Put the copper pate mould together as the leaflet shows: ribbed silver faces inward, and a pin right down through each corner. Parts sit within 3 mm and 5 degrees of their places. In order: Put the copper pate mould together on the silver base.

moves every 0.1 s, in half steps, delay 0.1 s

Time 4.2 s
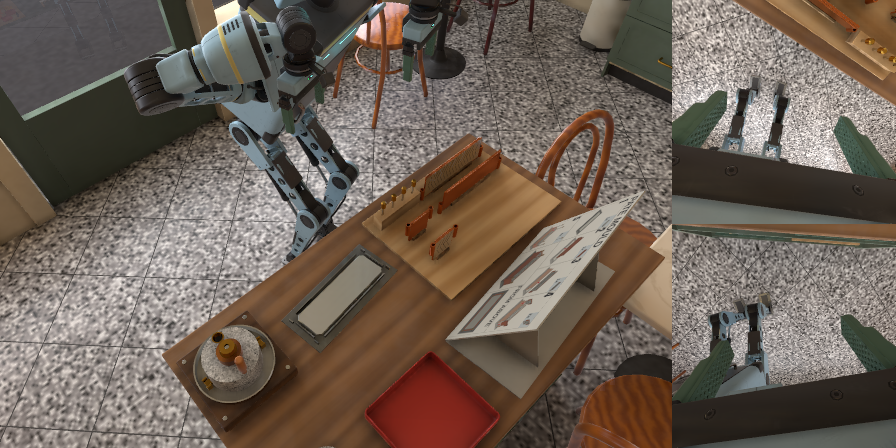C552 R476697482500600500446499416110e404661466 L545694519500600500445500416110e566657592

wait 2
B500497500
B501495499
B501492498
B501490498
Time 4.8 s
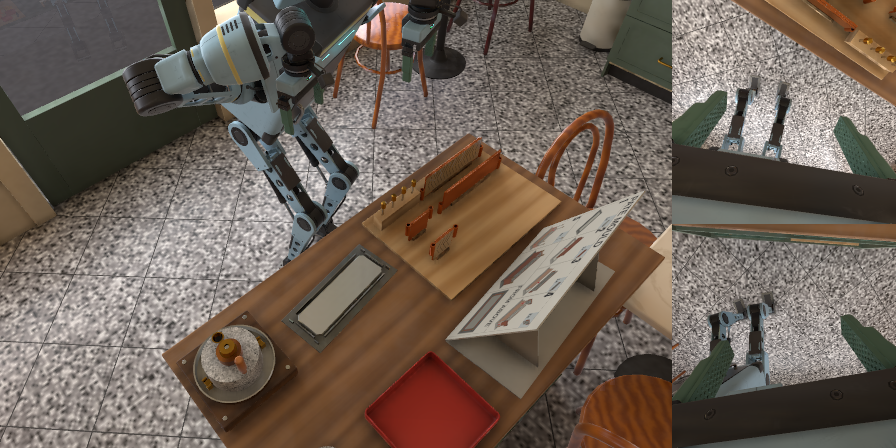C552 R476697480500600500446499416110e403661465 L544694518500600500445500416110e566657591

B501487498
B501485497
B502482497
B502480496
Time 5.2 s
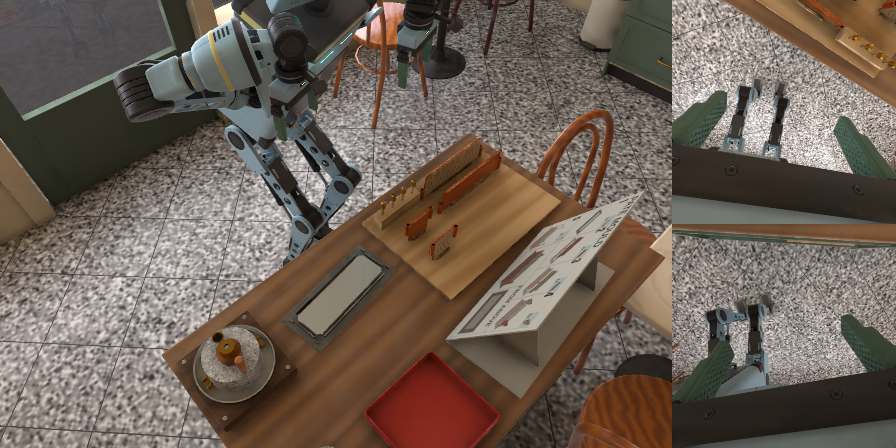C552 R472697475499600500445499417110e399661461 L541694512500600500445500417110e563657585

B502478496
B502476496
B503474495
B503472495
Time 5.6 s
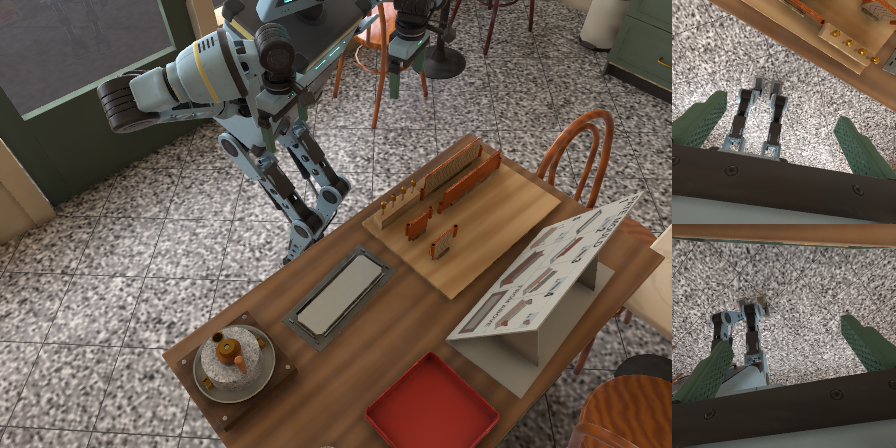C552 R466697466499600499444499417110e394661453 L535694502500600500444500417110e559657575

B503471495
B503469494
B503467493
B503466494
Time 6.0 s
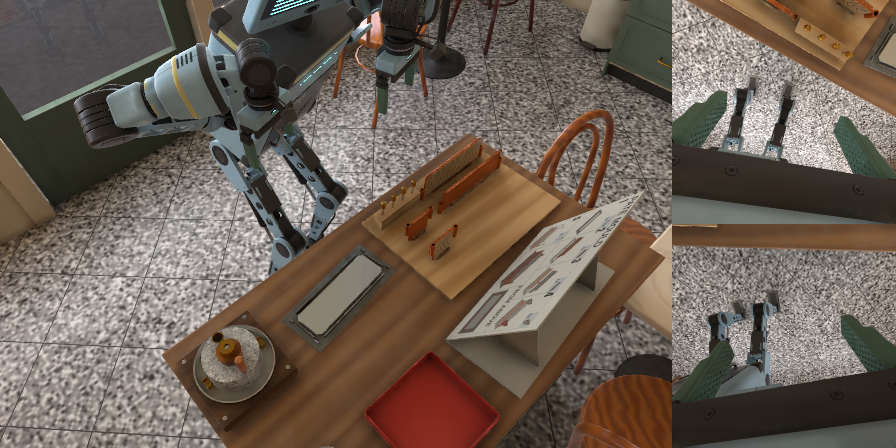C552 R458697454499600500442499418110e385661443 L528694489500600500442500418110e553657562

B503465494
B503464493
B503463493
B504462493
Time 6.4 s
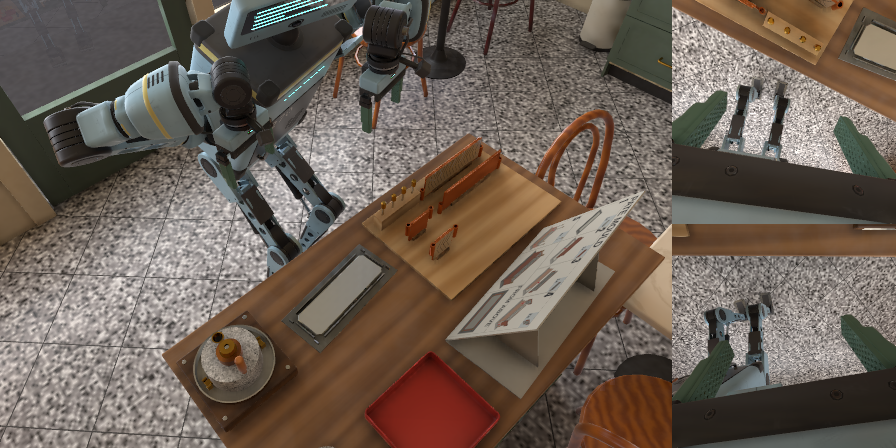C552 R447697440499600500441499419110e375661431 L518694473500600500440500420110e545657546

B504461493
B504460493
B504461493
B503461492
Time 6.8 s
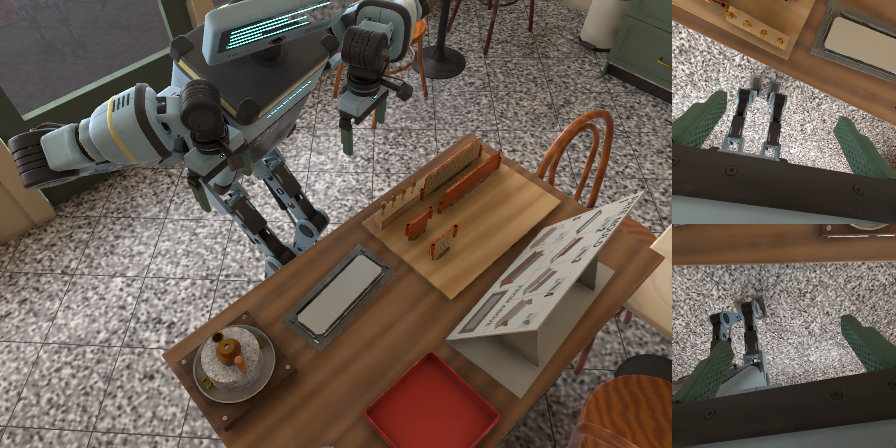C552 R436697424499600500439499421110e364661417 L507694456500600500439500421110e536657529

B503461492
B504461493
B504461493
B504461493
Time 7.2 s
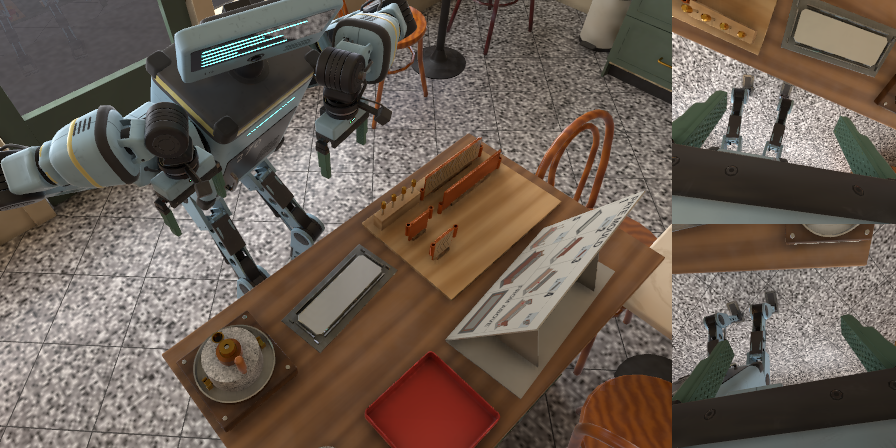C552 R424697410500600500437499422110e352661404 L496694440500600500437500422110e526657512

B503462493
B503464493
B503465494
B504466494
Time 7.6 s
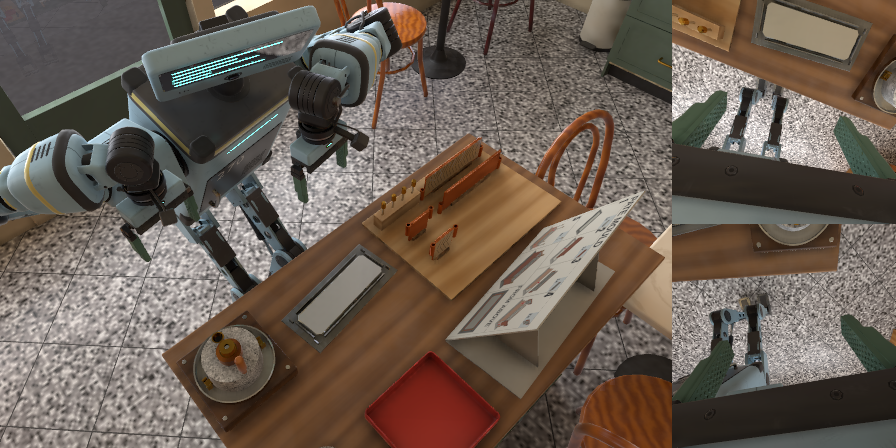C552 R412697396500600500436499424110e340661392 L485694425500600500435500424110e517657496

B503467494
B503469494
B503470494
B503472495
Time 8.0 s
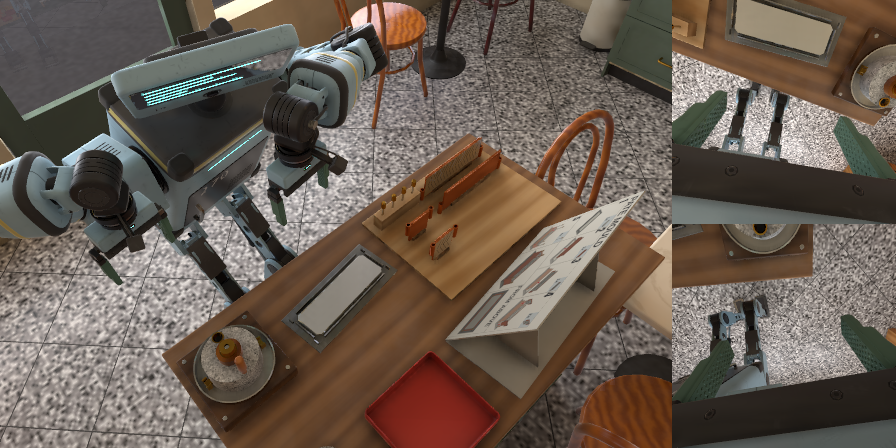C552 R402697384500600500434499425110e329661381 L476694412500600500434500425110e508657482

B502474495
B502476496
B502478496
B502480496
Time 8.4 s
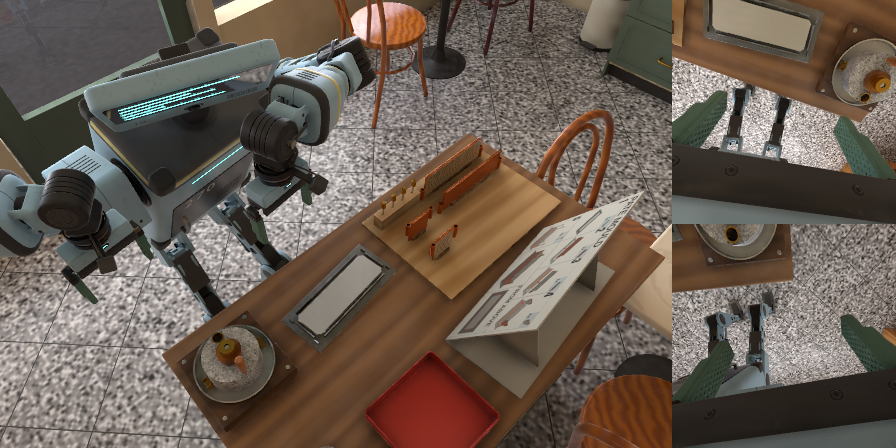C552 R394697375500600500433499426110e320661372 L468694401500600500433500426110e501657471

B502482496
B502484497
B501487498
B501489498
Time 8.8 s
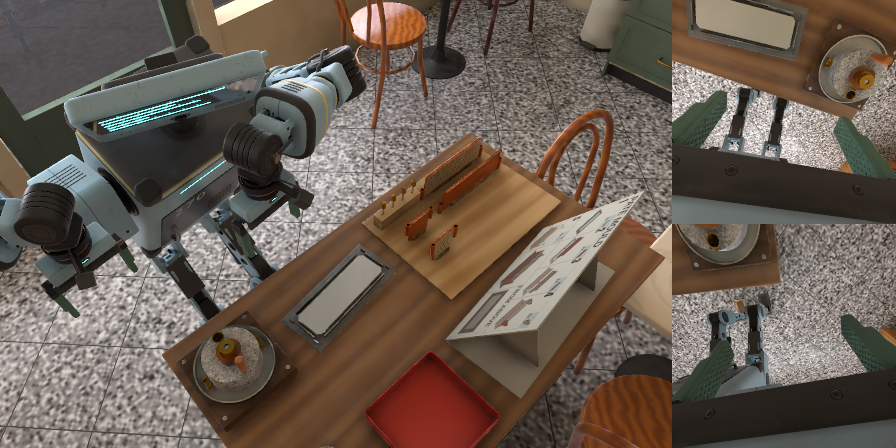C552 R388697369499600500432499426110e314661367 L462694394500600500432500427110e496657463

B501492499
B501495499
B500497499
hold
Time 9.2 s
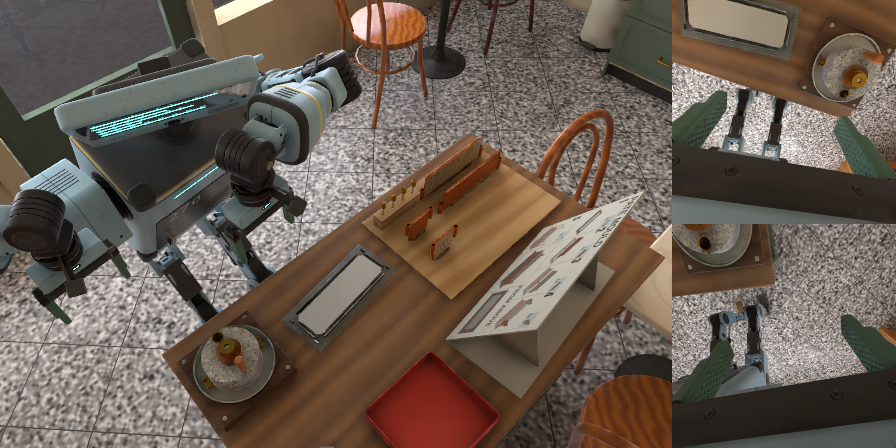C552 R386697366499600500432499427110e312661364 L460694391500600500432500427110e494657459

hold
hold
hold
hold
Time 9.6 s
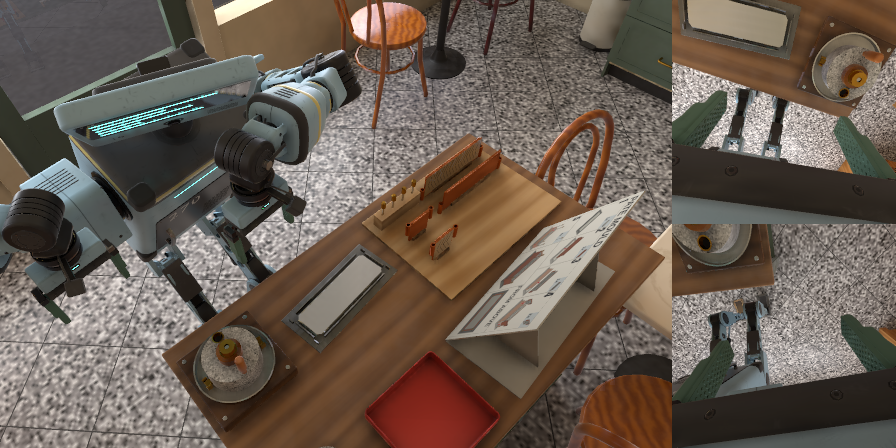C552 R386697366499600500432499427110e311661364 L460694392500600500432500427110e494657459

hold
L514504514500506500500
L533512531500512500493
L555518551500520500500
L569522565500528500495
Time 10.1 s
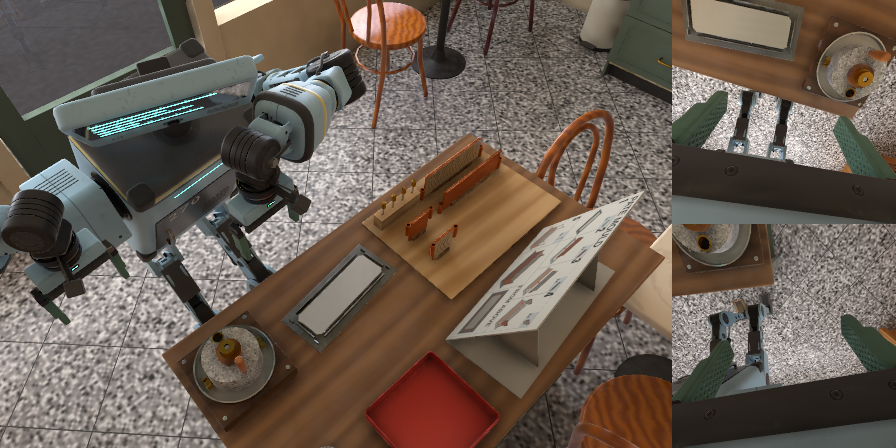C552 R386697366500600500432499427110e311661364 L463695395500600500429500430103e498658462

L575524571500530500500e565524575
L577526573500530500496e559526579
L577526573502530500500e555532581
L577526573502530500495e547534579
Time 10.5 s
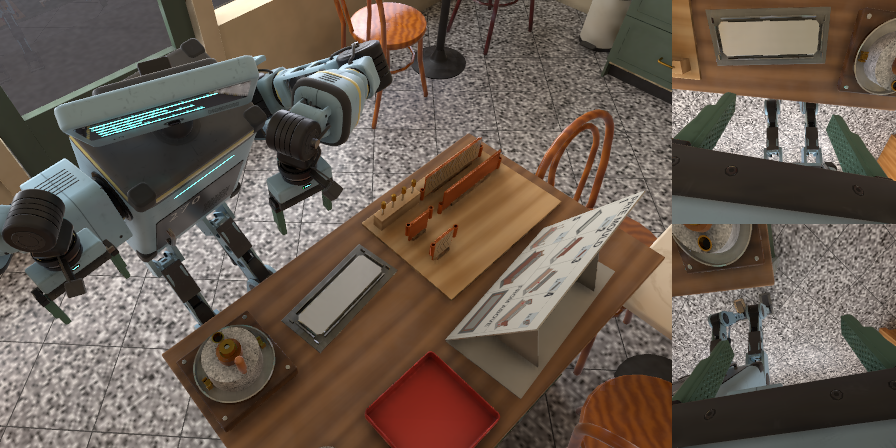C552 R386697366500600500432500427110e311661364 L480701410500600499415500448094e512664478

L577524573502530500500
L577526575502530500495
L575524573500530500500
L577526573500530500495
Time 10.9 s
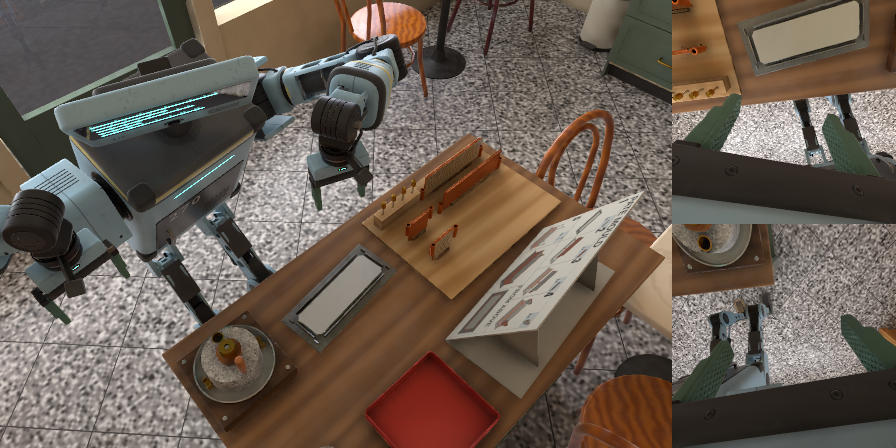C552 R386697366500600500432500427110e311661364 L497706426500600500405500469084e522673496

L577526573502530500500e513532584
L577526573502530500495
L577524575500530498500
L575524573500530500495
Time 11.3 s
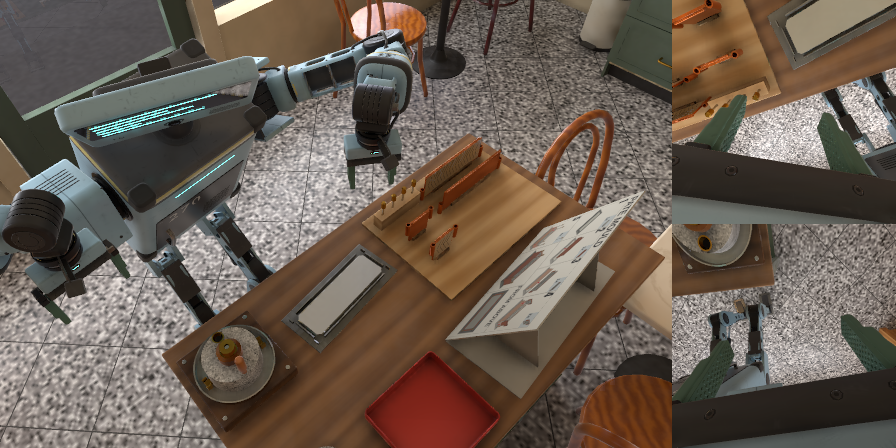C552 R386697366500600500432500427110e311661364 L514712442500600500400500492074e526681515

L577526573502530500500
L579526575502530500495
L575526573500530500500e487524562
L575526573500532498495e485518556
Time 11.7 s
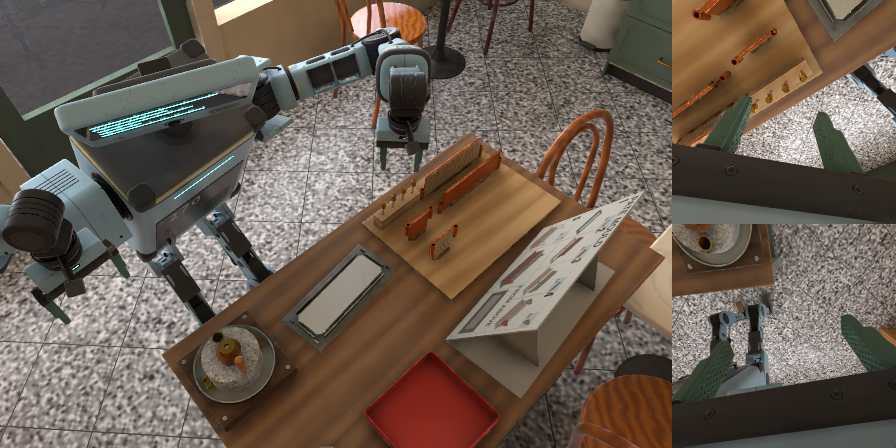C552 R386697366500600500432499427110e311661364 L532717458499600500401499515064e525689530

L575524573500532498500e485520550
L577526573500530500495e485520544
L577526571500530500500e487518536
L577526571500530498496e488514528
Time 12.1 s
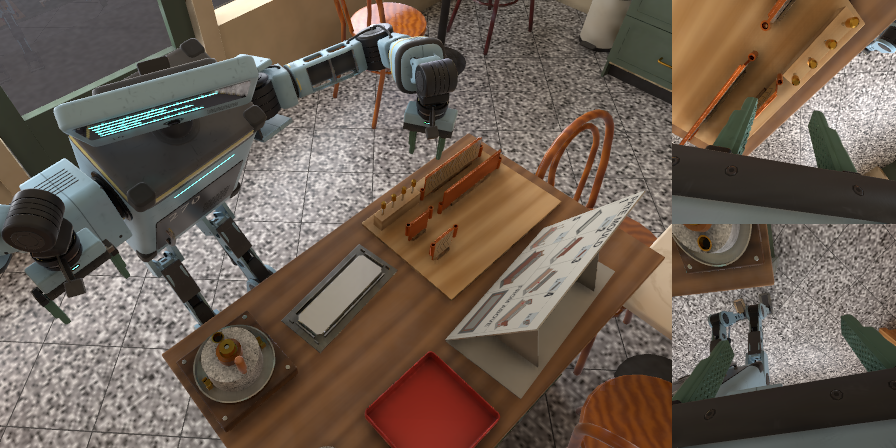C552 R386697366499600500432499427110e311661364 L549723474500600499407500538054e522694542

L577524573500530498500
L575524573500530500495
L575526571502530500500
L575528571502530498496
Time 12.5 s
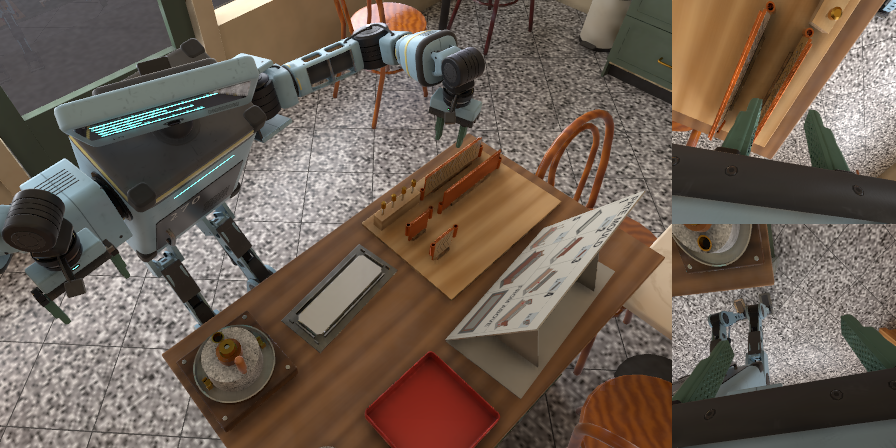C552 R386697366500600500432499427110e311661364 L566729490499600499418500558045e520697547

L571534565500528498500
L561544557500526498500
L541546537500518498500
L522540518500508498500
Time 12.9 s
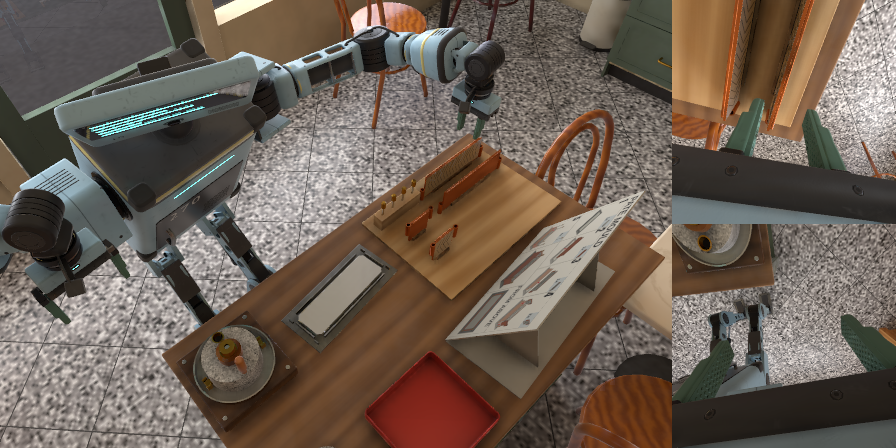C552 R386697366500600500432499427110e311661364 L582737504500600500433500574041e520699547

L508524506
hold
hold
hold
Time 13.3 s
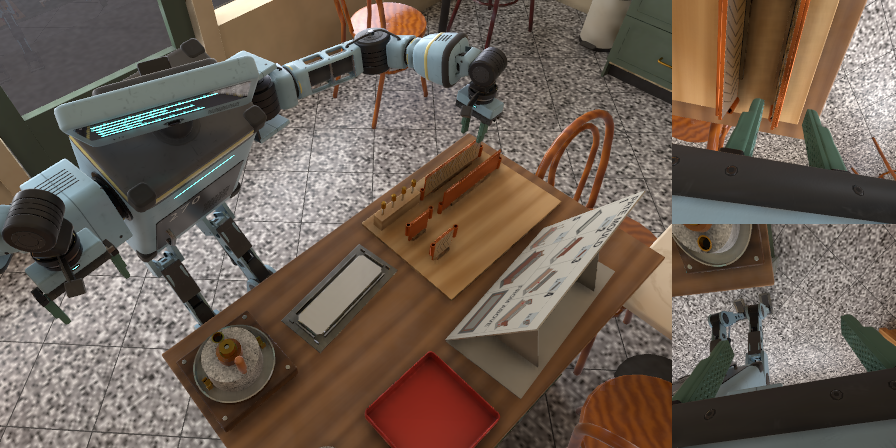C552 R386697366499600500432499427110e311661364 L585742507500600500435500576041e520700547

L488506486500500500496
L472512472500502500490e494500512
L457518459e492498514
L451524453498500500494
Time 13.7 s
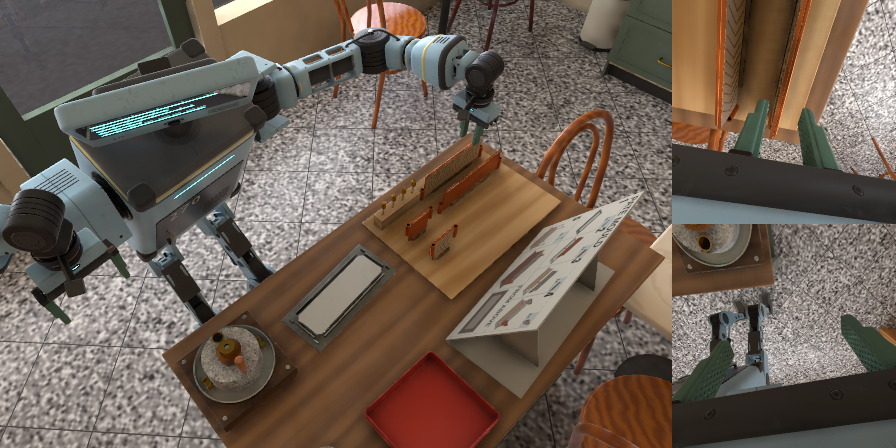C552 R386697366499600500432499427110e311661364 L582744504500600500436500577031e519700549

L457538459
L470548470498500500496
L486546484
L496538494
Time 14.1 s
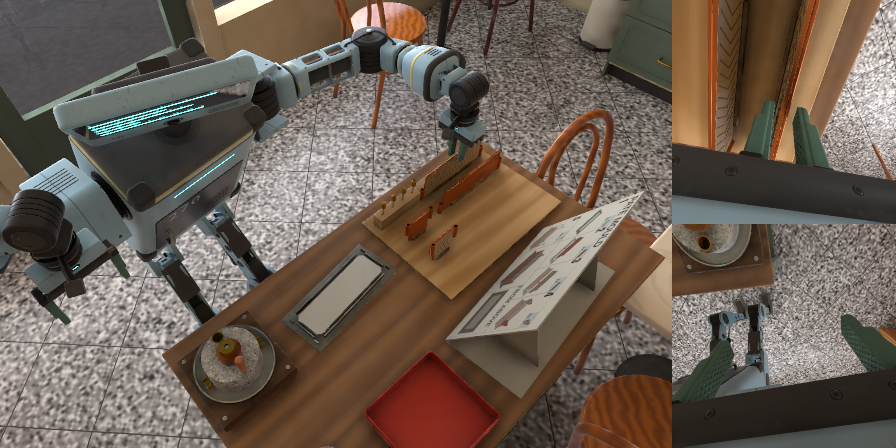C552 R386697366499600500432499427110e311661364 L572751495501600499436501577021e518702551

L498522498
L500506500
hold
L500500500500500500479
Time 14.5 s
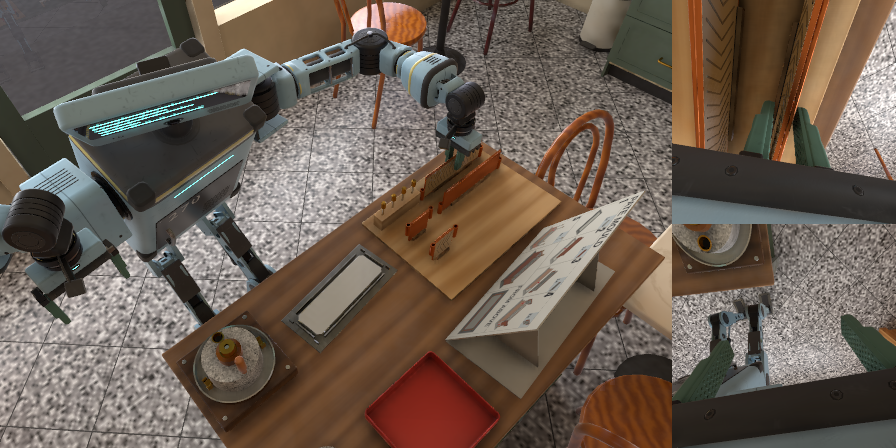C552 R386697366499600500432499427110e311661364 L572757495501600499436501577021e518703551

L500500500
hold
hold
hold
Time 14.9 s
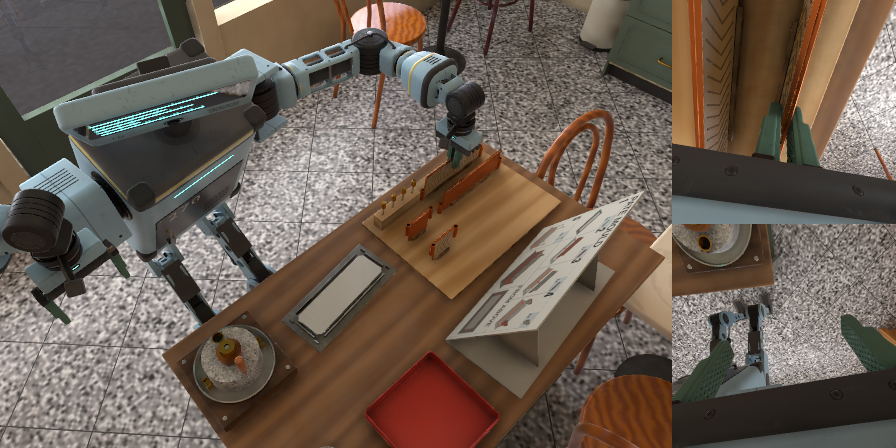C552 R386697366499600500432499427110e311661364 L572757495501600499436501577008e518703551

hold
L500478500
L500452500
L500418498
L496396496
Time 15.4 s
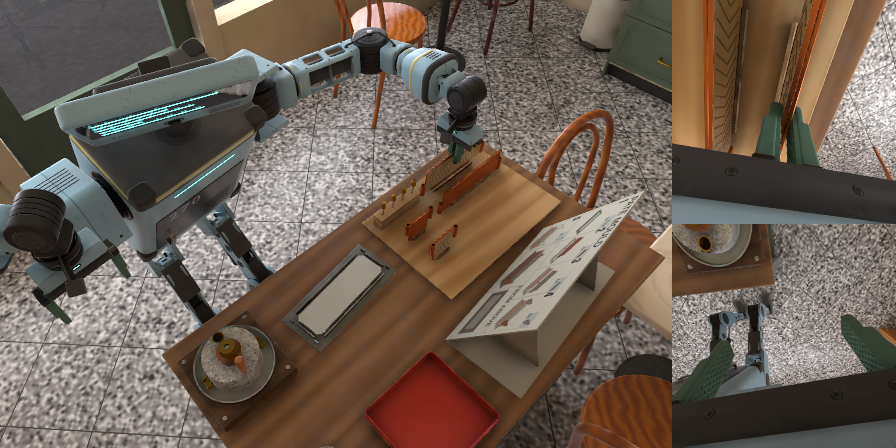C552 R386697366499600500432499427110e311661364 L572750495500600499436501577008e518702551

L482398482
Re500502500 L465414465500498500500e508474484
L445448443502496500500e508480484
L429478427e508490482
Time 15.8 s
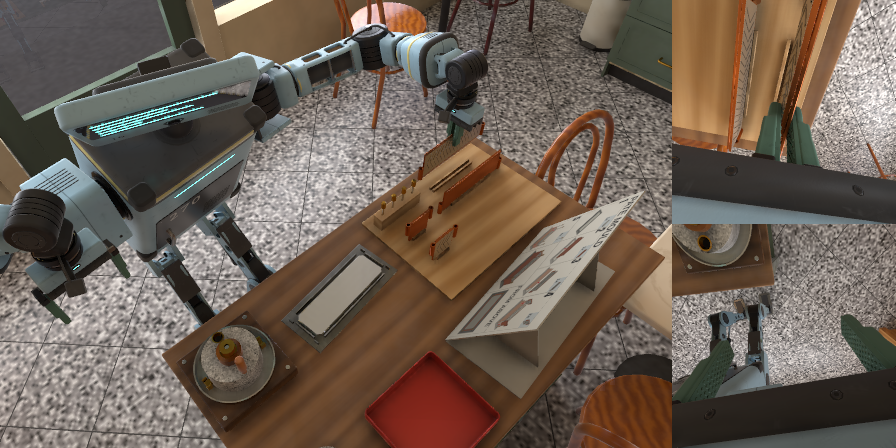C552 R386697366499600500432499427110e311661364 L566731489501600499435501576008e519698548

L423496425502498498500e510494480
L423498425500496498500e512492474
L421496423500496500500
L421496423500496500500
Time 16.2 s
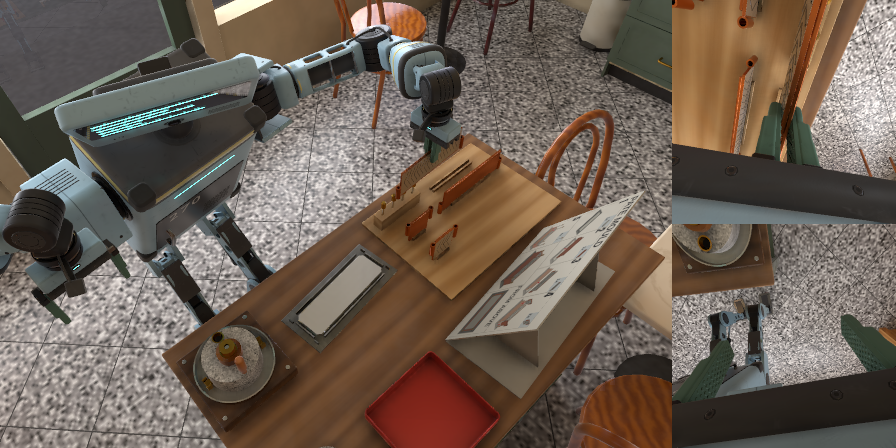C552 R386697366499600500432499427110e311661364 L549730473502600500432501574008e521696544

L421496421
L423496421502498500500
L421498421502496500500e517480434
L421498423500496498500
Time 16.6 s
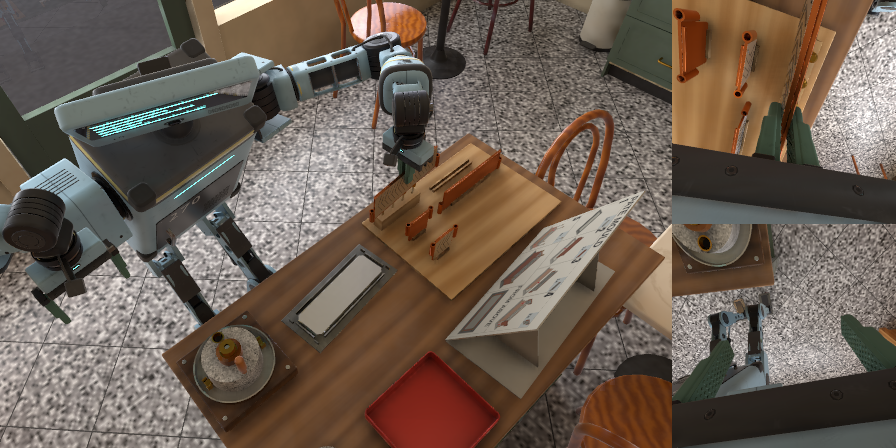C552 R386697366499600500432499427110e311661364 L532730456502600502431500572008e525694532

L423496425500498498500
L421496423500498500500
L423496423500496500500e503478412
L423498423500496498500e499480410
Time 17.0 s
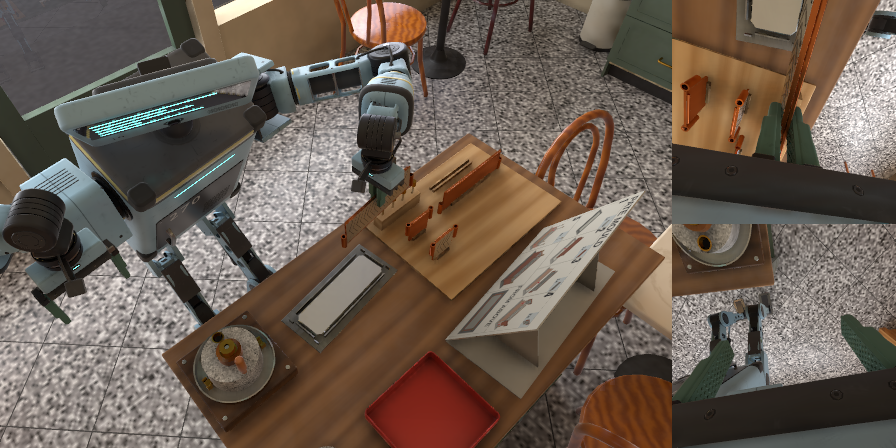C552 R386697366499600500432499427110e311661364 L514730440503600502429501570008e528690516

L425508427500496498500e495490408
L431522433500498500500e491498414
L445548447502498500500e493512430
L461566463e495526452
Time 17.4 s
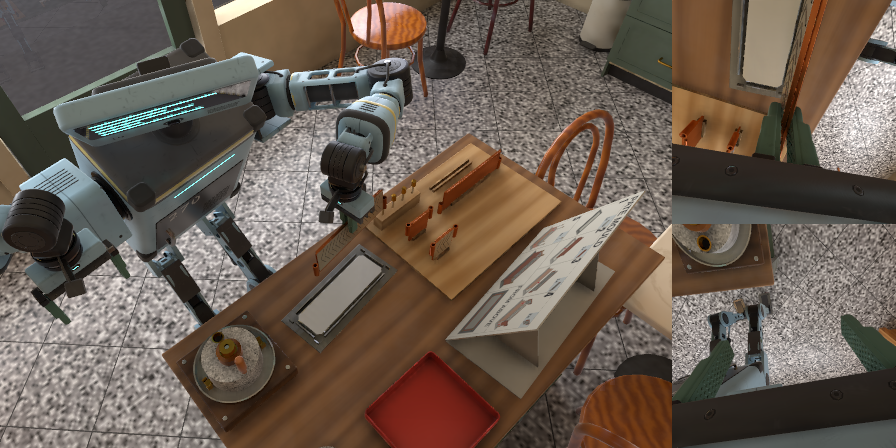C552 R386697366499600500432499427110e311661364 L498734425504600503427501568008e527688496

L480562480e498524472
L494546494
L500524500
hold
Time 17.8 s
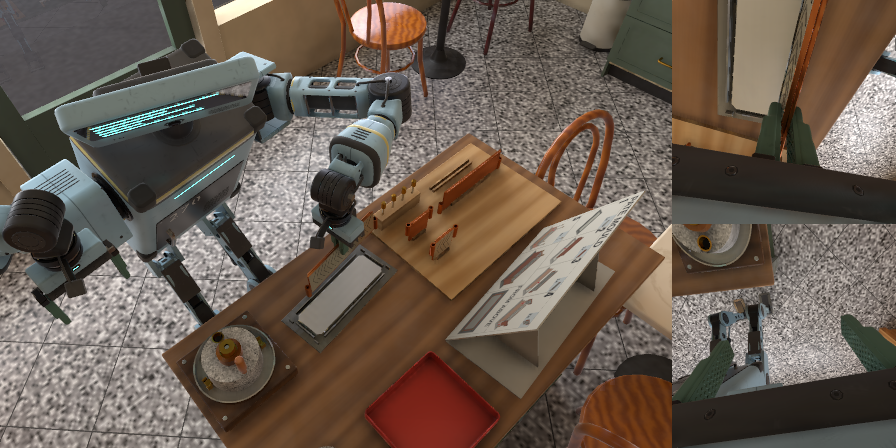C552 R386697366499600500432499427110e311661364 L494747421504600503426501568008e526693488

hold
hold
L490502488
L478510476
L467518467
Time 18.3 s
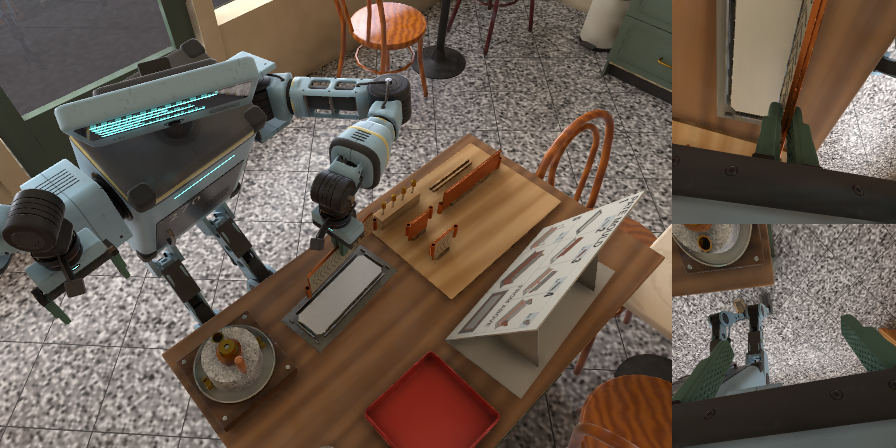C552 R386697366499600500432499427110e311661364 L493747420504600503426501568008e526694487

L463520465
L468522471498500500500
L480522480
L492520490
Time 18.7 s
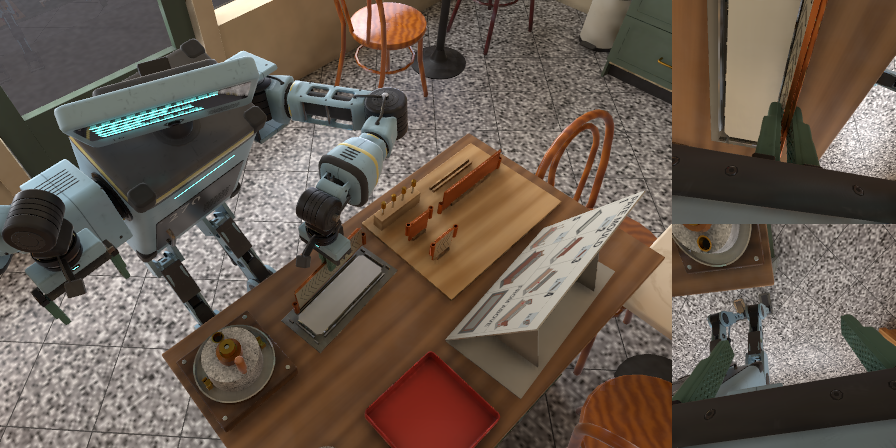C552 R386697366499600500432499427110e311661364 L486752413504600503426501568008e523697478

L498516498
L498508500
L498500500
L496498498
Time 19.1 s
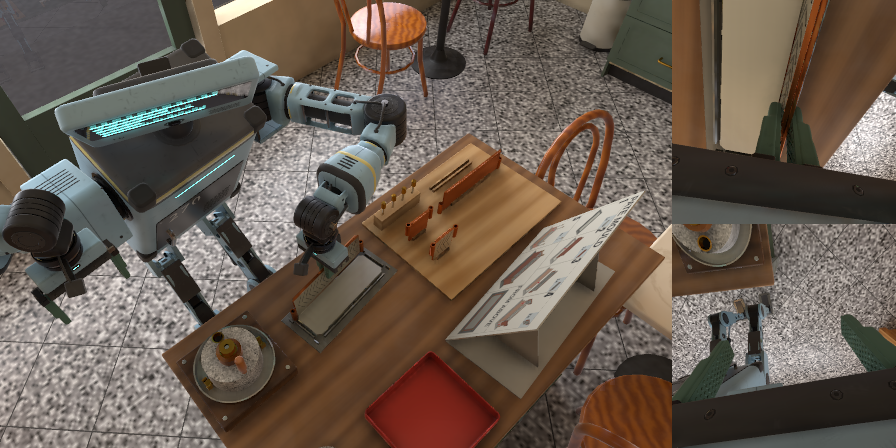C552 R386697366499600500432499427110e311661364 L485757411504600502426501568008e523699477

L496498496
L498500498496500502500e502498506
L502504502494500504500e506502516
L502506502494500506500e506504516
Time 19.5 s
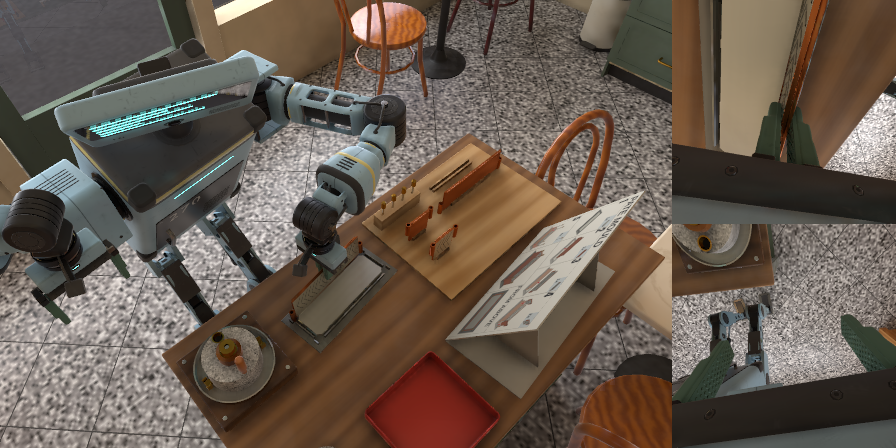C552 R386697366499600500432499427110e311661364 L485757411504600501426502568008e523699477

L502506502
hold
hold
hold
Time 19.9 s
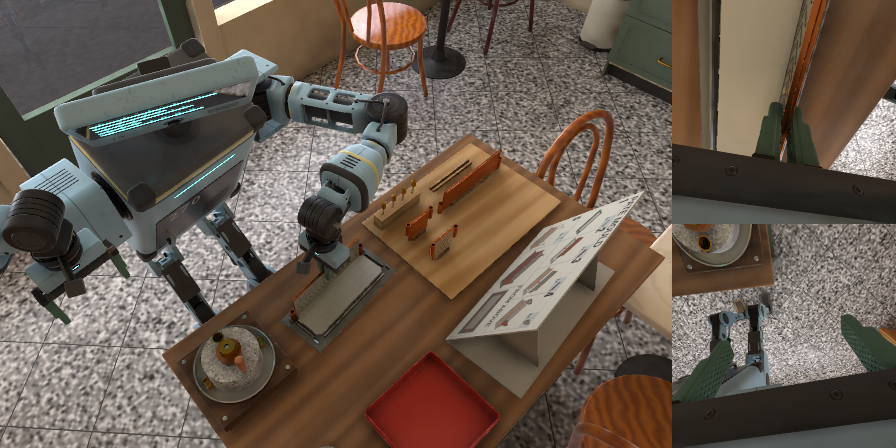C552 R386697366499600500432499427110e311661364 L485758411501600498426501568008e524700479

L500502500500500500514
hold
hold
hold
hold
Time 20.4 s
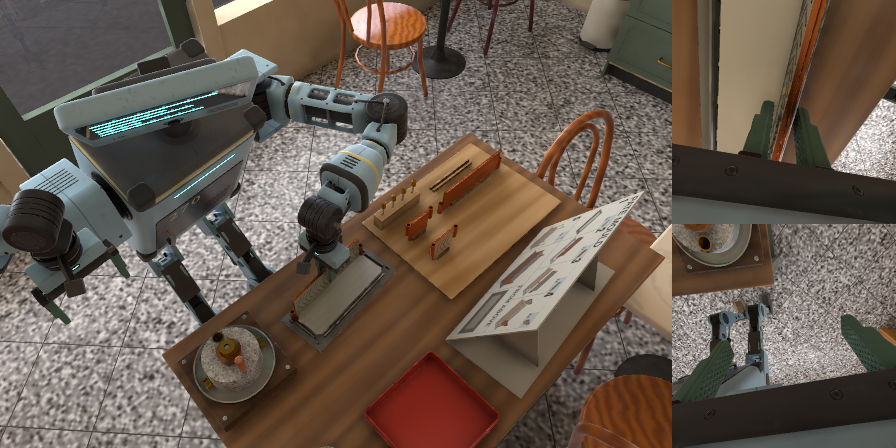C552 R386697366499600500432499427110e311661364 L485759411501600498426501568022e524700479

hold
L500478500
L500454502
L506426506
L516412512
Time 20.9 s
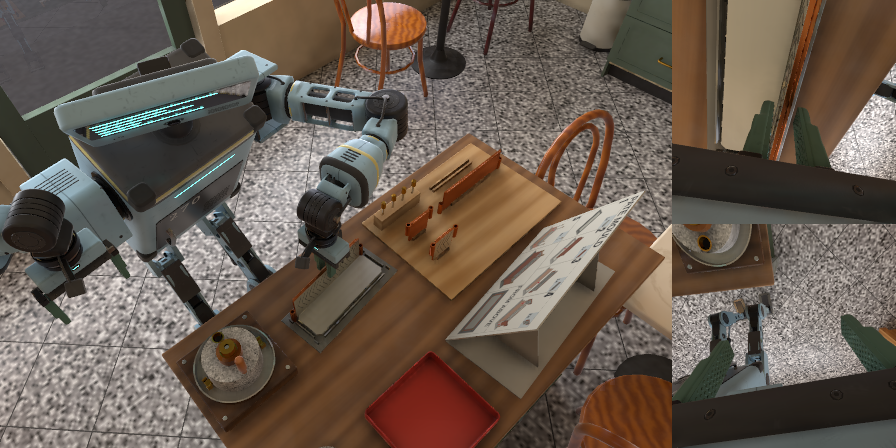C552 R386697366499600500432499427110e311661364 L485752412501600498426501568022e524698479

L545432531
L571466553502502500503e519482576
L585488565502504500500
L587496567500504500504
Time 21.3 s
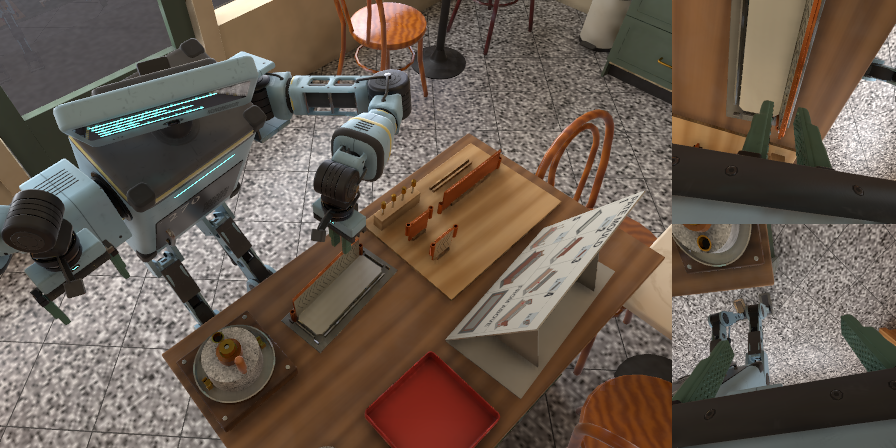C552 R386697366499600500432499427110e311661364 L497739420501600499427501568025e526692489

L585500567
L587502567502502500500
L587502565502504500500e501508578
L587500565500504500503e495502574
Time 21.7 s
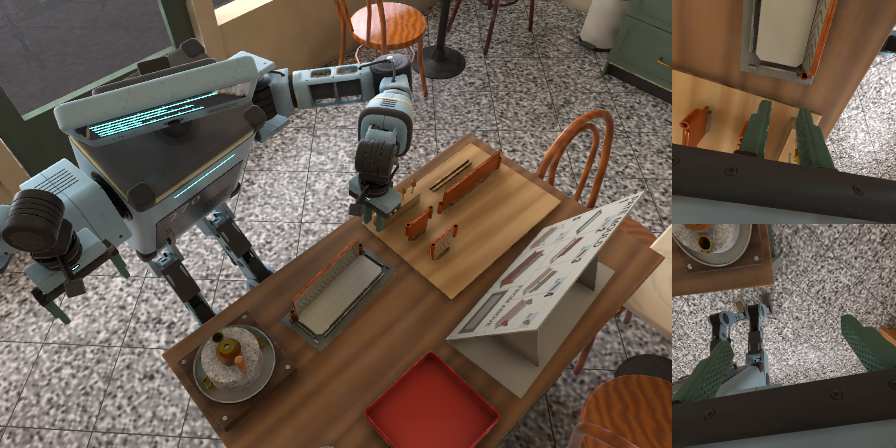C552 R386697366500600500432500427110e311661364 L516739434500600499429501570026e529694509

L587498567
L587498565502502500500
L585504567502502500500
L585500565500502500504
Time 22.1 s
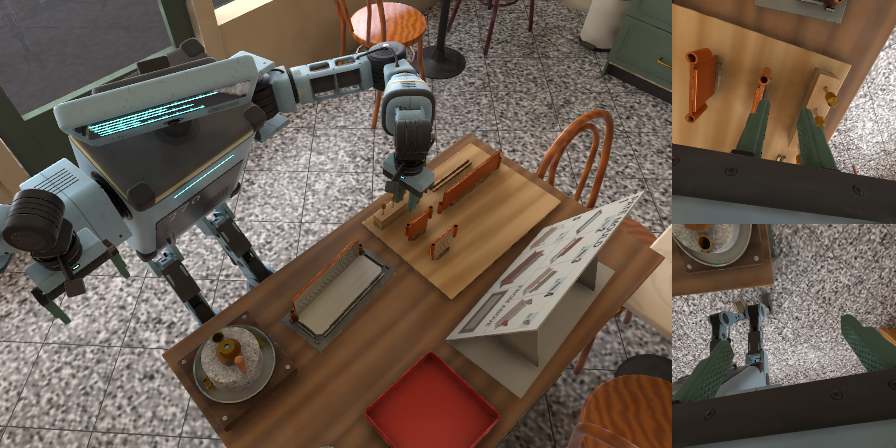C552 R386697366499600500432499427110e311661364 L535739448500600499430500572029e527696524

L587500567500504500500
L587500565e491500534
L587500565502502498500e492496524
L587500565502502498503
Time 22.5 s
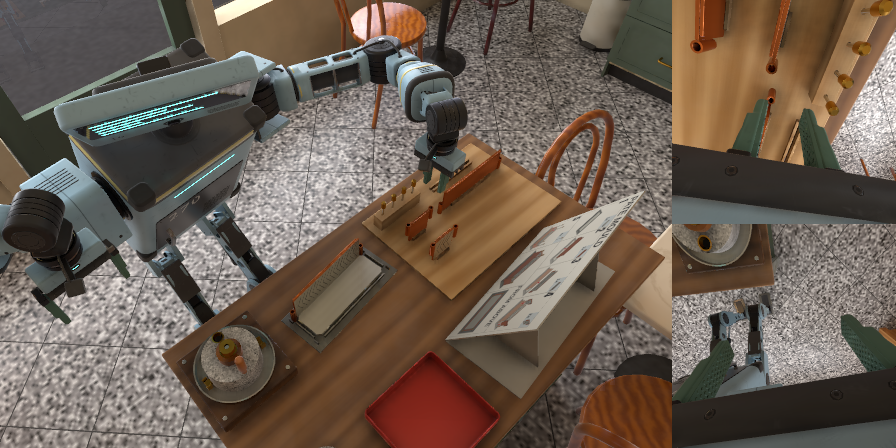C552 R386697366499600500432499427110e311661364 L555739463500600499432500573033e525697533

L587500565
L585500565500504500500
L585500565
L585502565500502498503
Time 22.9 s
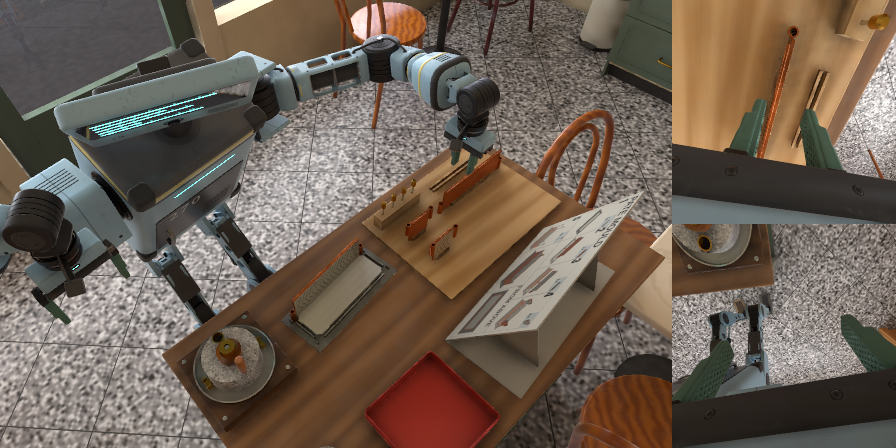C552 R386697366500600500432499427110e311661364 L575739477499600499434500575036e525698535

L585502563502502498500e508490476
L579504557502504498500
L561506543
L540510527
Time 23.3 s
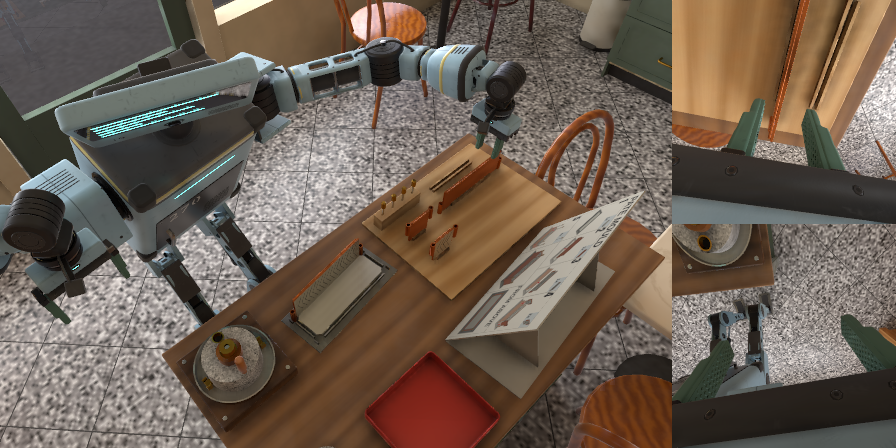C552 R386697366499600500432499427110e311661364 L592740490500600500435500576039e526697530

L520506512
L506502502
L500500500500500500500
hold
hold
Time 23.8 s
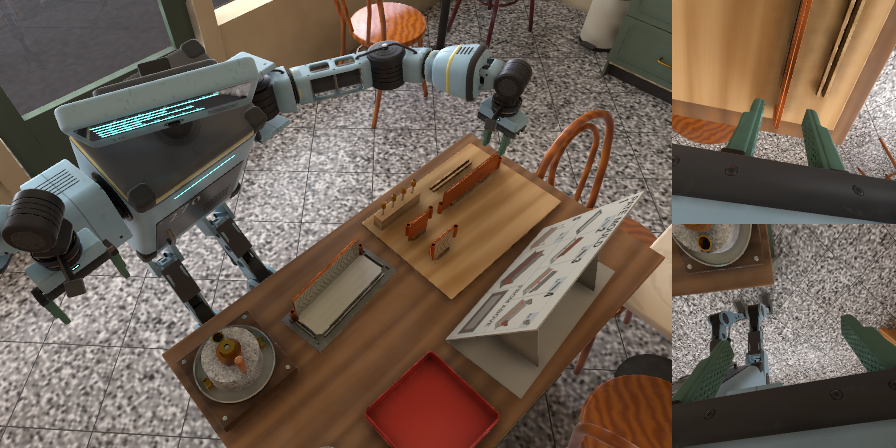C552 R386697366499600500432499427110e311661364 L596741493500600500435500576039e527697526

L488508486500500500497
L472516472500500500492
L457522461
L451528457500500500493
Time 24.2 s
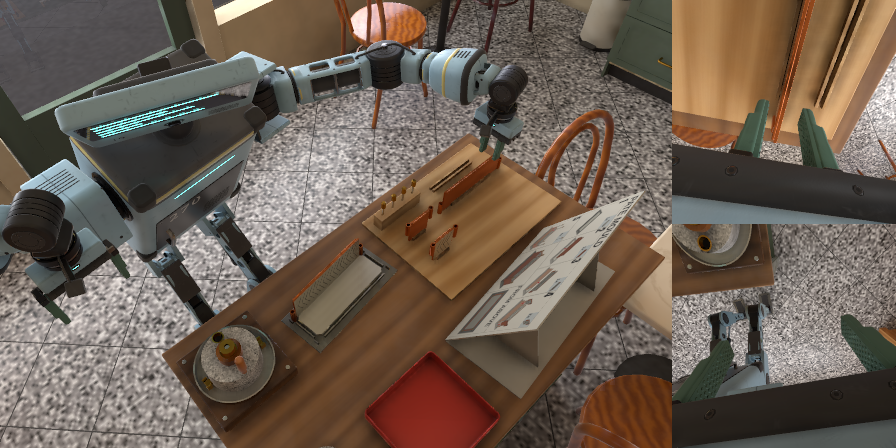C552 R386697366499600500432499427110e311661364 L592744489500600500435500576031e527698529

L457540463
L468548471498500500496
L484548484
L494538496e498508504
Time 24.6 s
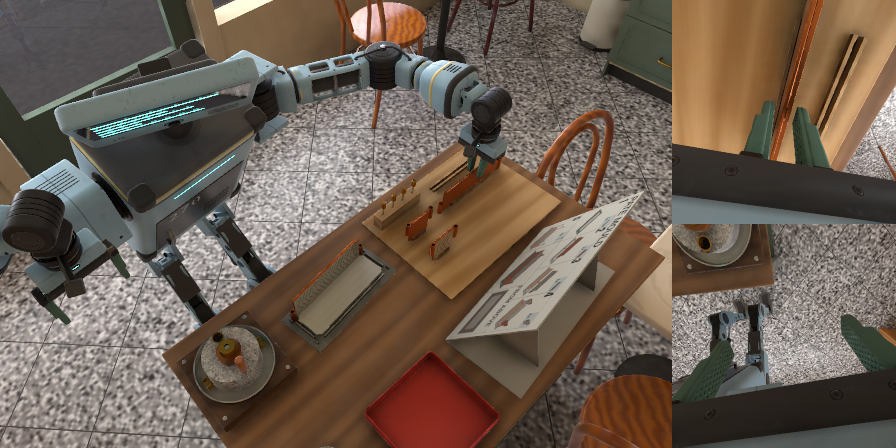C552 R386697366499600500432499427110e311661364 L583753482500600500435500576020e526702533

L498522500e498500504
hold
hold
L502496500500500500479
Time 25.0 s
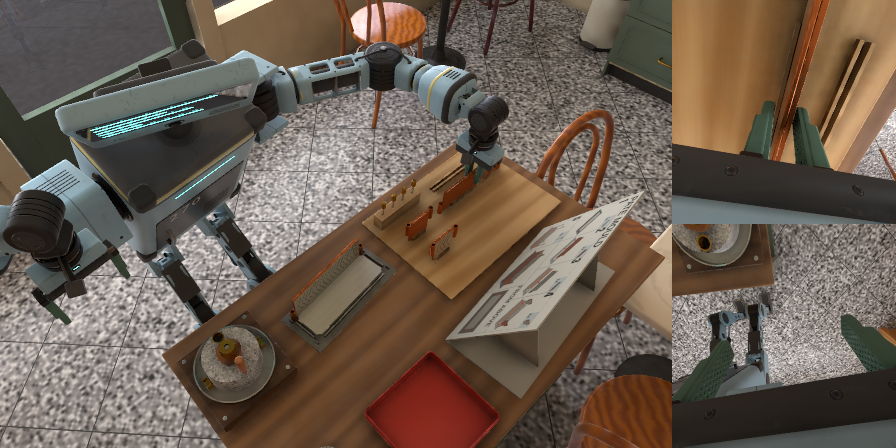C552 R386697366499600500432499427110e312662364 L583757481500600499435501576020e525703534

hold
hold
hold
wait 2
L500480498
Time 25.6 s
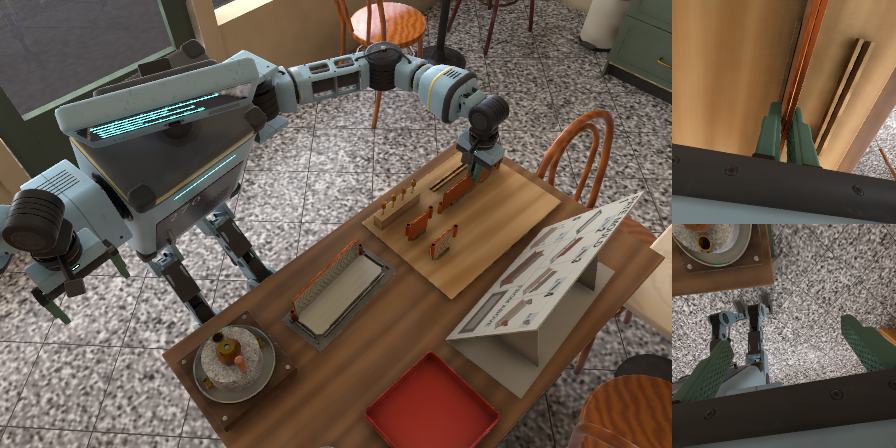C552 R386697366499600500432499427110e312661364 L583757482500600500436500576008e525703534

L500456498
L500424498
L498402498
L486396486
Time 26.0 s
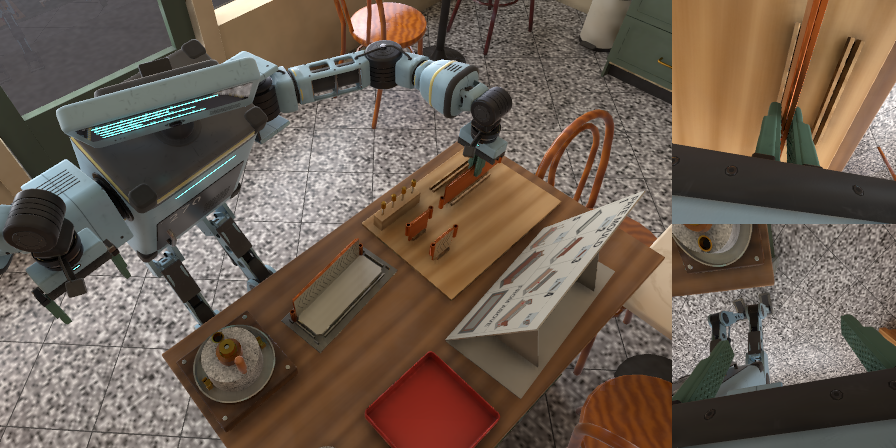C552 R386697366499600500432499427110e312661364 L583748482500600500435500576008e526701533

L472410470e502468488
L453444449500498500500e500478488
L437474431e502488486
L429492425502498500500e504494482
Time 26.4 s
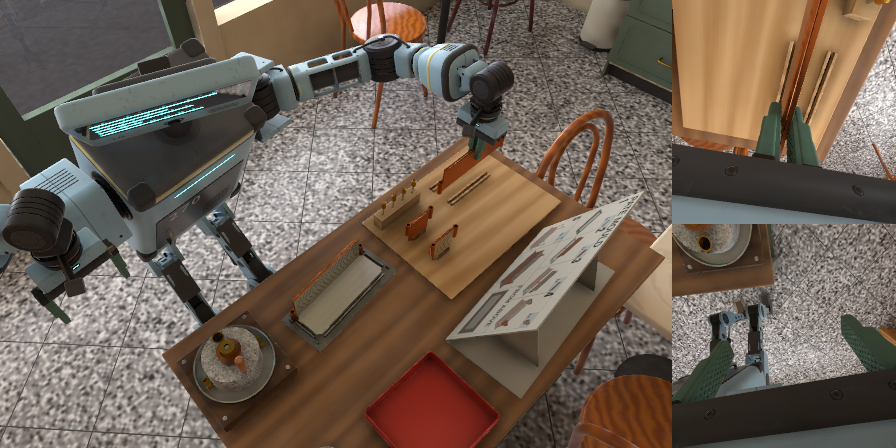C552 R386697366499600500432499427110e311661364 L577730475500600499435501576008e526694531

L427494425502496498500e506494478
L427498423e506496472
L427498423500498500500e507496464
L427498425500496500500e507494458
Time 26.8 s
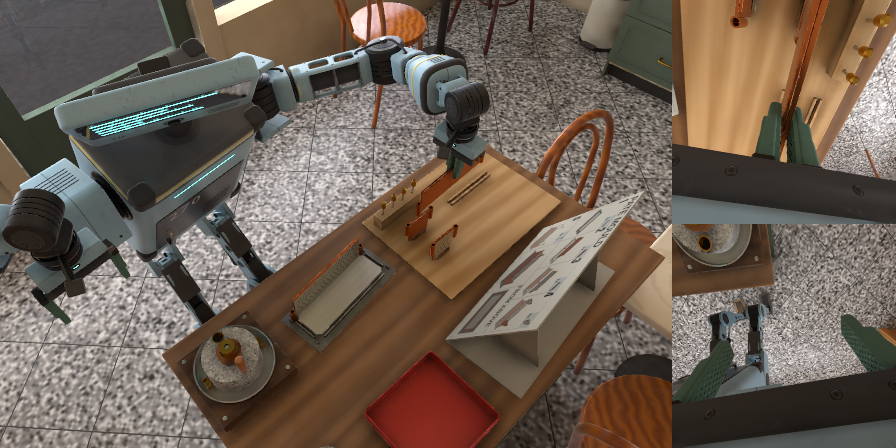C552 R386697366499600500432499427110e311661364 L561730459502600501433501574008e527693526

L427496423502496500500e505492452
L427496423e505490444
L429496425500498500500e503490442
L427496425500496500500e501490436
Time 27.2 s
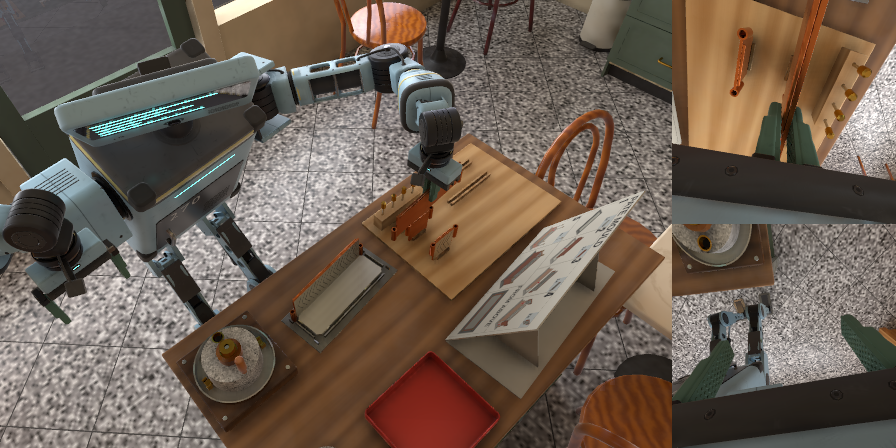C552 R386697366499600500432499427110e311661364 L545730442502600502431500573008e528692515

L427496425500496500500e499490432
L429496425500498498500e495490428
L429496425502498498500e489490424
L427496423502496500500e485488420
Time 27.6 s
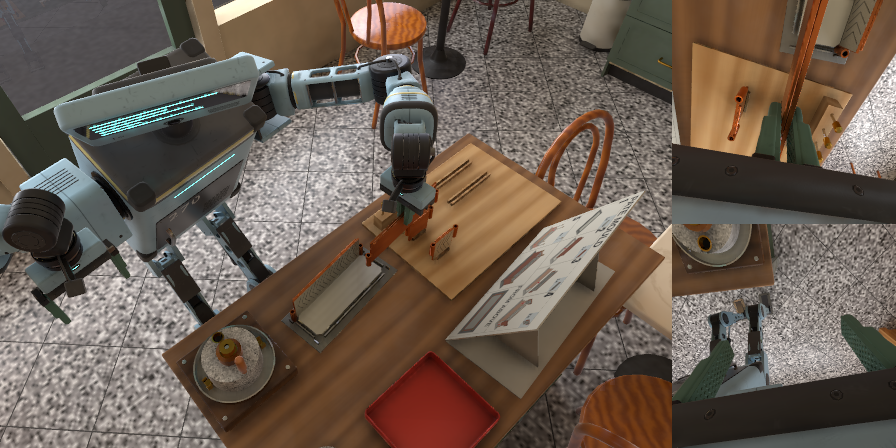C552 R386697366499600500432499427110e311661364 L528730426502600502429500571008e528690501

L427496423e481488422
L429500427500498500500e477490420
L431510429e475498424
L441530439500498498500e477512436
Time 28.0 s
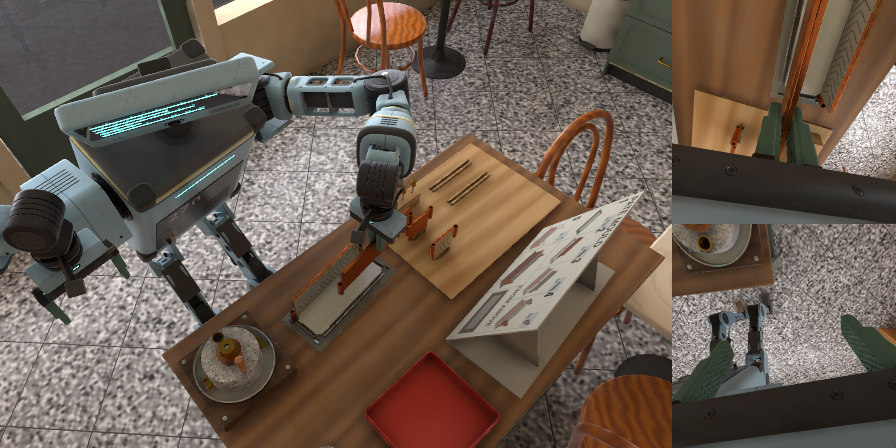C552 R386697366499600500432499427110e311661364 L512730409502600504427499569008e523688483

L451552451e481524446
L467570467500498500500e489530468
L484576484e496532480
L494564496
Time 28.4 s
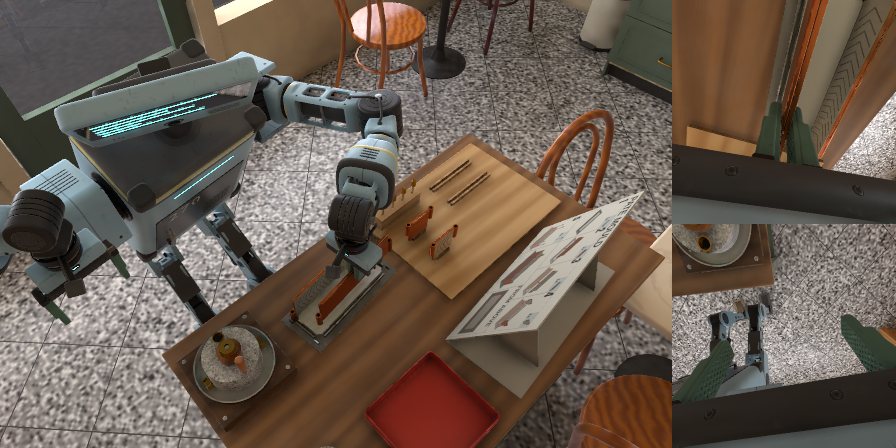C552 R386697366499600500432499427110e311661364 L501741398503600504426500568008e519692471

L498546500
L500518500
L500504502
hold
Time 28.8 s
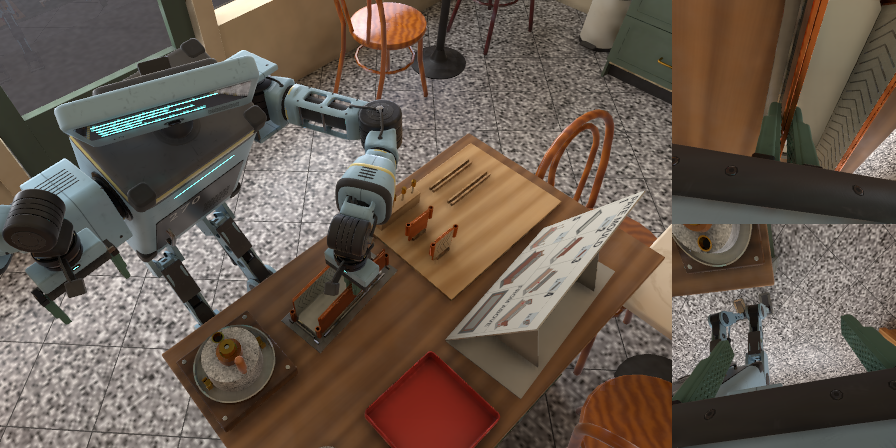C552 R386697366499600500432499427110e311661364 L500752397503600504426499568008e519698470

hold
L502504500
L502512500
L500514500
L500512500
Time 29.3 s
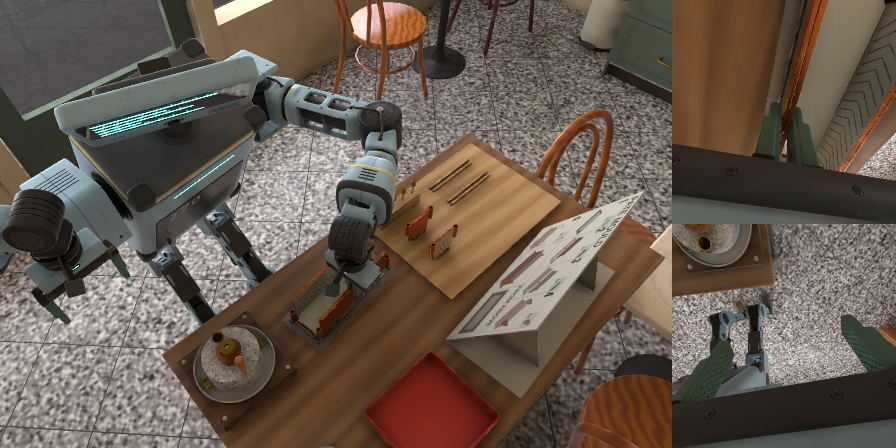C552 R386697366499600500432499427110e311661364 L501754398503600504426499568008e520699470

L500508500
L498502500
L496498498
L496498496500500502500
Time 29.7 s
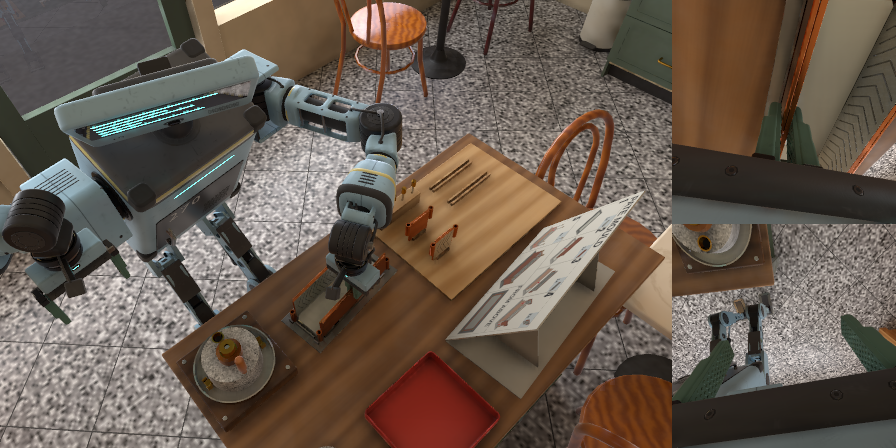C552 R386697366499600500432499427110e311661364 L501757397503600504426500567008e520700470

L498500498498500504500
L500504502494500504500
L502506504494500504500
L502504502
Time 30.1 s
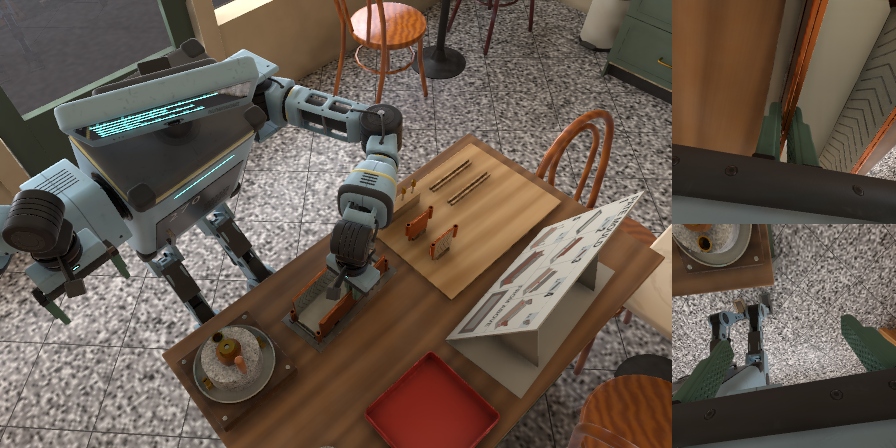C552 R386697366499600500432499427110e311661364 L500758397501600502426499568008e520701471

hold
L500500502500500500500
hold
hold
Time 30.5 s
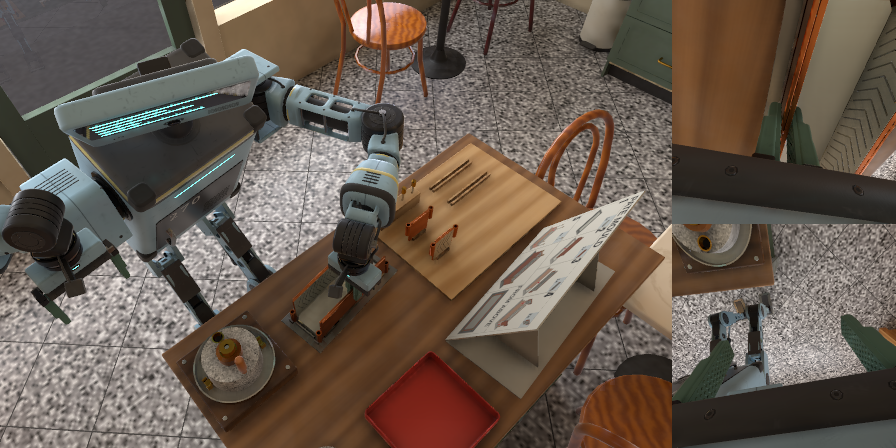C552 R386697366499600500432499427110e311661364 L501758397499600500426499568008e521702472

L500502500500500500514
hold
hold
hold
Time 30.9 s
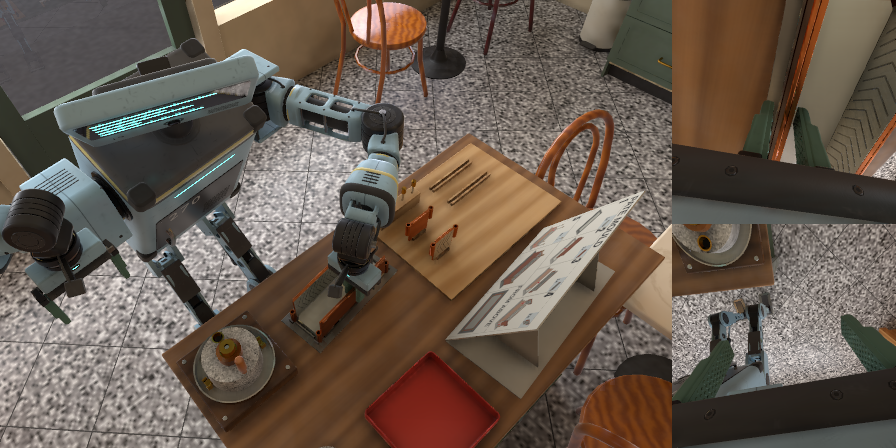C552 R386697366499600500432499427110e311661364 L501758397499600500426500568022e521702472

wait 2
L500480500
L500454502
L506428504e500460506
L518414510500500500504e500450510
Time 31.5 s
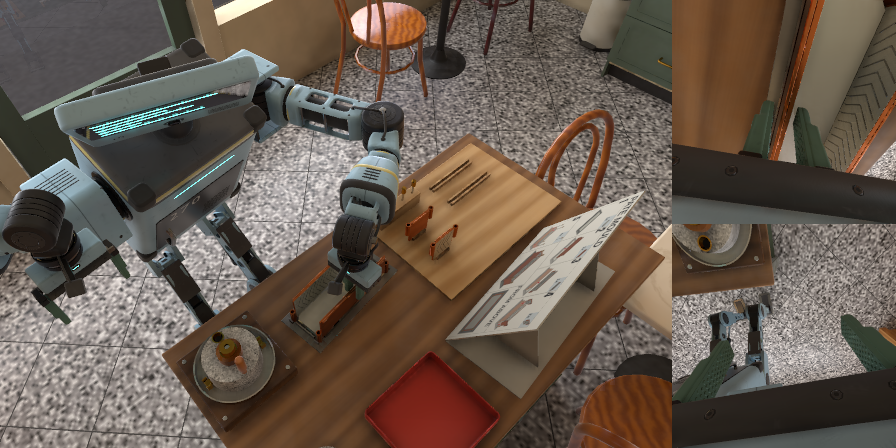C552 R386697366499600500432499427110e311661364 L501754398499600500426499568022e521700473

L546432527500502500500
L573466545500506500507
L587490555502506500500
L591496557500506500503
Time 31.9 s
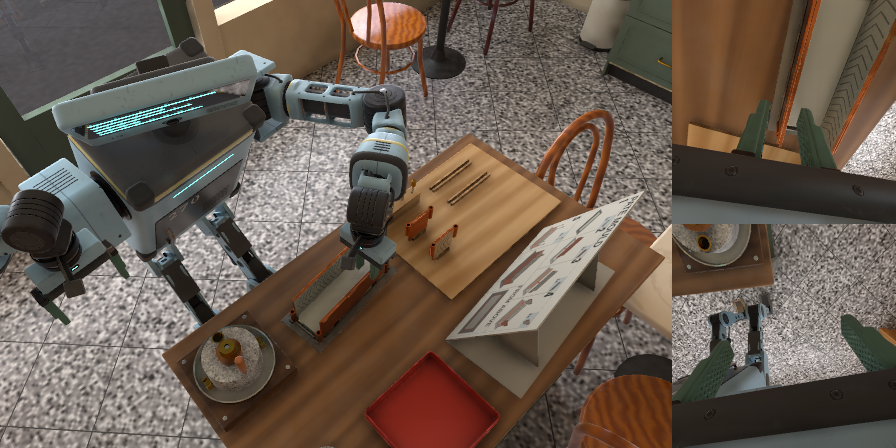C552 R386697366499600500432499427110e311661364 L510740403499600500428500569029e523693479

L591500557500506500500e517504558
L591500557500506500504e513498554
L591500555500506498500
L591500557500506498503
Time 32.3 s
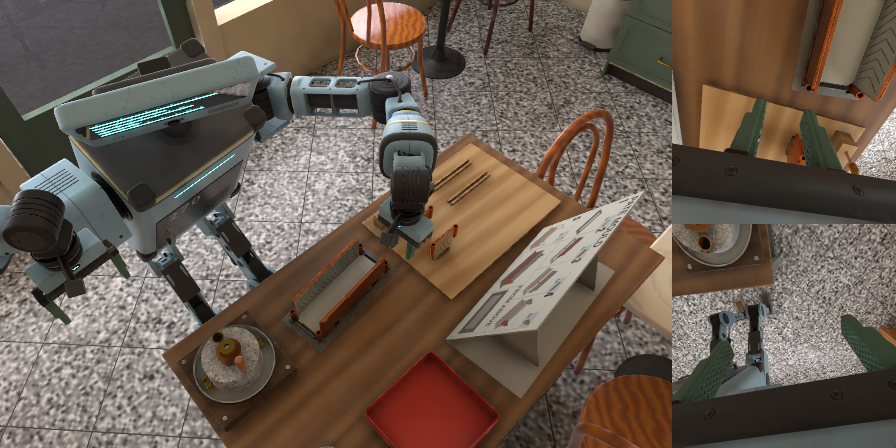C552 R386697366499600500432499427110e311661364 L530740415499600500431499572036e527694492

L589502557502506500500
L583504551500506500500
L565508539500504498500
L540512523500504498500e500498514
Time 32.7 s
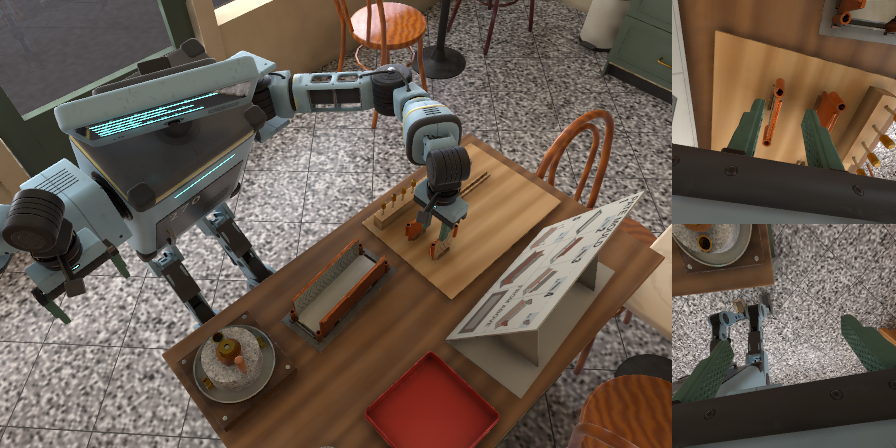C552 R386697366500600500432499427110e311661364 L550740427499600500435500576039e528696501

L520508512e500498508
hold
hold
hold
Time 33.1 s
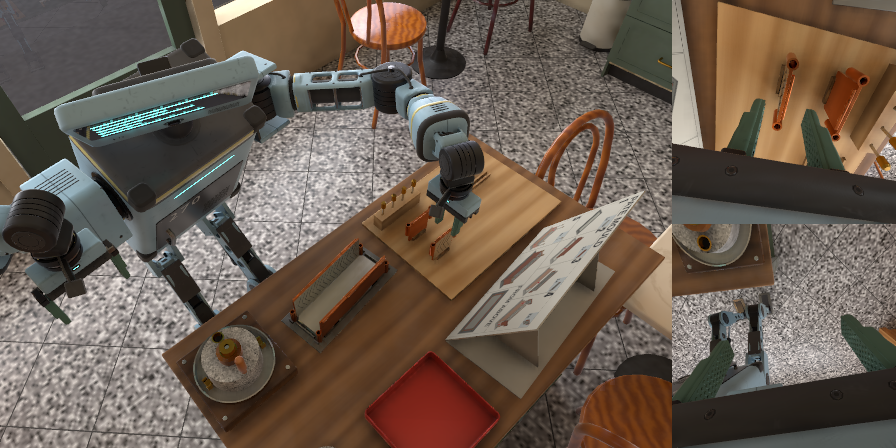C552 R386697366499600500432499427110e311661364 L556742431500600500436500577039e529696503

L498518498500500500494
L496536498500500500485
L498552500
L500554500500498500497
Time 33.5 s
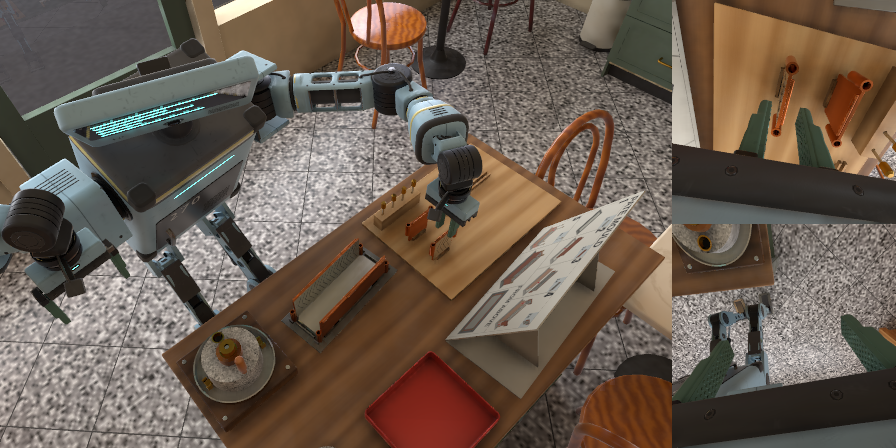C552 R386697366499600500432499427110e311661364 L555745430500600500436500577024e529698503

L498550500
L498536500
L500520500
hold
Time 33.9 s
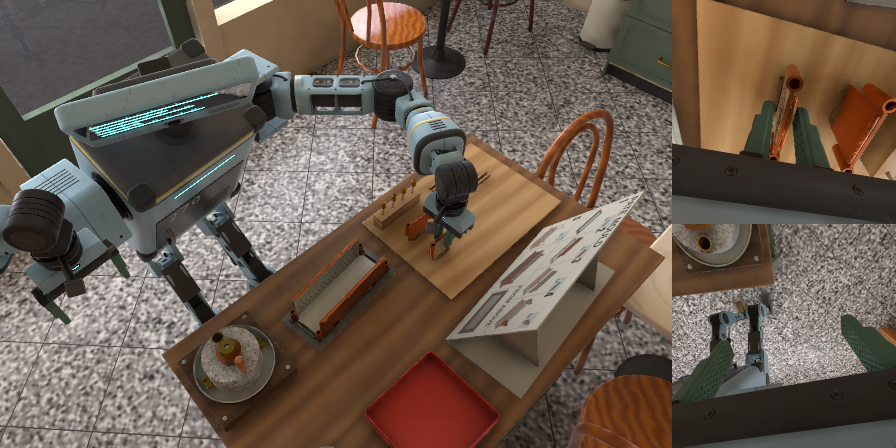C552 R386697366499600500432499427110e311661364 L555756430500600500435500576021e529703503

hold
L500500500498500500479
hold
hold
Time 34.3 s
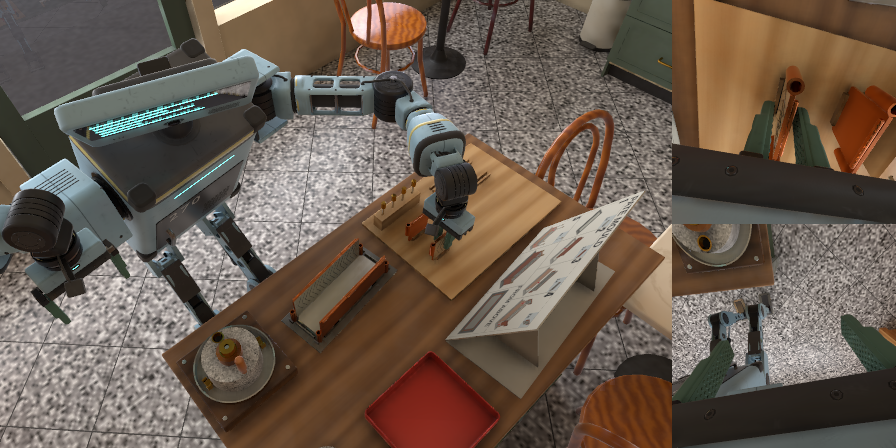C552 R386697366499600500432499427110e311661364 L555757430500600499435501576019e529703503

hold
hold
hold
L500480500e500484498
L500454500
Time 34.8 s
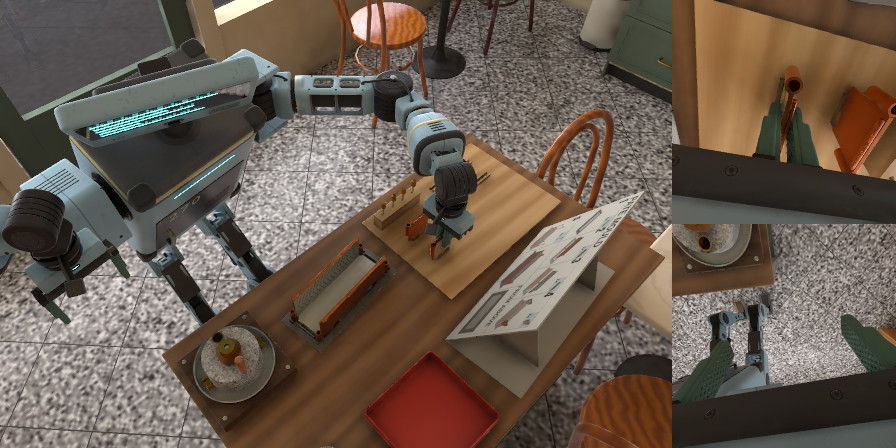C552 R386697366499600500432499427110e311661364 L555757430500600499435501576007e529703504

L500424500
L496406498
L484404488500492500500
L466416479502480500500e494460478
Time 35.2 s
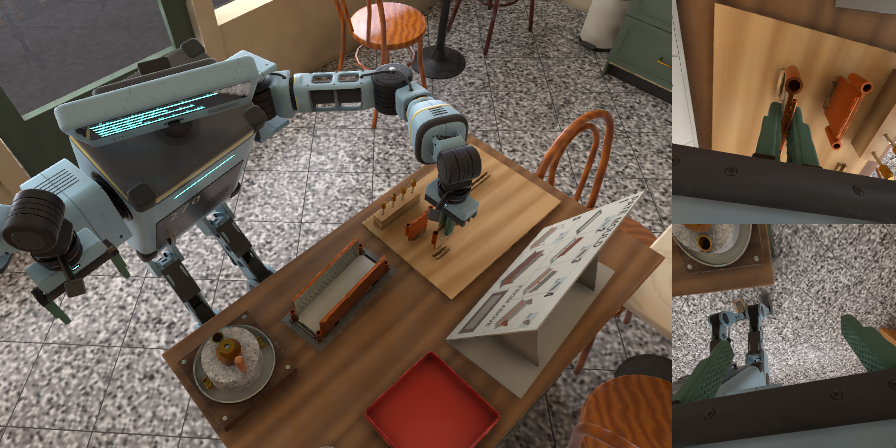C552 R386697366499600500432499427110e311661364 L555742430500600499435501576007e529697503

L439446463502464500500e494468474
L421478451500454500500e496480470
L411496445500450500500
L411498445500448500500
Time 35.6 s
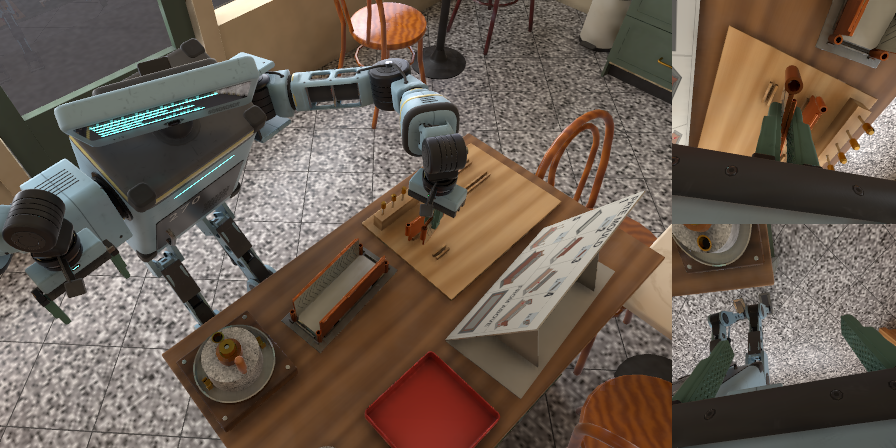C552 R386697366499600500432499427110e311661364 L543730423500600500418501558007e527690498

L409500445500446500500
L411498445500446500500e487490450
L411498445500446500500e483486446
Re500498502 L411498445500448500500e479484442
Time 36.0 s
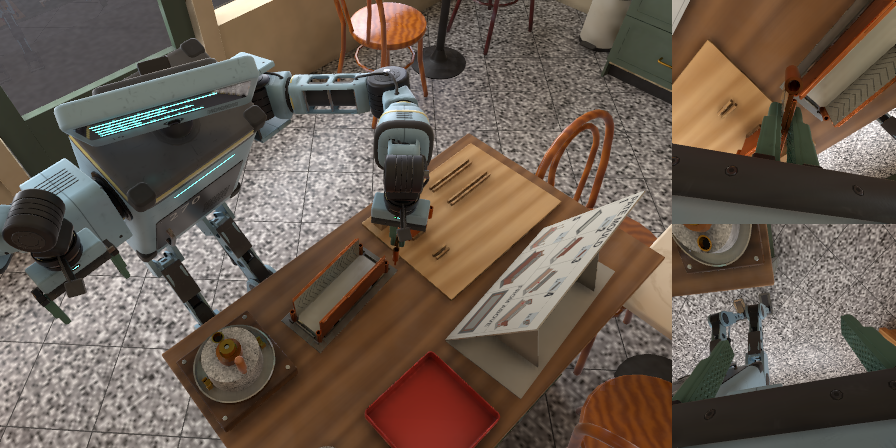C552 R386697366499600500432499427110e311661364 L523730411501600500402501521007e525689487

L409500445500448500500e475486440
L409498445500446500500e471488438
L411496445498446500500e467488437
L411498445498448500500e463488437
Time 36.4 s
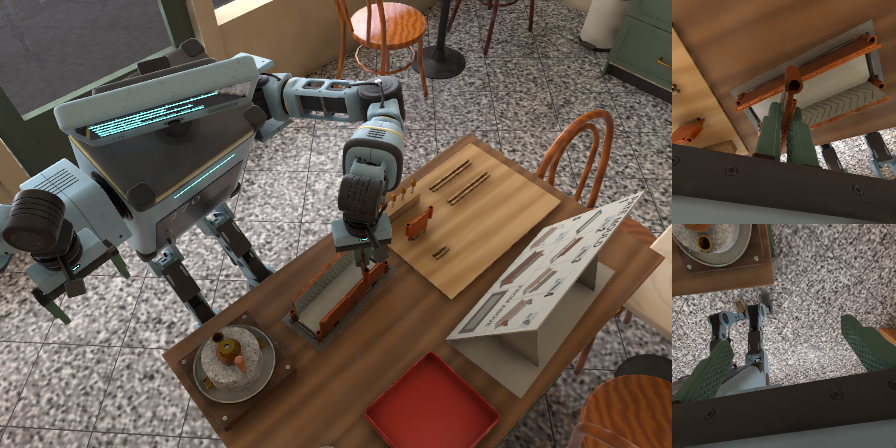C552 R386697366499600500432499427110e311661364 L503730399501600500402501481007e519685474

L411498445500446500500e457488437
L411500445500446500500e451490433
L415510449500450500500e451494439
L425516455498456500500e455496449
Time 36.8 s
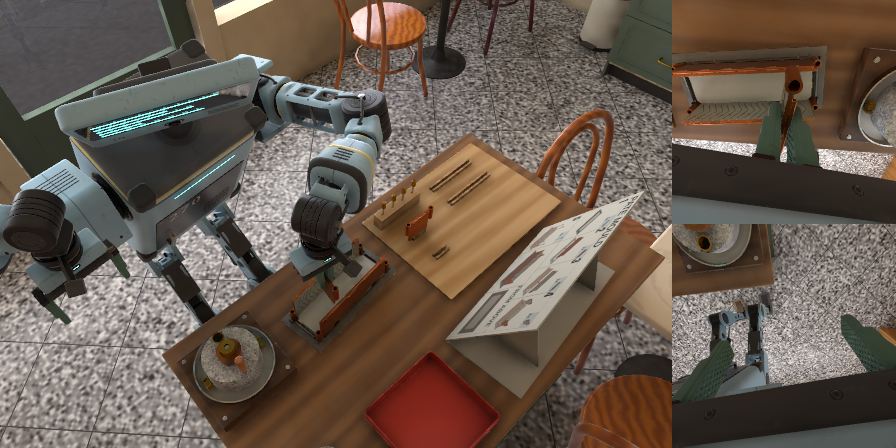C552 R386697366499600500432499427110e311661364 L483730388501600501418501443007e509683459

L452530471498472500500
L478534486500488500500
L496520498500496500500
hold
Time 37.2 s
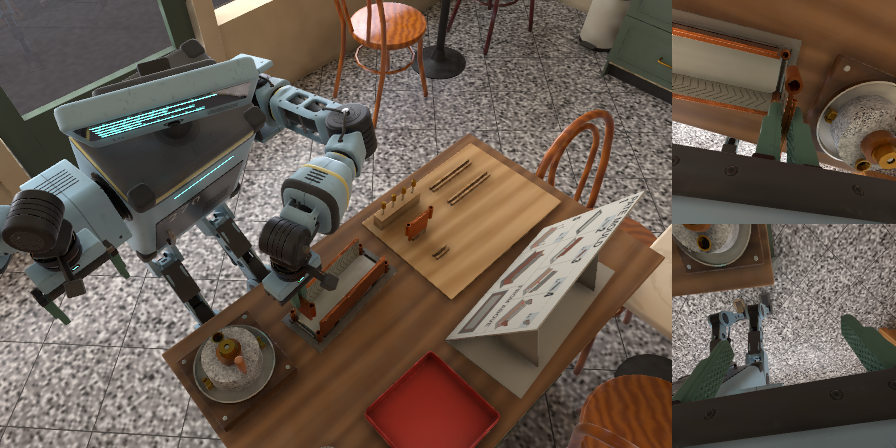C552 R386697366499600500432499427110e311661364 L471736381501600501432501427007e503684451

hold
L500498500
L500502500
L502514500
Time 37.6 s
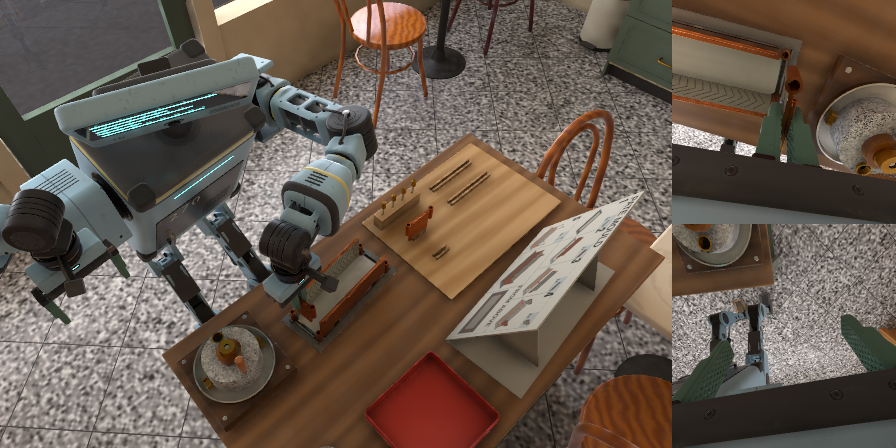C552 R386697366499600500432499427110e311661364 L471737381501600500433501426007e503685451

L502526500
L502536500
L500540500
L500540500
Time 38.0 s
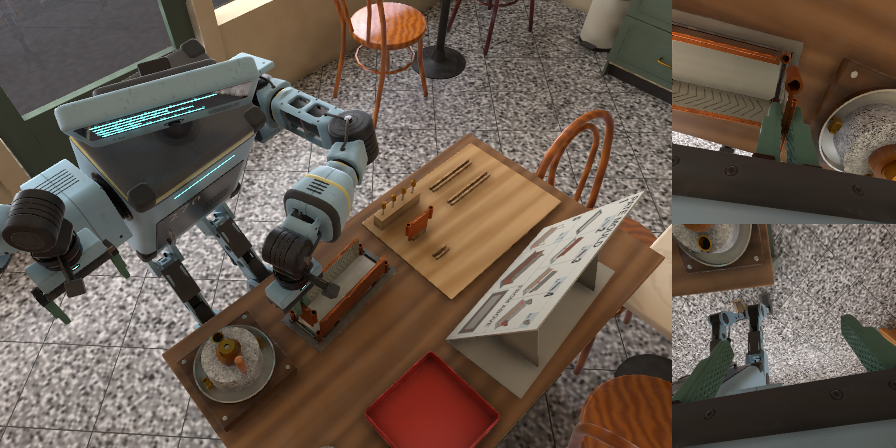C552 R386697366499600500432499427110e311661364 L472743381501600501433501426007e504688451

L502538502
L504532504e504514500
L502528504e504506504
L502526504
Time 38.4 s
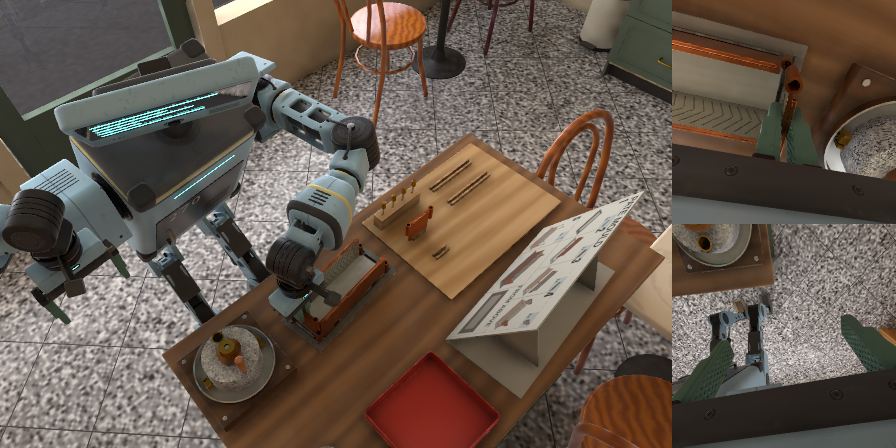C552 R386697366499600500432499427110e311661364 L472751381501600500433501426007e505692451

L502522504
L502518502
L500516500
L500514500
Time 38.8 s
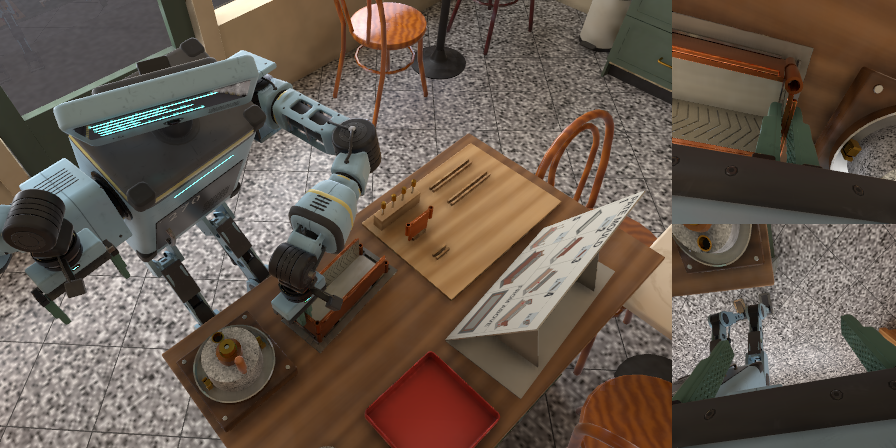C552 R386697366499600500432499427110e311661364 L473756382501600500433501426007e505694451

L500512500
L500508500
hold
hold
L500502500500498500514
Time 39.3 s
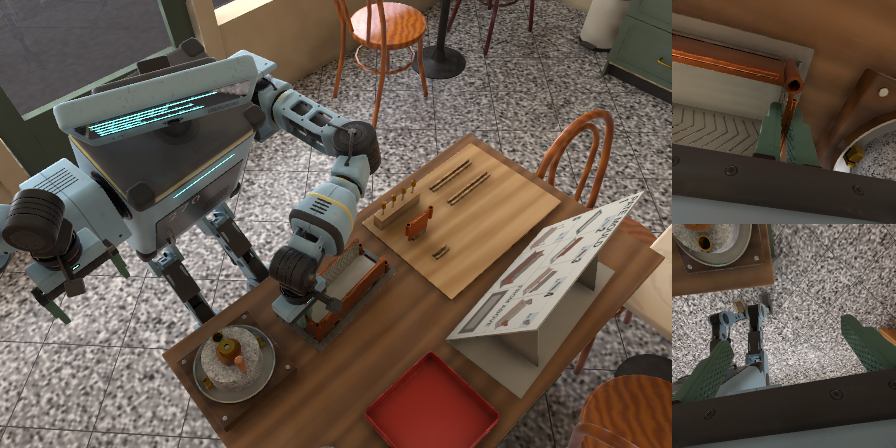C552 R386697366499600500432499427110e311661364 L472758382501600500433501426007e505696451

hold
hold
hold
L500500500
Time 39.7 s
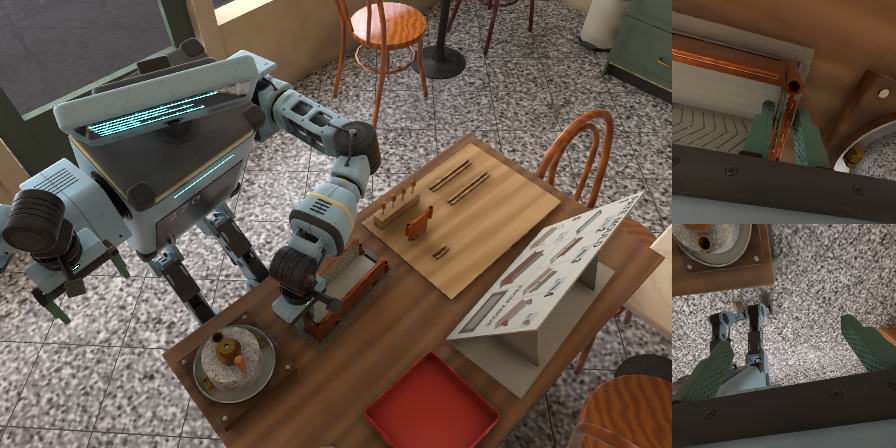C552 R386697366499600500432499427110e311661364 L472759382501600500433501426021e505696451

hold
hold
L500480500
L500456500500502500500
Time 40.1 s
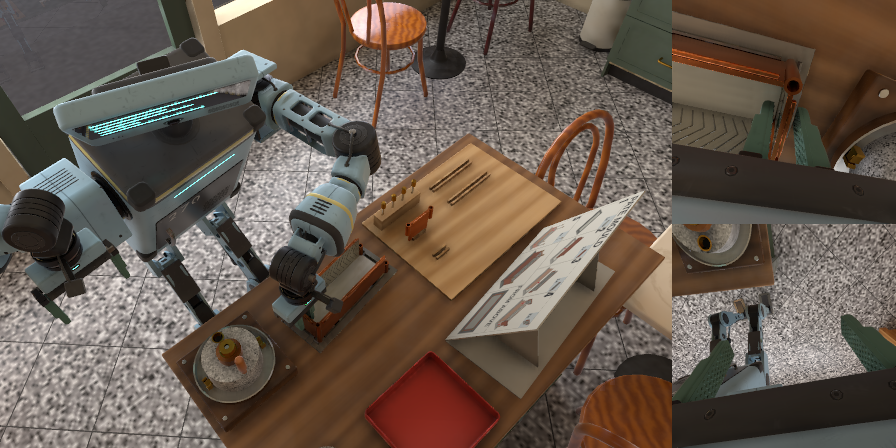C552 R386697366499600500432499427110e311661364 L472759382501600500433501426021e505696451

L504430504500504500500
L512418512500508500503e506456516
L537432531500524500500e525462538
L559460555502542502500e543484559
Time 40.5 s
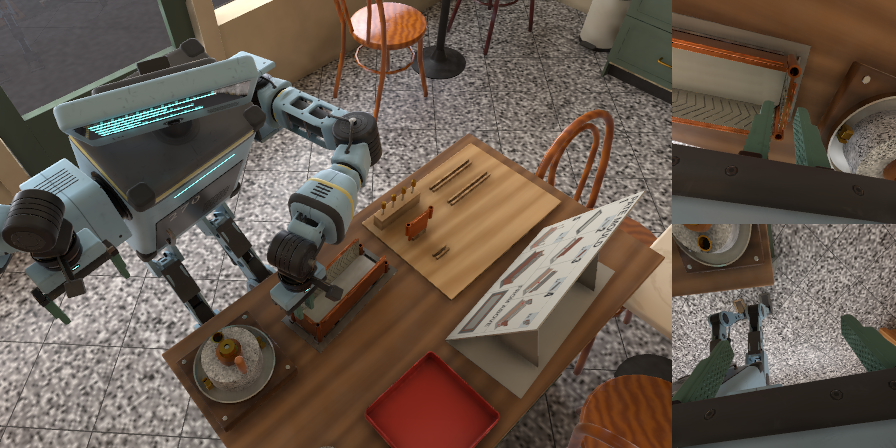C552 R386697366499600500432499427110e311661364 L474745383501600500431501428024e506689453

L573484567502550502500e553498573
L577498571500552502504e551508577
L575500571500554500500e547512581
L575500569502554500500e539510579
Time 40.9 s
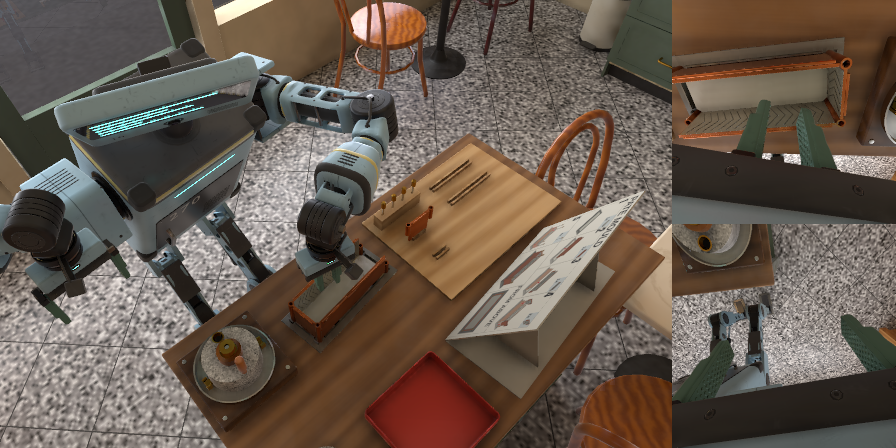C552 R386697366499600500432499427110e311661364 L489740396500600500410500457028e517688468

L575502569502554500500e533508579
L575500569500552500504
L577500571502552500500
L577500571502554500500
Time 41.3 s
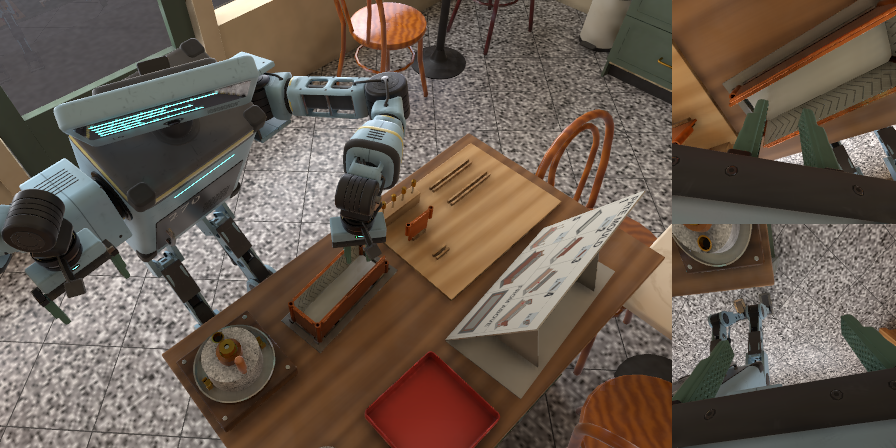C552 R386697366500600500432499427110e311661364 L506740411500600500400500496032e525690486

L575500569500554500500
L575500569500554500505e509508576
L575500571502554500500e505502570
Re502504500 L575500569502554500500e501506566
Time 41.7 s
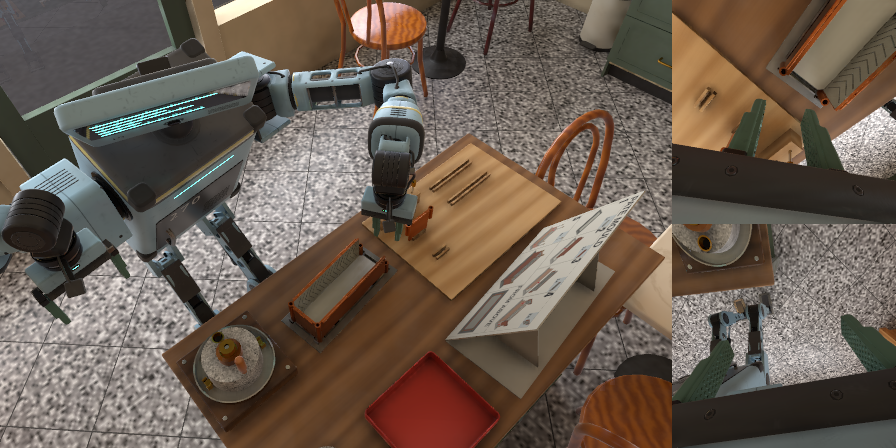C552 R386697366500600500432500427110e311661364 L523740427500600500407500537037e528693504

Re500500498 L573502567500552500500e499510560
L567504561500548500500e497510552
L549510545500536500500
L528514528500522500503
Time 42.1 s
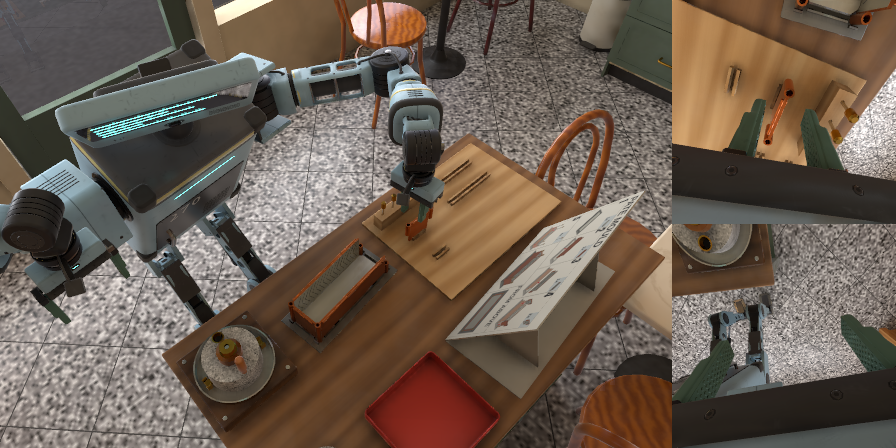C552 R386697366500600500432499427110e311661364 L539740441500600500428500570037e528695517

L514510514
hold
hold
hold
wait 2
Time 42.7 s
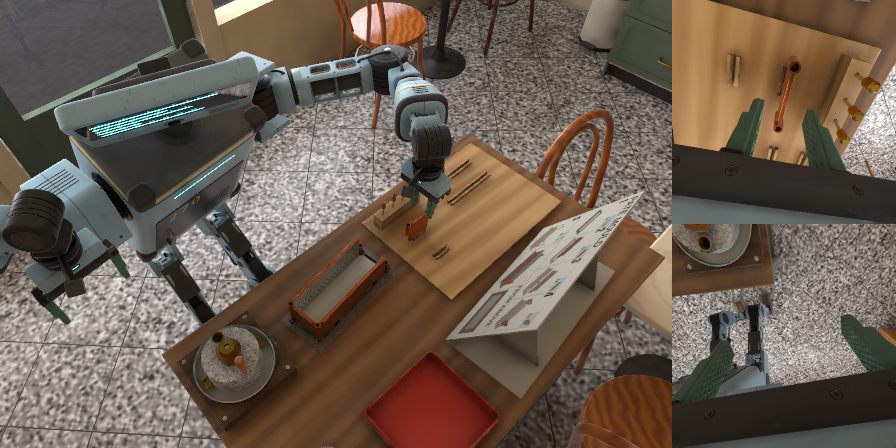C552 R386697366499600500432499427110e311661364 L543742445500600500435500576040e528696521

L500516500500502500492
L500536500500502500484
L500550500
L502554500500500500496
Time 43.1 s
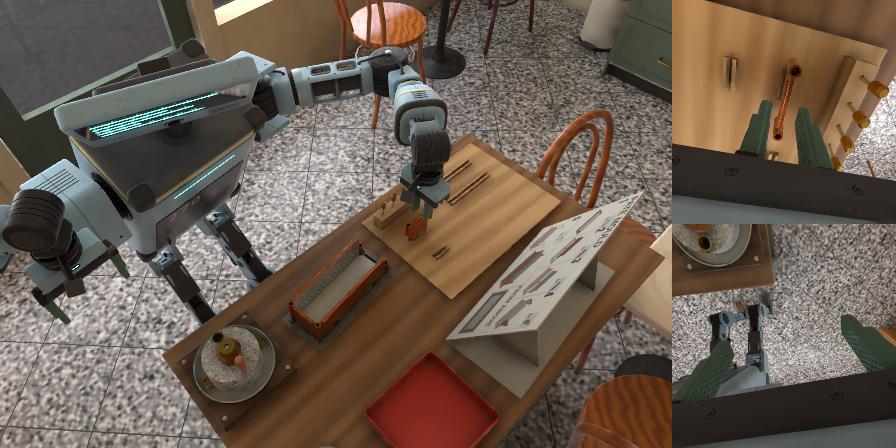C552 R386697366499600500432499427110e311661364 L543747445500600500436500577024e528698521

L500548500
L500536500
L500520500
hold
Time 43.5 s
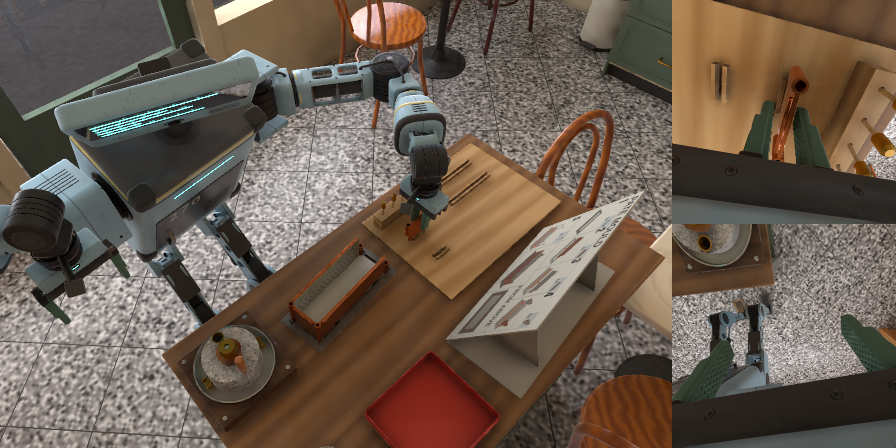C552 R386697366499600500432499427110e311661364 L543757445500600500436500577021e528702521

hold
L500500500498500500479
hold
hold
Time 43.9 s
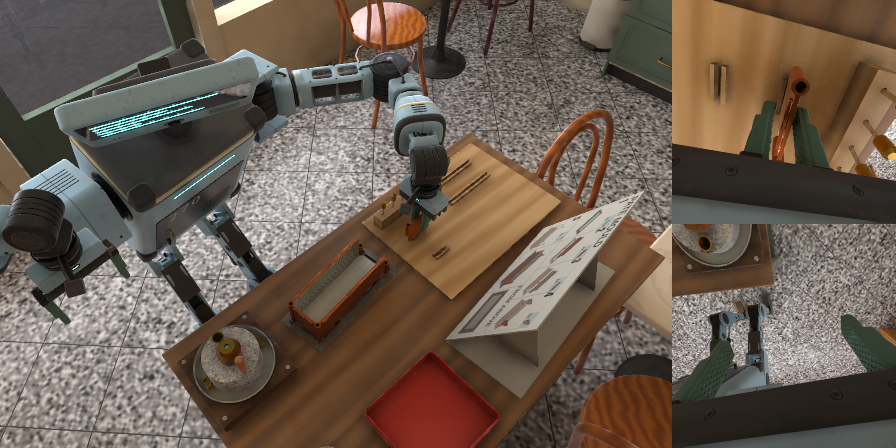C552 R386697366499600500432499427110e311661364 L543757445500600499436501577013e528702521

hold
hold
hold
L500478500e500486498
L500454500e500478496
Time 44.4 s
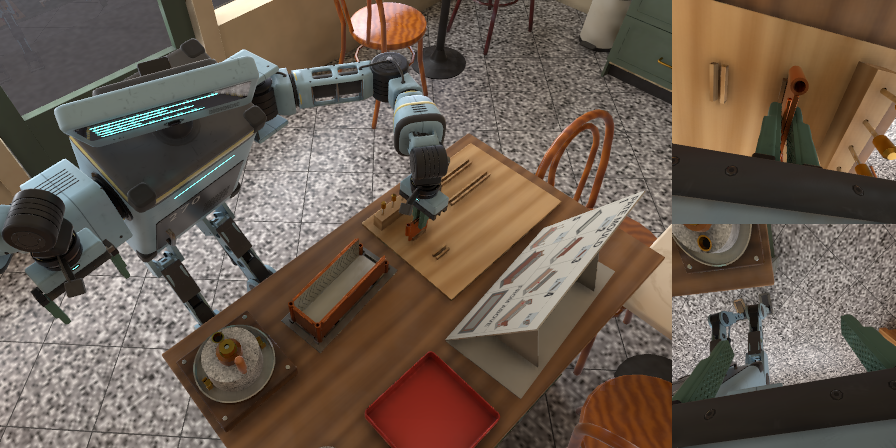C552 R386697366499600500432499427110e311661364 L543757445500600499436500577008e528703521

L500424500500500500500e498466498
L498406498500498500500
L490406492500484500500
L480422488502468500500
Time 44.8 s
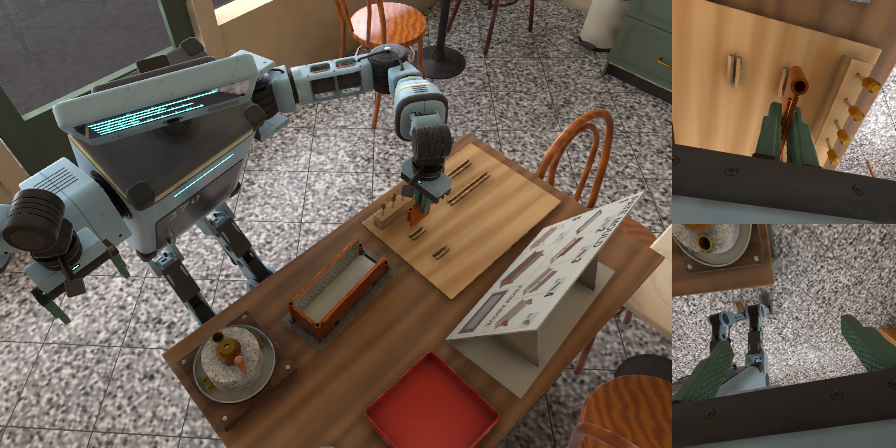C552 R386697366499600500432499427110e311660364 L543739445500600499434501575007e528696521

L474450484500454500500
L470474480500446502500
Re500500502 L468490479500444502500e500488484
L468496479500444500500e500488484
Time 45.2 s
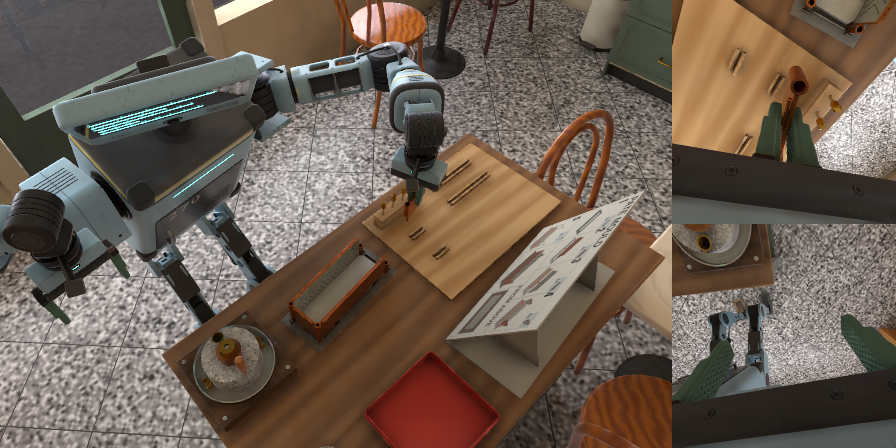C552 R386697366499600500432499427110e311661364 L537730441500600499412500547007e528692517

L466498481500444500500e500490482
L468498481500444500500e500492484
L468498481500444502500e500494486
L468500481500446502500e500494484
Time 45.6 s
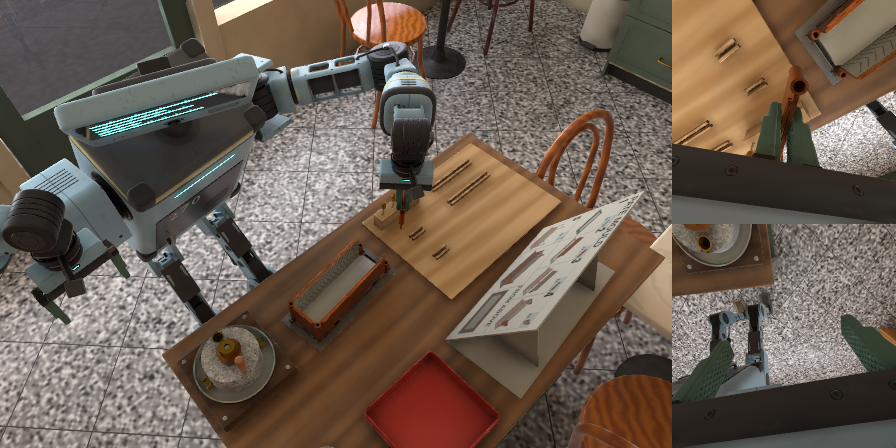C552 R386697366499600500432499427110e311661364 L529730437500600499400500506007e528689514

L468500481500444500500e500492480
L468498481500444500500e498488482
L468500479500444500500
L468504481500444502500
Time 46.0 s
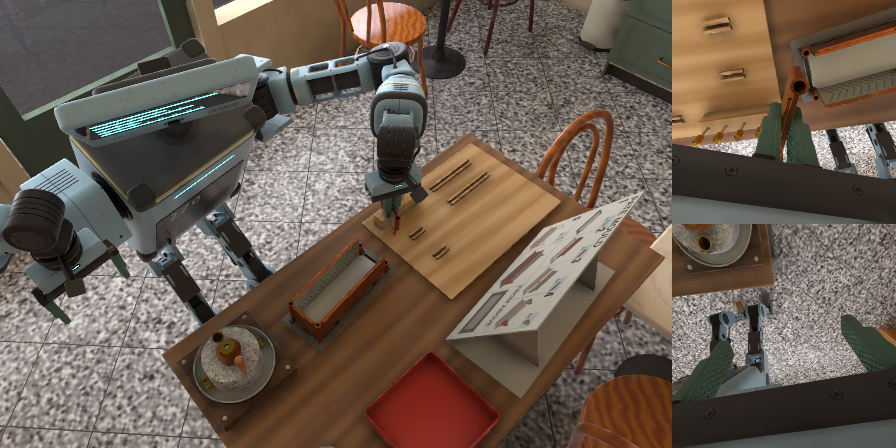C552 R386697366499600500432499427110e311661364 L522730433499600499407499464007e527687510

L468506479500444500500
L470522482502448502500
L478532488500462502500
L490534494500480500500
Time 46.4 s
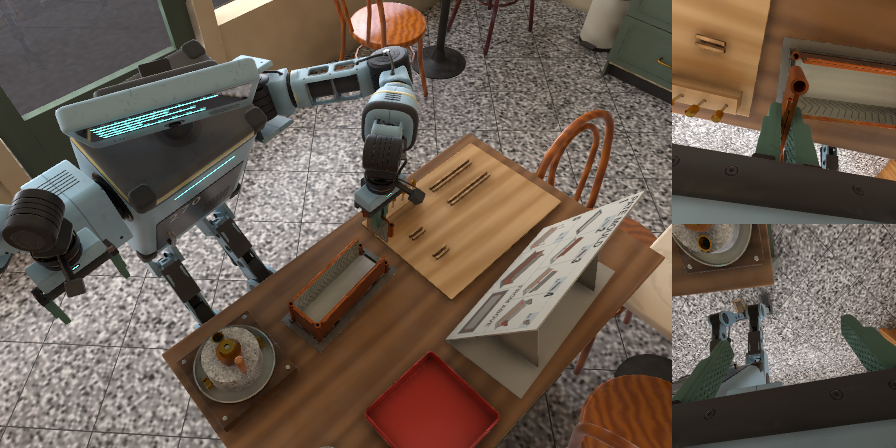C552 R386697366499600500432499427110e312661364 L515734428499600500428499430007e527687505

L496522498500492500500
hold
L500500500
hold
L500502500
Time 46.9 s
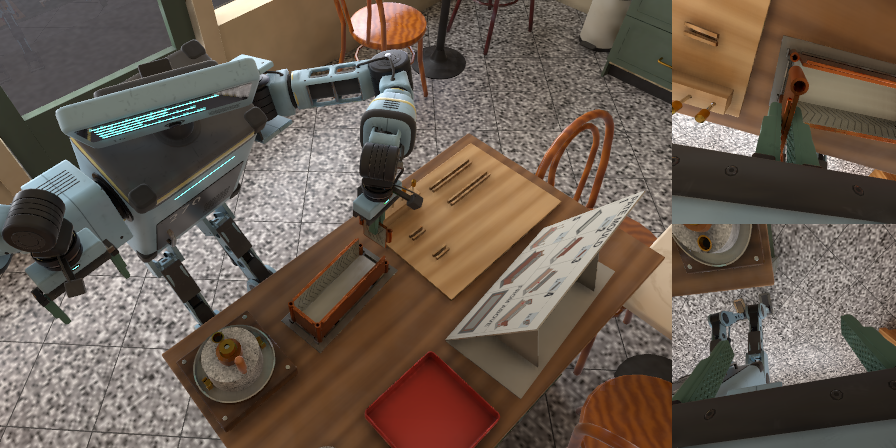C552 R386697366499600500432499427110e312661364 L514738428499600499433499426007e528689505

L500512500500500498500
L500526500
L502536500e502508500
L500540500
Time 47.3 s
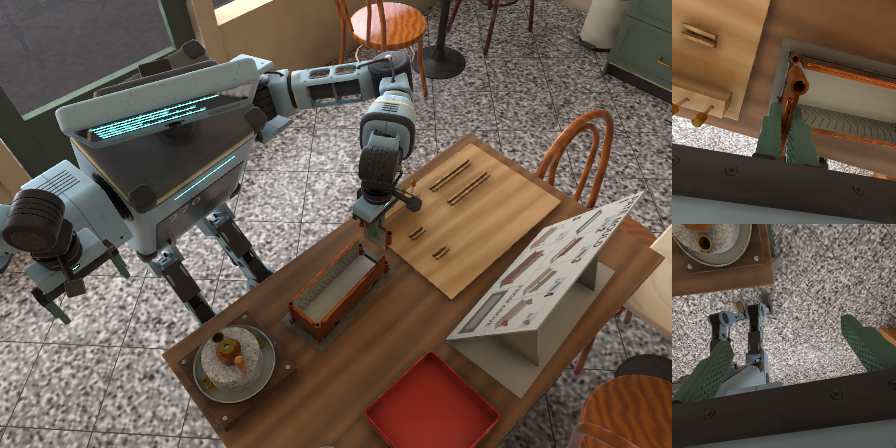C552 R386697366499600500432499427110e312661364 L514741428500600499433499426007e528690504

L498538498
L498538498
L498528496
L496526496
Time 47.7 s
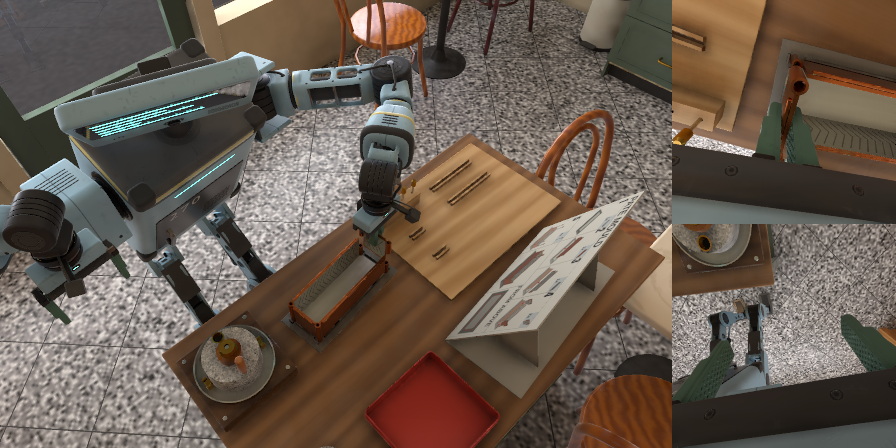C552 R386697366499600500432499427110e311661364 L514750428500600499433499426007e528694504

L496522498
L496522498
L498518498
L500516498
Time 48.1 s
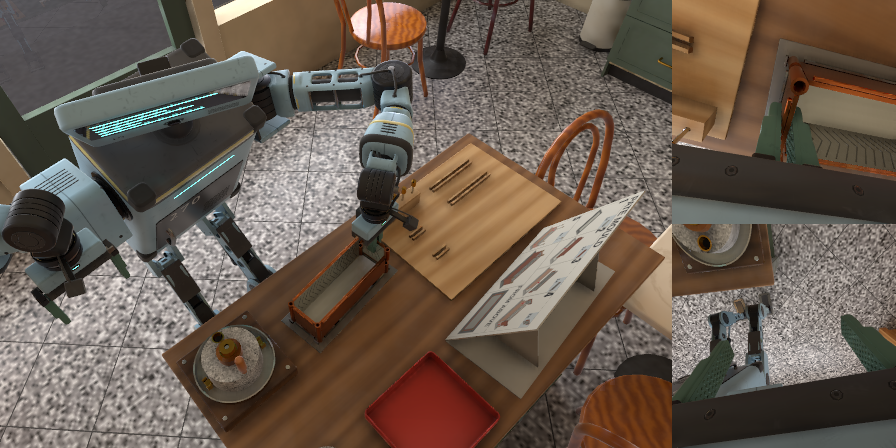C552 R386697366499600500432499427110e311661364 L514755427499600499432499426007e529696503

L500514500
L500512502
L500506500
L500502500
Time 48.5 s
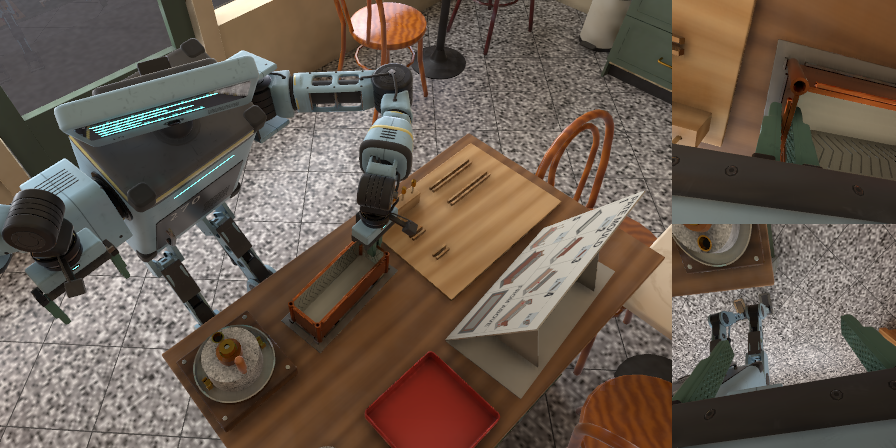C552 R386697366499600500432499427110e311661364 L514758427499600499432499426007e529698503

hold
hold
L500504500500500500514
hold
hold
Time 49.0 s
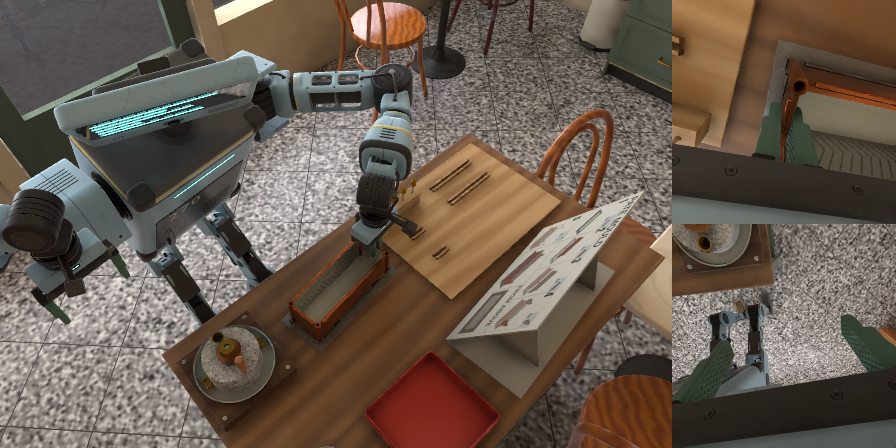C552 R386697366499600500432499427110e311661364 L513759427500600499432499426014e529698503

hold
hold
hold
L500482500
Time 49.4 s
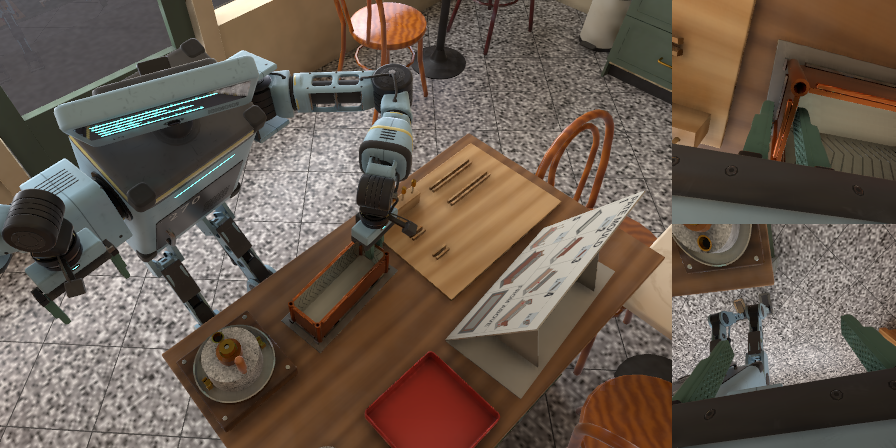C552 R386697366499600500432499427110e311661364 L513759427500600499433499426021e529698503

L500464500
L500440500e496464498
L502424504
L506424524500502500500
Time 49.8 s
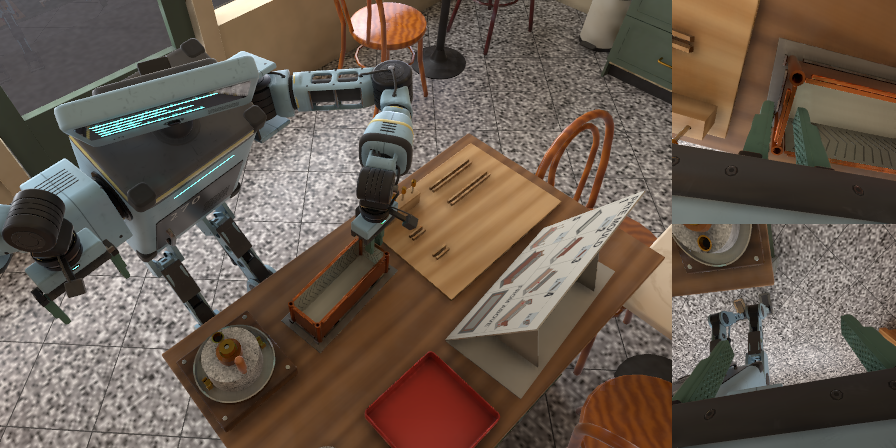C552 R386697366499600500432499427110e311661364 L514751427500600499433499426021e528694503

L511436548502506500503
L517464570502510500500
L521488582500512500500
L521502586502512500500
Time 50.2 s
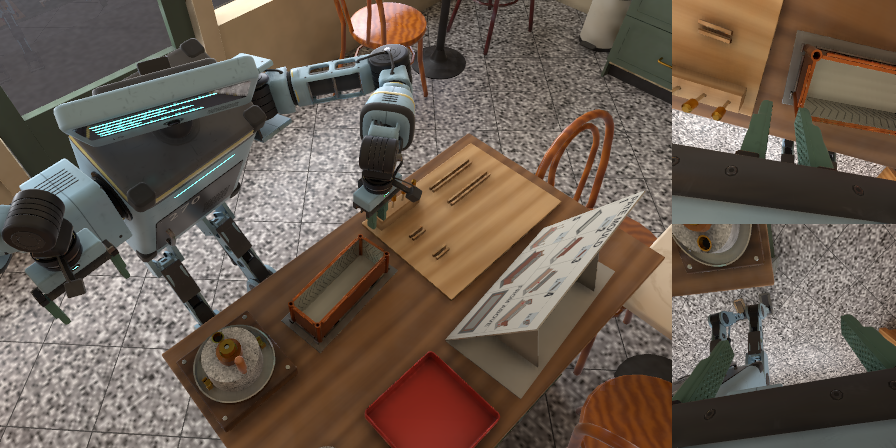C552 R386697366499600500432499427110e311661364 L516738436500600499429500429024e528690513

L519504578502510500500
L513508558502508500500
L509512536502504500503
L504508516
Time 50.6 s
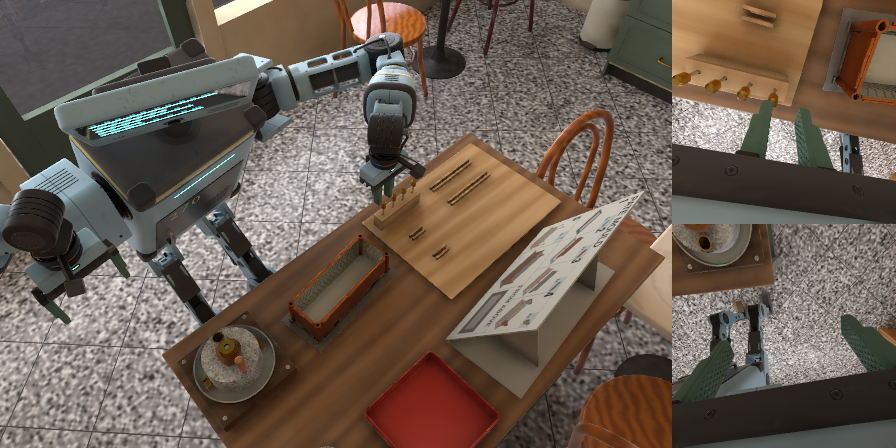C552 R386697366500600500432499427110e311661364 L520739453500600500424500435024e526693530

hold
hold
hold
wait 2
L502512500500500500497e498496506
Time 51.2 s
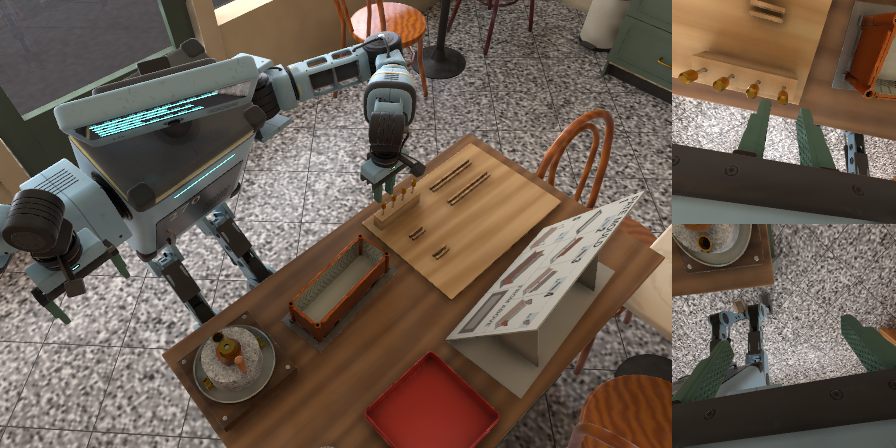C552 R386697366499600500432499427110e311661364 L521740455500600500424501435027e525694531

L502524502500502502496
L502532502
L502536500500500500500
L500532500
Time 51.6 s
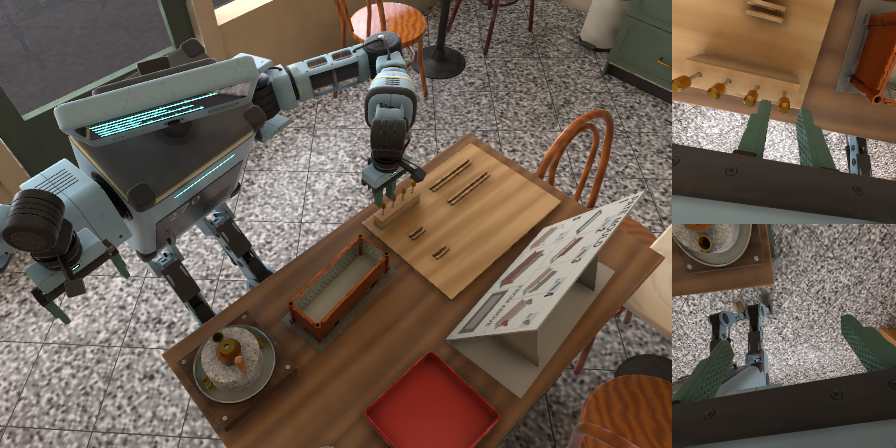C552 R386697366499600500432499427110e311661364 L521745455500600501423500436027e525694532

L500524500
L500514500
hold
hold
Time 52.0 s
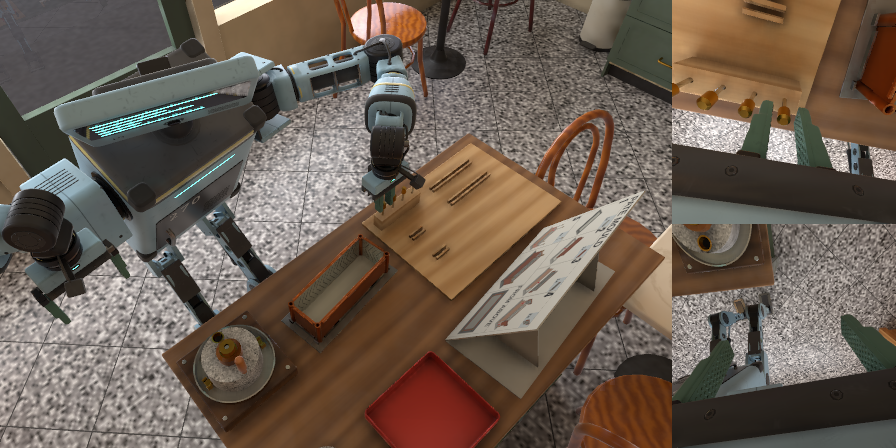C552 R386697366499600500432499427110e311661364 L521750455500600500423500436023e526696532

L500500500500500500476
hold
hold
hold
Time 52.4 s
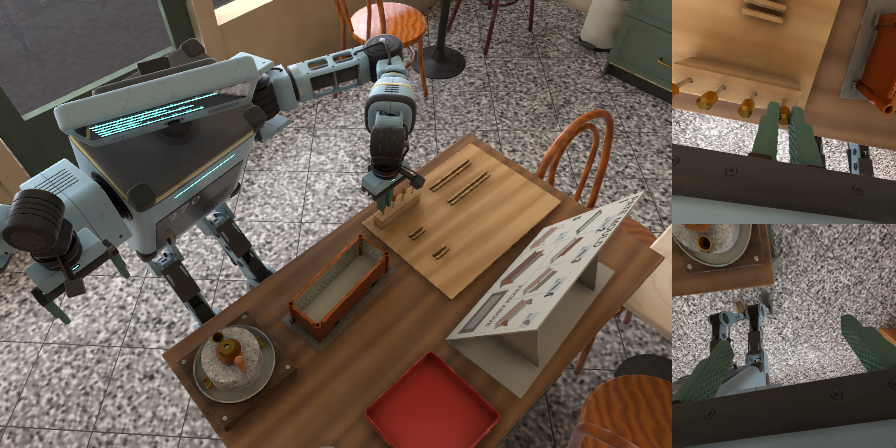C552 R386697366499600500432499427110e311661364 L521750455500600500423500436011e526696532

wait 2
L500478500
L500454500
L500426500
L498408496
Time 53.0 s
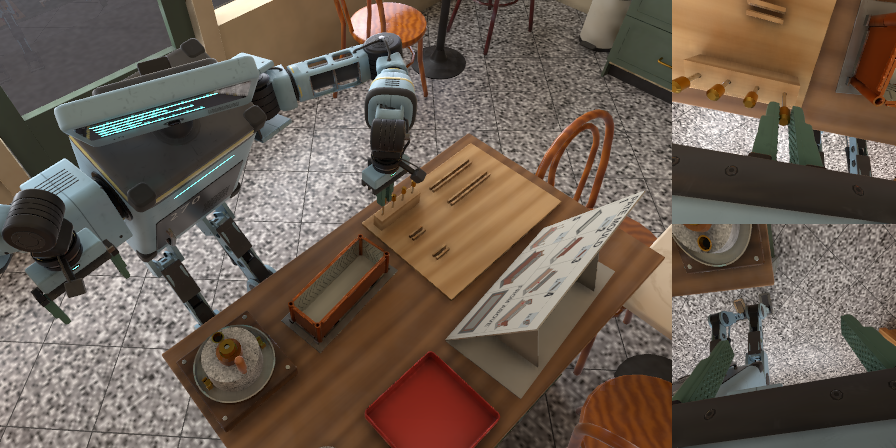C552 R386697366499600500432499427110e311661364 L521743455500600500423500436011e525695532

L490406476500498500500e502458472
L477420454e503450448
L465448429500498500500
L457480413500496500500
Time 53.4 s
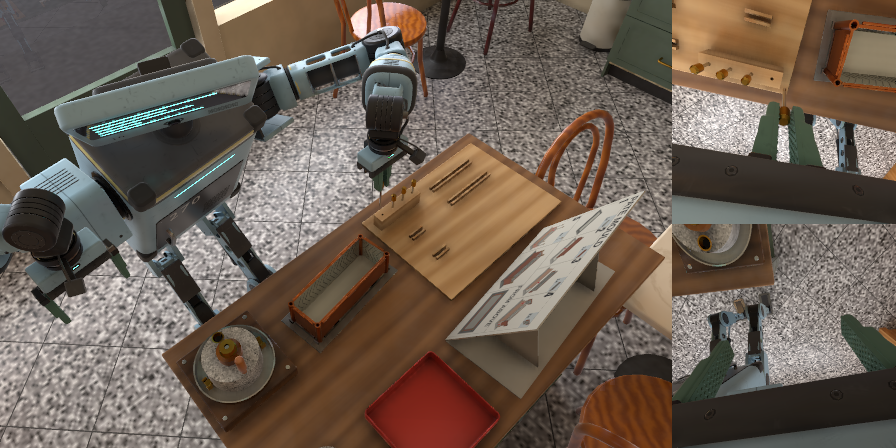C552 R386697366499600500432499427110e311661364 L518724448500600500424500435011e526686525

L454496405500496500500
L452498405498496500500
L452500405498496500500e488480404
L452500405498494500500e480478402
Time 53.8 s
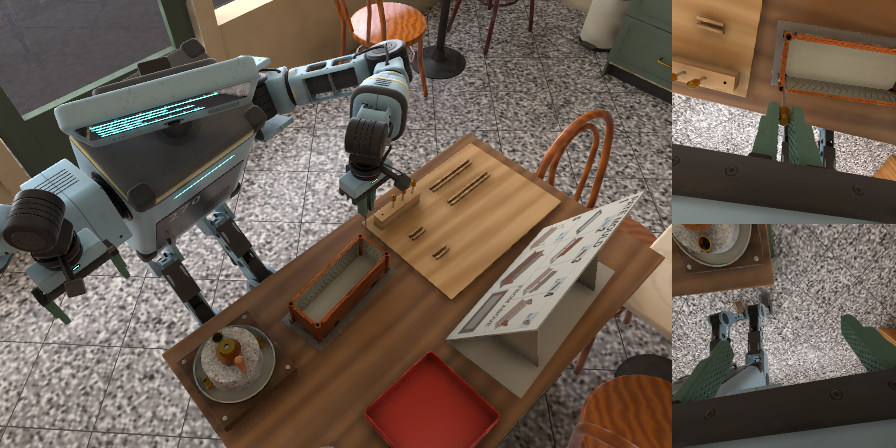C552 R386697366499600500432499427110e311661364 L507722427500600500426500432011e526681504

L452500405
L452500405498496500500
L452500405500496500500
L452500405500496500500
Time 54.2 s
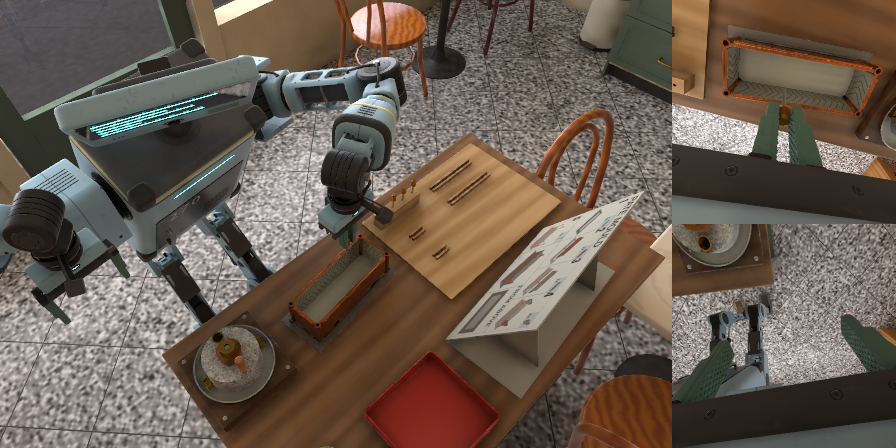C552 R386697366499600500432499427110e311661364 L496723406500600500429500430011e521678482

L452500405498496500500e449492409
L452502405498496500500e443494415
L455508409498496500500e439502415
L461518419498496498500
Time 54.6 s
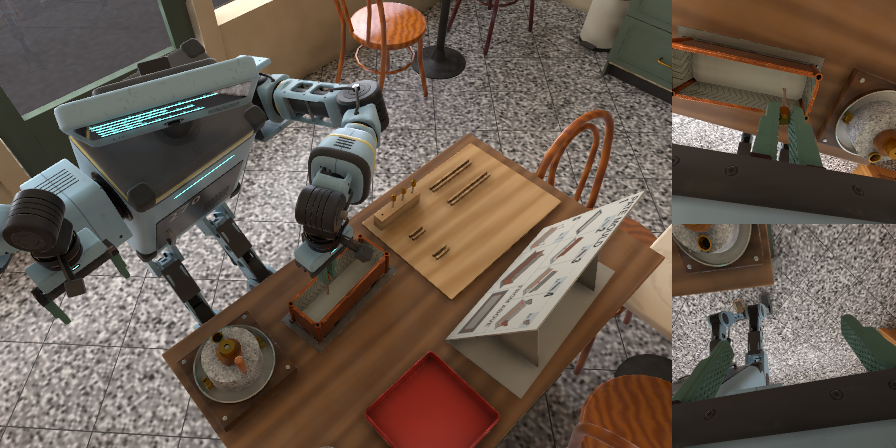C552 R386697366499600500432499427110e311661364 L485723385499600501431500428011e509677461

L475528444
L490534474498498500500
L498524492
L502508500500500500500
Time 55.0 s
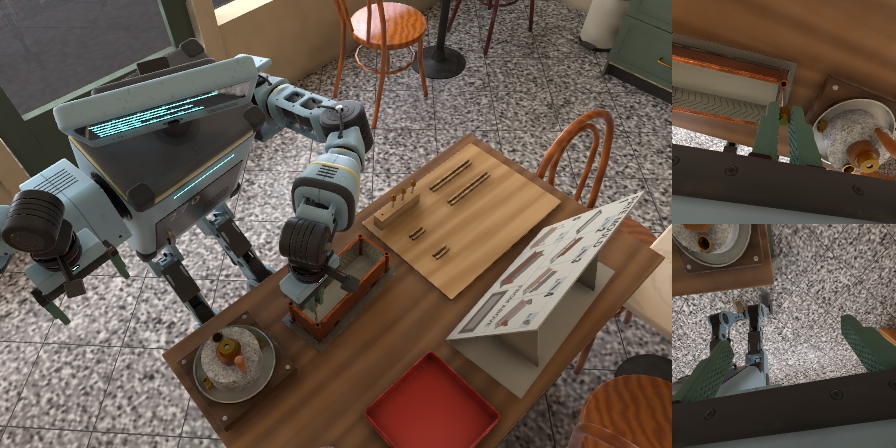C552 R386697366499600500432499427110e311661364 L480729375500600500433500426011e500681450

L500500500
hold
L500500500
L500506500
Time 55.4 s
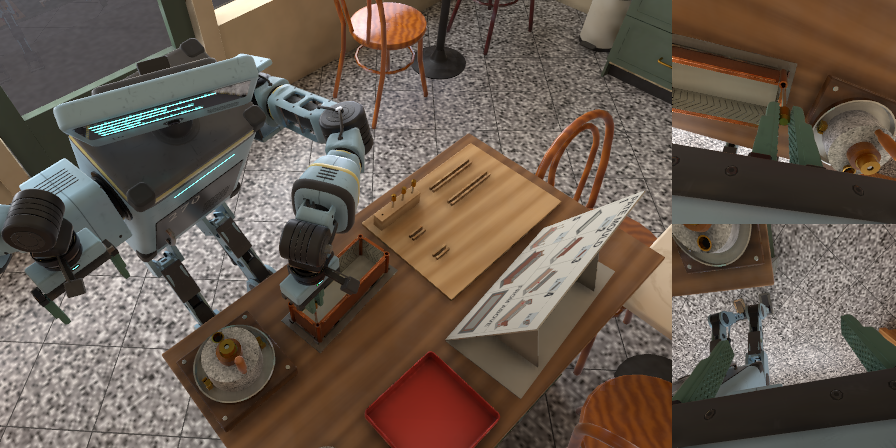C552 R386697366499600500432499427110e311661364 L480729375500600500433500426011e500681450

L500514500
L500518500502500498500
L500518500
L500520500500500500500
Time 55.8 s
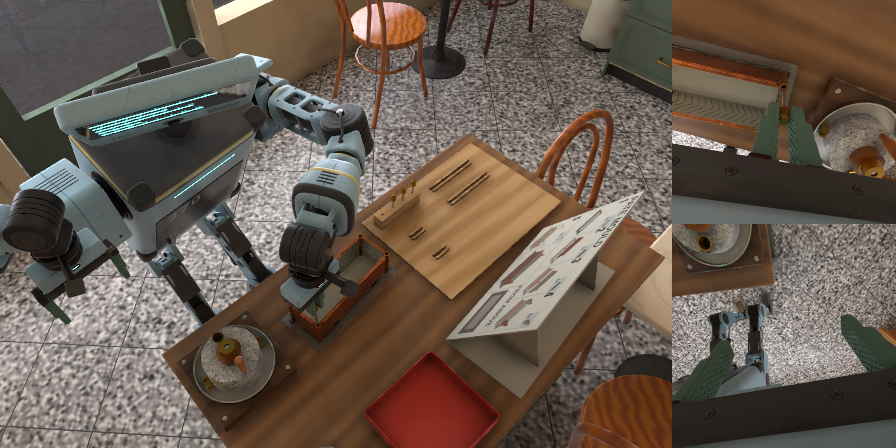C552 R386697366499600500432499427110e311661364 L480732375501600501432501426011e500683449

L500524502
L500532502
L500538500
L500540498e504514500
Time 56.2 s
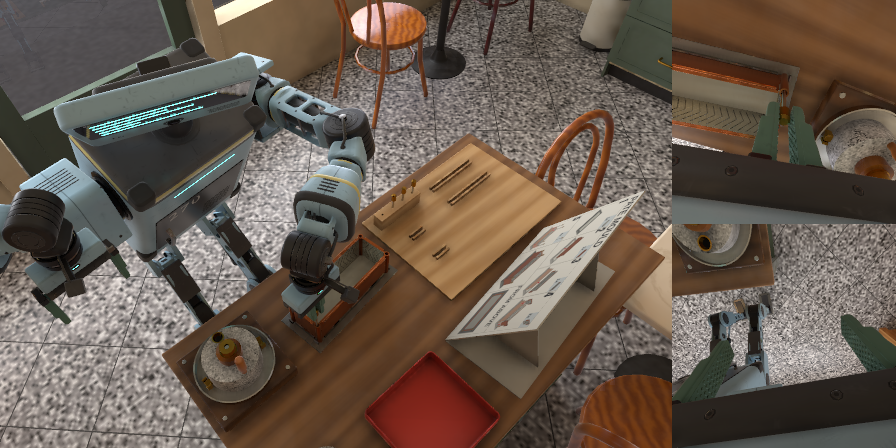C552 R386697366499600500432499427110e311661364 L480739375500600500432501426011e501686449

L500540500
L500536500
L500532500
L500524500
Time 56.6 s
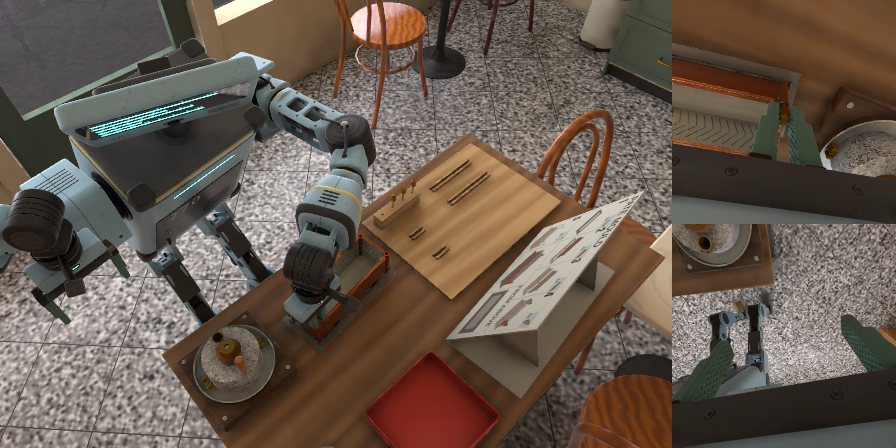C552 R386697366499600500432499427110e311661364 L480747375500600501432501426011e502689449

L500518500
L500510500
hold
hold
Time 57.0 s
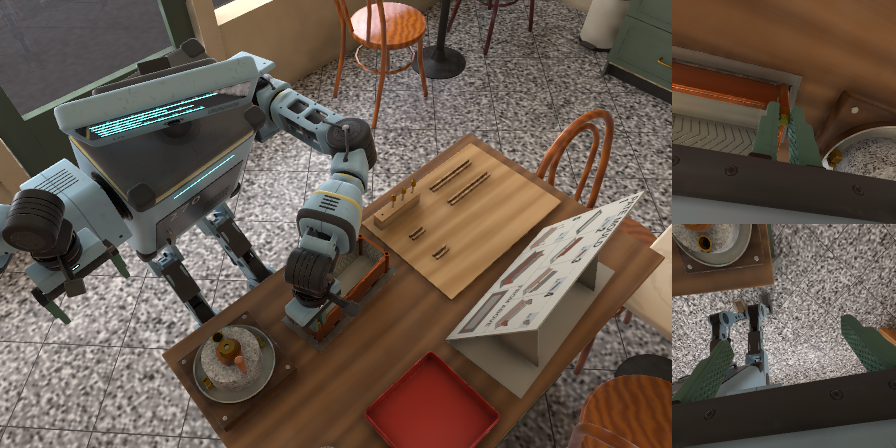C552 R386697366499600500432499427110e311661364 L480750375500600500432501426011e503692449

L500502500500500500514
hold
hold
hold
hold
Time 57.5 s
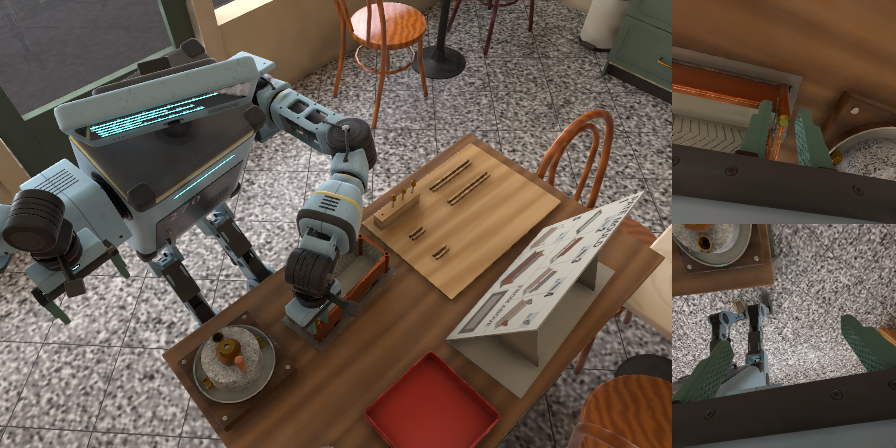C552 R386697366499600500432499427110e311661364 L480750375500600500432501426025e503692449

hold
L500478500
L504454504
L516442528
L529446558500502500500e539464553
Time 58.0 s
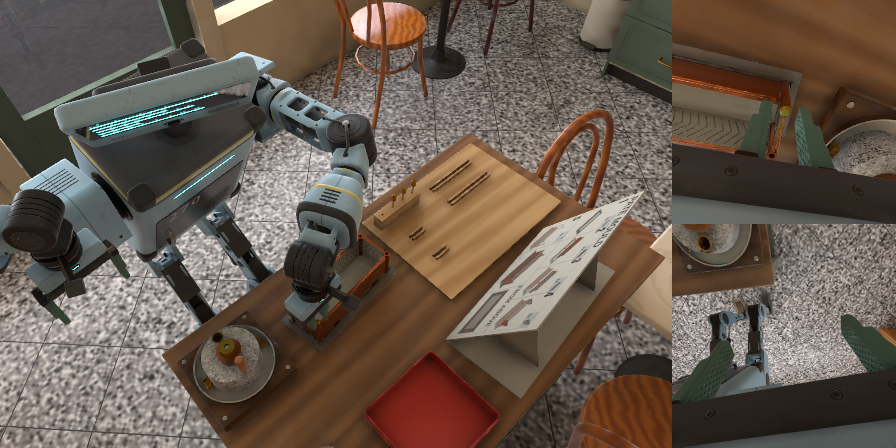C552 R386697366499600500432499427110e311661364 L481744376500600500432500426025e503689450

L543464581500504500500e555470577
L551488593500504500500e559484587
L554500595502504502500
L554502597502504502500
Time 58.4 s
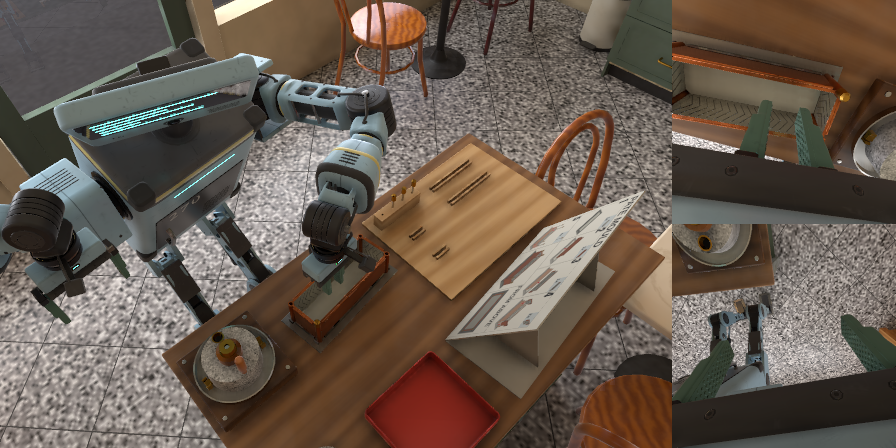C552 R386697366500600500432499427110e311661364 L491738394501600500431500428025e514683465

L554502599500504500500
L552502597500506500500e536504601
L552500597e528502604
L552500597502504500500e520504600
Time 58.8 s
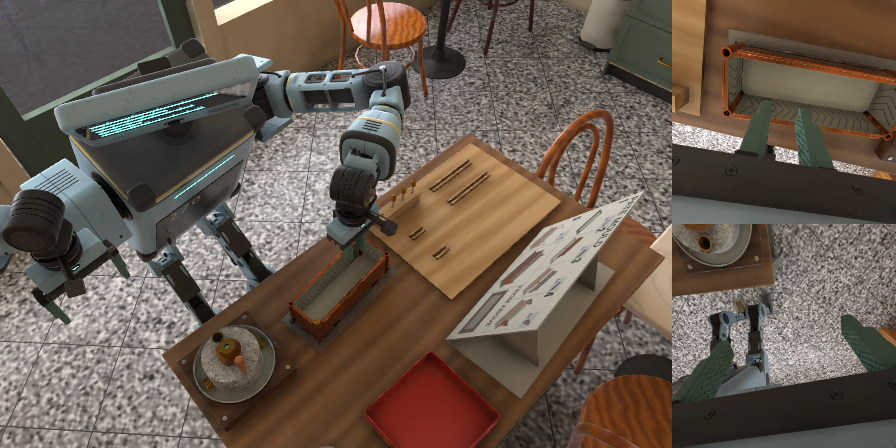C552 R386697366499600500432500427110e311661364 L503738415500600499428500431025e524685487

L554500597502504500500
L554500595502504502500
L552502597502504502500
L552502595502504500500
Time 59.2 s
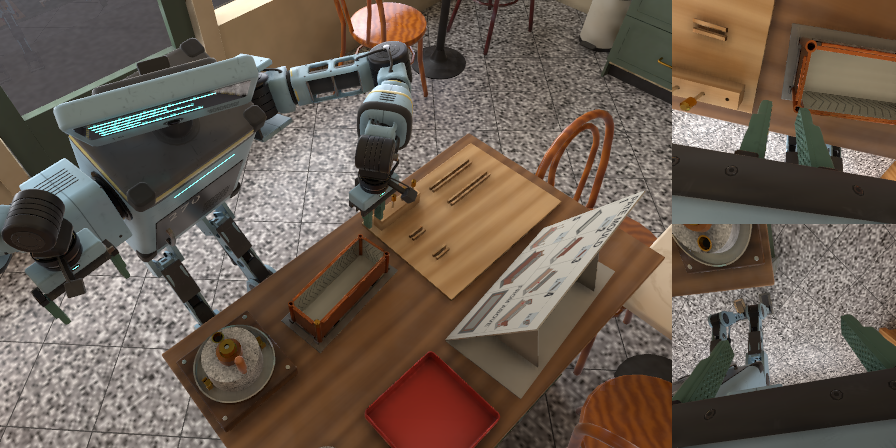C552 R386697366500600500432499427110e311661364 L515738437500600500426500433025e527687510

L552502595502504500500
L547504587500504500500e481514588
L535508567
L523510544500502500500
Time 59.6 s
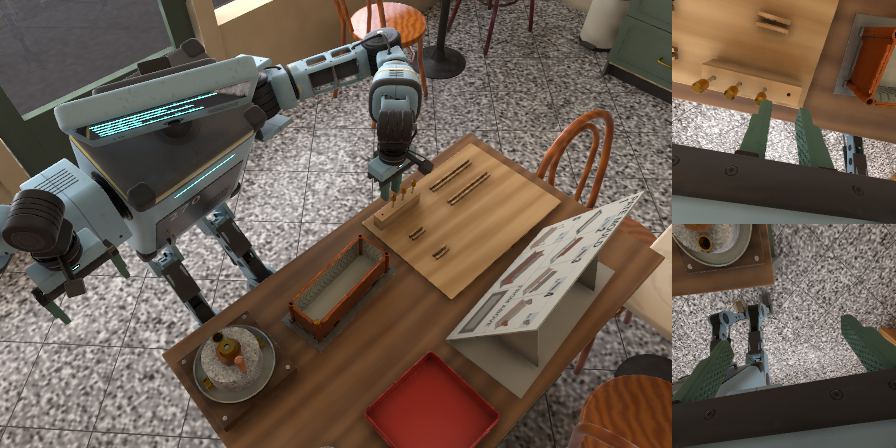C552 R386697366499600500432500427110e311661364 L526739456500600499424500435025e525691532

L510508522502502500500
L504504506
hold
hold
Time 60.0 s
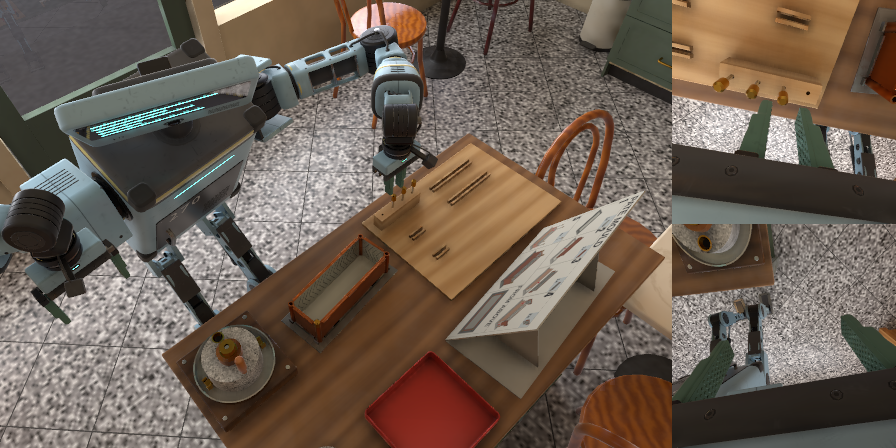C552 R386697366499600500432499427110e311661364 L528740461500600500423500436025e523693537

L502512500
L502524500
L502532500
L500534502500500500497
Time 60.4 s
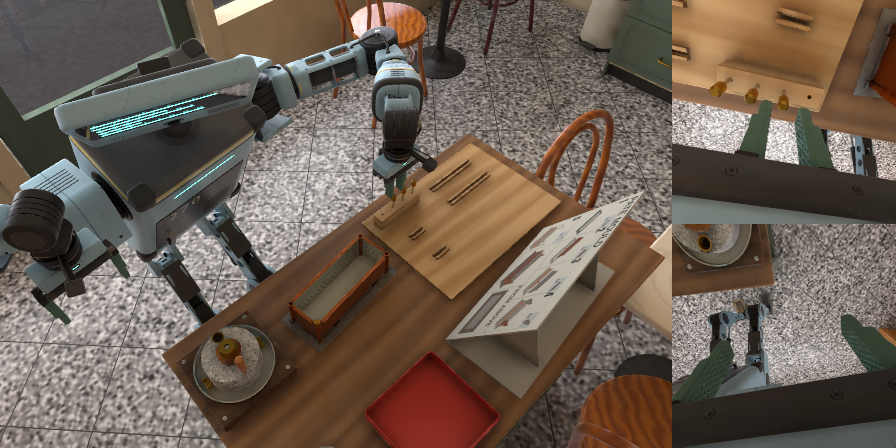C552 R386697366499600500432499427110e311661364 L528743460500600500423500436025e524694537

L500530502
L500524500
hold
L500504500
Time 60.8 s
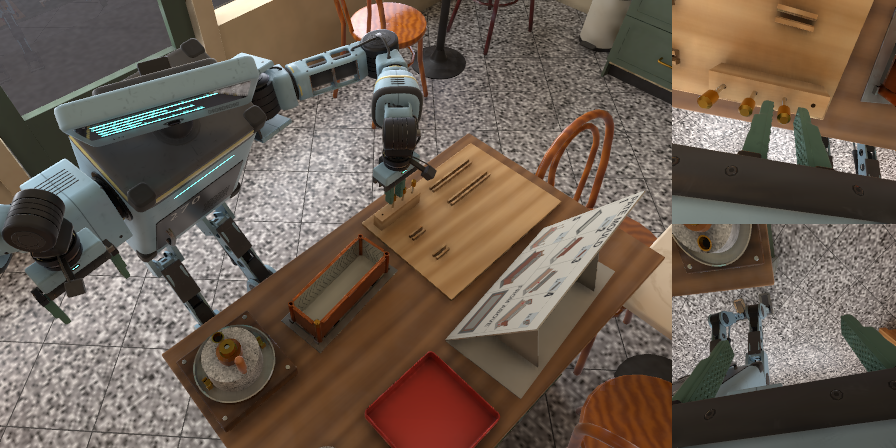C552 R386697366499600500432499427110e311661364 L528750461500600500423500436022e524696538

L500500500
L500500500500500500478
hold
hold
hold
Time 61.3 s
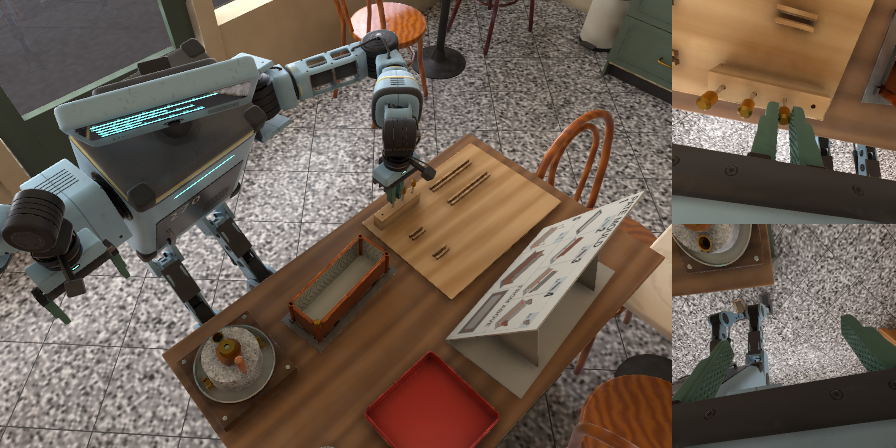C552 R386697366499600500432499427110e311661364 L528750461500600500423500436012e524697538

hold
hold
L500480500
L500458500
L500432498e498474496
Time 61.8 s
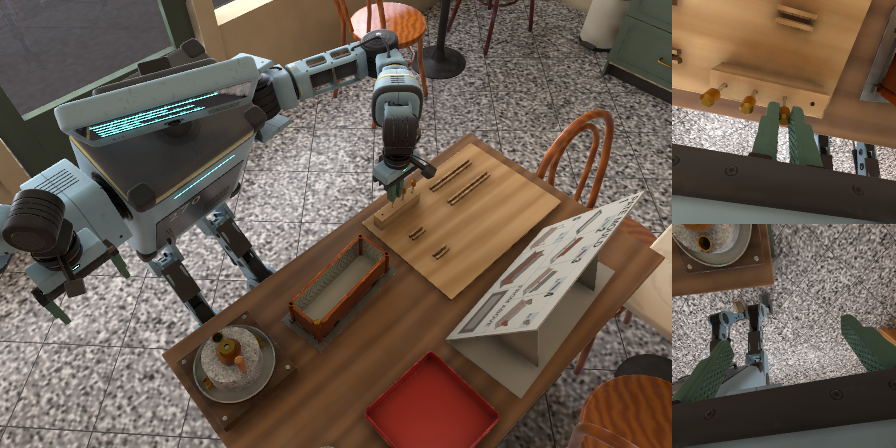C552 R386697366499600500432499427110e311661364 L528747461500600500423500436011e524696538

L498412496e498464494
L488406484500498500500
L473416468
L455446447500498500500
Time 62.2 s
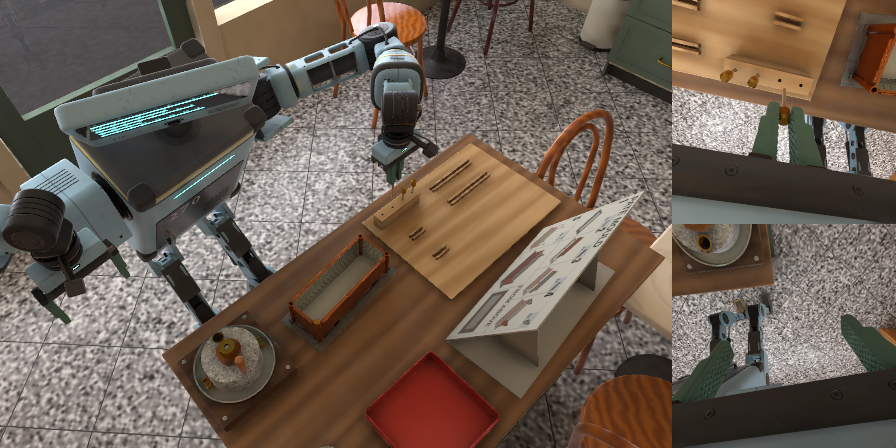C552 R386697366499600500432499427110e311661364 L526728458500600500424500435011e524689535

L441474431500496500500
L435492423500496500500e509470422
L433498421500496500500e505472416
L435500421500496500500e501476414
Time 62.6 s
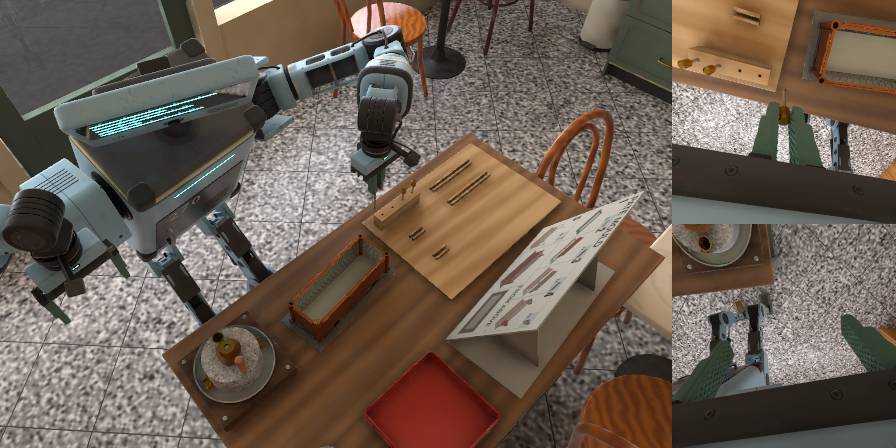C552 R386697366499600500432499427110e311661364 L513722443501600500426501433011e526683521

L435500421498496502500e495476414
L435500423498496500500
L435500423498496500500
L433500423500496500500
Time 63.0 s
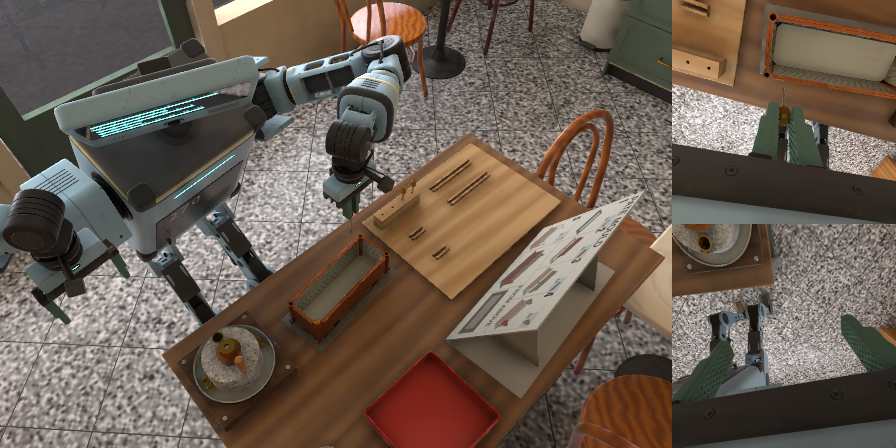C552 R386697366499600500432499427110e311661364 L498723426500600500428501431011e524677501

L435500423500496500500
L435500423e467482415
L435500423498496500500
L435498423
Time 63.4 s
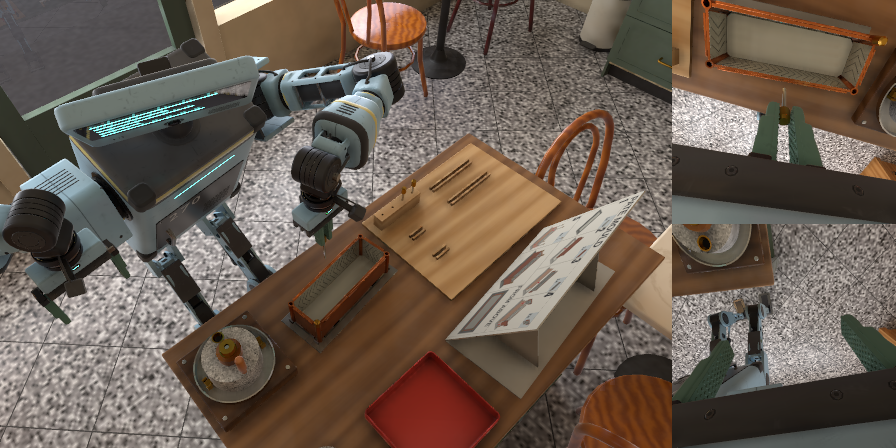C552 R386697366499600500432499427110e311661364 L483723409500600501430501429011e518674481

L433502423498496500500
L437510427498496500500e451498425
L443520433e453504433
L463528457500498500500e469512454
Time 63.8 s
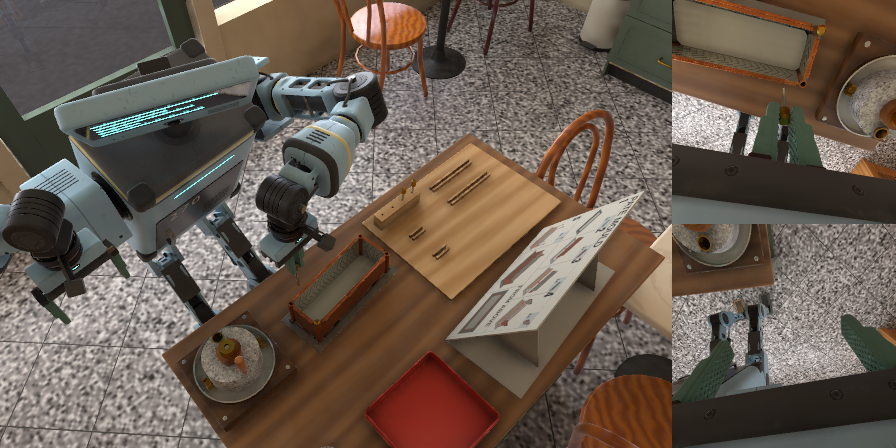C552 R386697366499600500432499427110e311661364 L469724393500600500432500427011e508673462

L484532480e490516480
L498522494e500508496
Le502504500
hold
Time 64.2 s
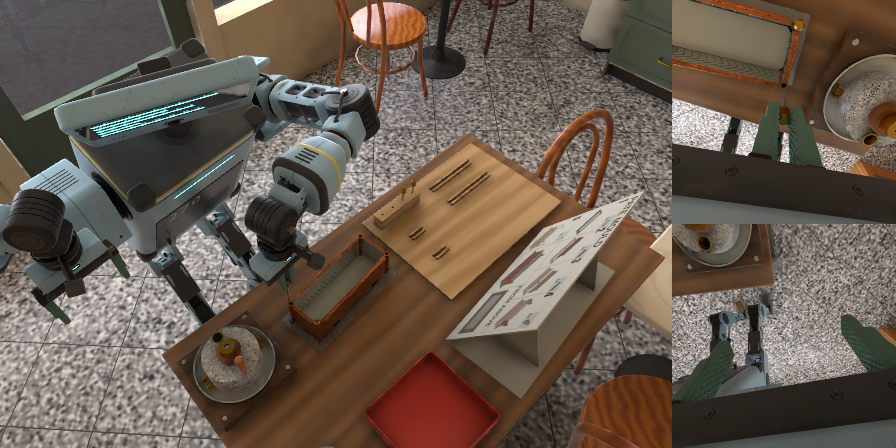C552 R386697366499600500432499427110e311661364 L465729389500600500433500426011e503675456

hold
L500506502
L500514502
L500518500
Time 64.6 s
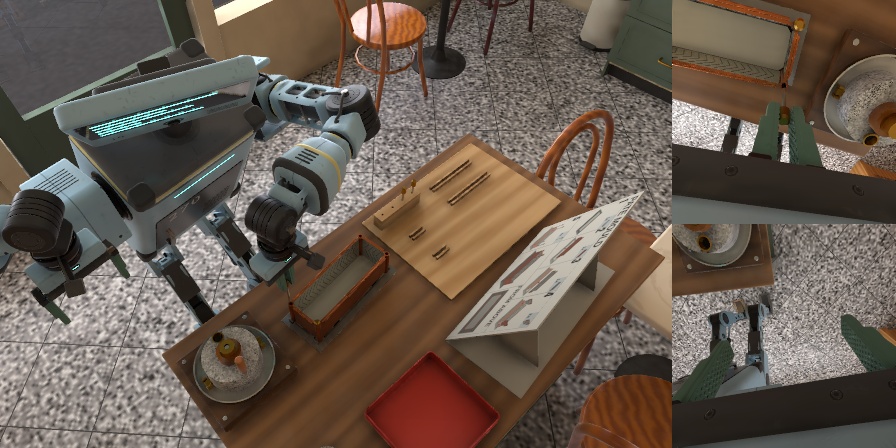C552 R386697366499600500432499427110e311661364 L465730389500600500432500426011e504676456

L500518500
L498520500
L500524500
L500530500
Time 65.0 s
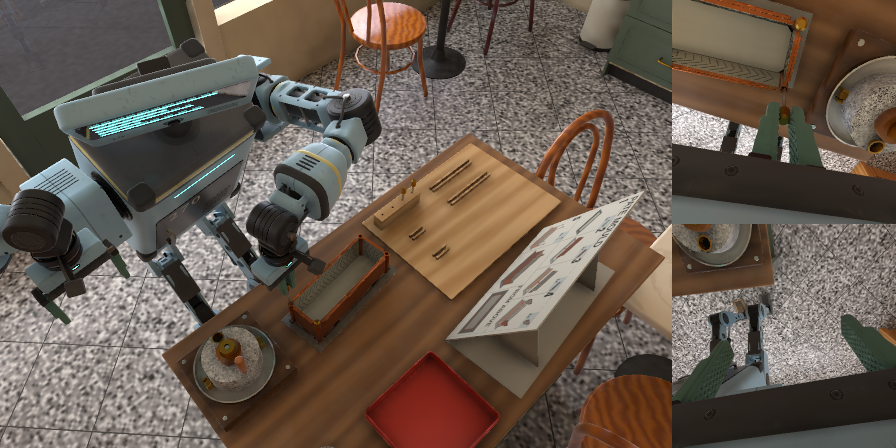C552 R386697366499600500432499427110e311661364 L465735389500600500433500426011e504678456

L500538500
L500540500e502510498
L500540500e500512494
L500536500
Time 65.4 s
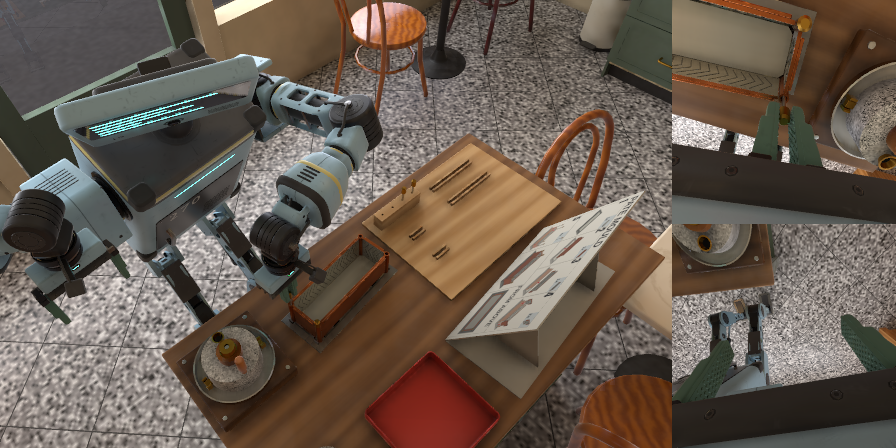C552 R386697366499600500432499427110e311661364 L465743389500600500433500426011e505681455

L500532500
L500526500
L500520500
hold
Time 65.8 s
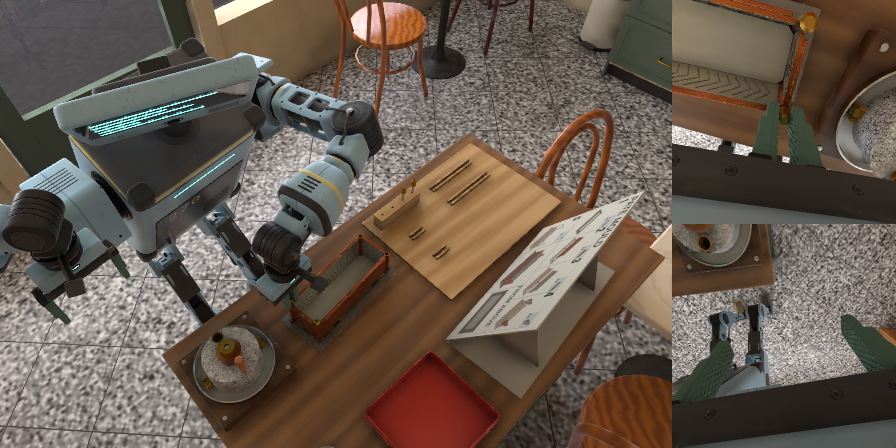C552 R386697366499600500432499427110e311661364 L465750389500600500432500426011e506685454

hold
L500502500500500498514
hold
L500500500500500500500
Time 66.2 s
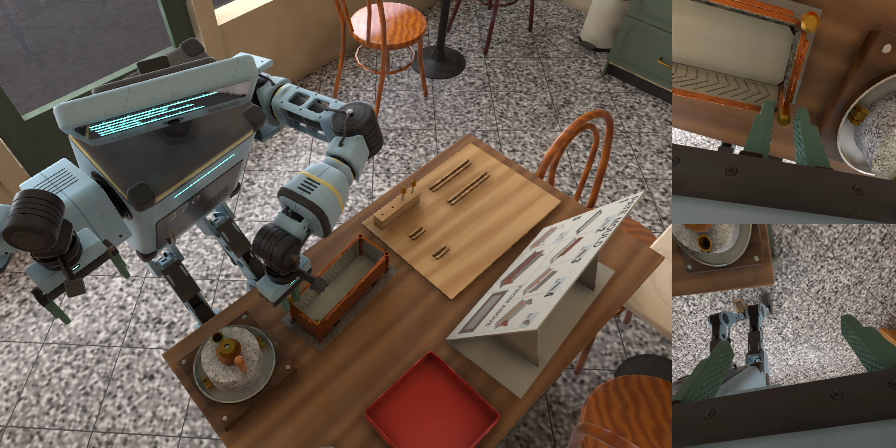C552 R386697366499600500432499427110e311661364 L465750389501600500433501426026e506685454

hold
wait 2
L500480500
L502458504
L518442522
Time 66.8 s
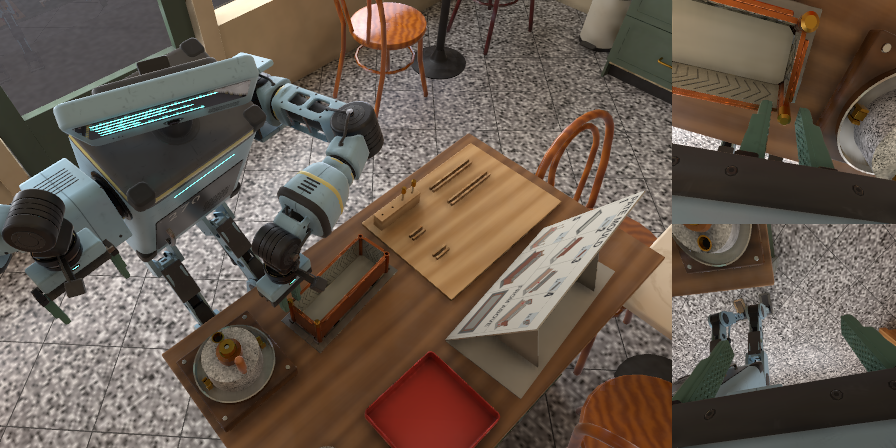C552 R386697366499600500432499427110e311661364 L465749389501600500433501426025e506685454

L537442543500502500500e527464550
L555462561
L565488573502504502500
L571498579
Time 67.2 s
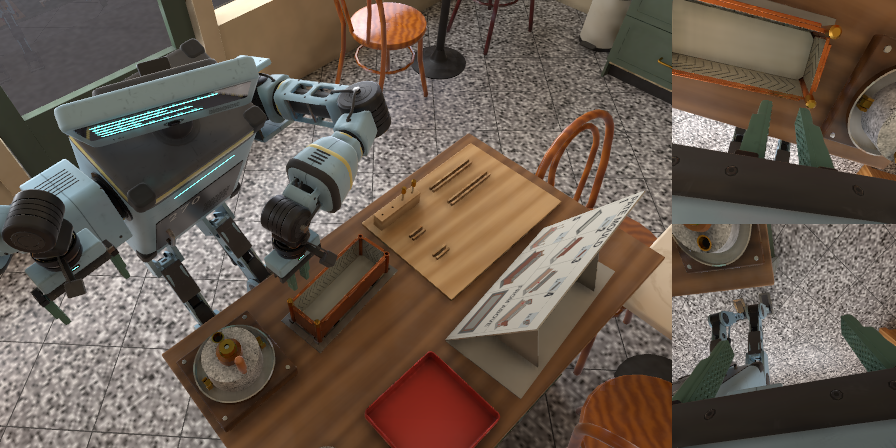C552 R386697366499600500432500427110e311661364 L473738397501600500432500427025e511679464

L569502579500504500500e543504589
L569502579500504500500e538502595
L567500581502504500500
L569500581502504500500
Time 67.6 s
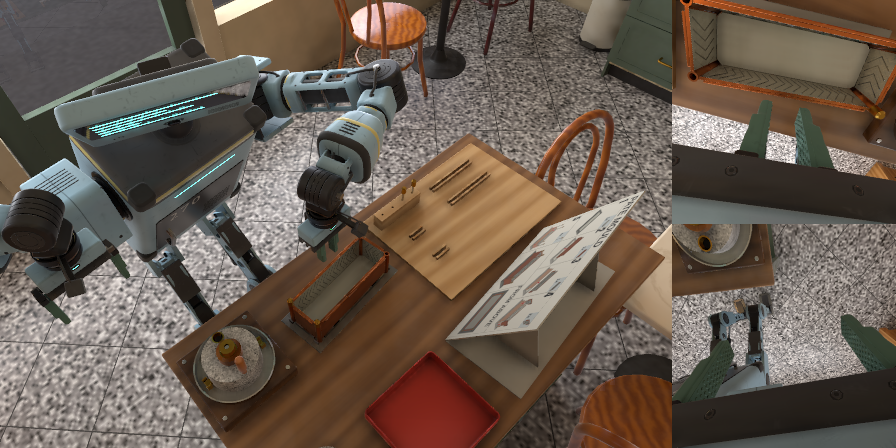C552 R386697366500600500432500427110e311661364 L488738414500600500430500429025e522680484

L569500579500504500500
L569500579500504500500
L569500579502504500500e506512596
L569500581502504500500e500514594
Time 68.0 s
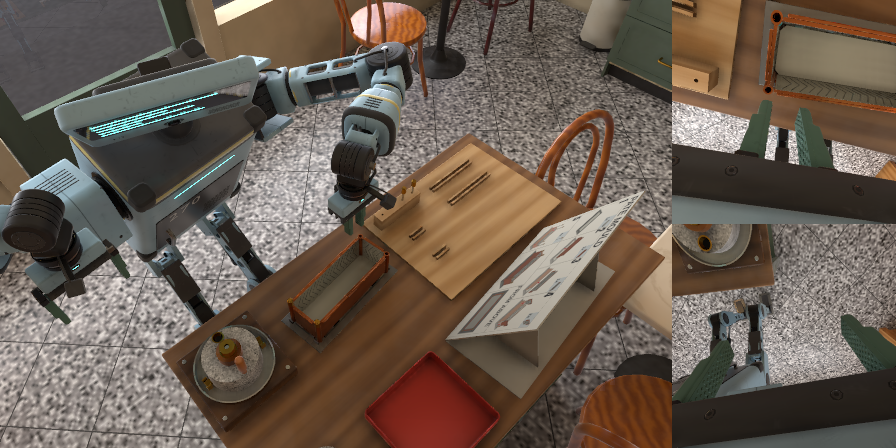C552 R386697366500600500432500427110e311661364 L504738432500600499427500431025e527684506

L567500579e493516588
L569502579502502500500
L569500577500504500500
L567500575500504500500
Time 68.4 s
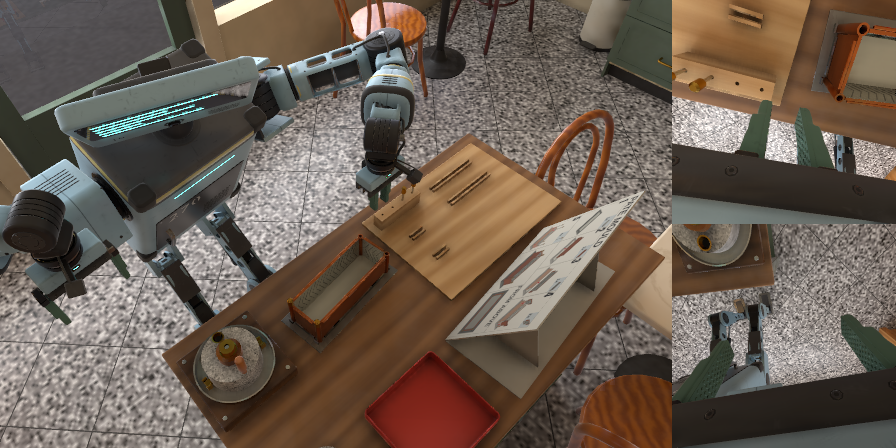C552 R386697366499600500432500427110e311661364 L520738449500600500426500433025e526688526

L561506573502504500500
L547508555
L533510535e488504530
L514508516e494502516
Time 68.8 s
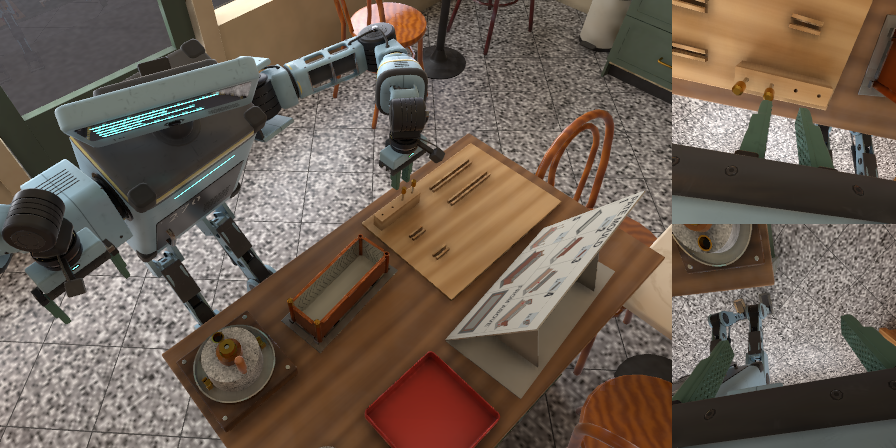C552 R386697366500600500432499427110e311661364 L533739464500600500424500435025e522693540

Le498498504
L500502500
hold
L500502500
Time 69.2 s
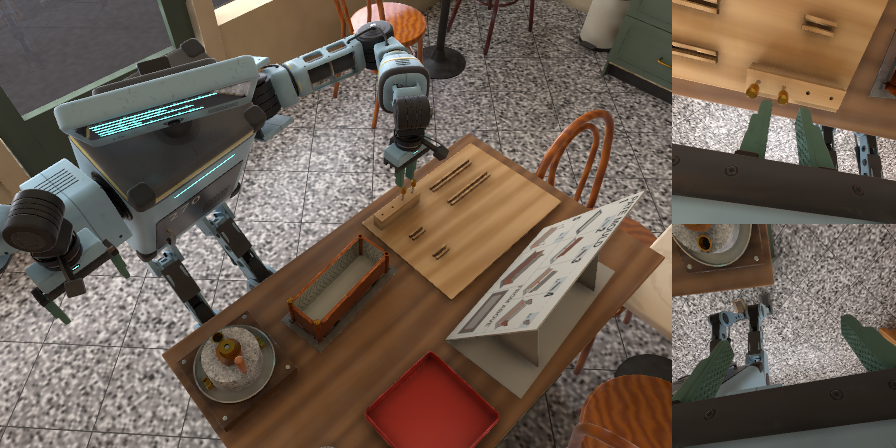C552 R386697366499600500432499427110e311661364 L535740466500600500424500435025e521693542

L502512500
L502524500
L502532500
L502534500500502500497
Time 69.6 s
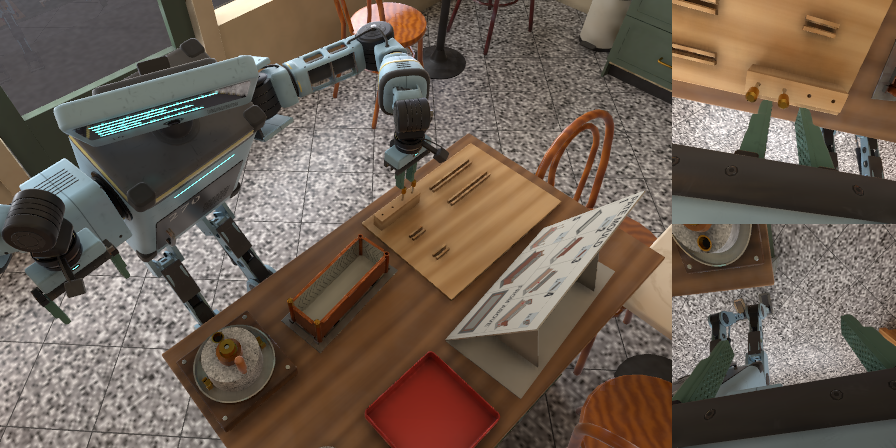C552 R386697366499600500432499427110e311661364 L535742466500600500424500435025e522694542

L500532500
L500524502
L500514500
L500504500
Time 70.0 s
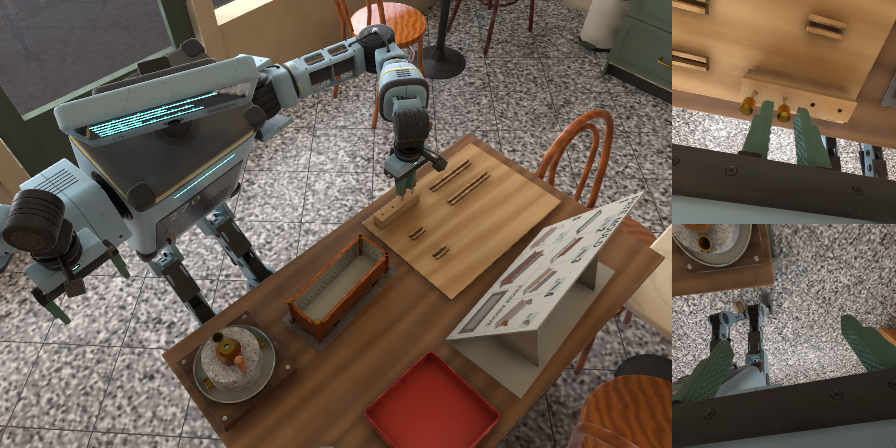C552 R386697366499600500432499427110e311661364 L535749466500600500423500436022e522696542

hold
L500500500500500500478
hold
hold
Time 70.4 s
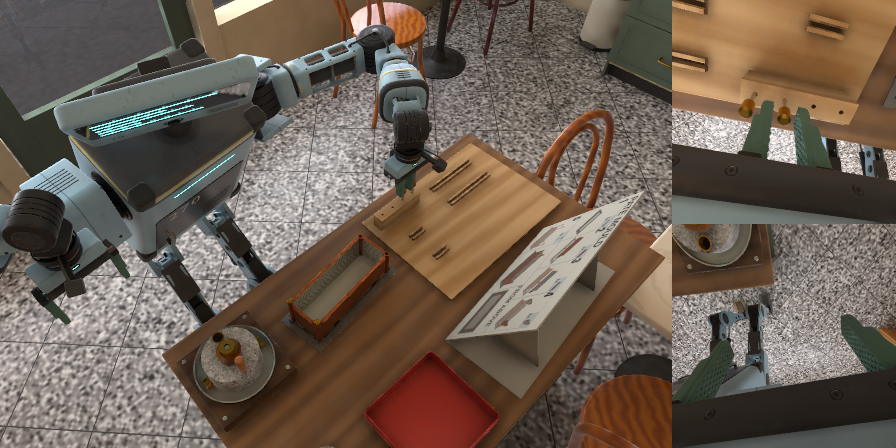C552 R386697366499600500432499427110e311661364 L535749466500600500423500436019e522696542

hold
hold
hold
L500482500
L500458500
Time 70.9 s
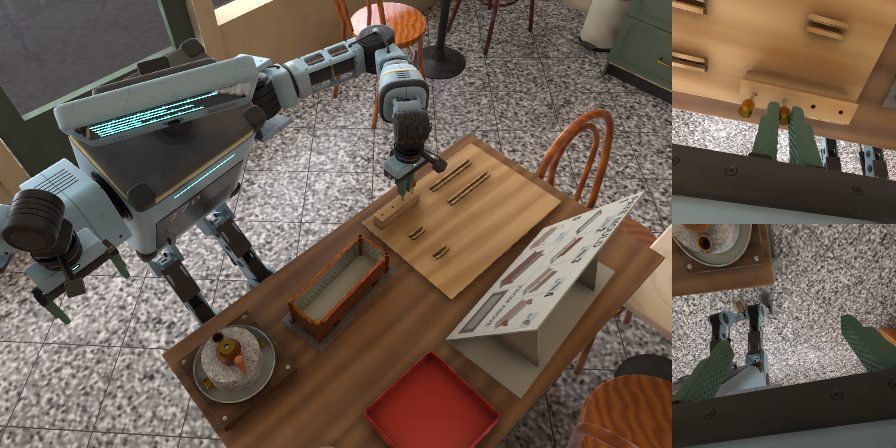C552 R386697366499600500432499427110e311661364 L535749466500600500423500436011e522696542

L500432500
L500414496500498500500
L496408482e504462478
L487418462500498500500
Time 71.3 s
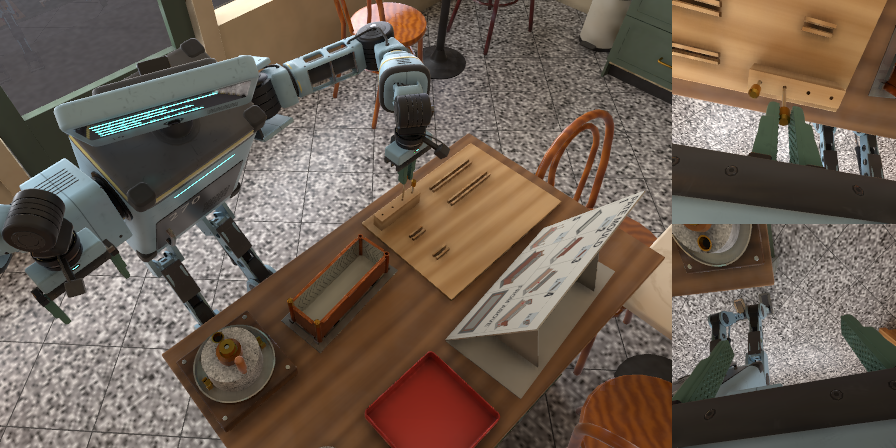C552 R386697366499600500432499427110e311661364 L535736466500600500424500435011e522692541

L481442434500496500500
L475472414500492500500
L472492404500492500500
L470498402500492500500e509472412
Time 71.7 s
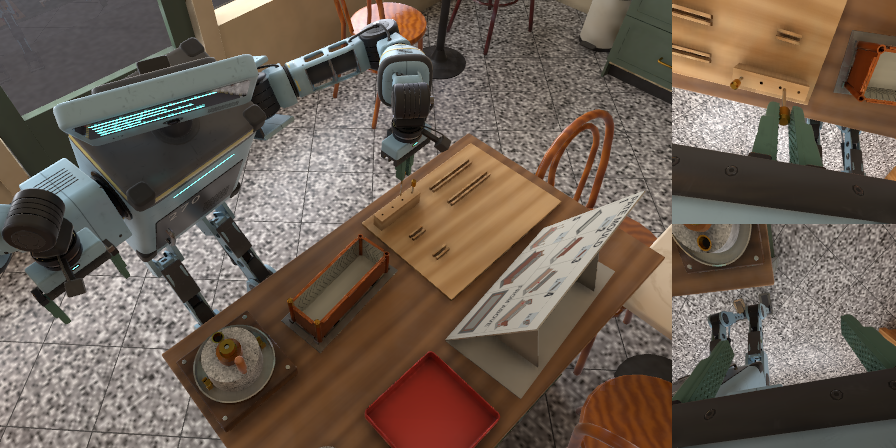C552 R386697366499600500432499427110e311661364 L531723453500600500426500433011e525684528

L470500402500492500500
L470502404498492500500
L473512410498494500500
L477522420498494500500
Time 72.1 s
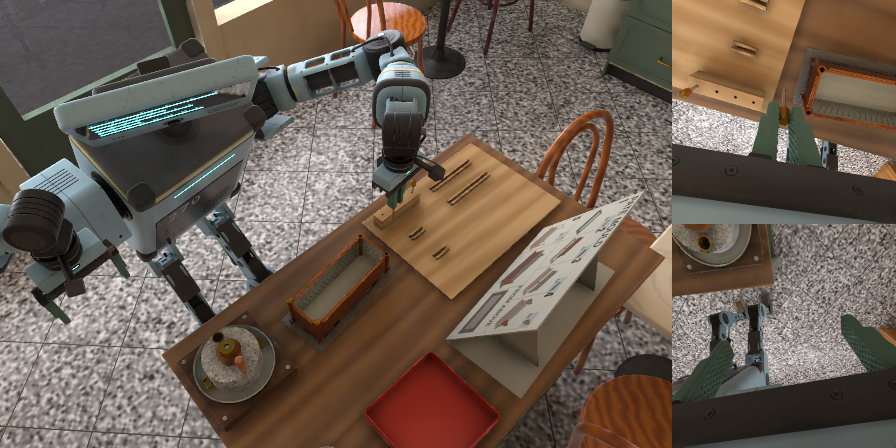C552 R386697366499600500432499427110e311661364 L524723432500600501430500428011e526680508

L485530448
L494534476e500508480
L498522494e500502496
L500506500500500500500
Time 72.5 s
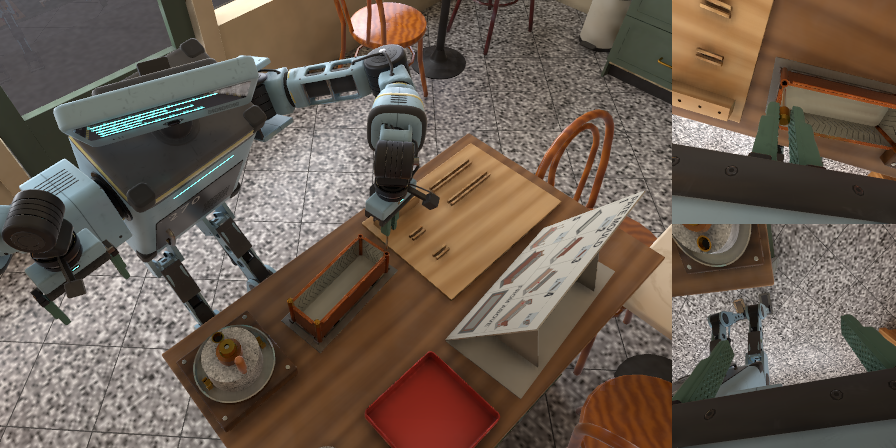C552 R386697366499600500432499427110e311661364 L521729420500600500432500426011e525681497

hold
hold
L500506500
L500512500500500498500
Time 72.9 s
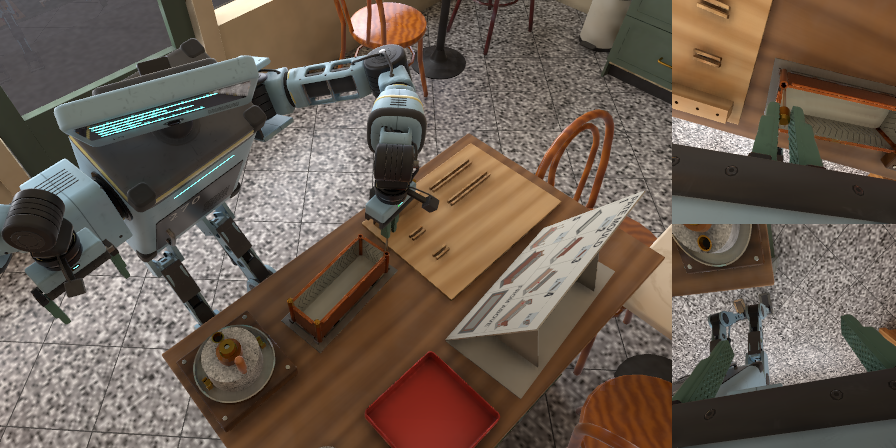C552 R386697366499600500432499427110e311661364 L521730420500600500432500426011e525681497

L500516500
L500518500
L502522500
L502528500
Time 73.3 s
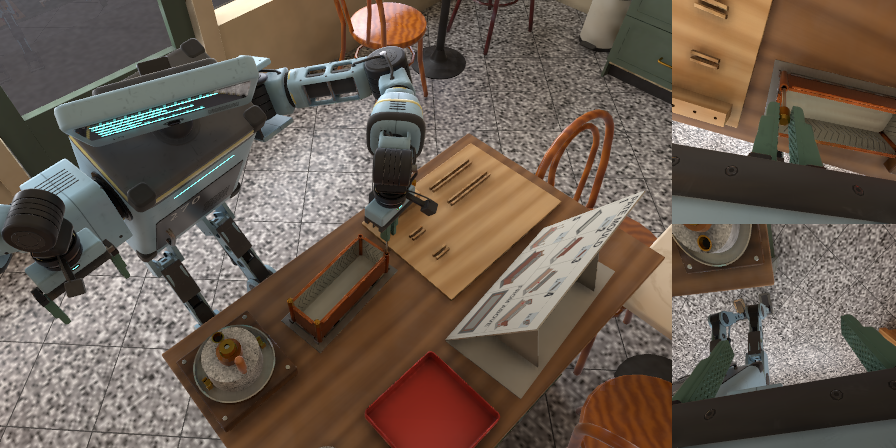C552 R386697366499600500432499427110e311661364 L521733420500600500432500426011e525682497

L500532500
L500536500
L500538500
L500538500
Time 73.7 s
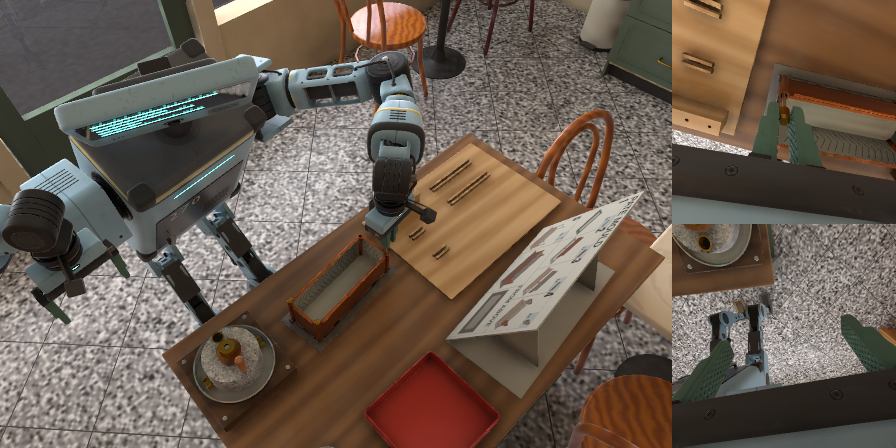C552 R386697366499600500432499427110e311661364 L521740420500600500432500426011e526686497

L500534500e502510500
L500530500e502508498
L500524500e500506498
L500518500e502508498
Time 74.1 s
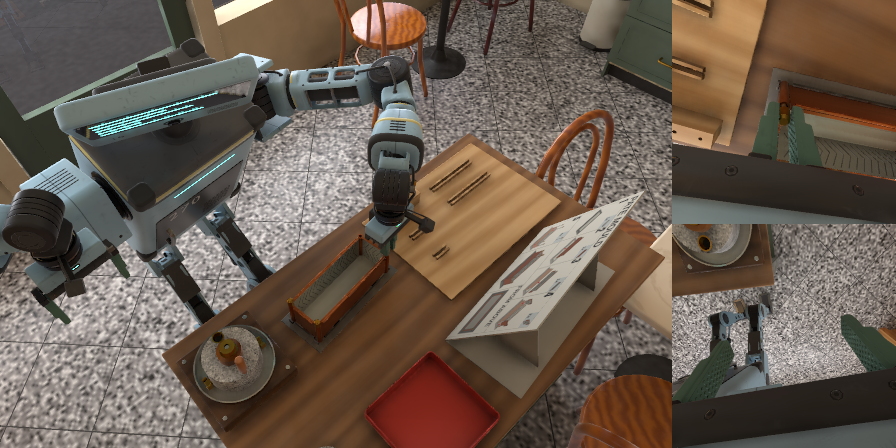C552 R386697366499600500432499427110e311661364 L521748420500600500432500426011e527689497

L500508500e500504498
hold
hold
hold
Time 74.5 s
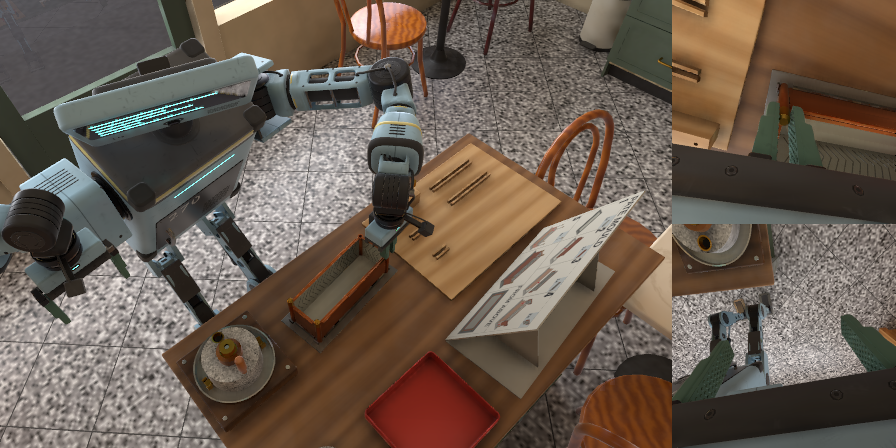C552 R386697366499600500432499427110e311661364 L521750420500600500432500426011e527689497

L500504500500500500514
hold
hold
hold
hold
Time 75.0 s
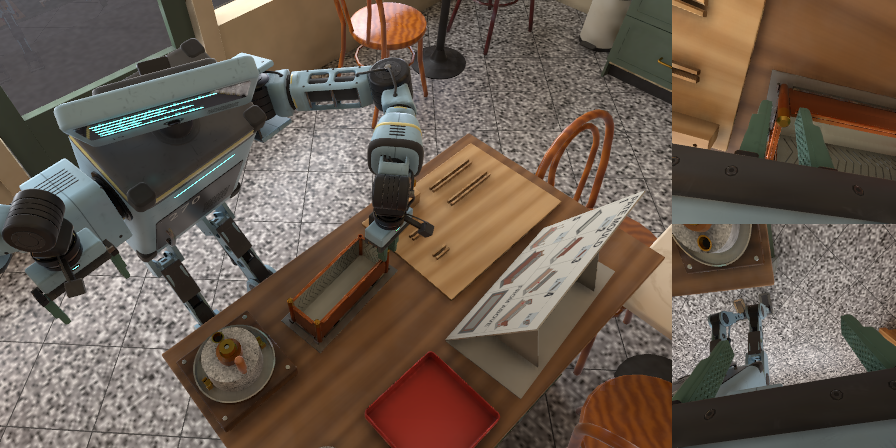C552 R386697366499600500432499427110e311661364 L521750420500600500432500426025e527689497

hold
L500478500
L502458504
L510442526
L519440550500502500500
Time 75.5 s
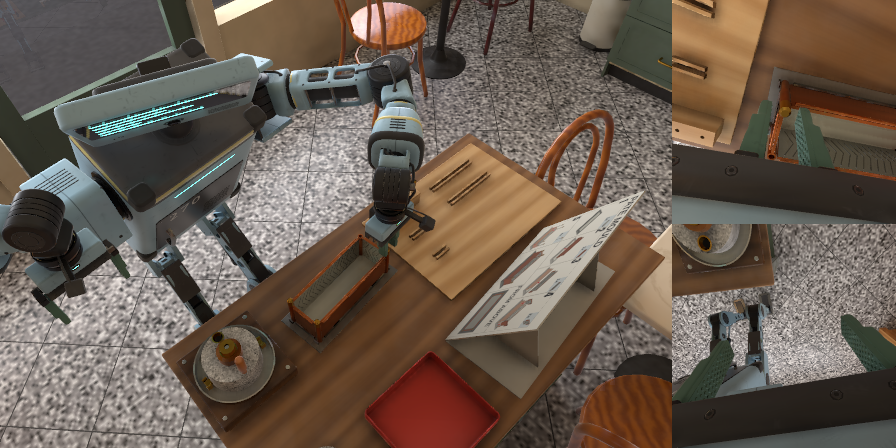C552 R386697366499600500432499427110e311661364 L521744421501600500432500426025e527688497

L527462574500506500500
L535488591502508500500e501504586
L538500597502508502500e496506594
L538500597500506502500
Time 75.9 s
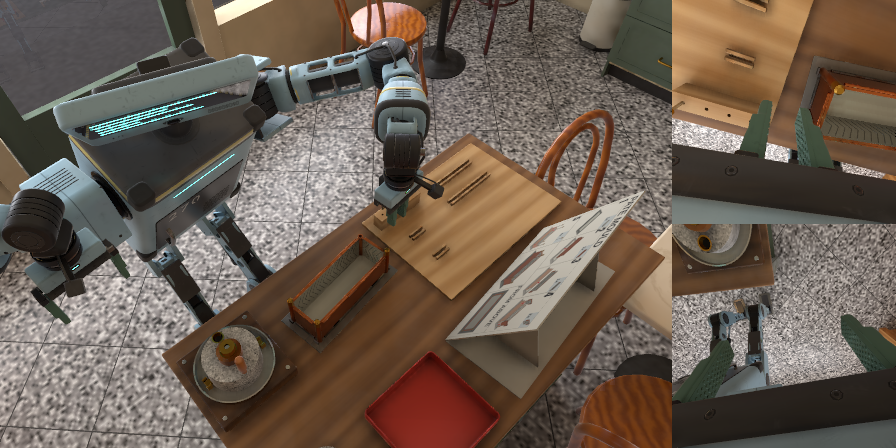C552 R386697366500600500432499427110e311661364 L528737438501600500429501429025e527686512

L536500597500506500500
L538498595500506500500
L535502593502506500500
L533506589502506500500
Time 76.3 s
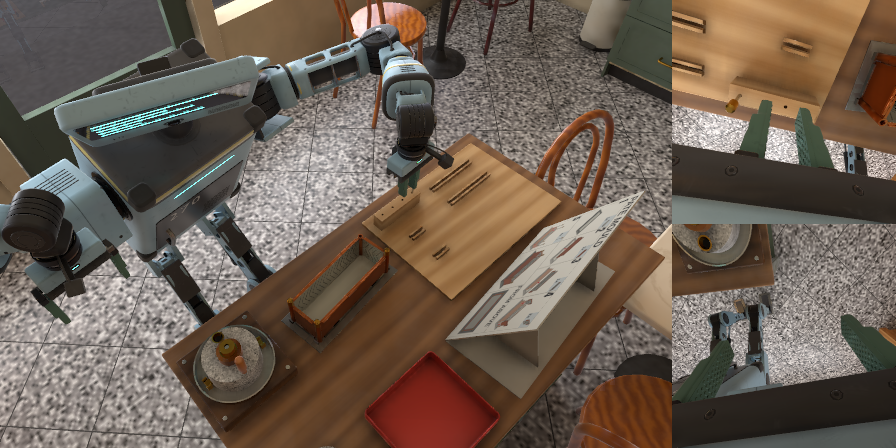C552 R386697366500600500432499427110e311661364 L537737459500600499426500433025e524690533

L525508566500506500500
L517510542
L508508520
hold
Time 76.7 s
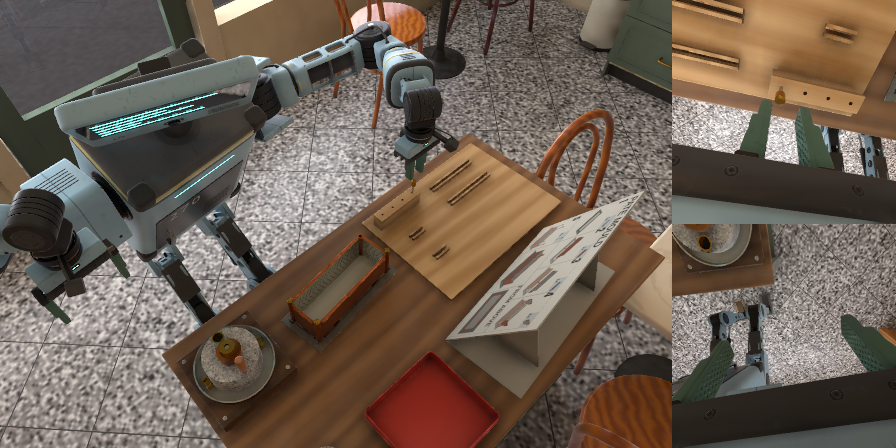C552 R386697366500600500432499427110e311661364 L542739472500600499424500435025e520695545

hold
L500500500
L500502500
L500512500
L502526502
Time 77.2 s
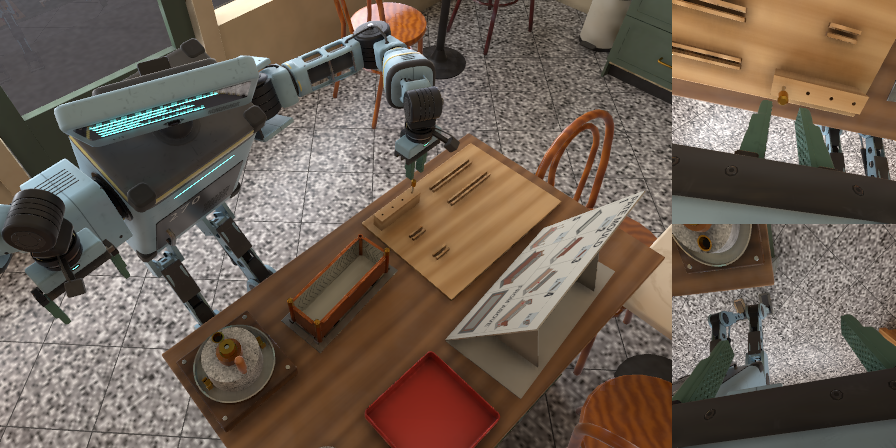C552 R386697366499600500432499427110e311661364 L542740472500600500424500435025e520695546

L502534502e498502502
L500534500502500500497
L500530500
L500528500
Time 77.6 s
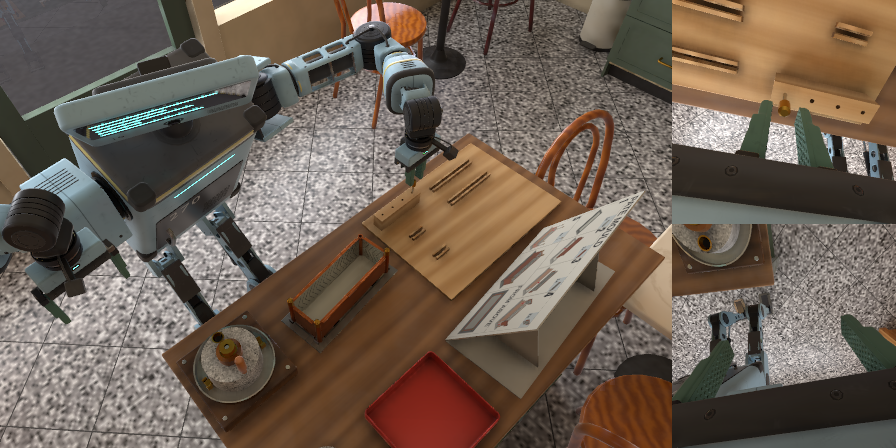C552 R386697366499600500432499427110e311661364 L542747472500600501424501435022e520696546

L500514500
hold
hold
L500500500498500500478
hold
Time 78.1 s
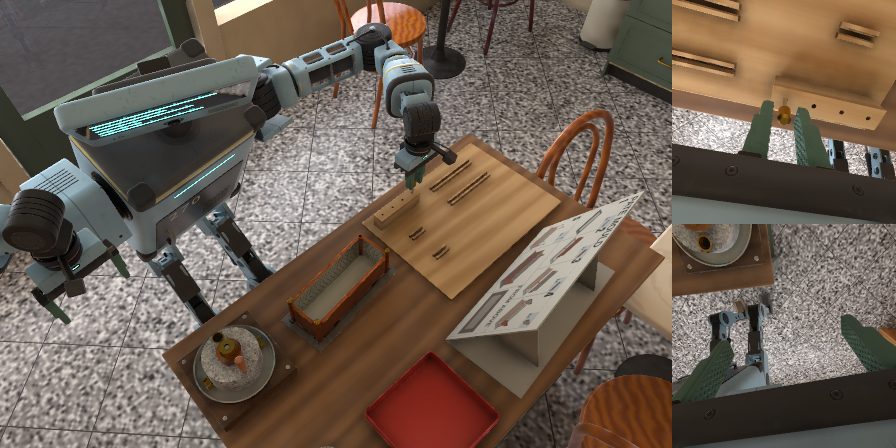C552 R386697366499600500432499427110e311661364 L542750472500600501424501435022e520697546

hold
hold
hold
hold
L500480500
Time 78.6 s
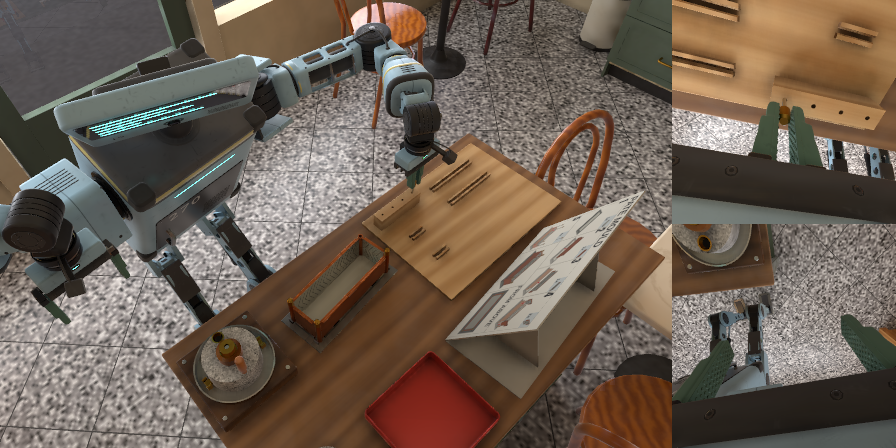C552 R386697366499600500432499427110e311661364 L542750472500600500424500435011e520697547

L500456500
L500426498
L498408496
L484406482e506466478
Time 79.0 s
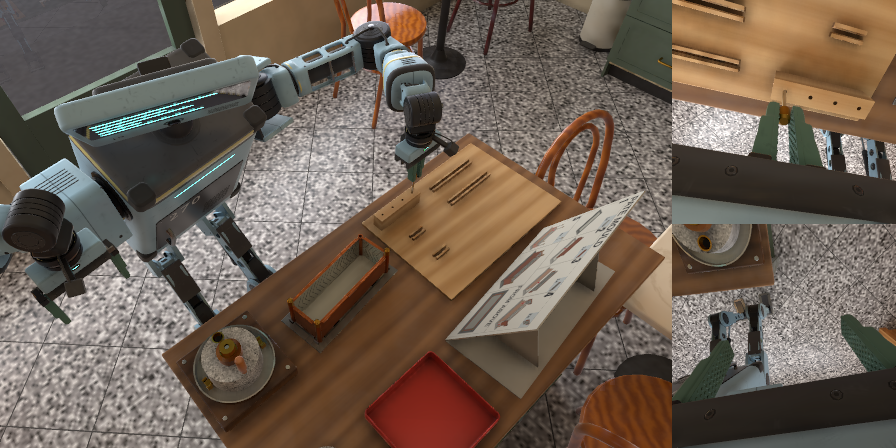C552 R386697366499600500432499427110e311661364 L542741472500600500424500435011e520695546

L467420465502496502500e509458464
L449448443502494500500
L437478427500494500500
L431494421498494500500
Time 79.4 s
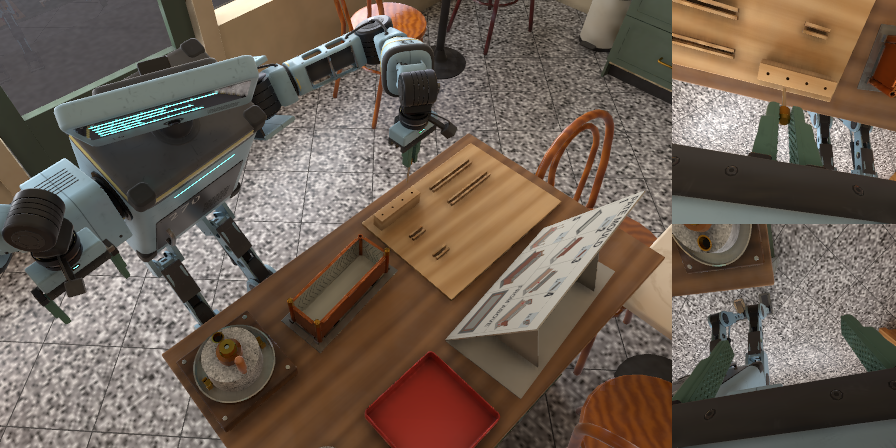C552 R386697366499600500432499427110e311661364 L535723465500600501425501433011e522687539

L431498421498492502500e513474434
L429500421498492502500e509470430
L431502423498494500500e505470426
L433510427500494500500
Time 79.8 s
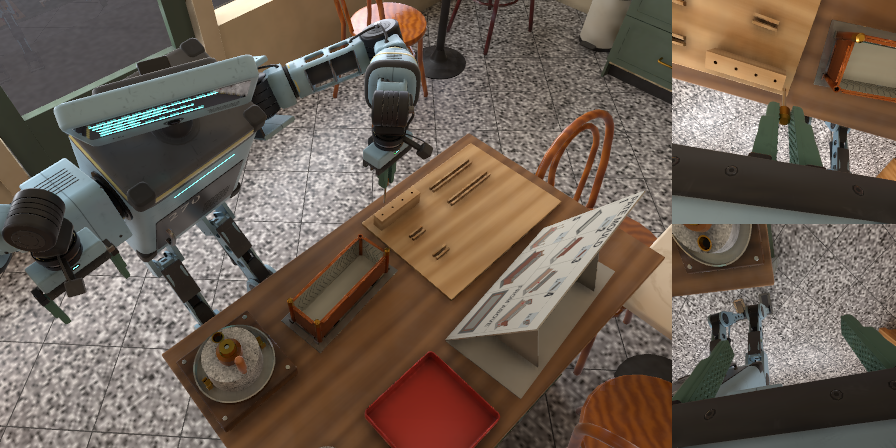C552 R386697366499600500432499427110e311661364 L519723448500600500429500429011e525681524

L439518433500494500500
L459530455498496500500
L482532478
L494522494
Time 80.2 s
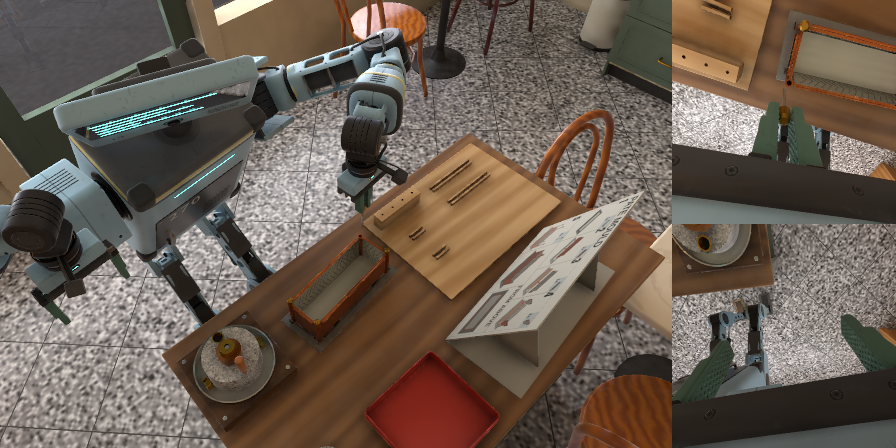C552 R386697366499600500432499427110e311661364 L507727434500600500432500427011e525678509

hold
hold
hold
L500506500502498500500
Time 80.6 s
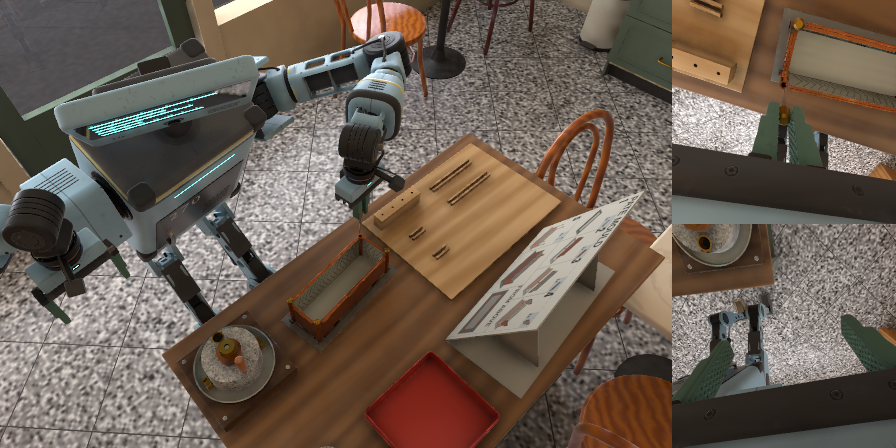C552 R386697366499600500432499427110e311661364 L506729433500600499432500427011e526680508

L502514502
L502518500500500498500
L500518500
L500520500
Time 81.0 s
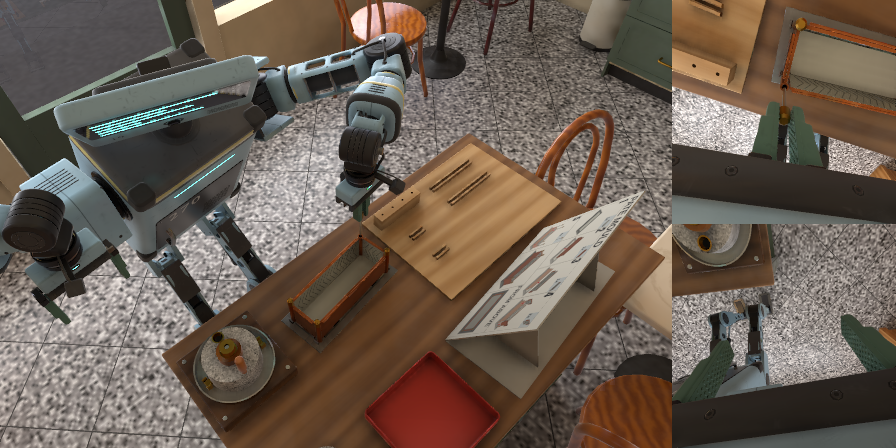C552 R386697366499600500432499427110e311661364 L506732433501600500433500426011e526681508

L500524500
L500532500
L500538500e502508500
L500540502
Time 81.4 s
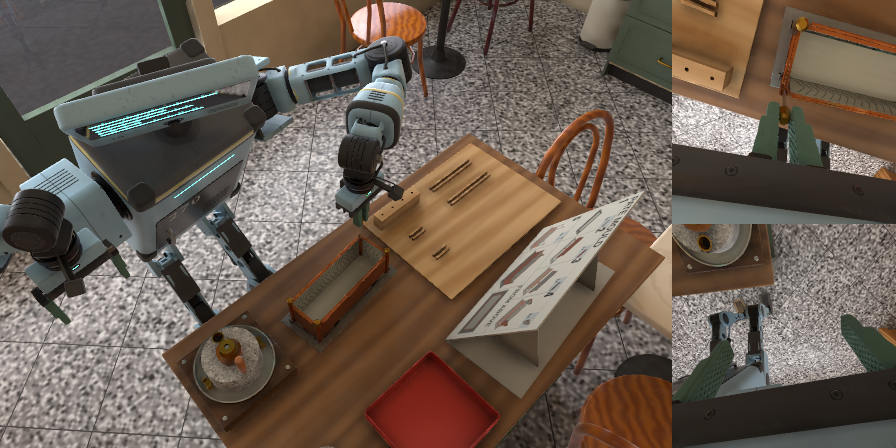C552 R386697366499600500432499427110e311661364 L506738433501600500433501426011e527683508

L500538500
L500536500
L500532500
L500524500
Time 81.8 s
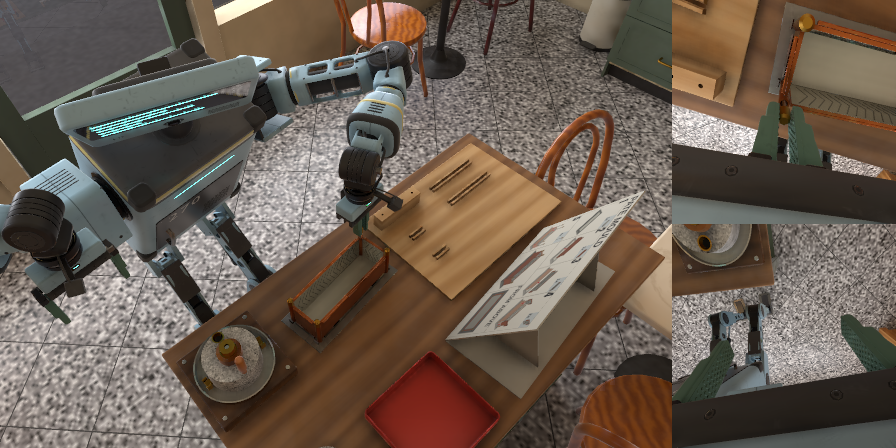C552 R386697366499600500432499427110e311661364 L506746433501600500433500426011e527686508

L500518500
hold
L500502500
hold
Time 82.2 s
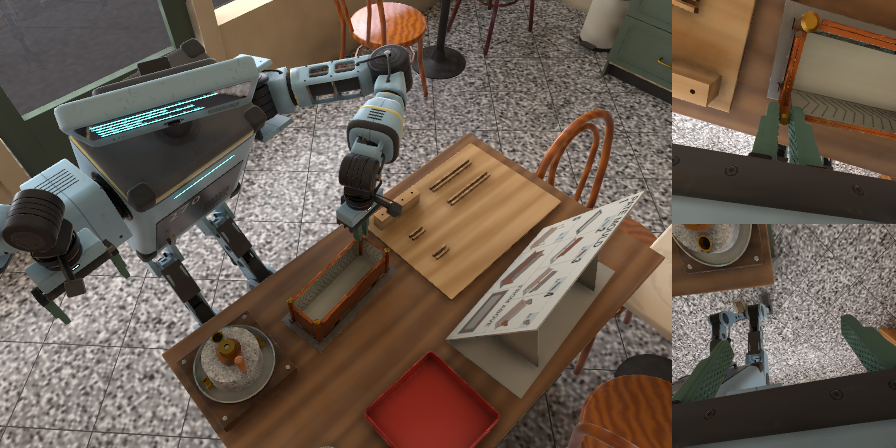C552 R386697366499600500432499427110e311661364 L506750433501600500433500426011e528688507

hold
L500502500500500500514
hold
hold
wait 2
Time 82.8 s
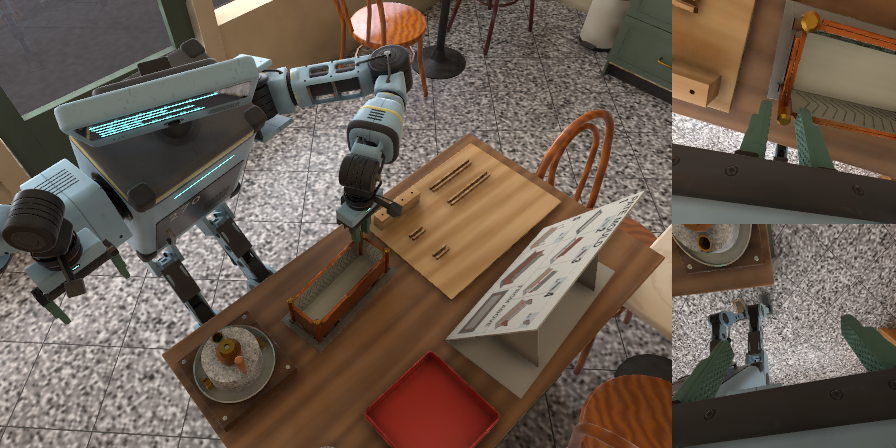C552 R386697366499600500432499427110e311661364 L506750433501600500433500426025e528688507

hold
L500482500
L500460500500500500506
L500440500
L498426502500500500532e492466506
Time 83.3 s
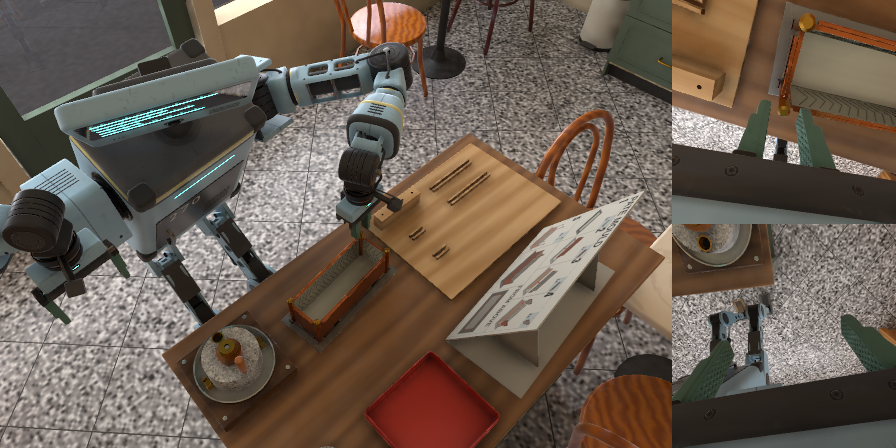C552 R386697366499600500432499427110e311661364 L506744433501600500433500426032e527686508

L490416510e488458508
L476416520500500500539e488460516
L459430537e488466524
L443452551502500500529
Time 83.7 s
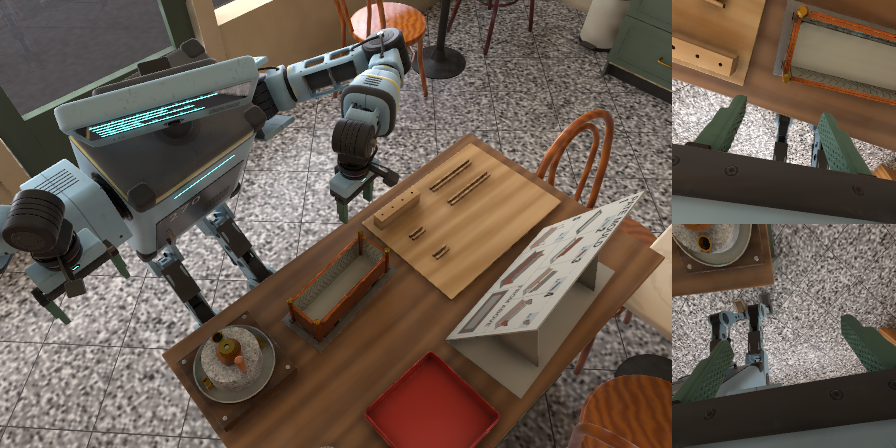C552 R386697366499600500432499427110e311661364 L502726437501600499433500426081e525678510

L435472559
L437484557500500502512
L449490545
L466494531
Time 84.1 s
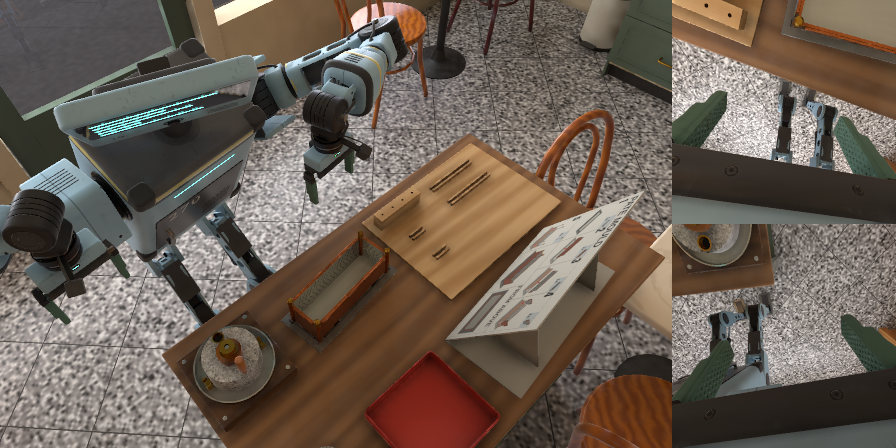C552 R386697366499600500432499427110e311661364 L489721449501600499433500426110e523675517

L482498514
hold
hold
hold
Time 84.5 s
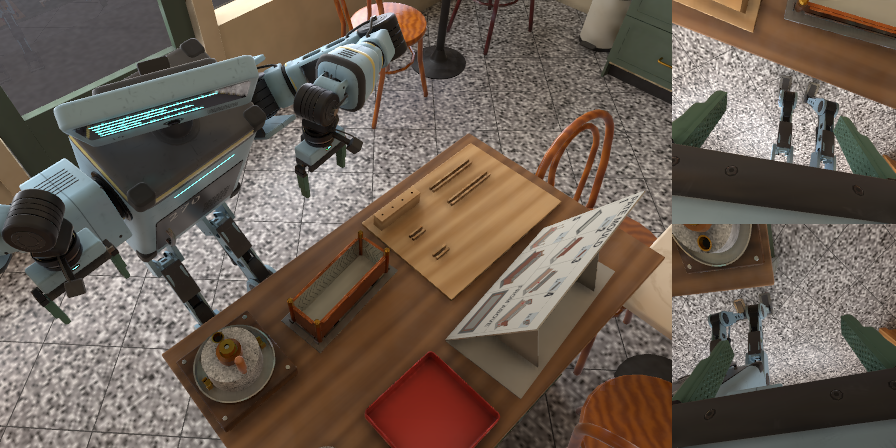C552 R386697366499600500432499427110e311661364 L486720452501600500433500426110e523674519

hold
hold
hold
hold
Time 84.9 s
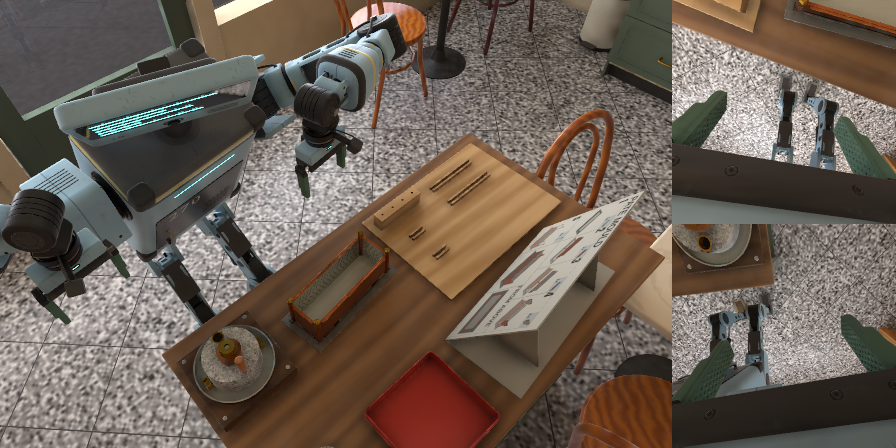C552 R386697366499600500432499427110e311661364 L486720452501600500433500426110e523674519

hold
hold
hold
hold
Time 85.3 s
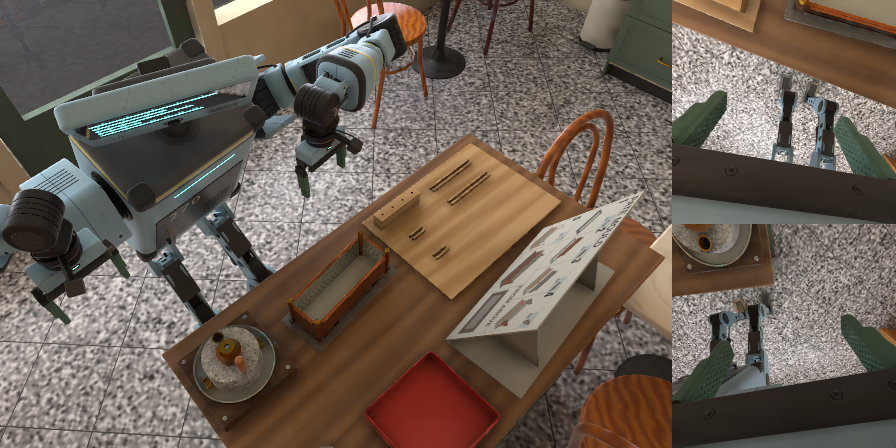C552 R386697366499600500432499427110e311661364 L486720452501600500433500426110e523674519

done
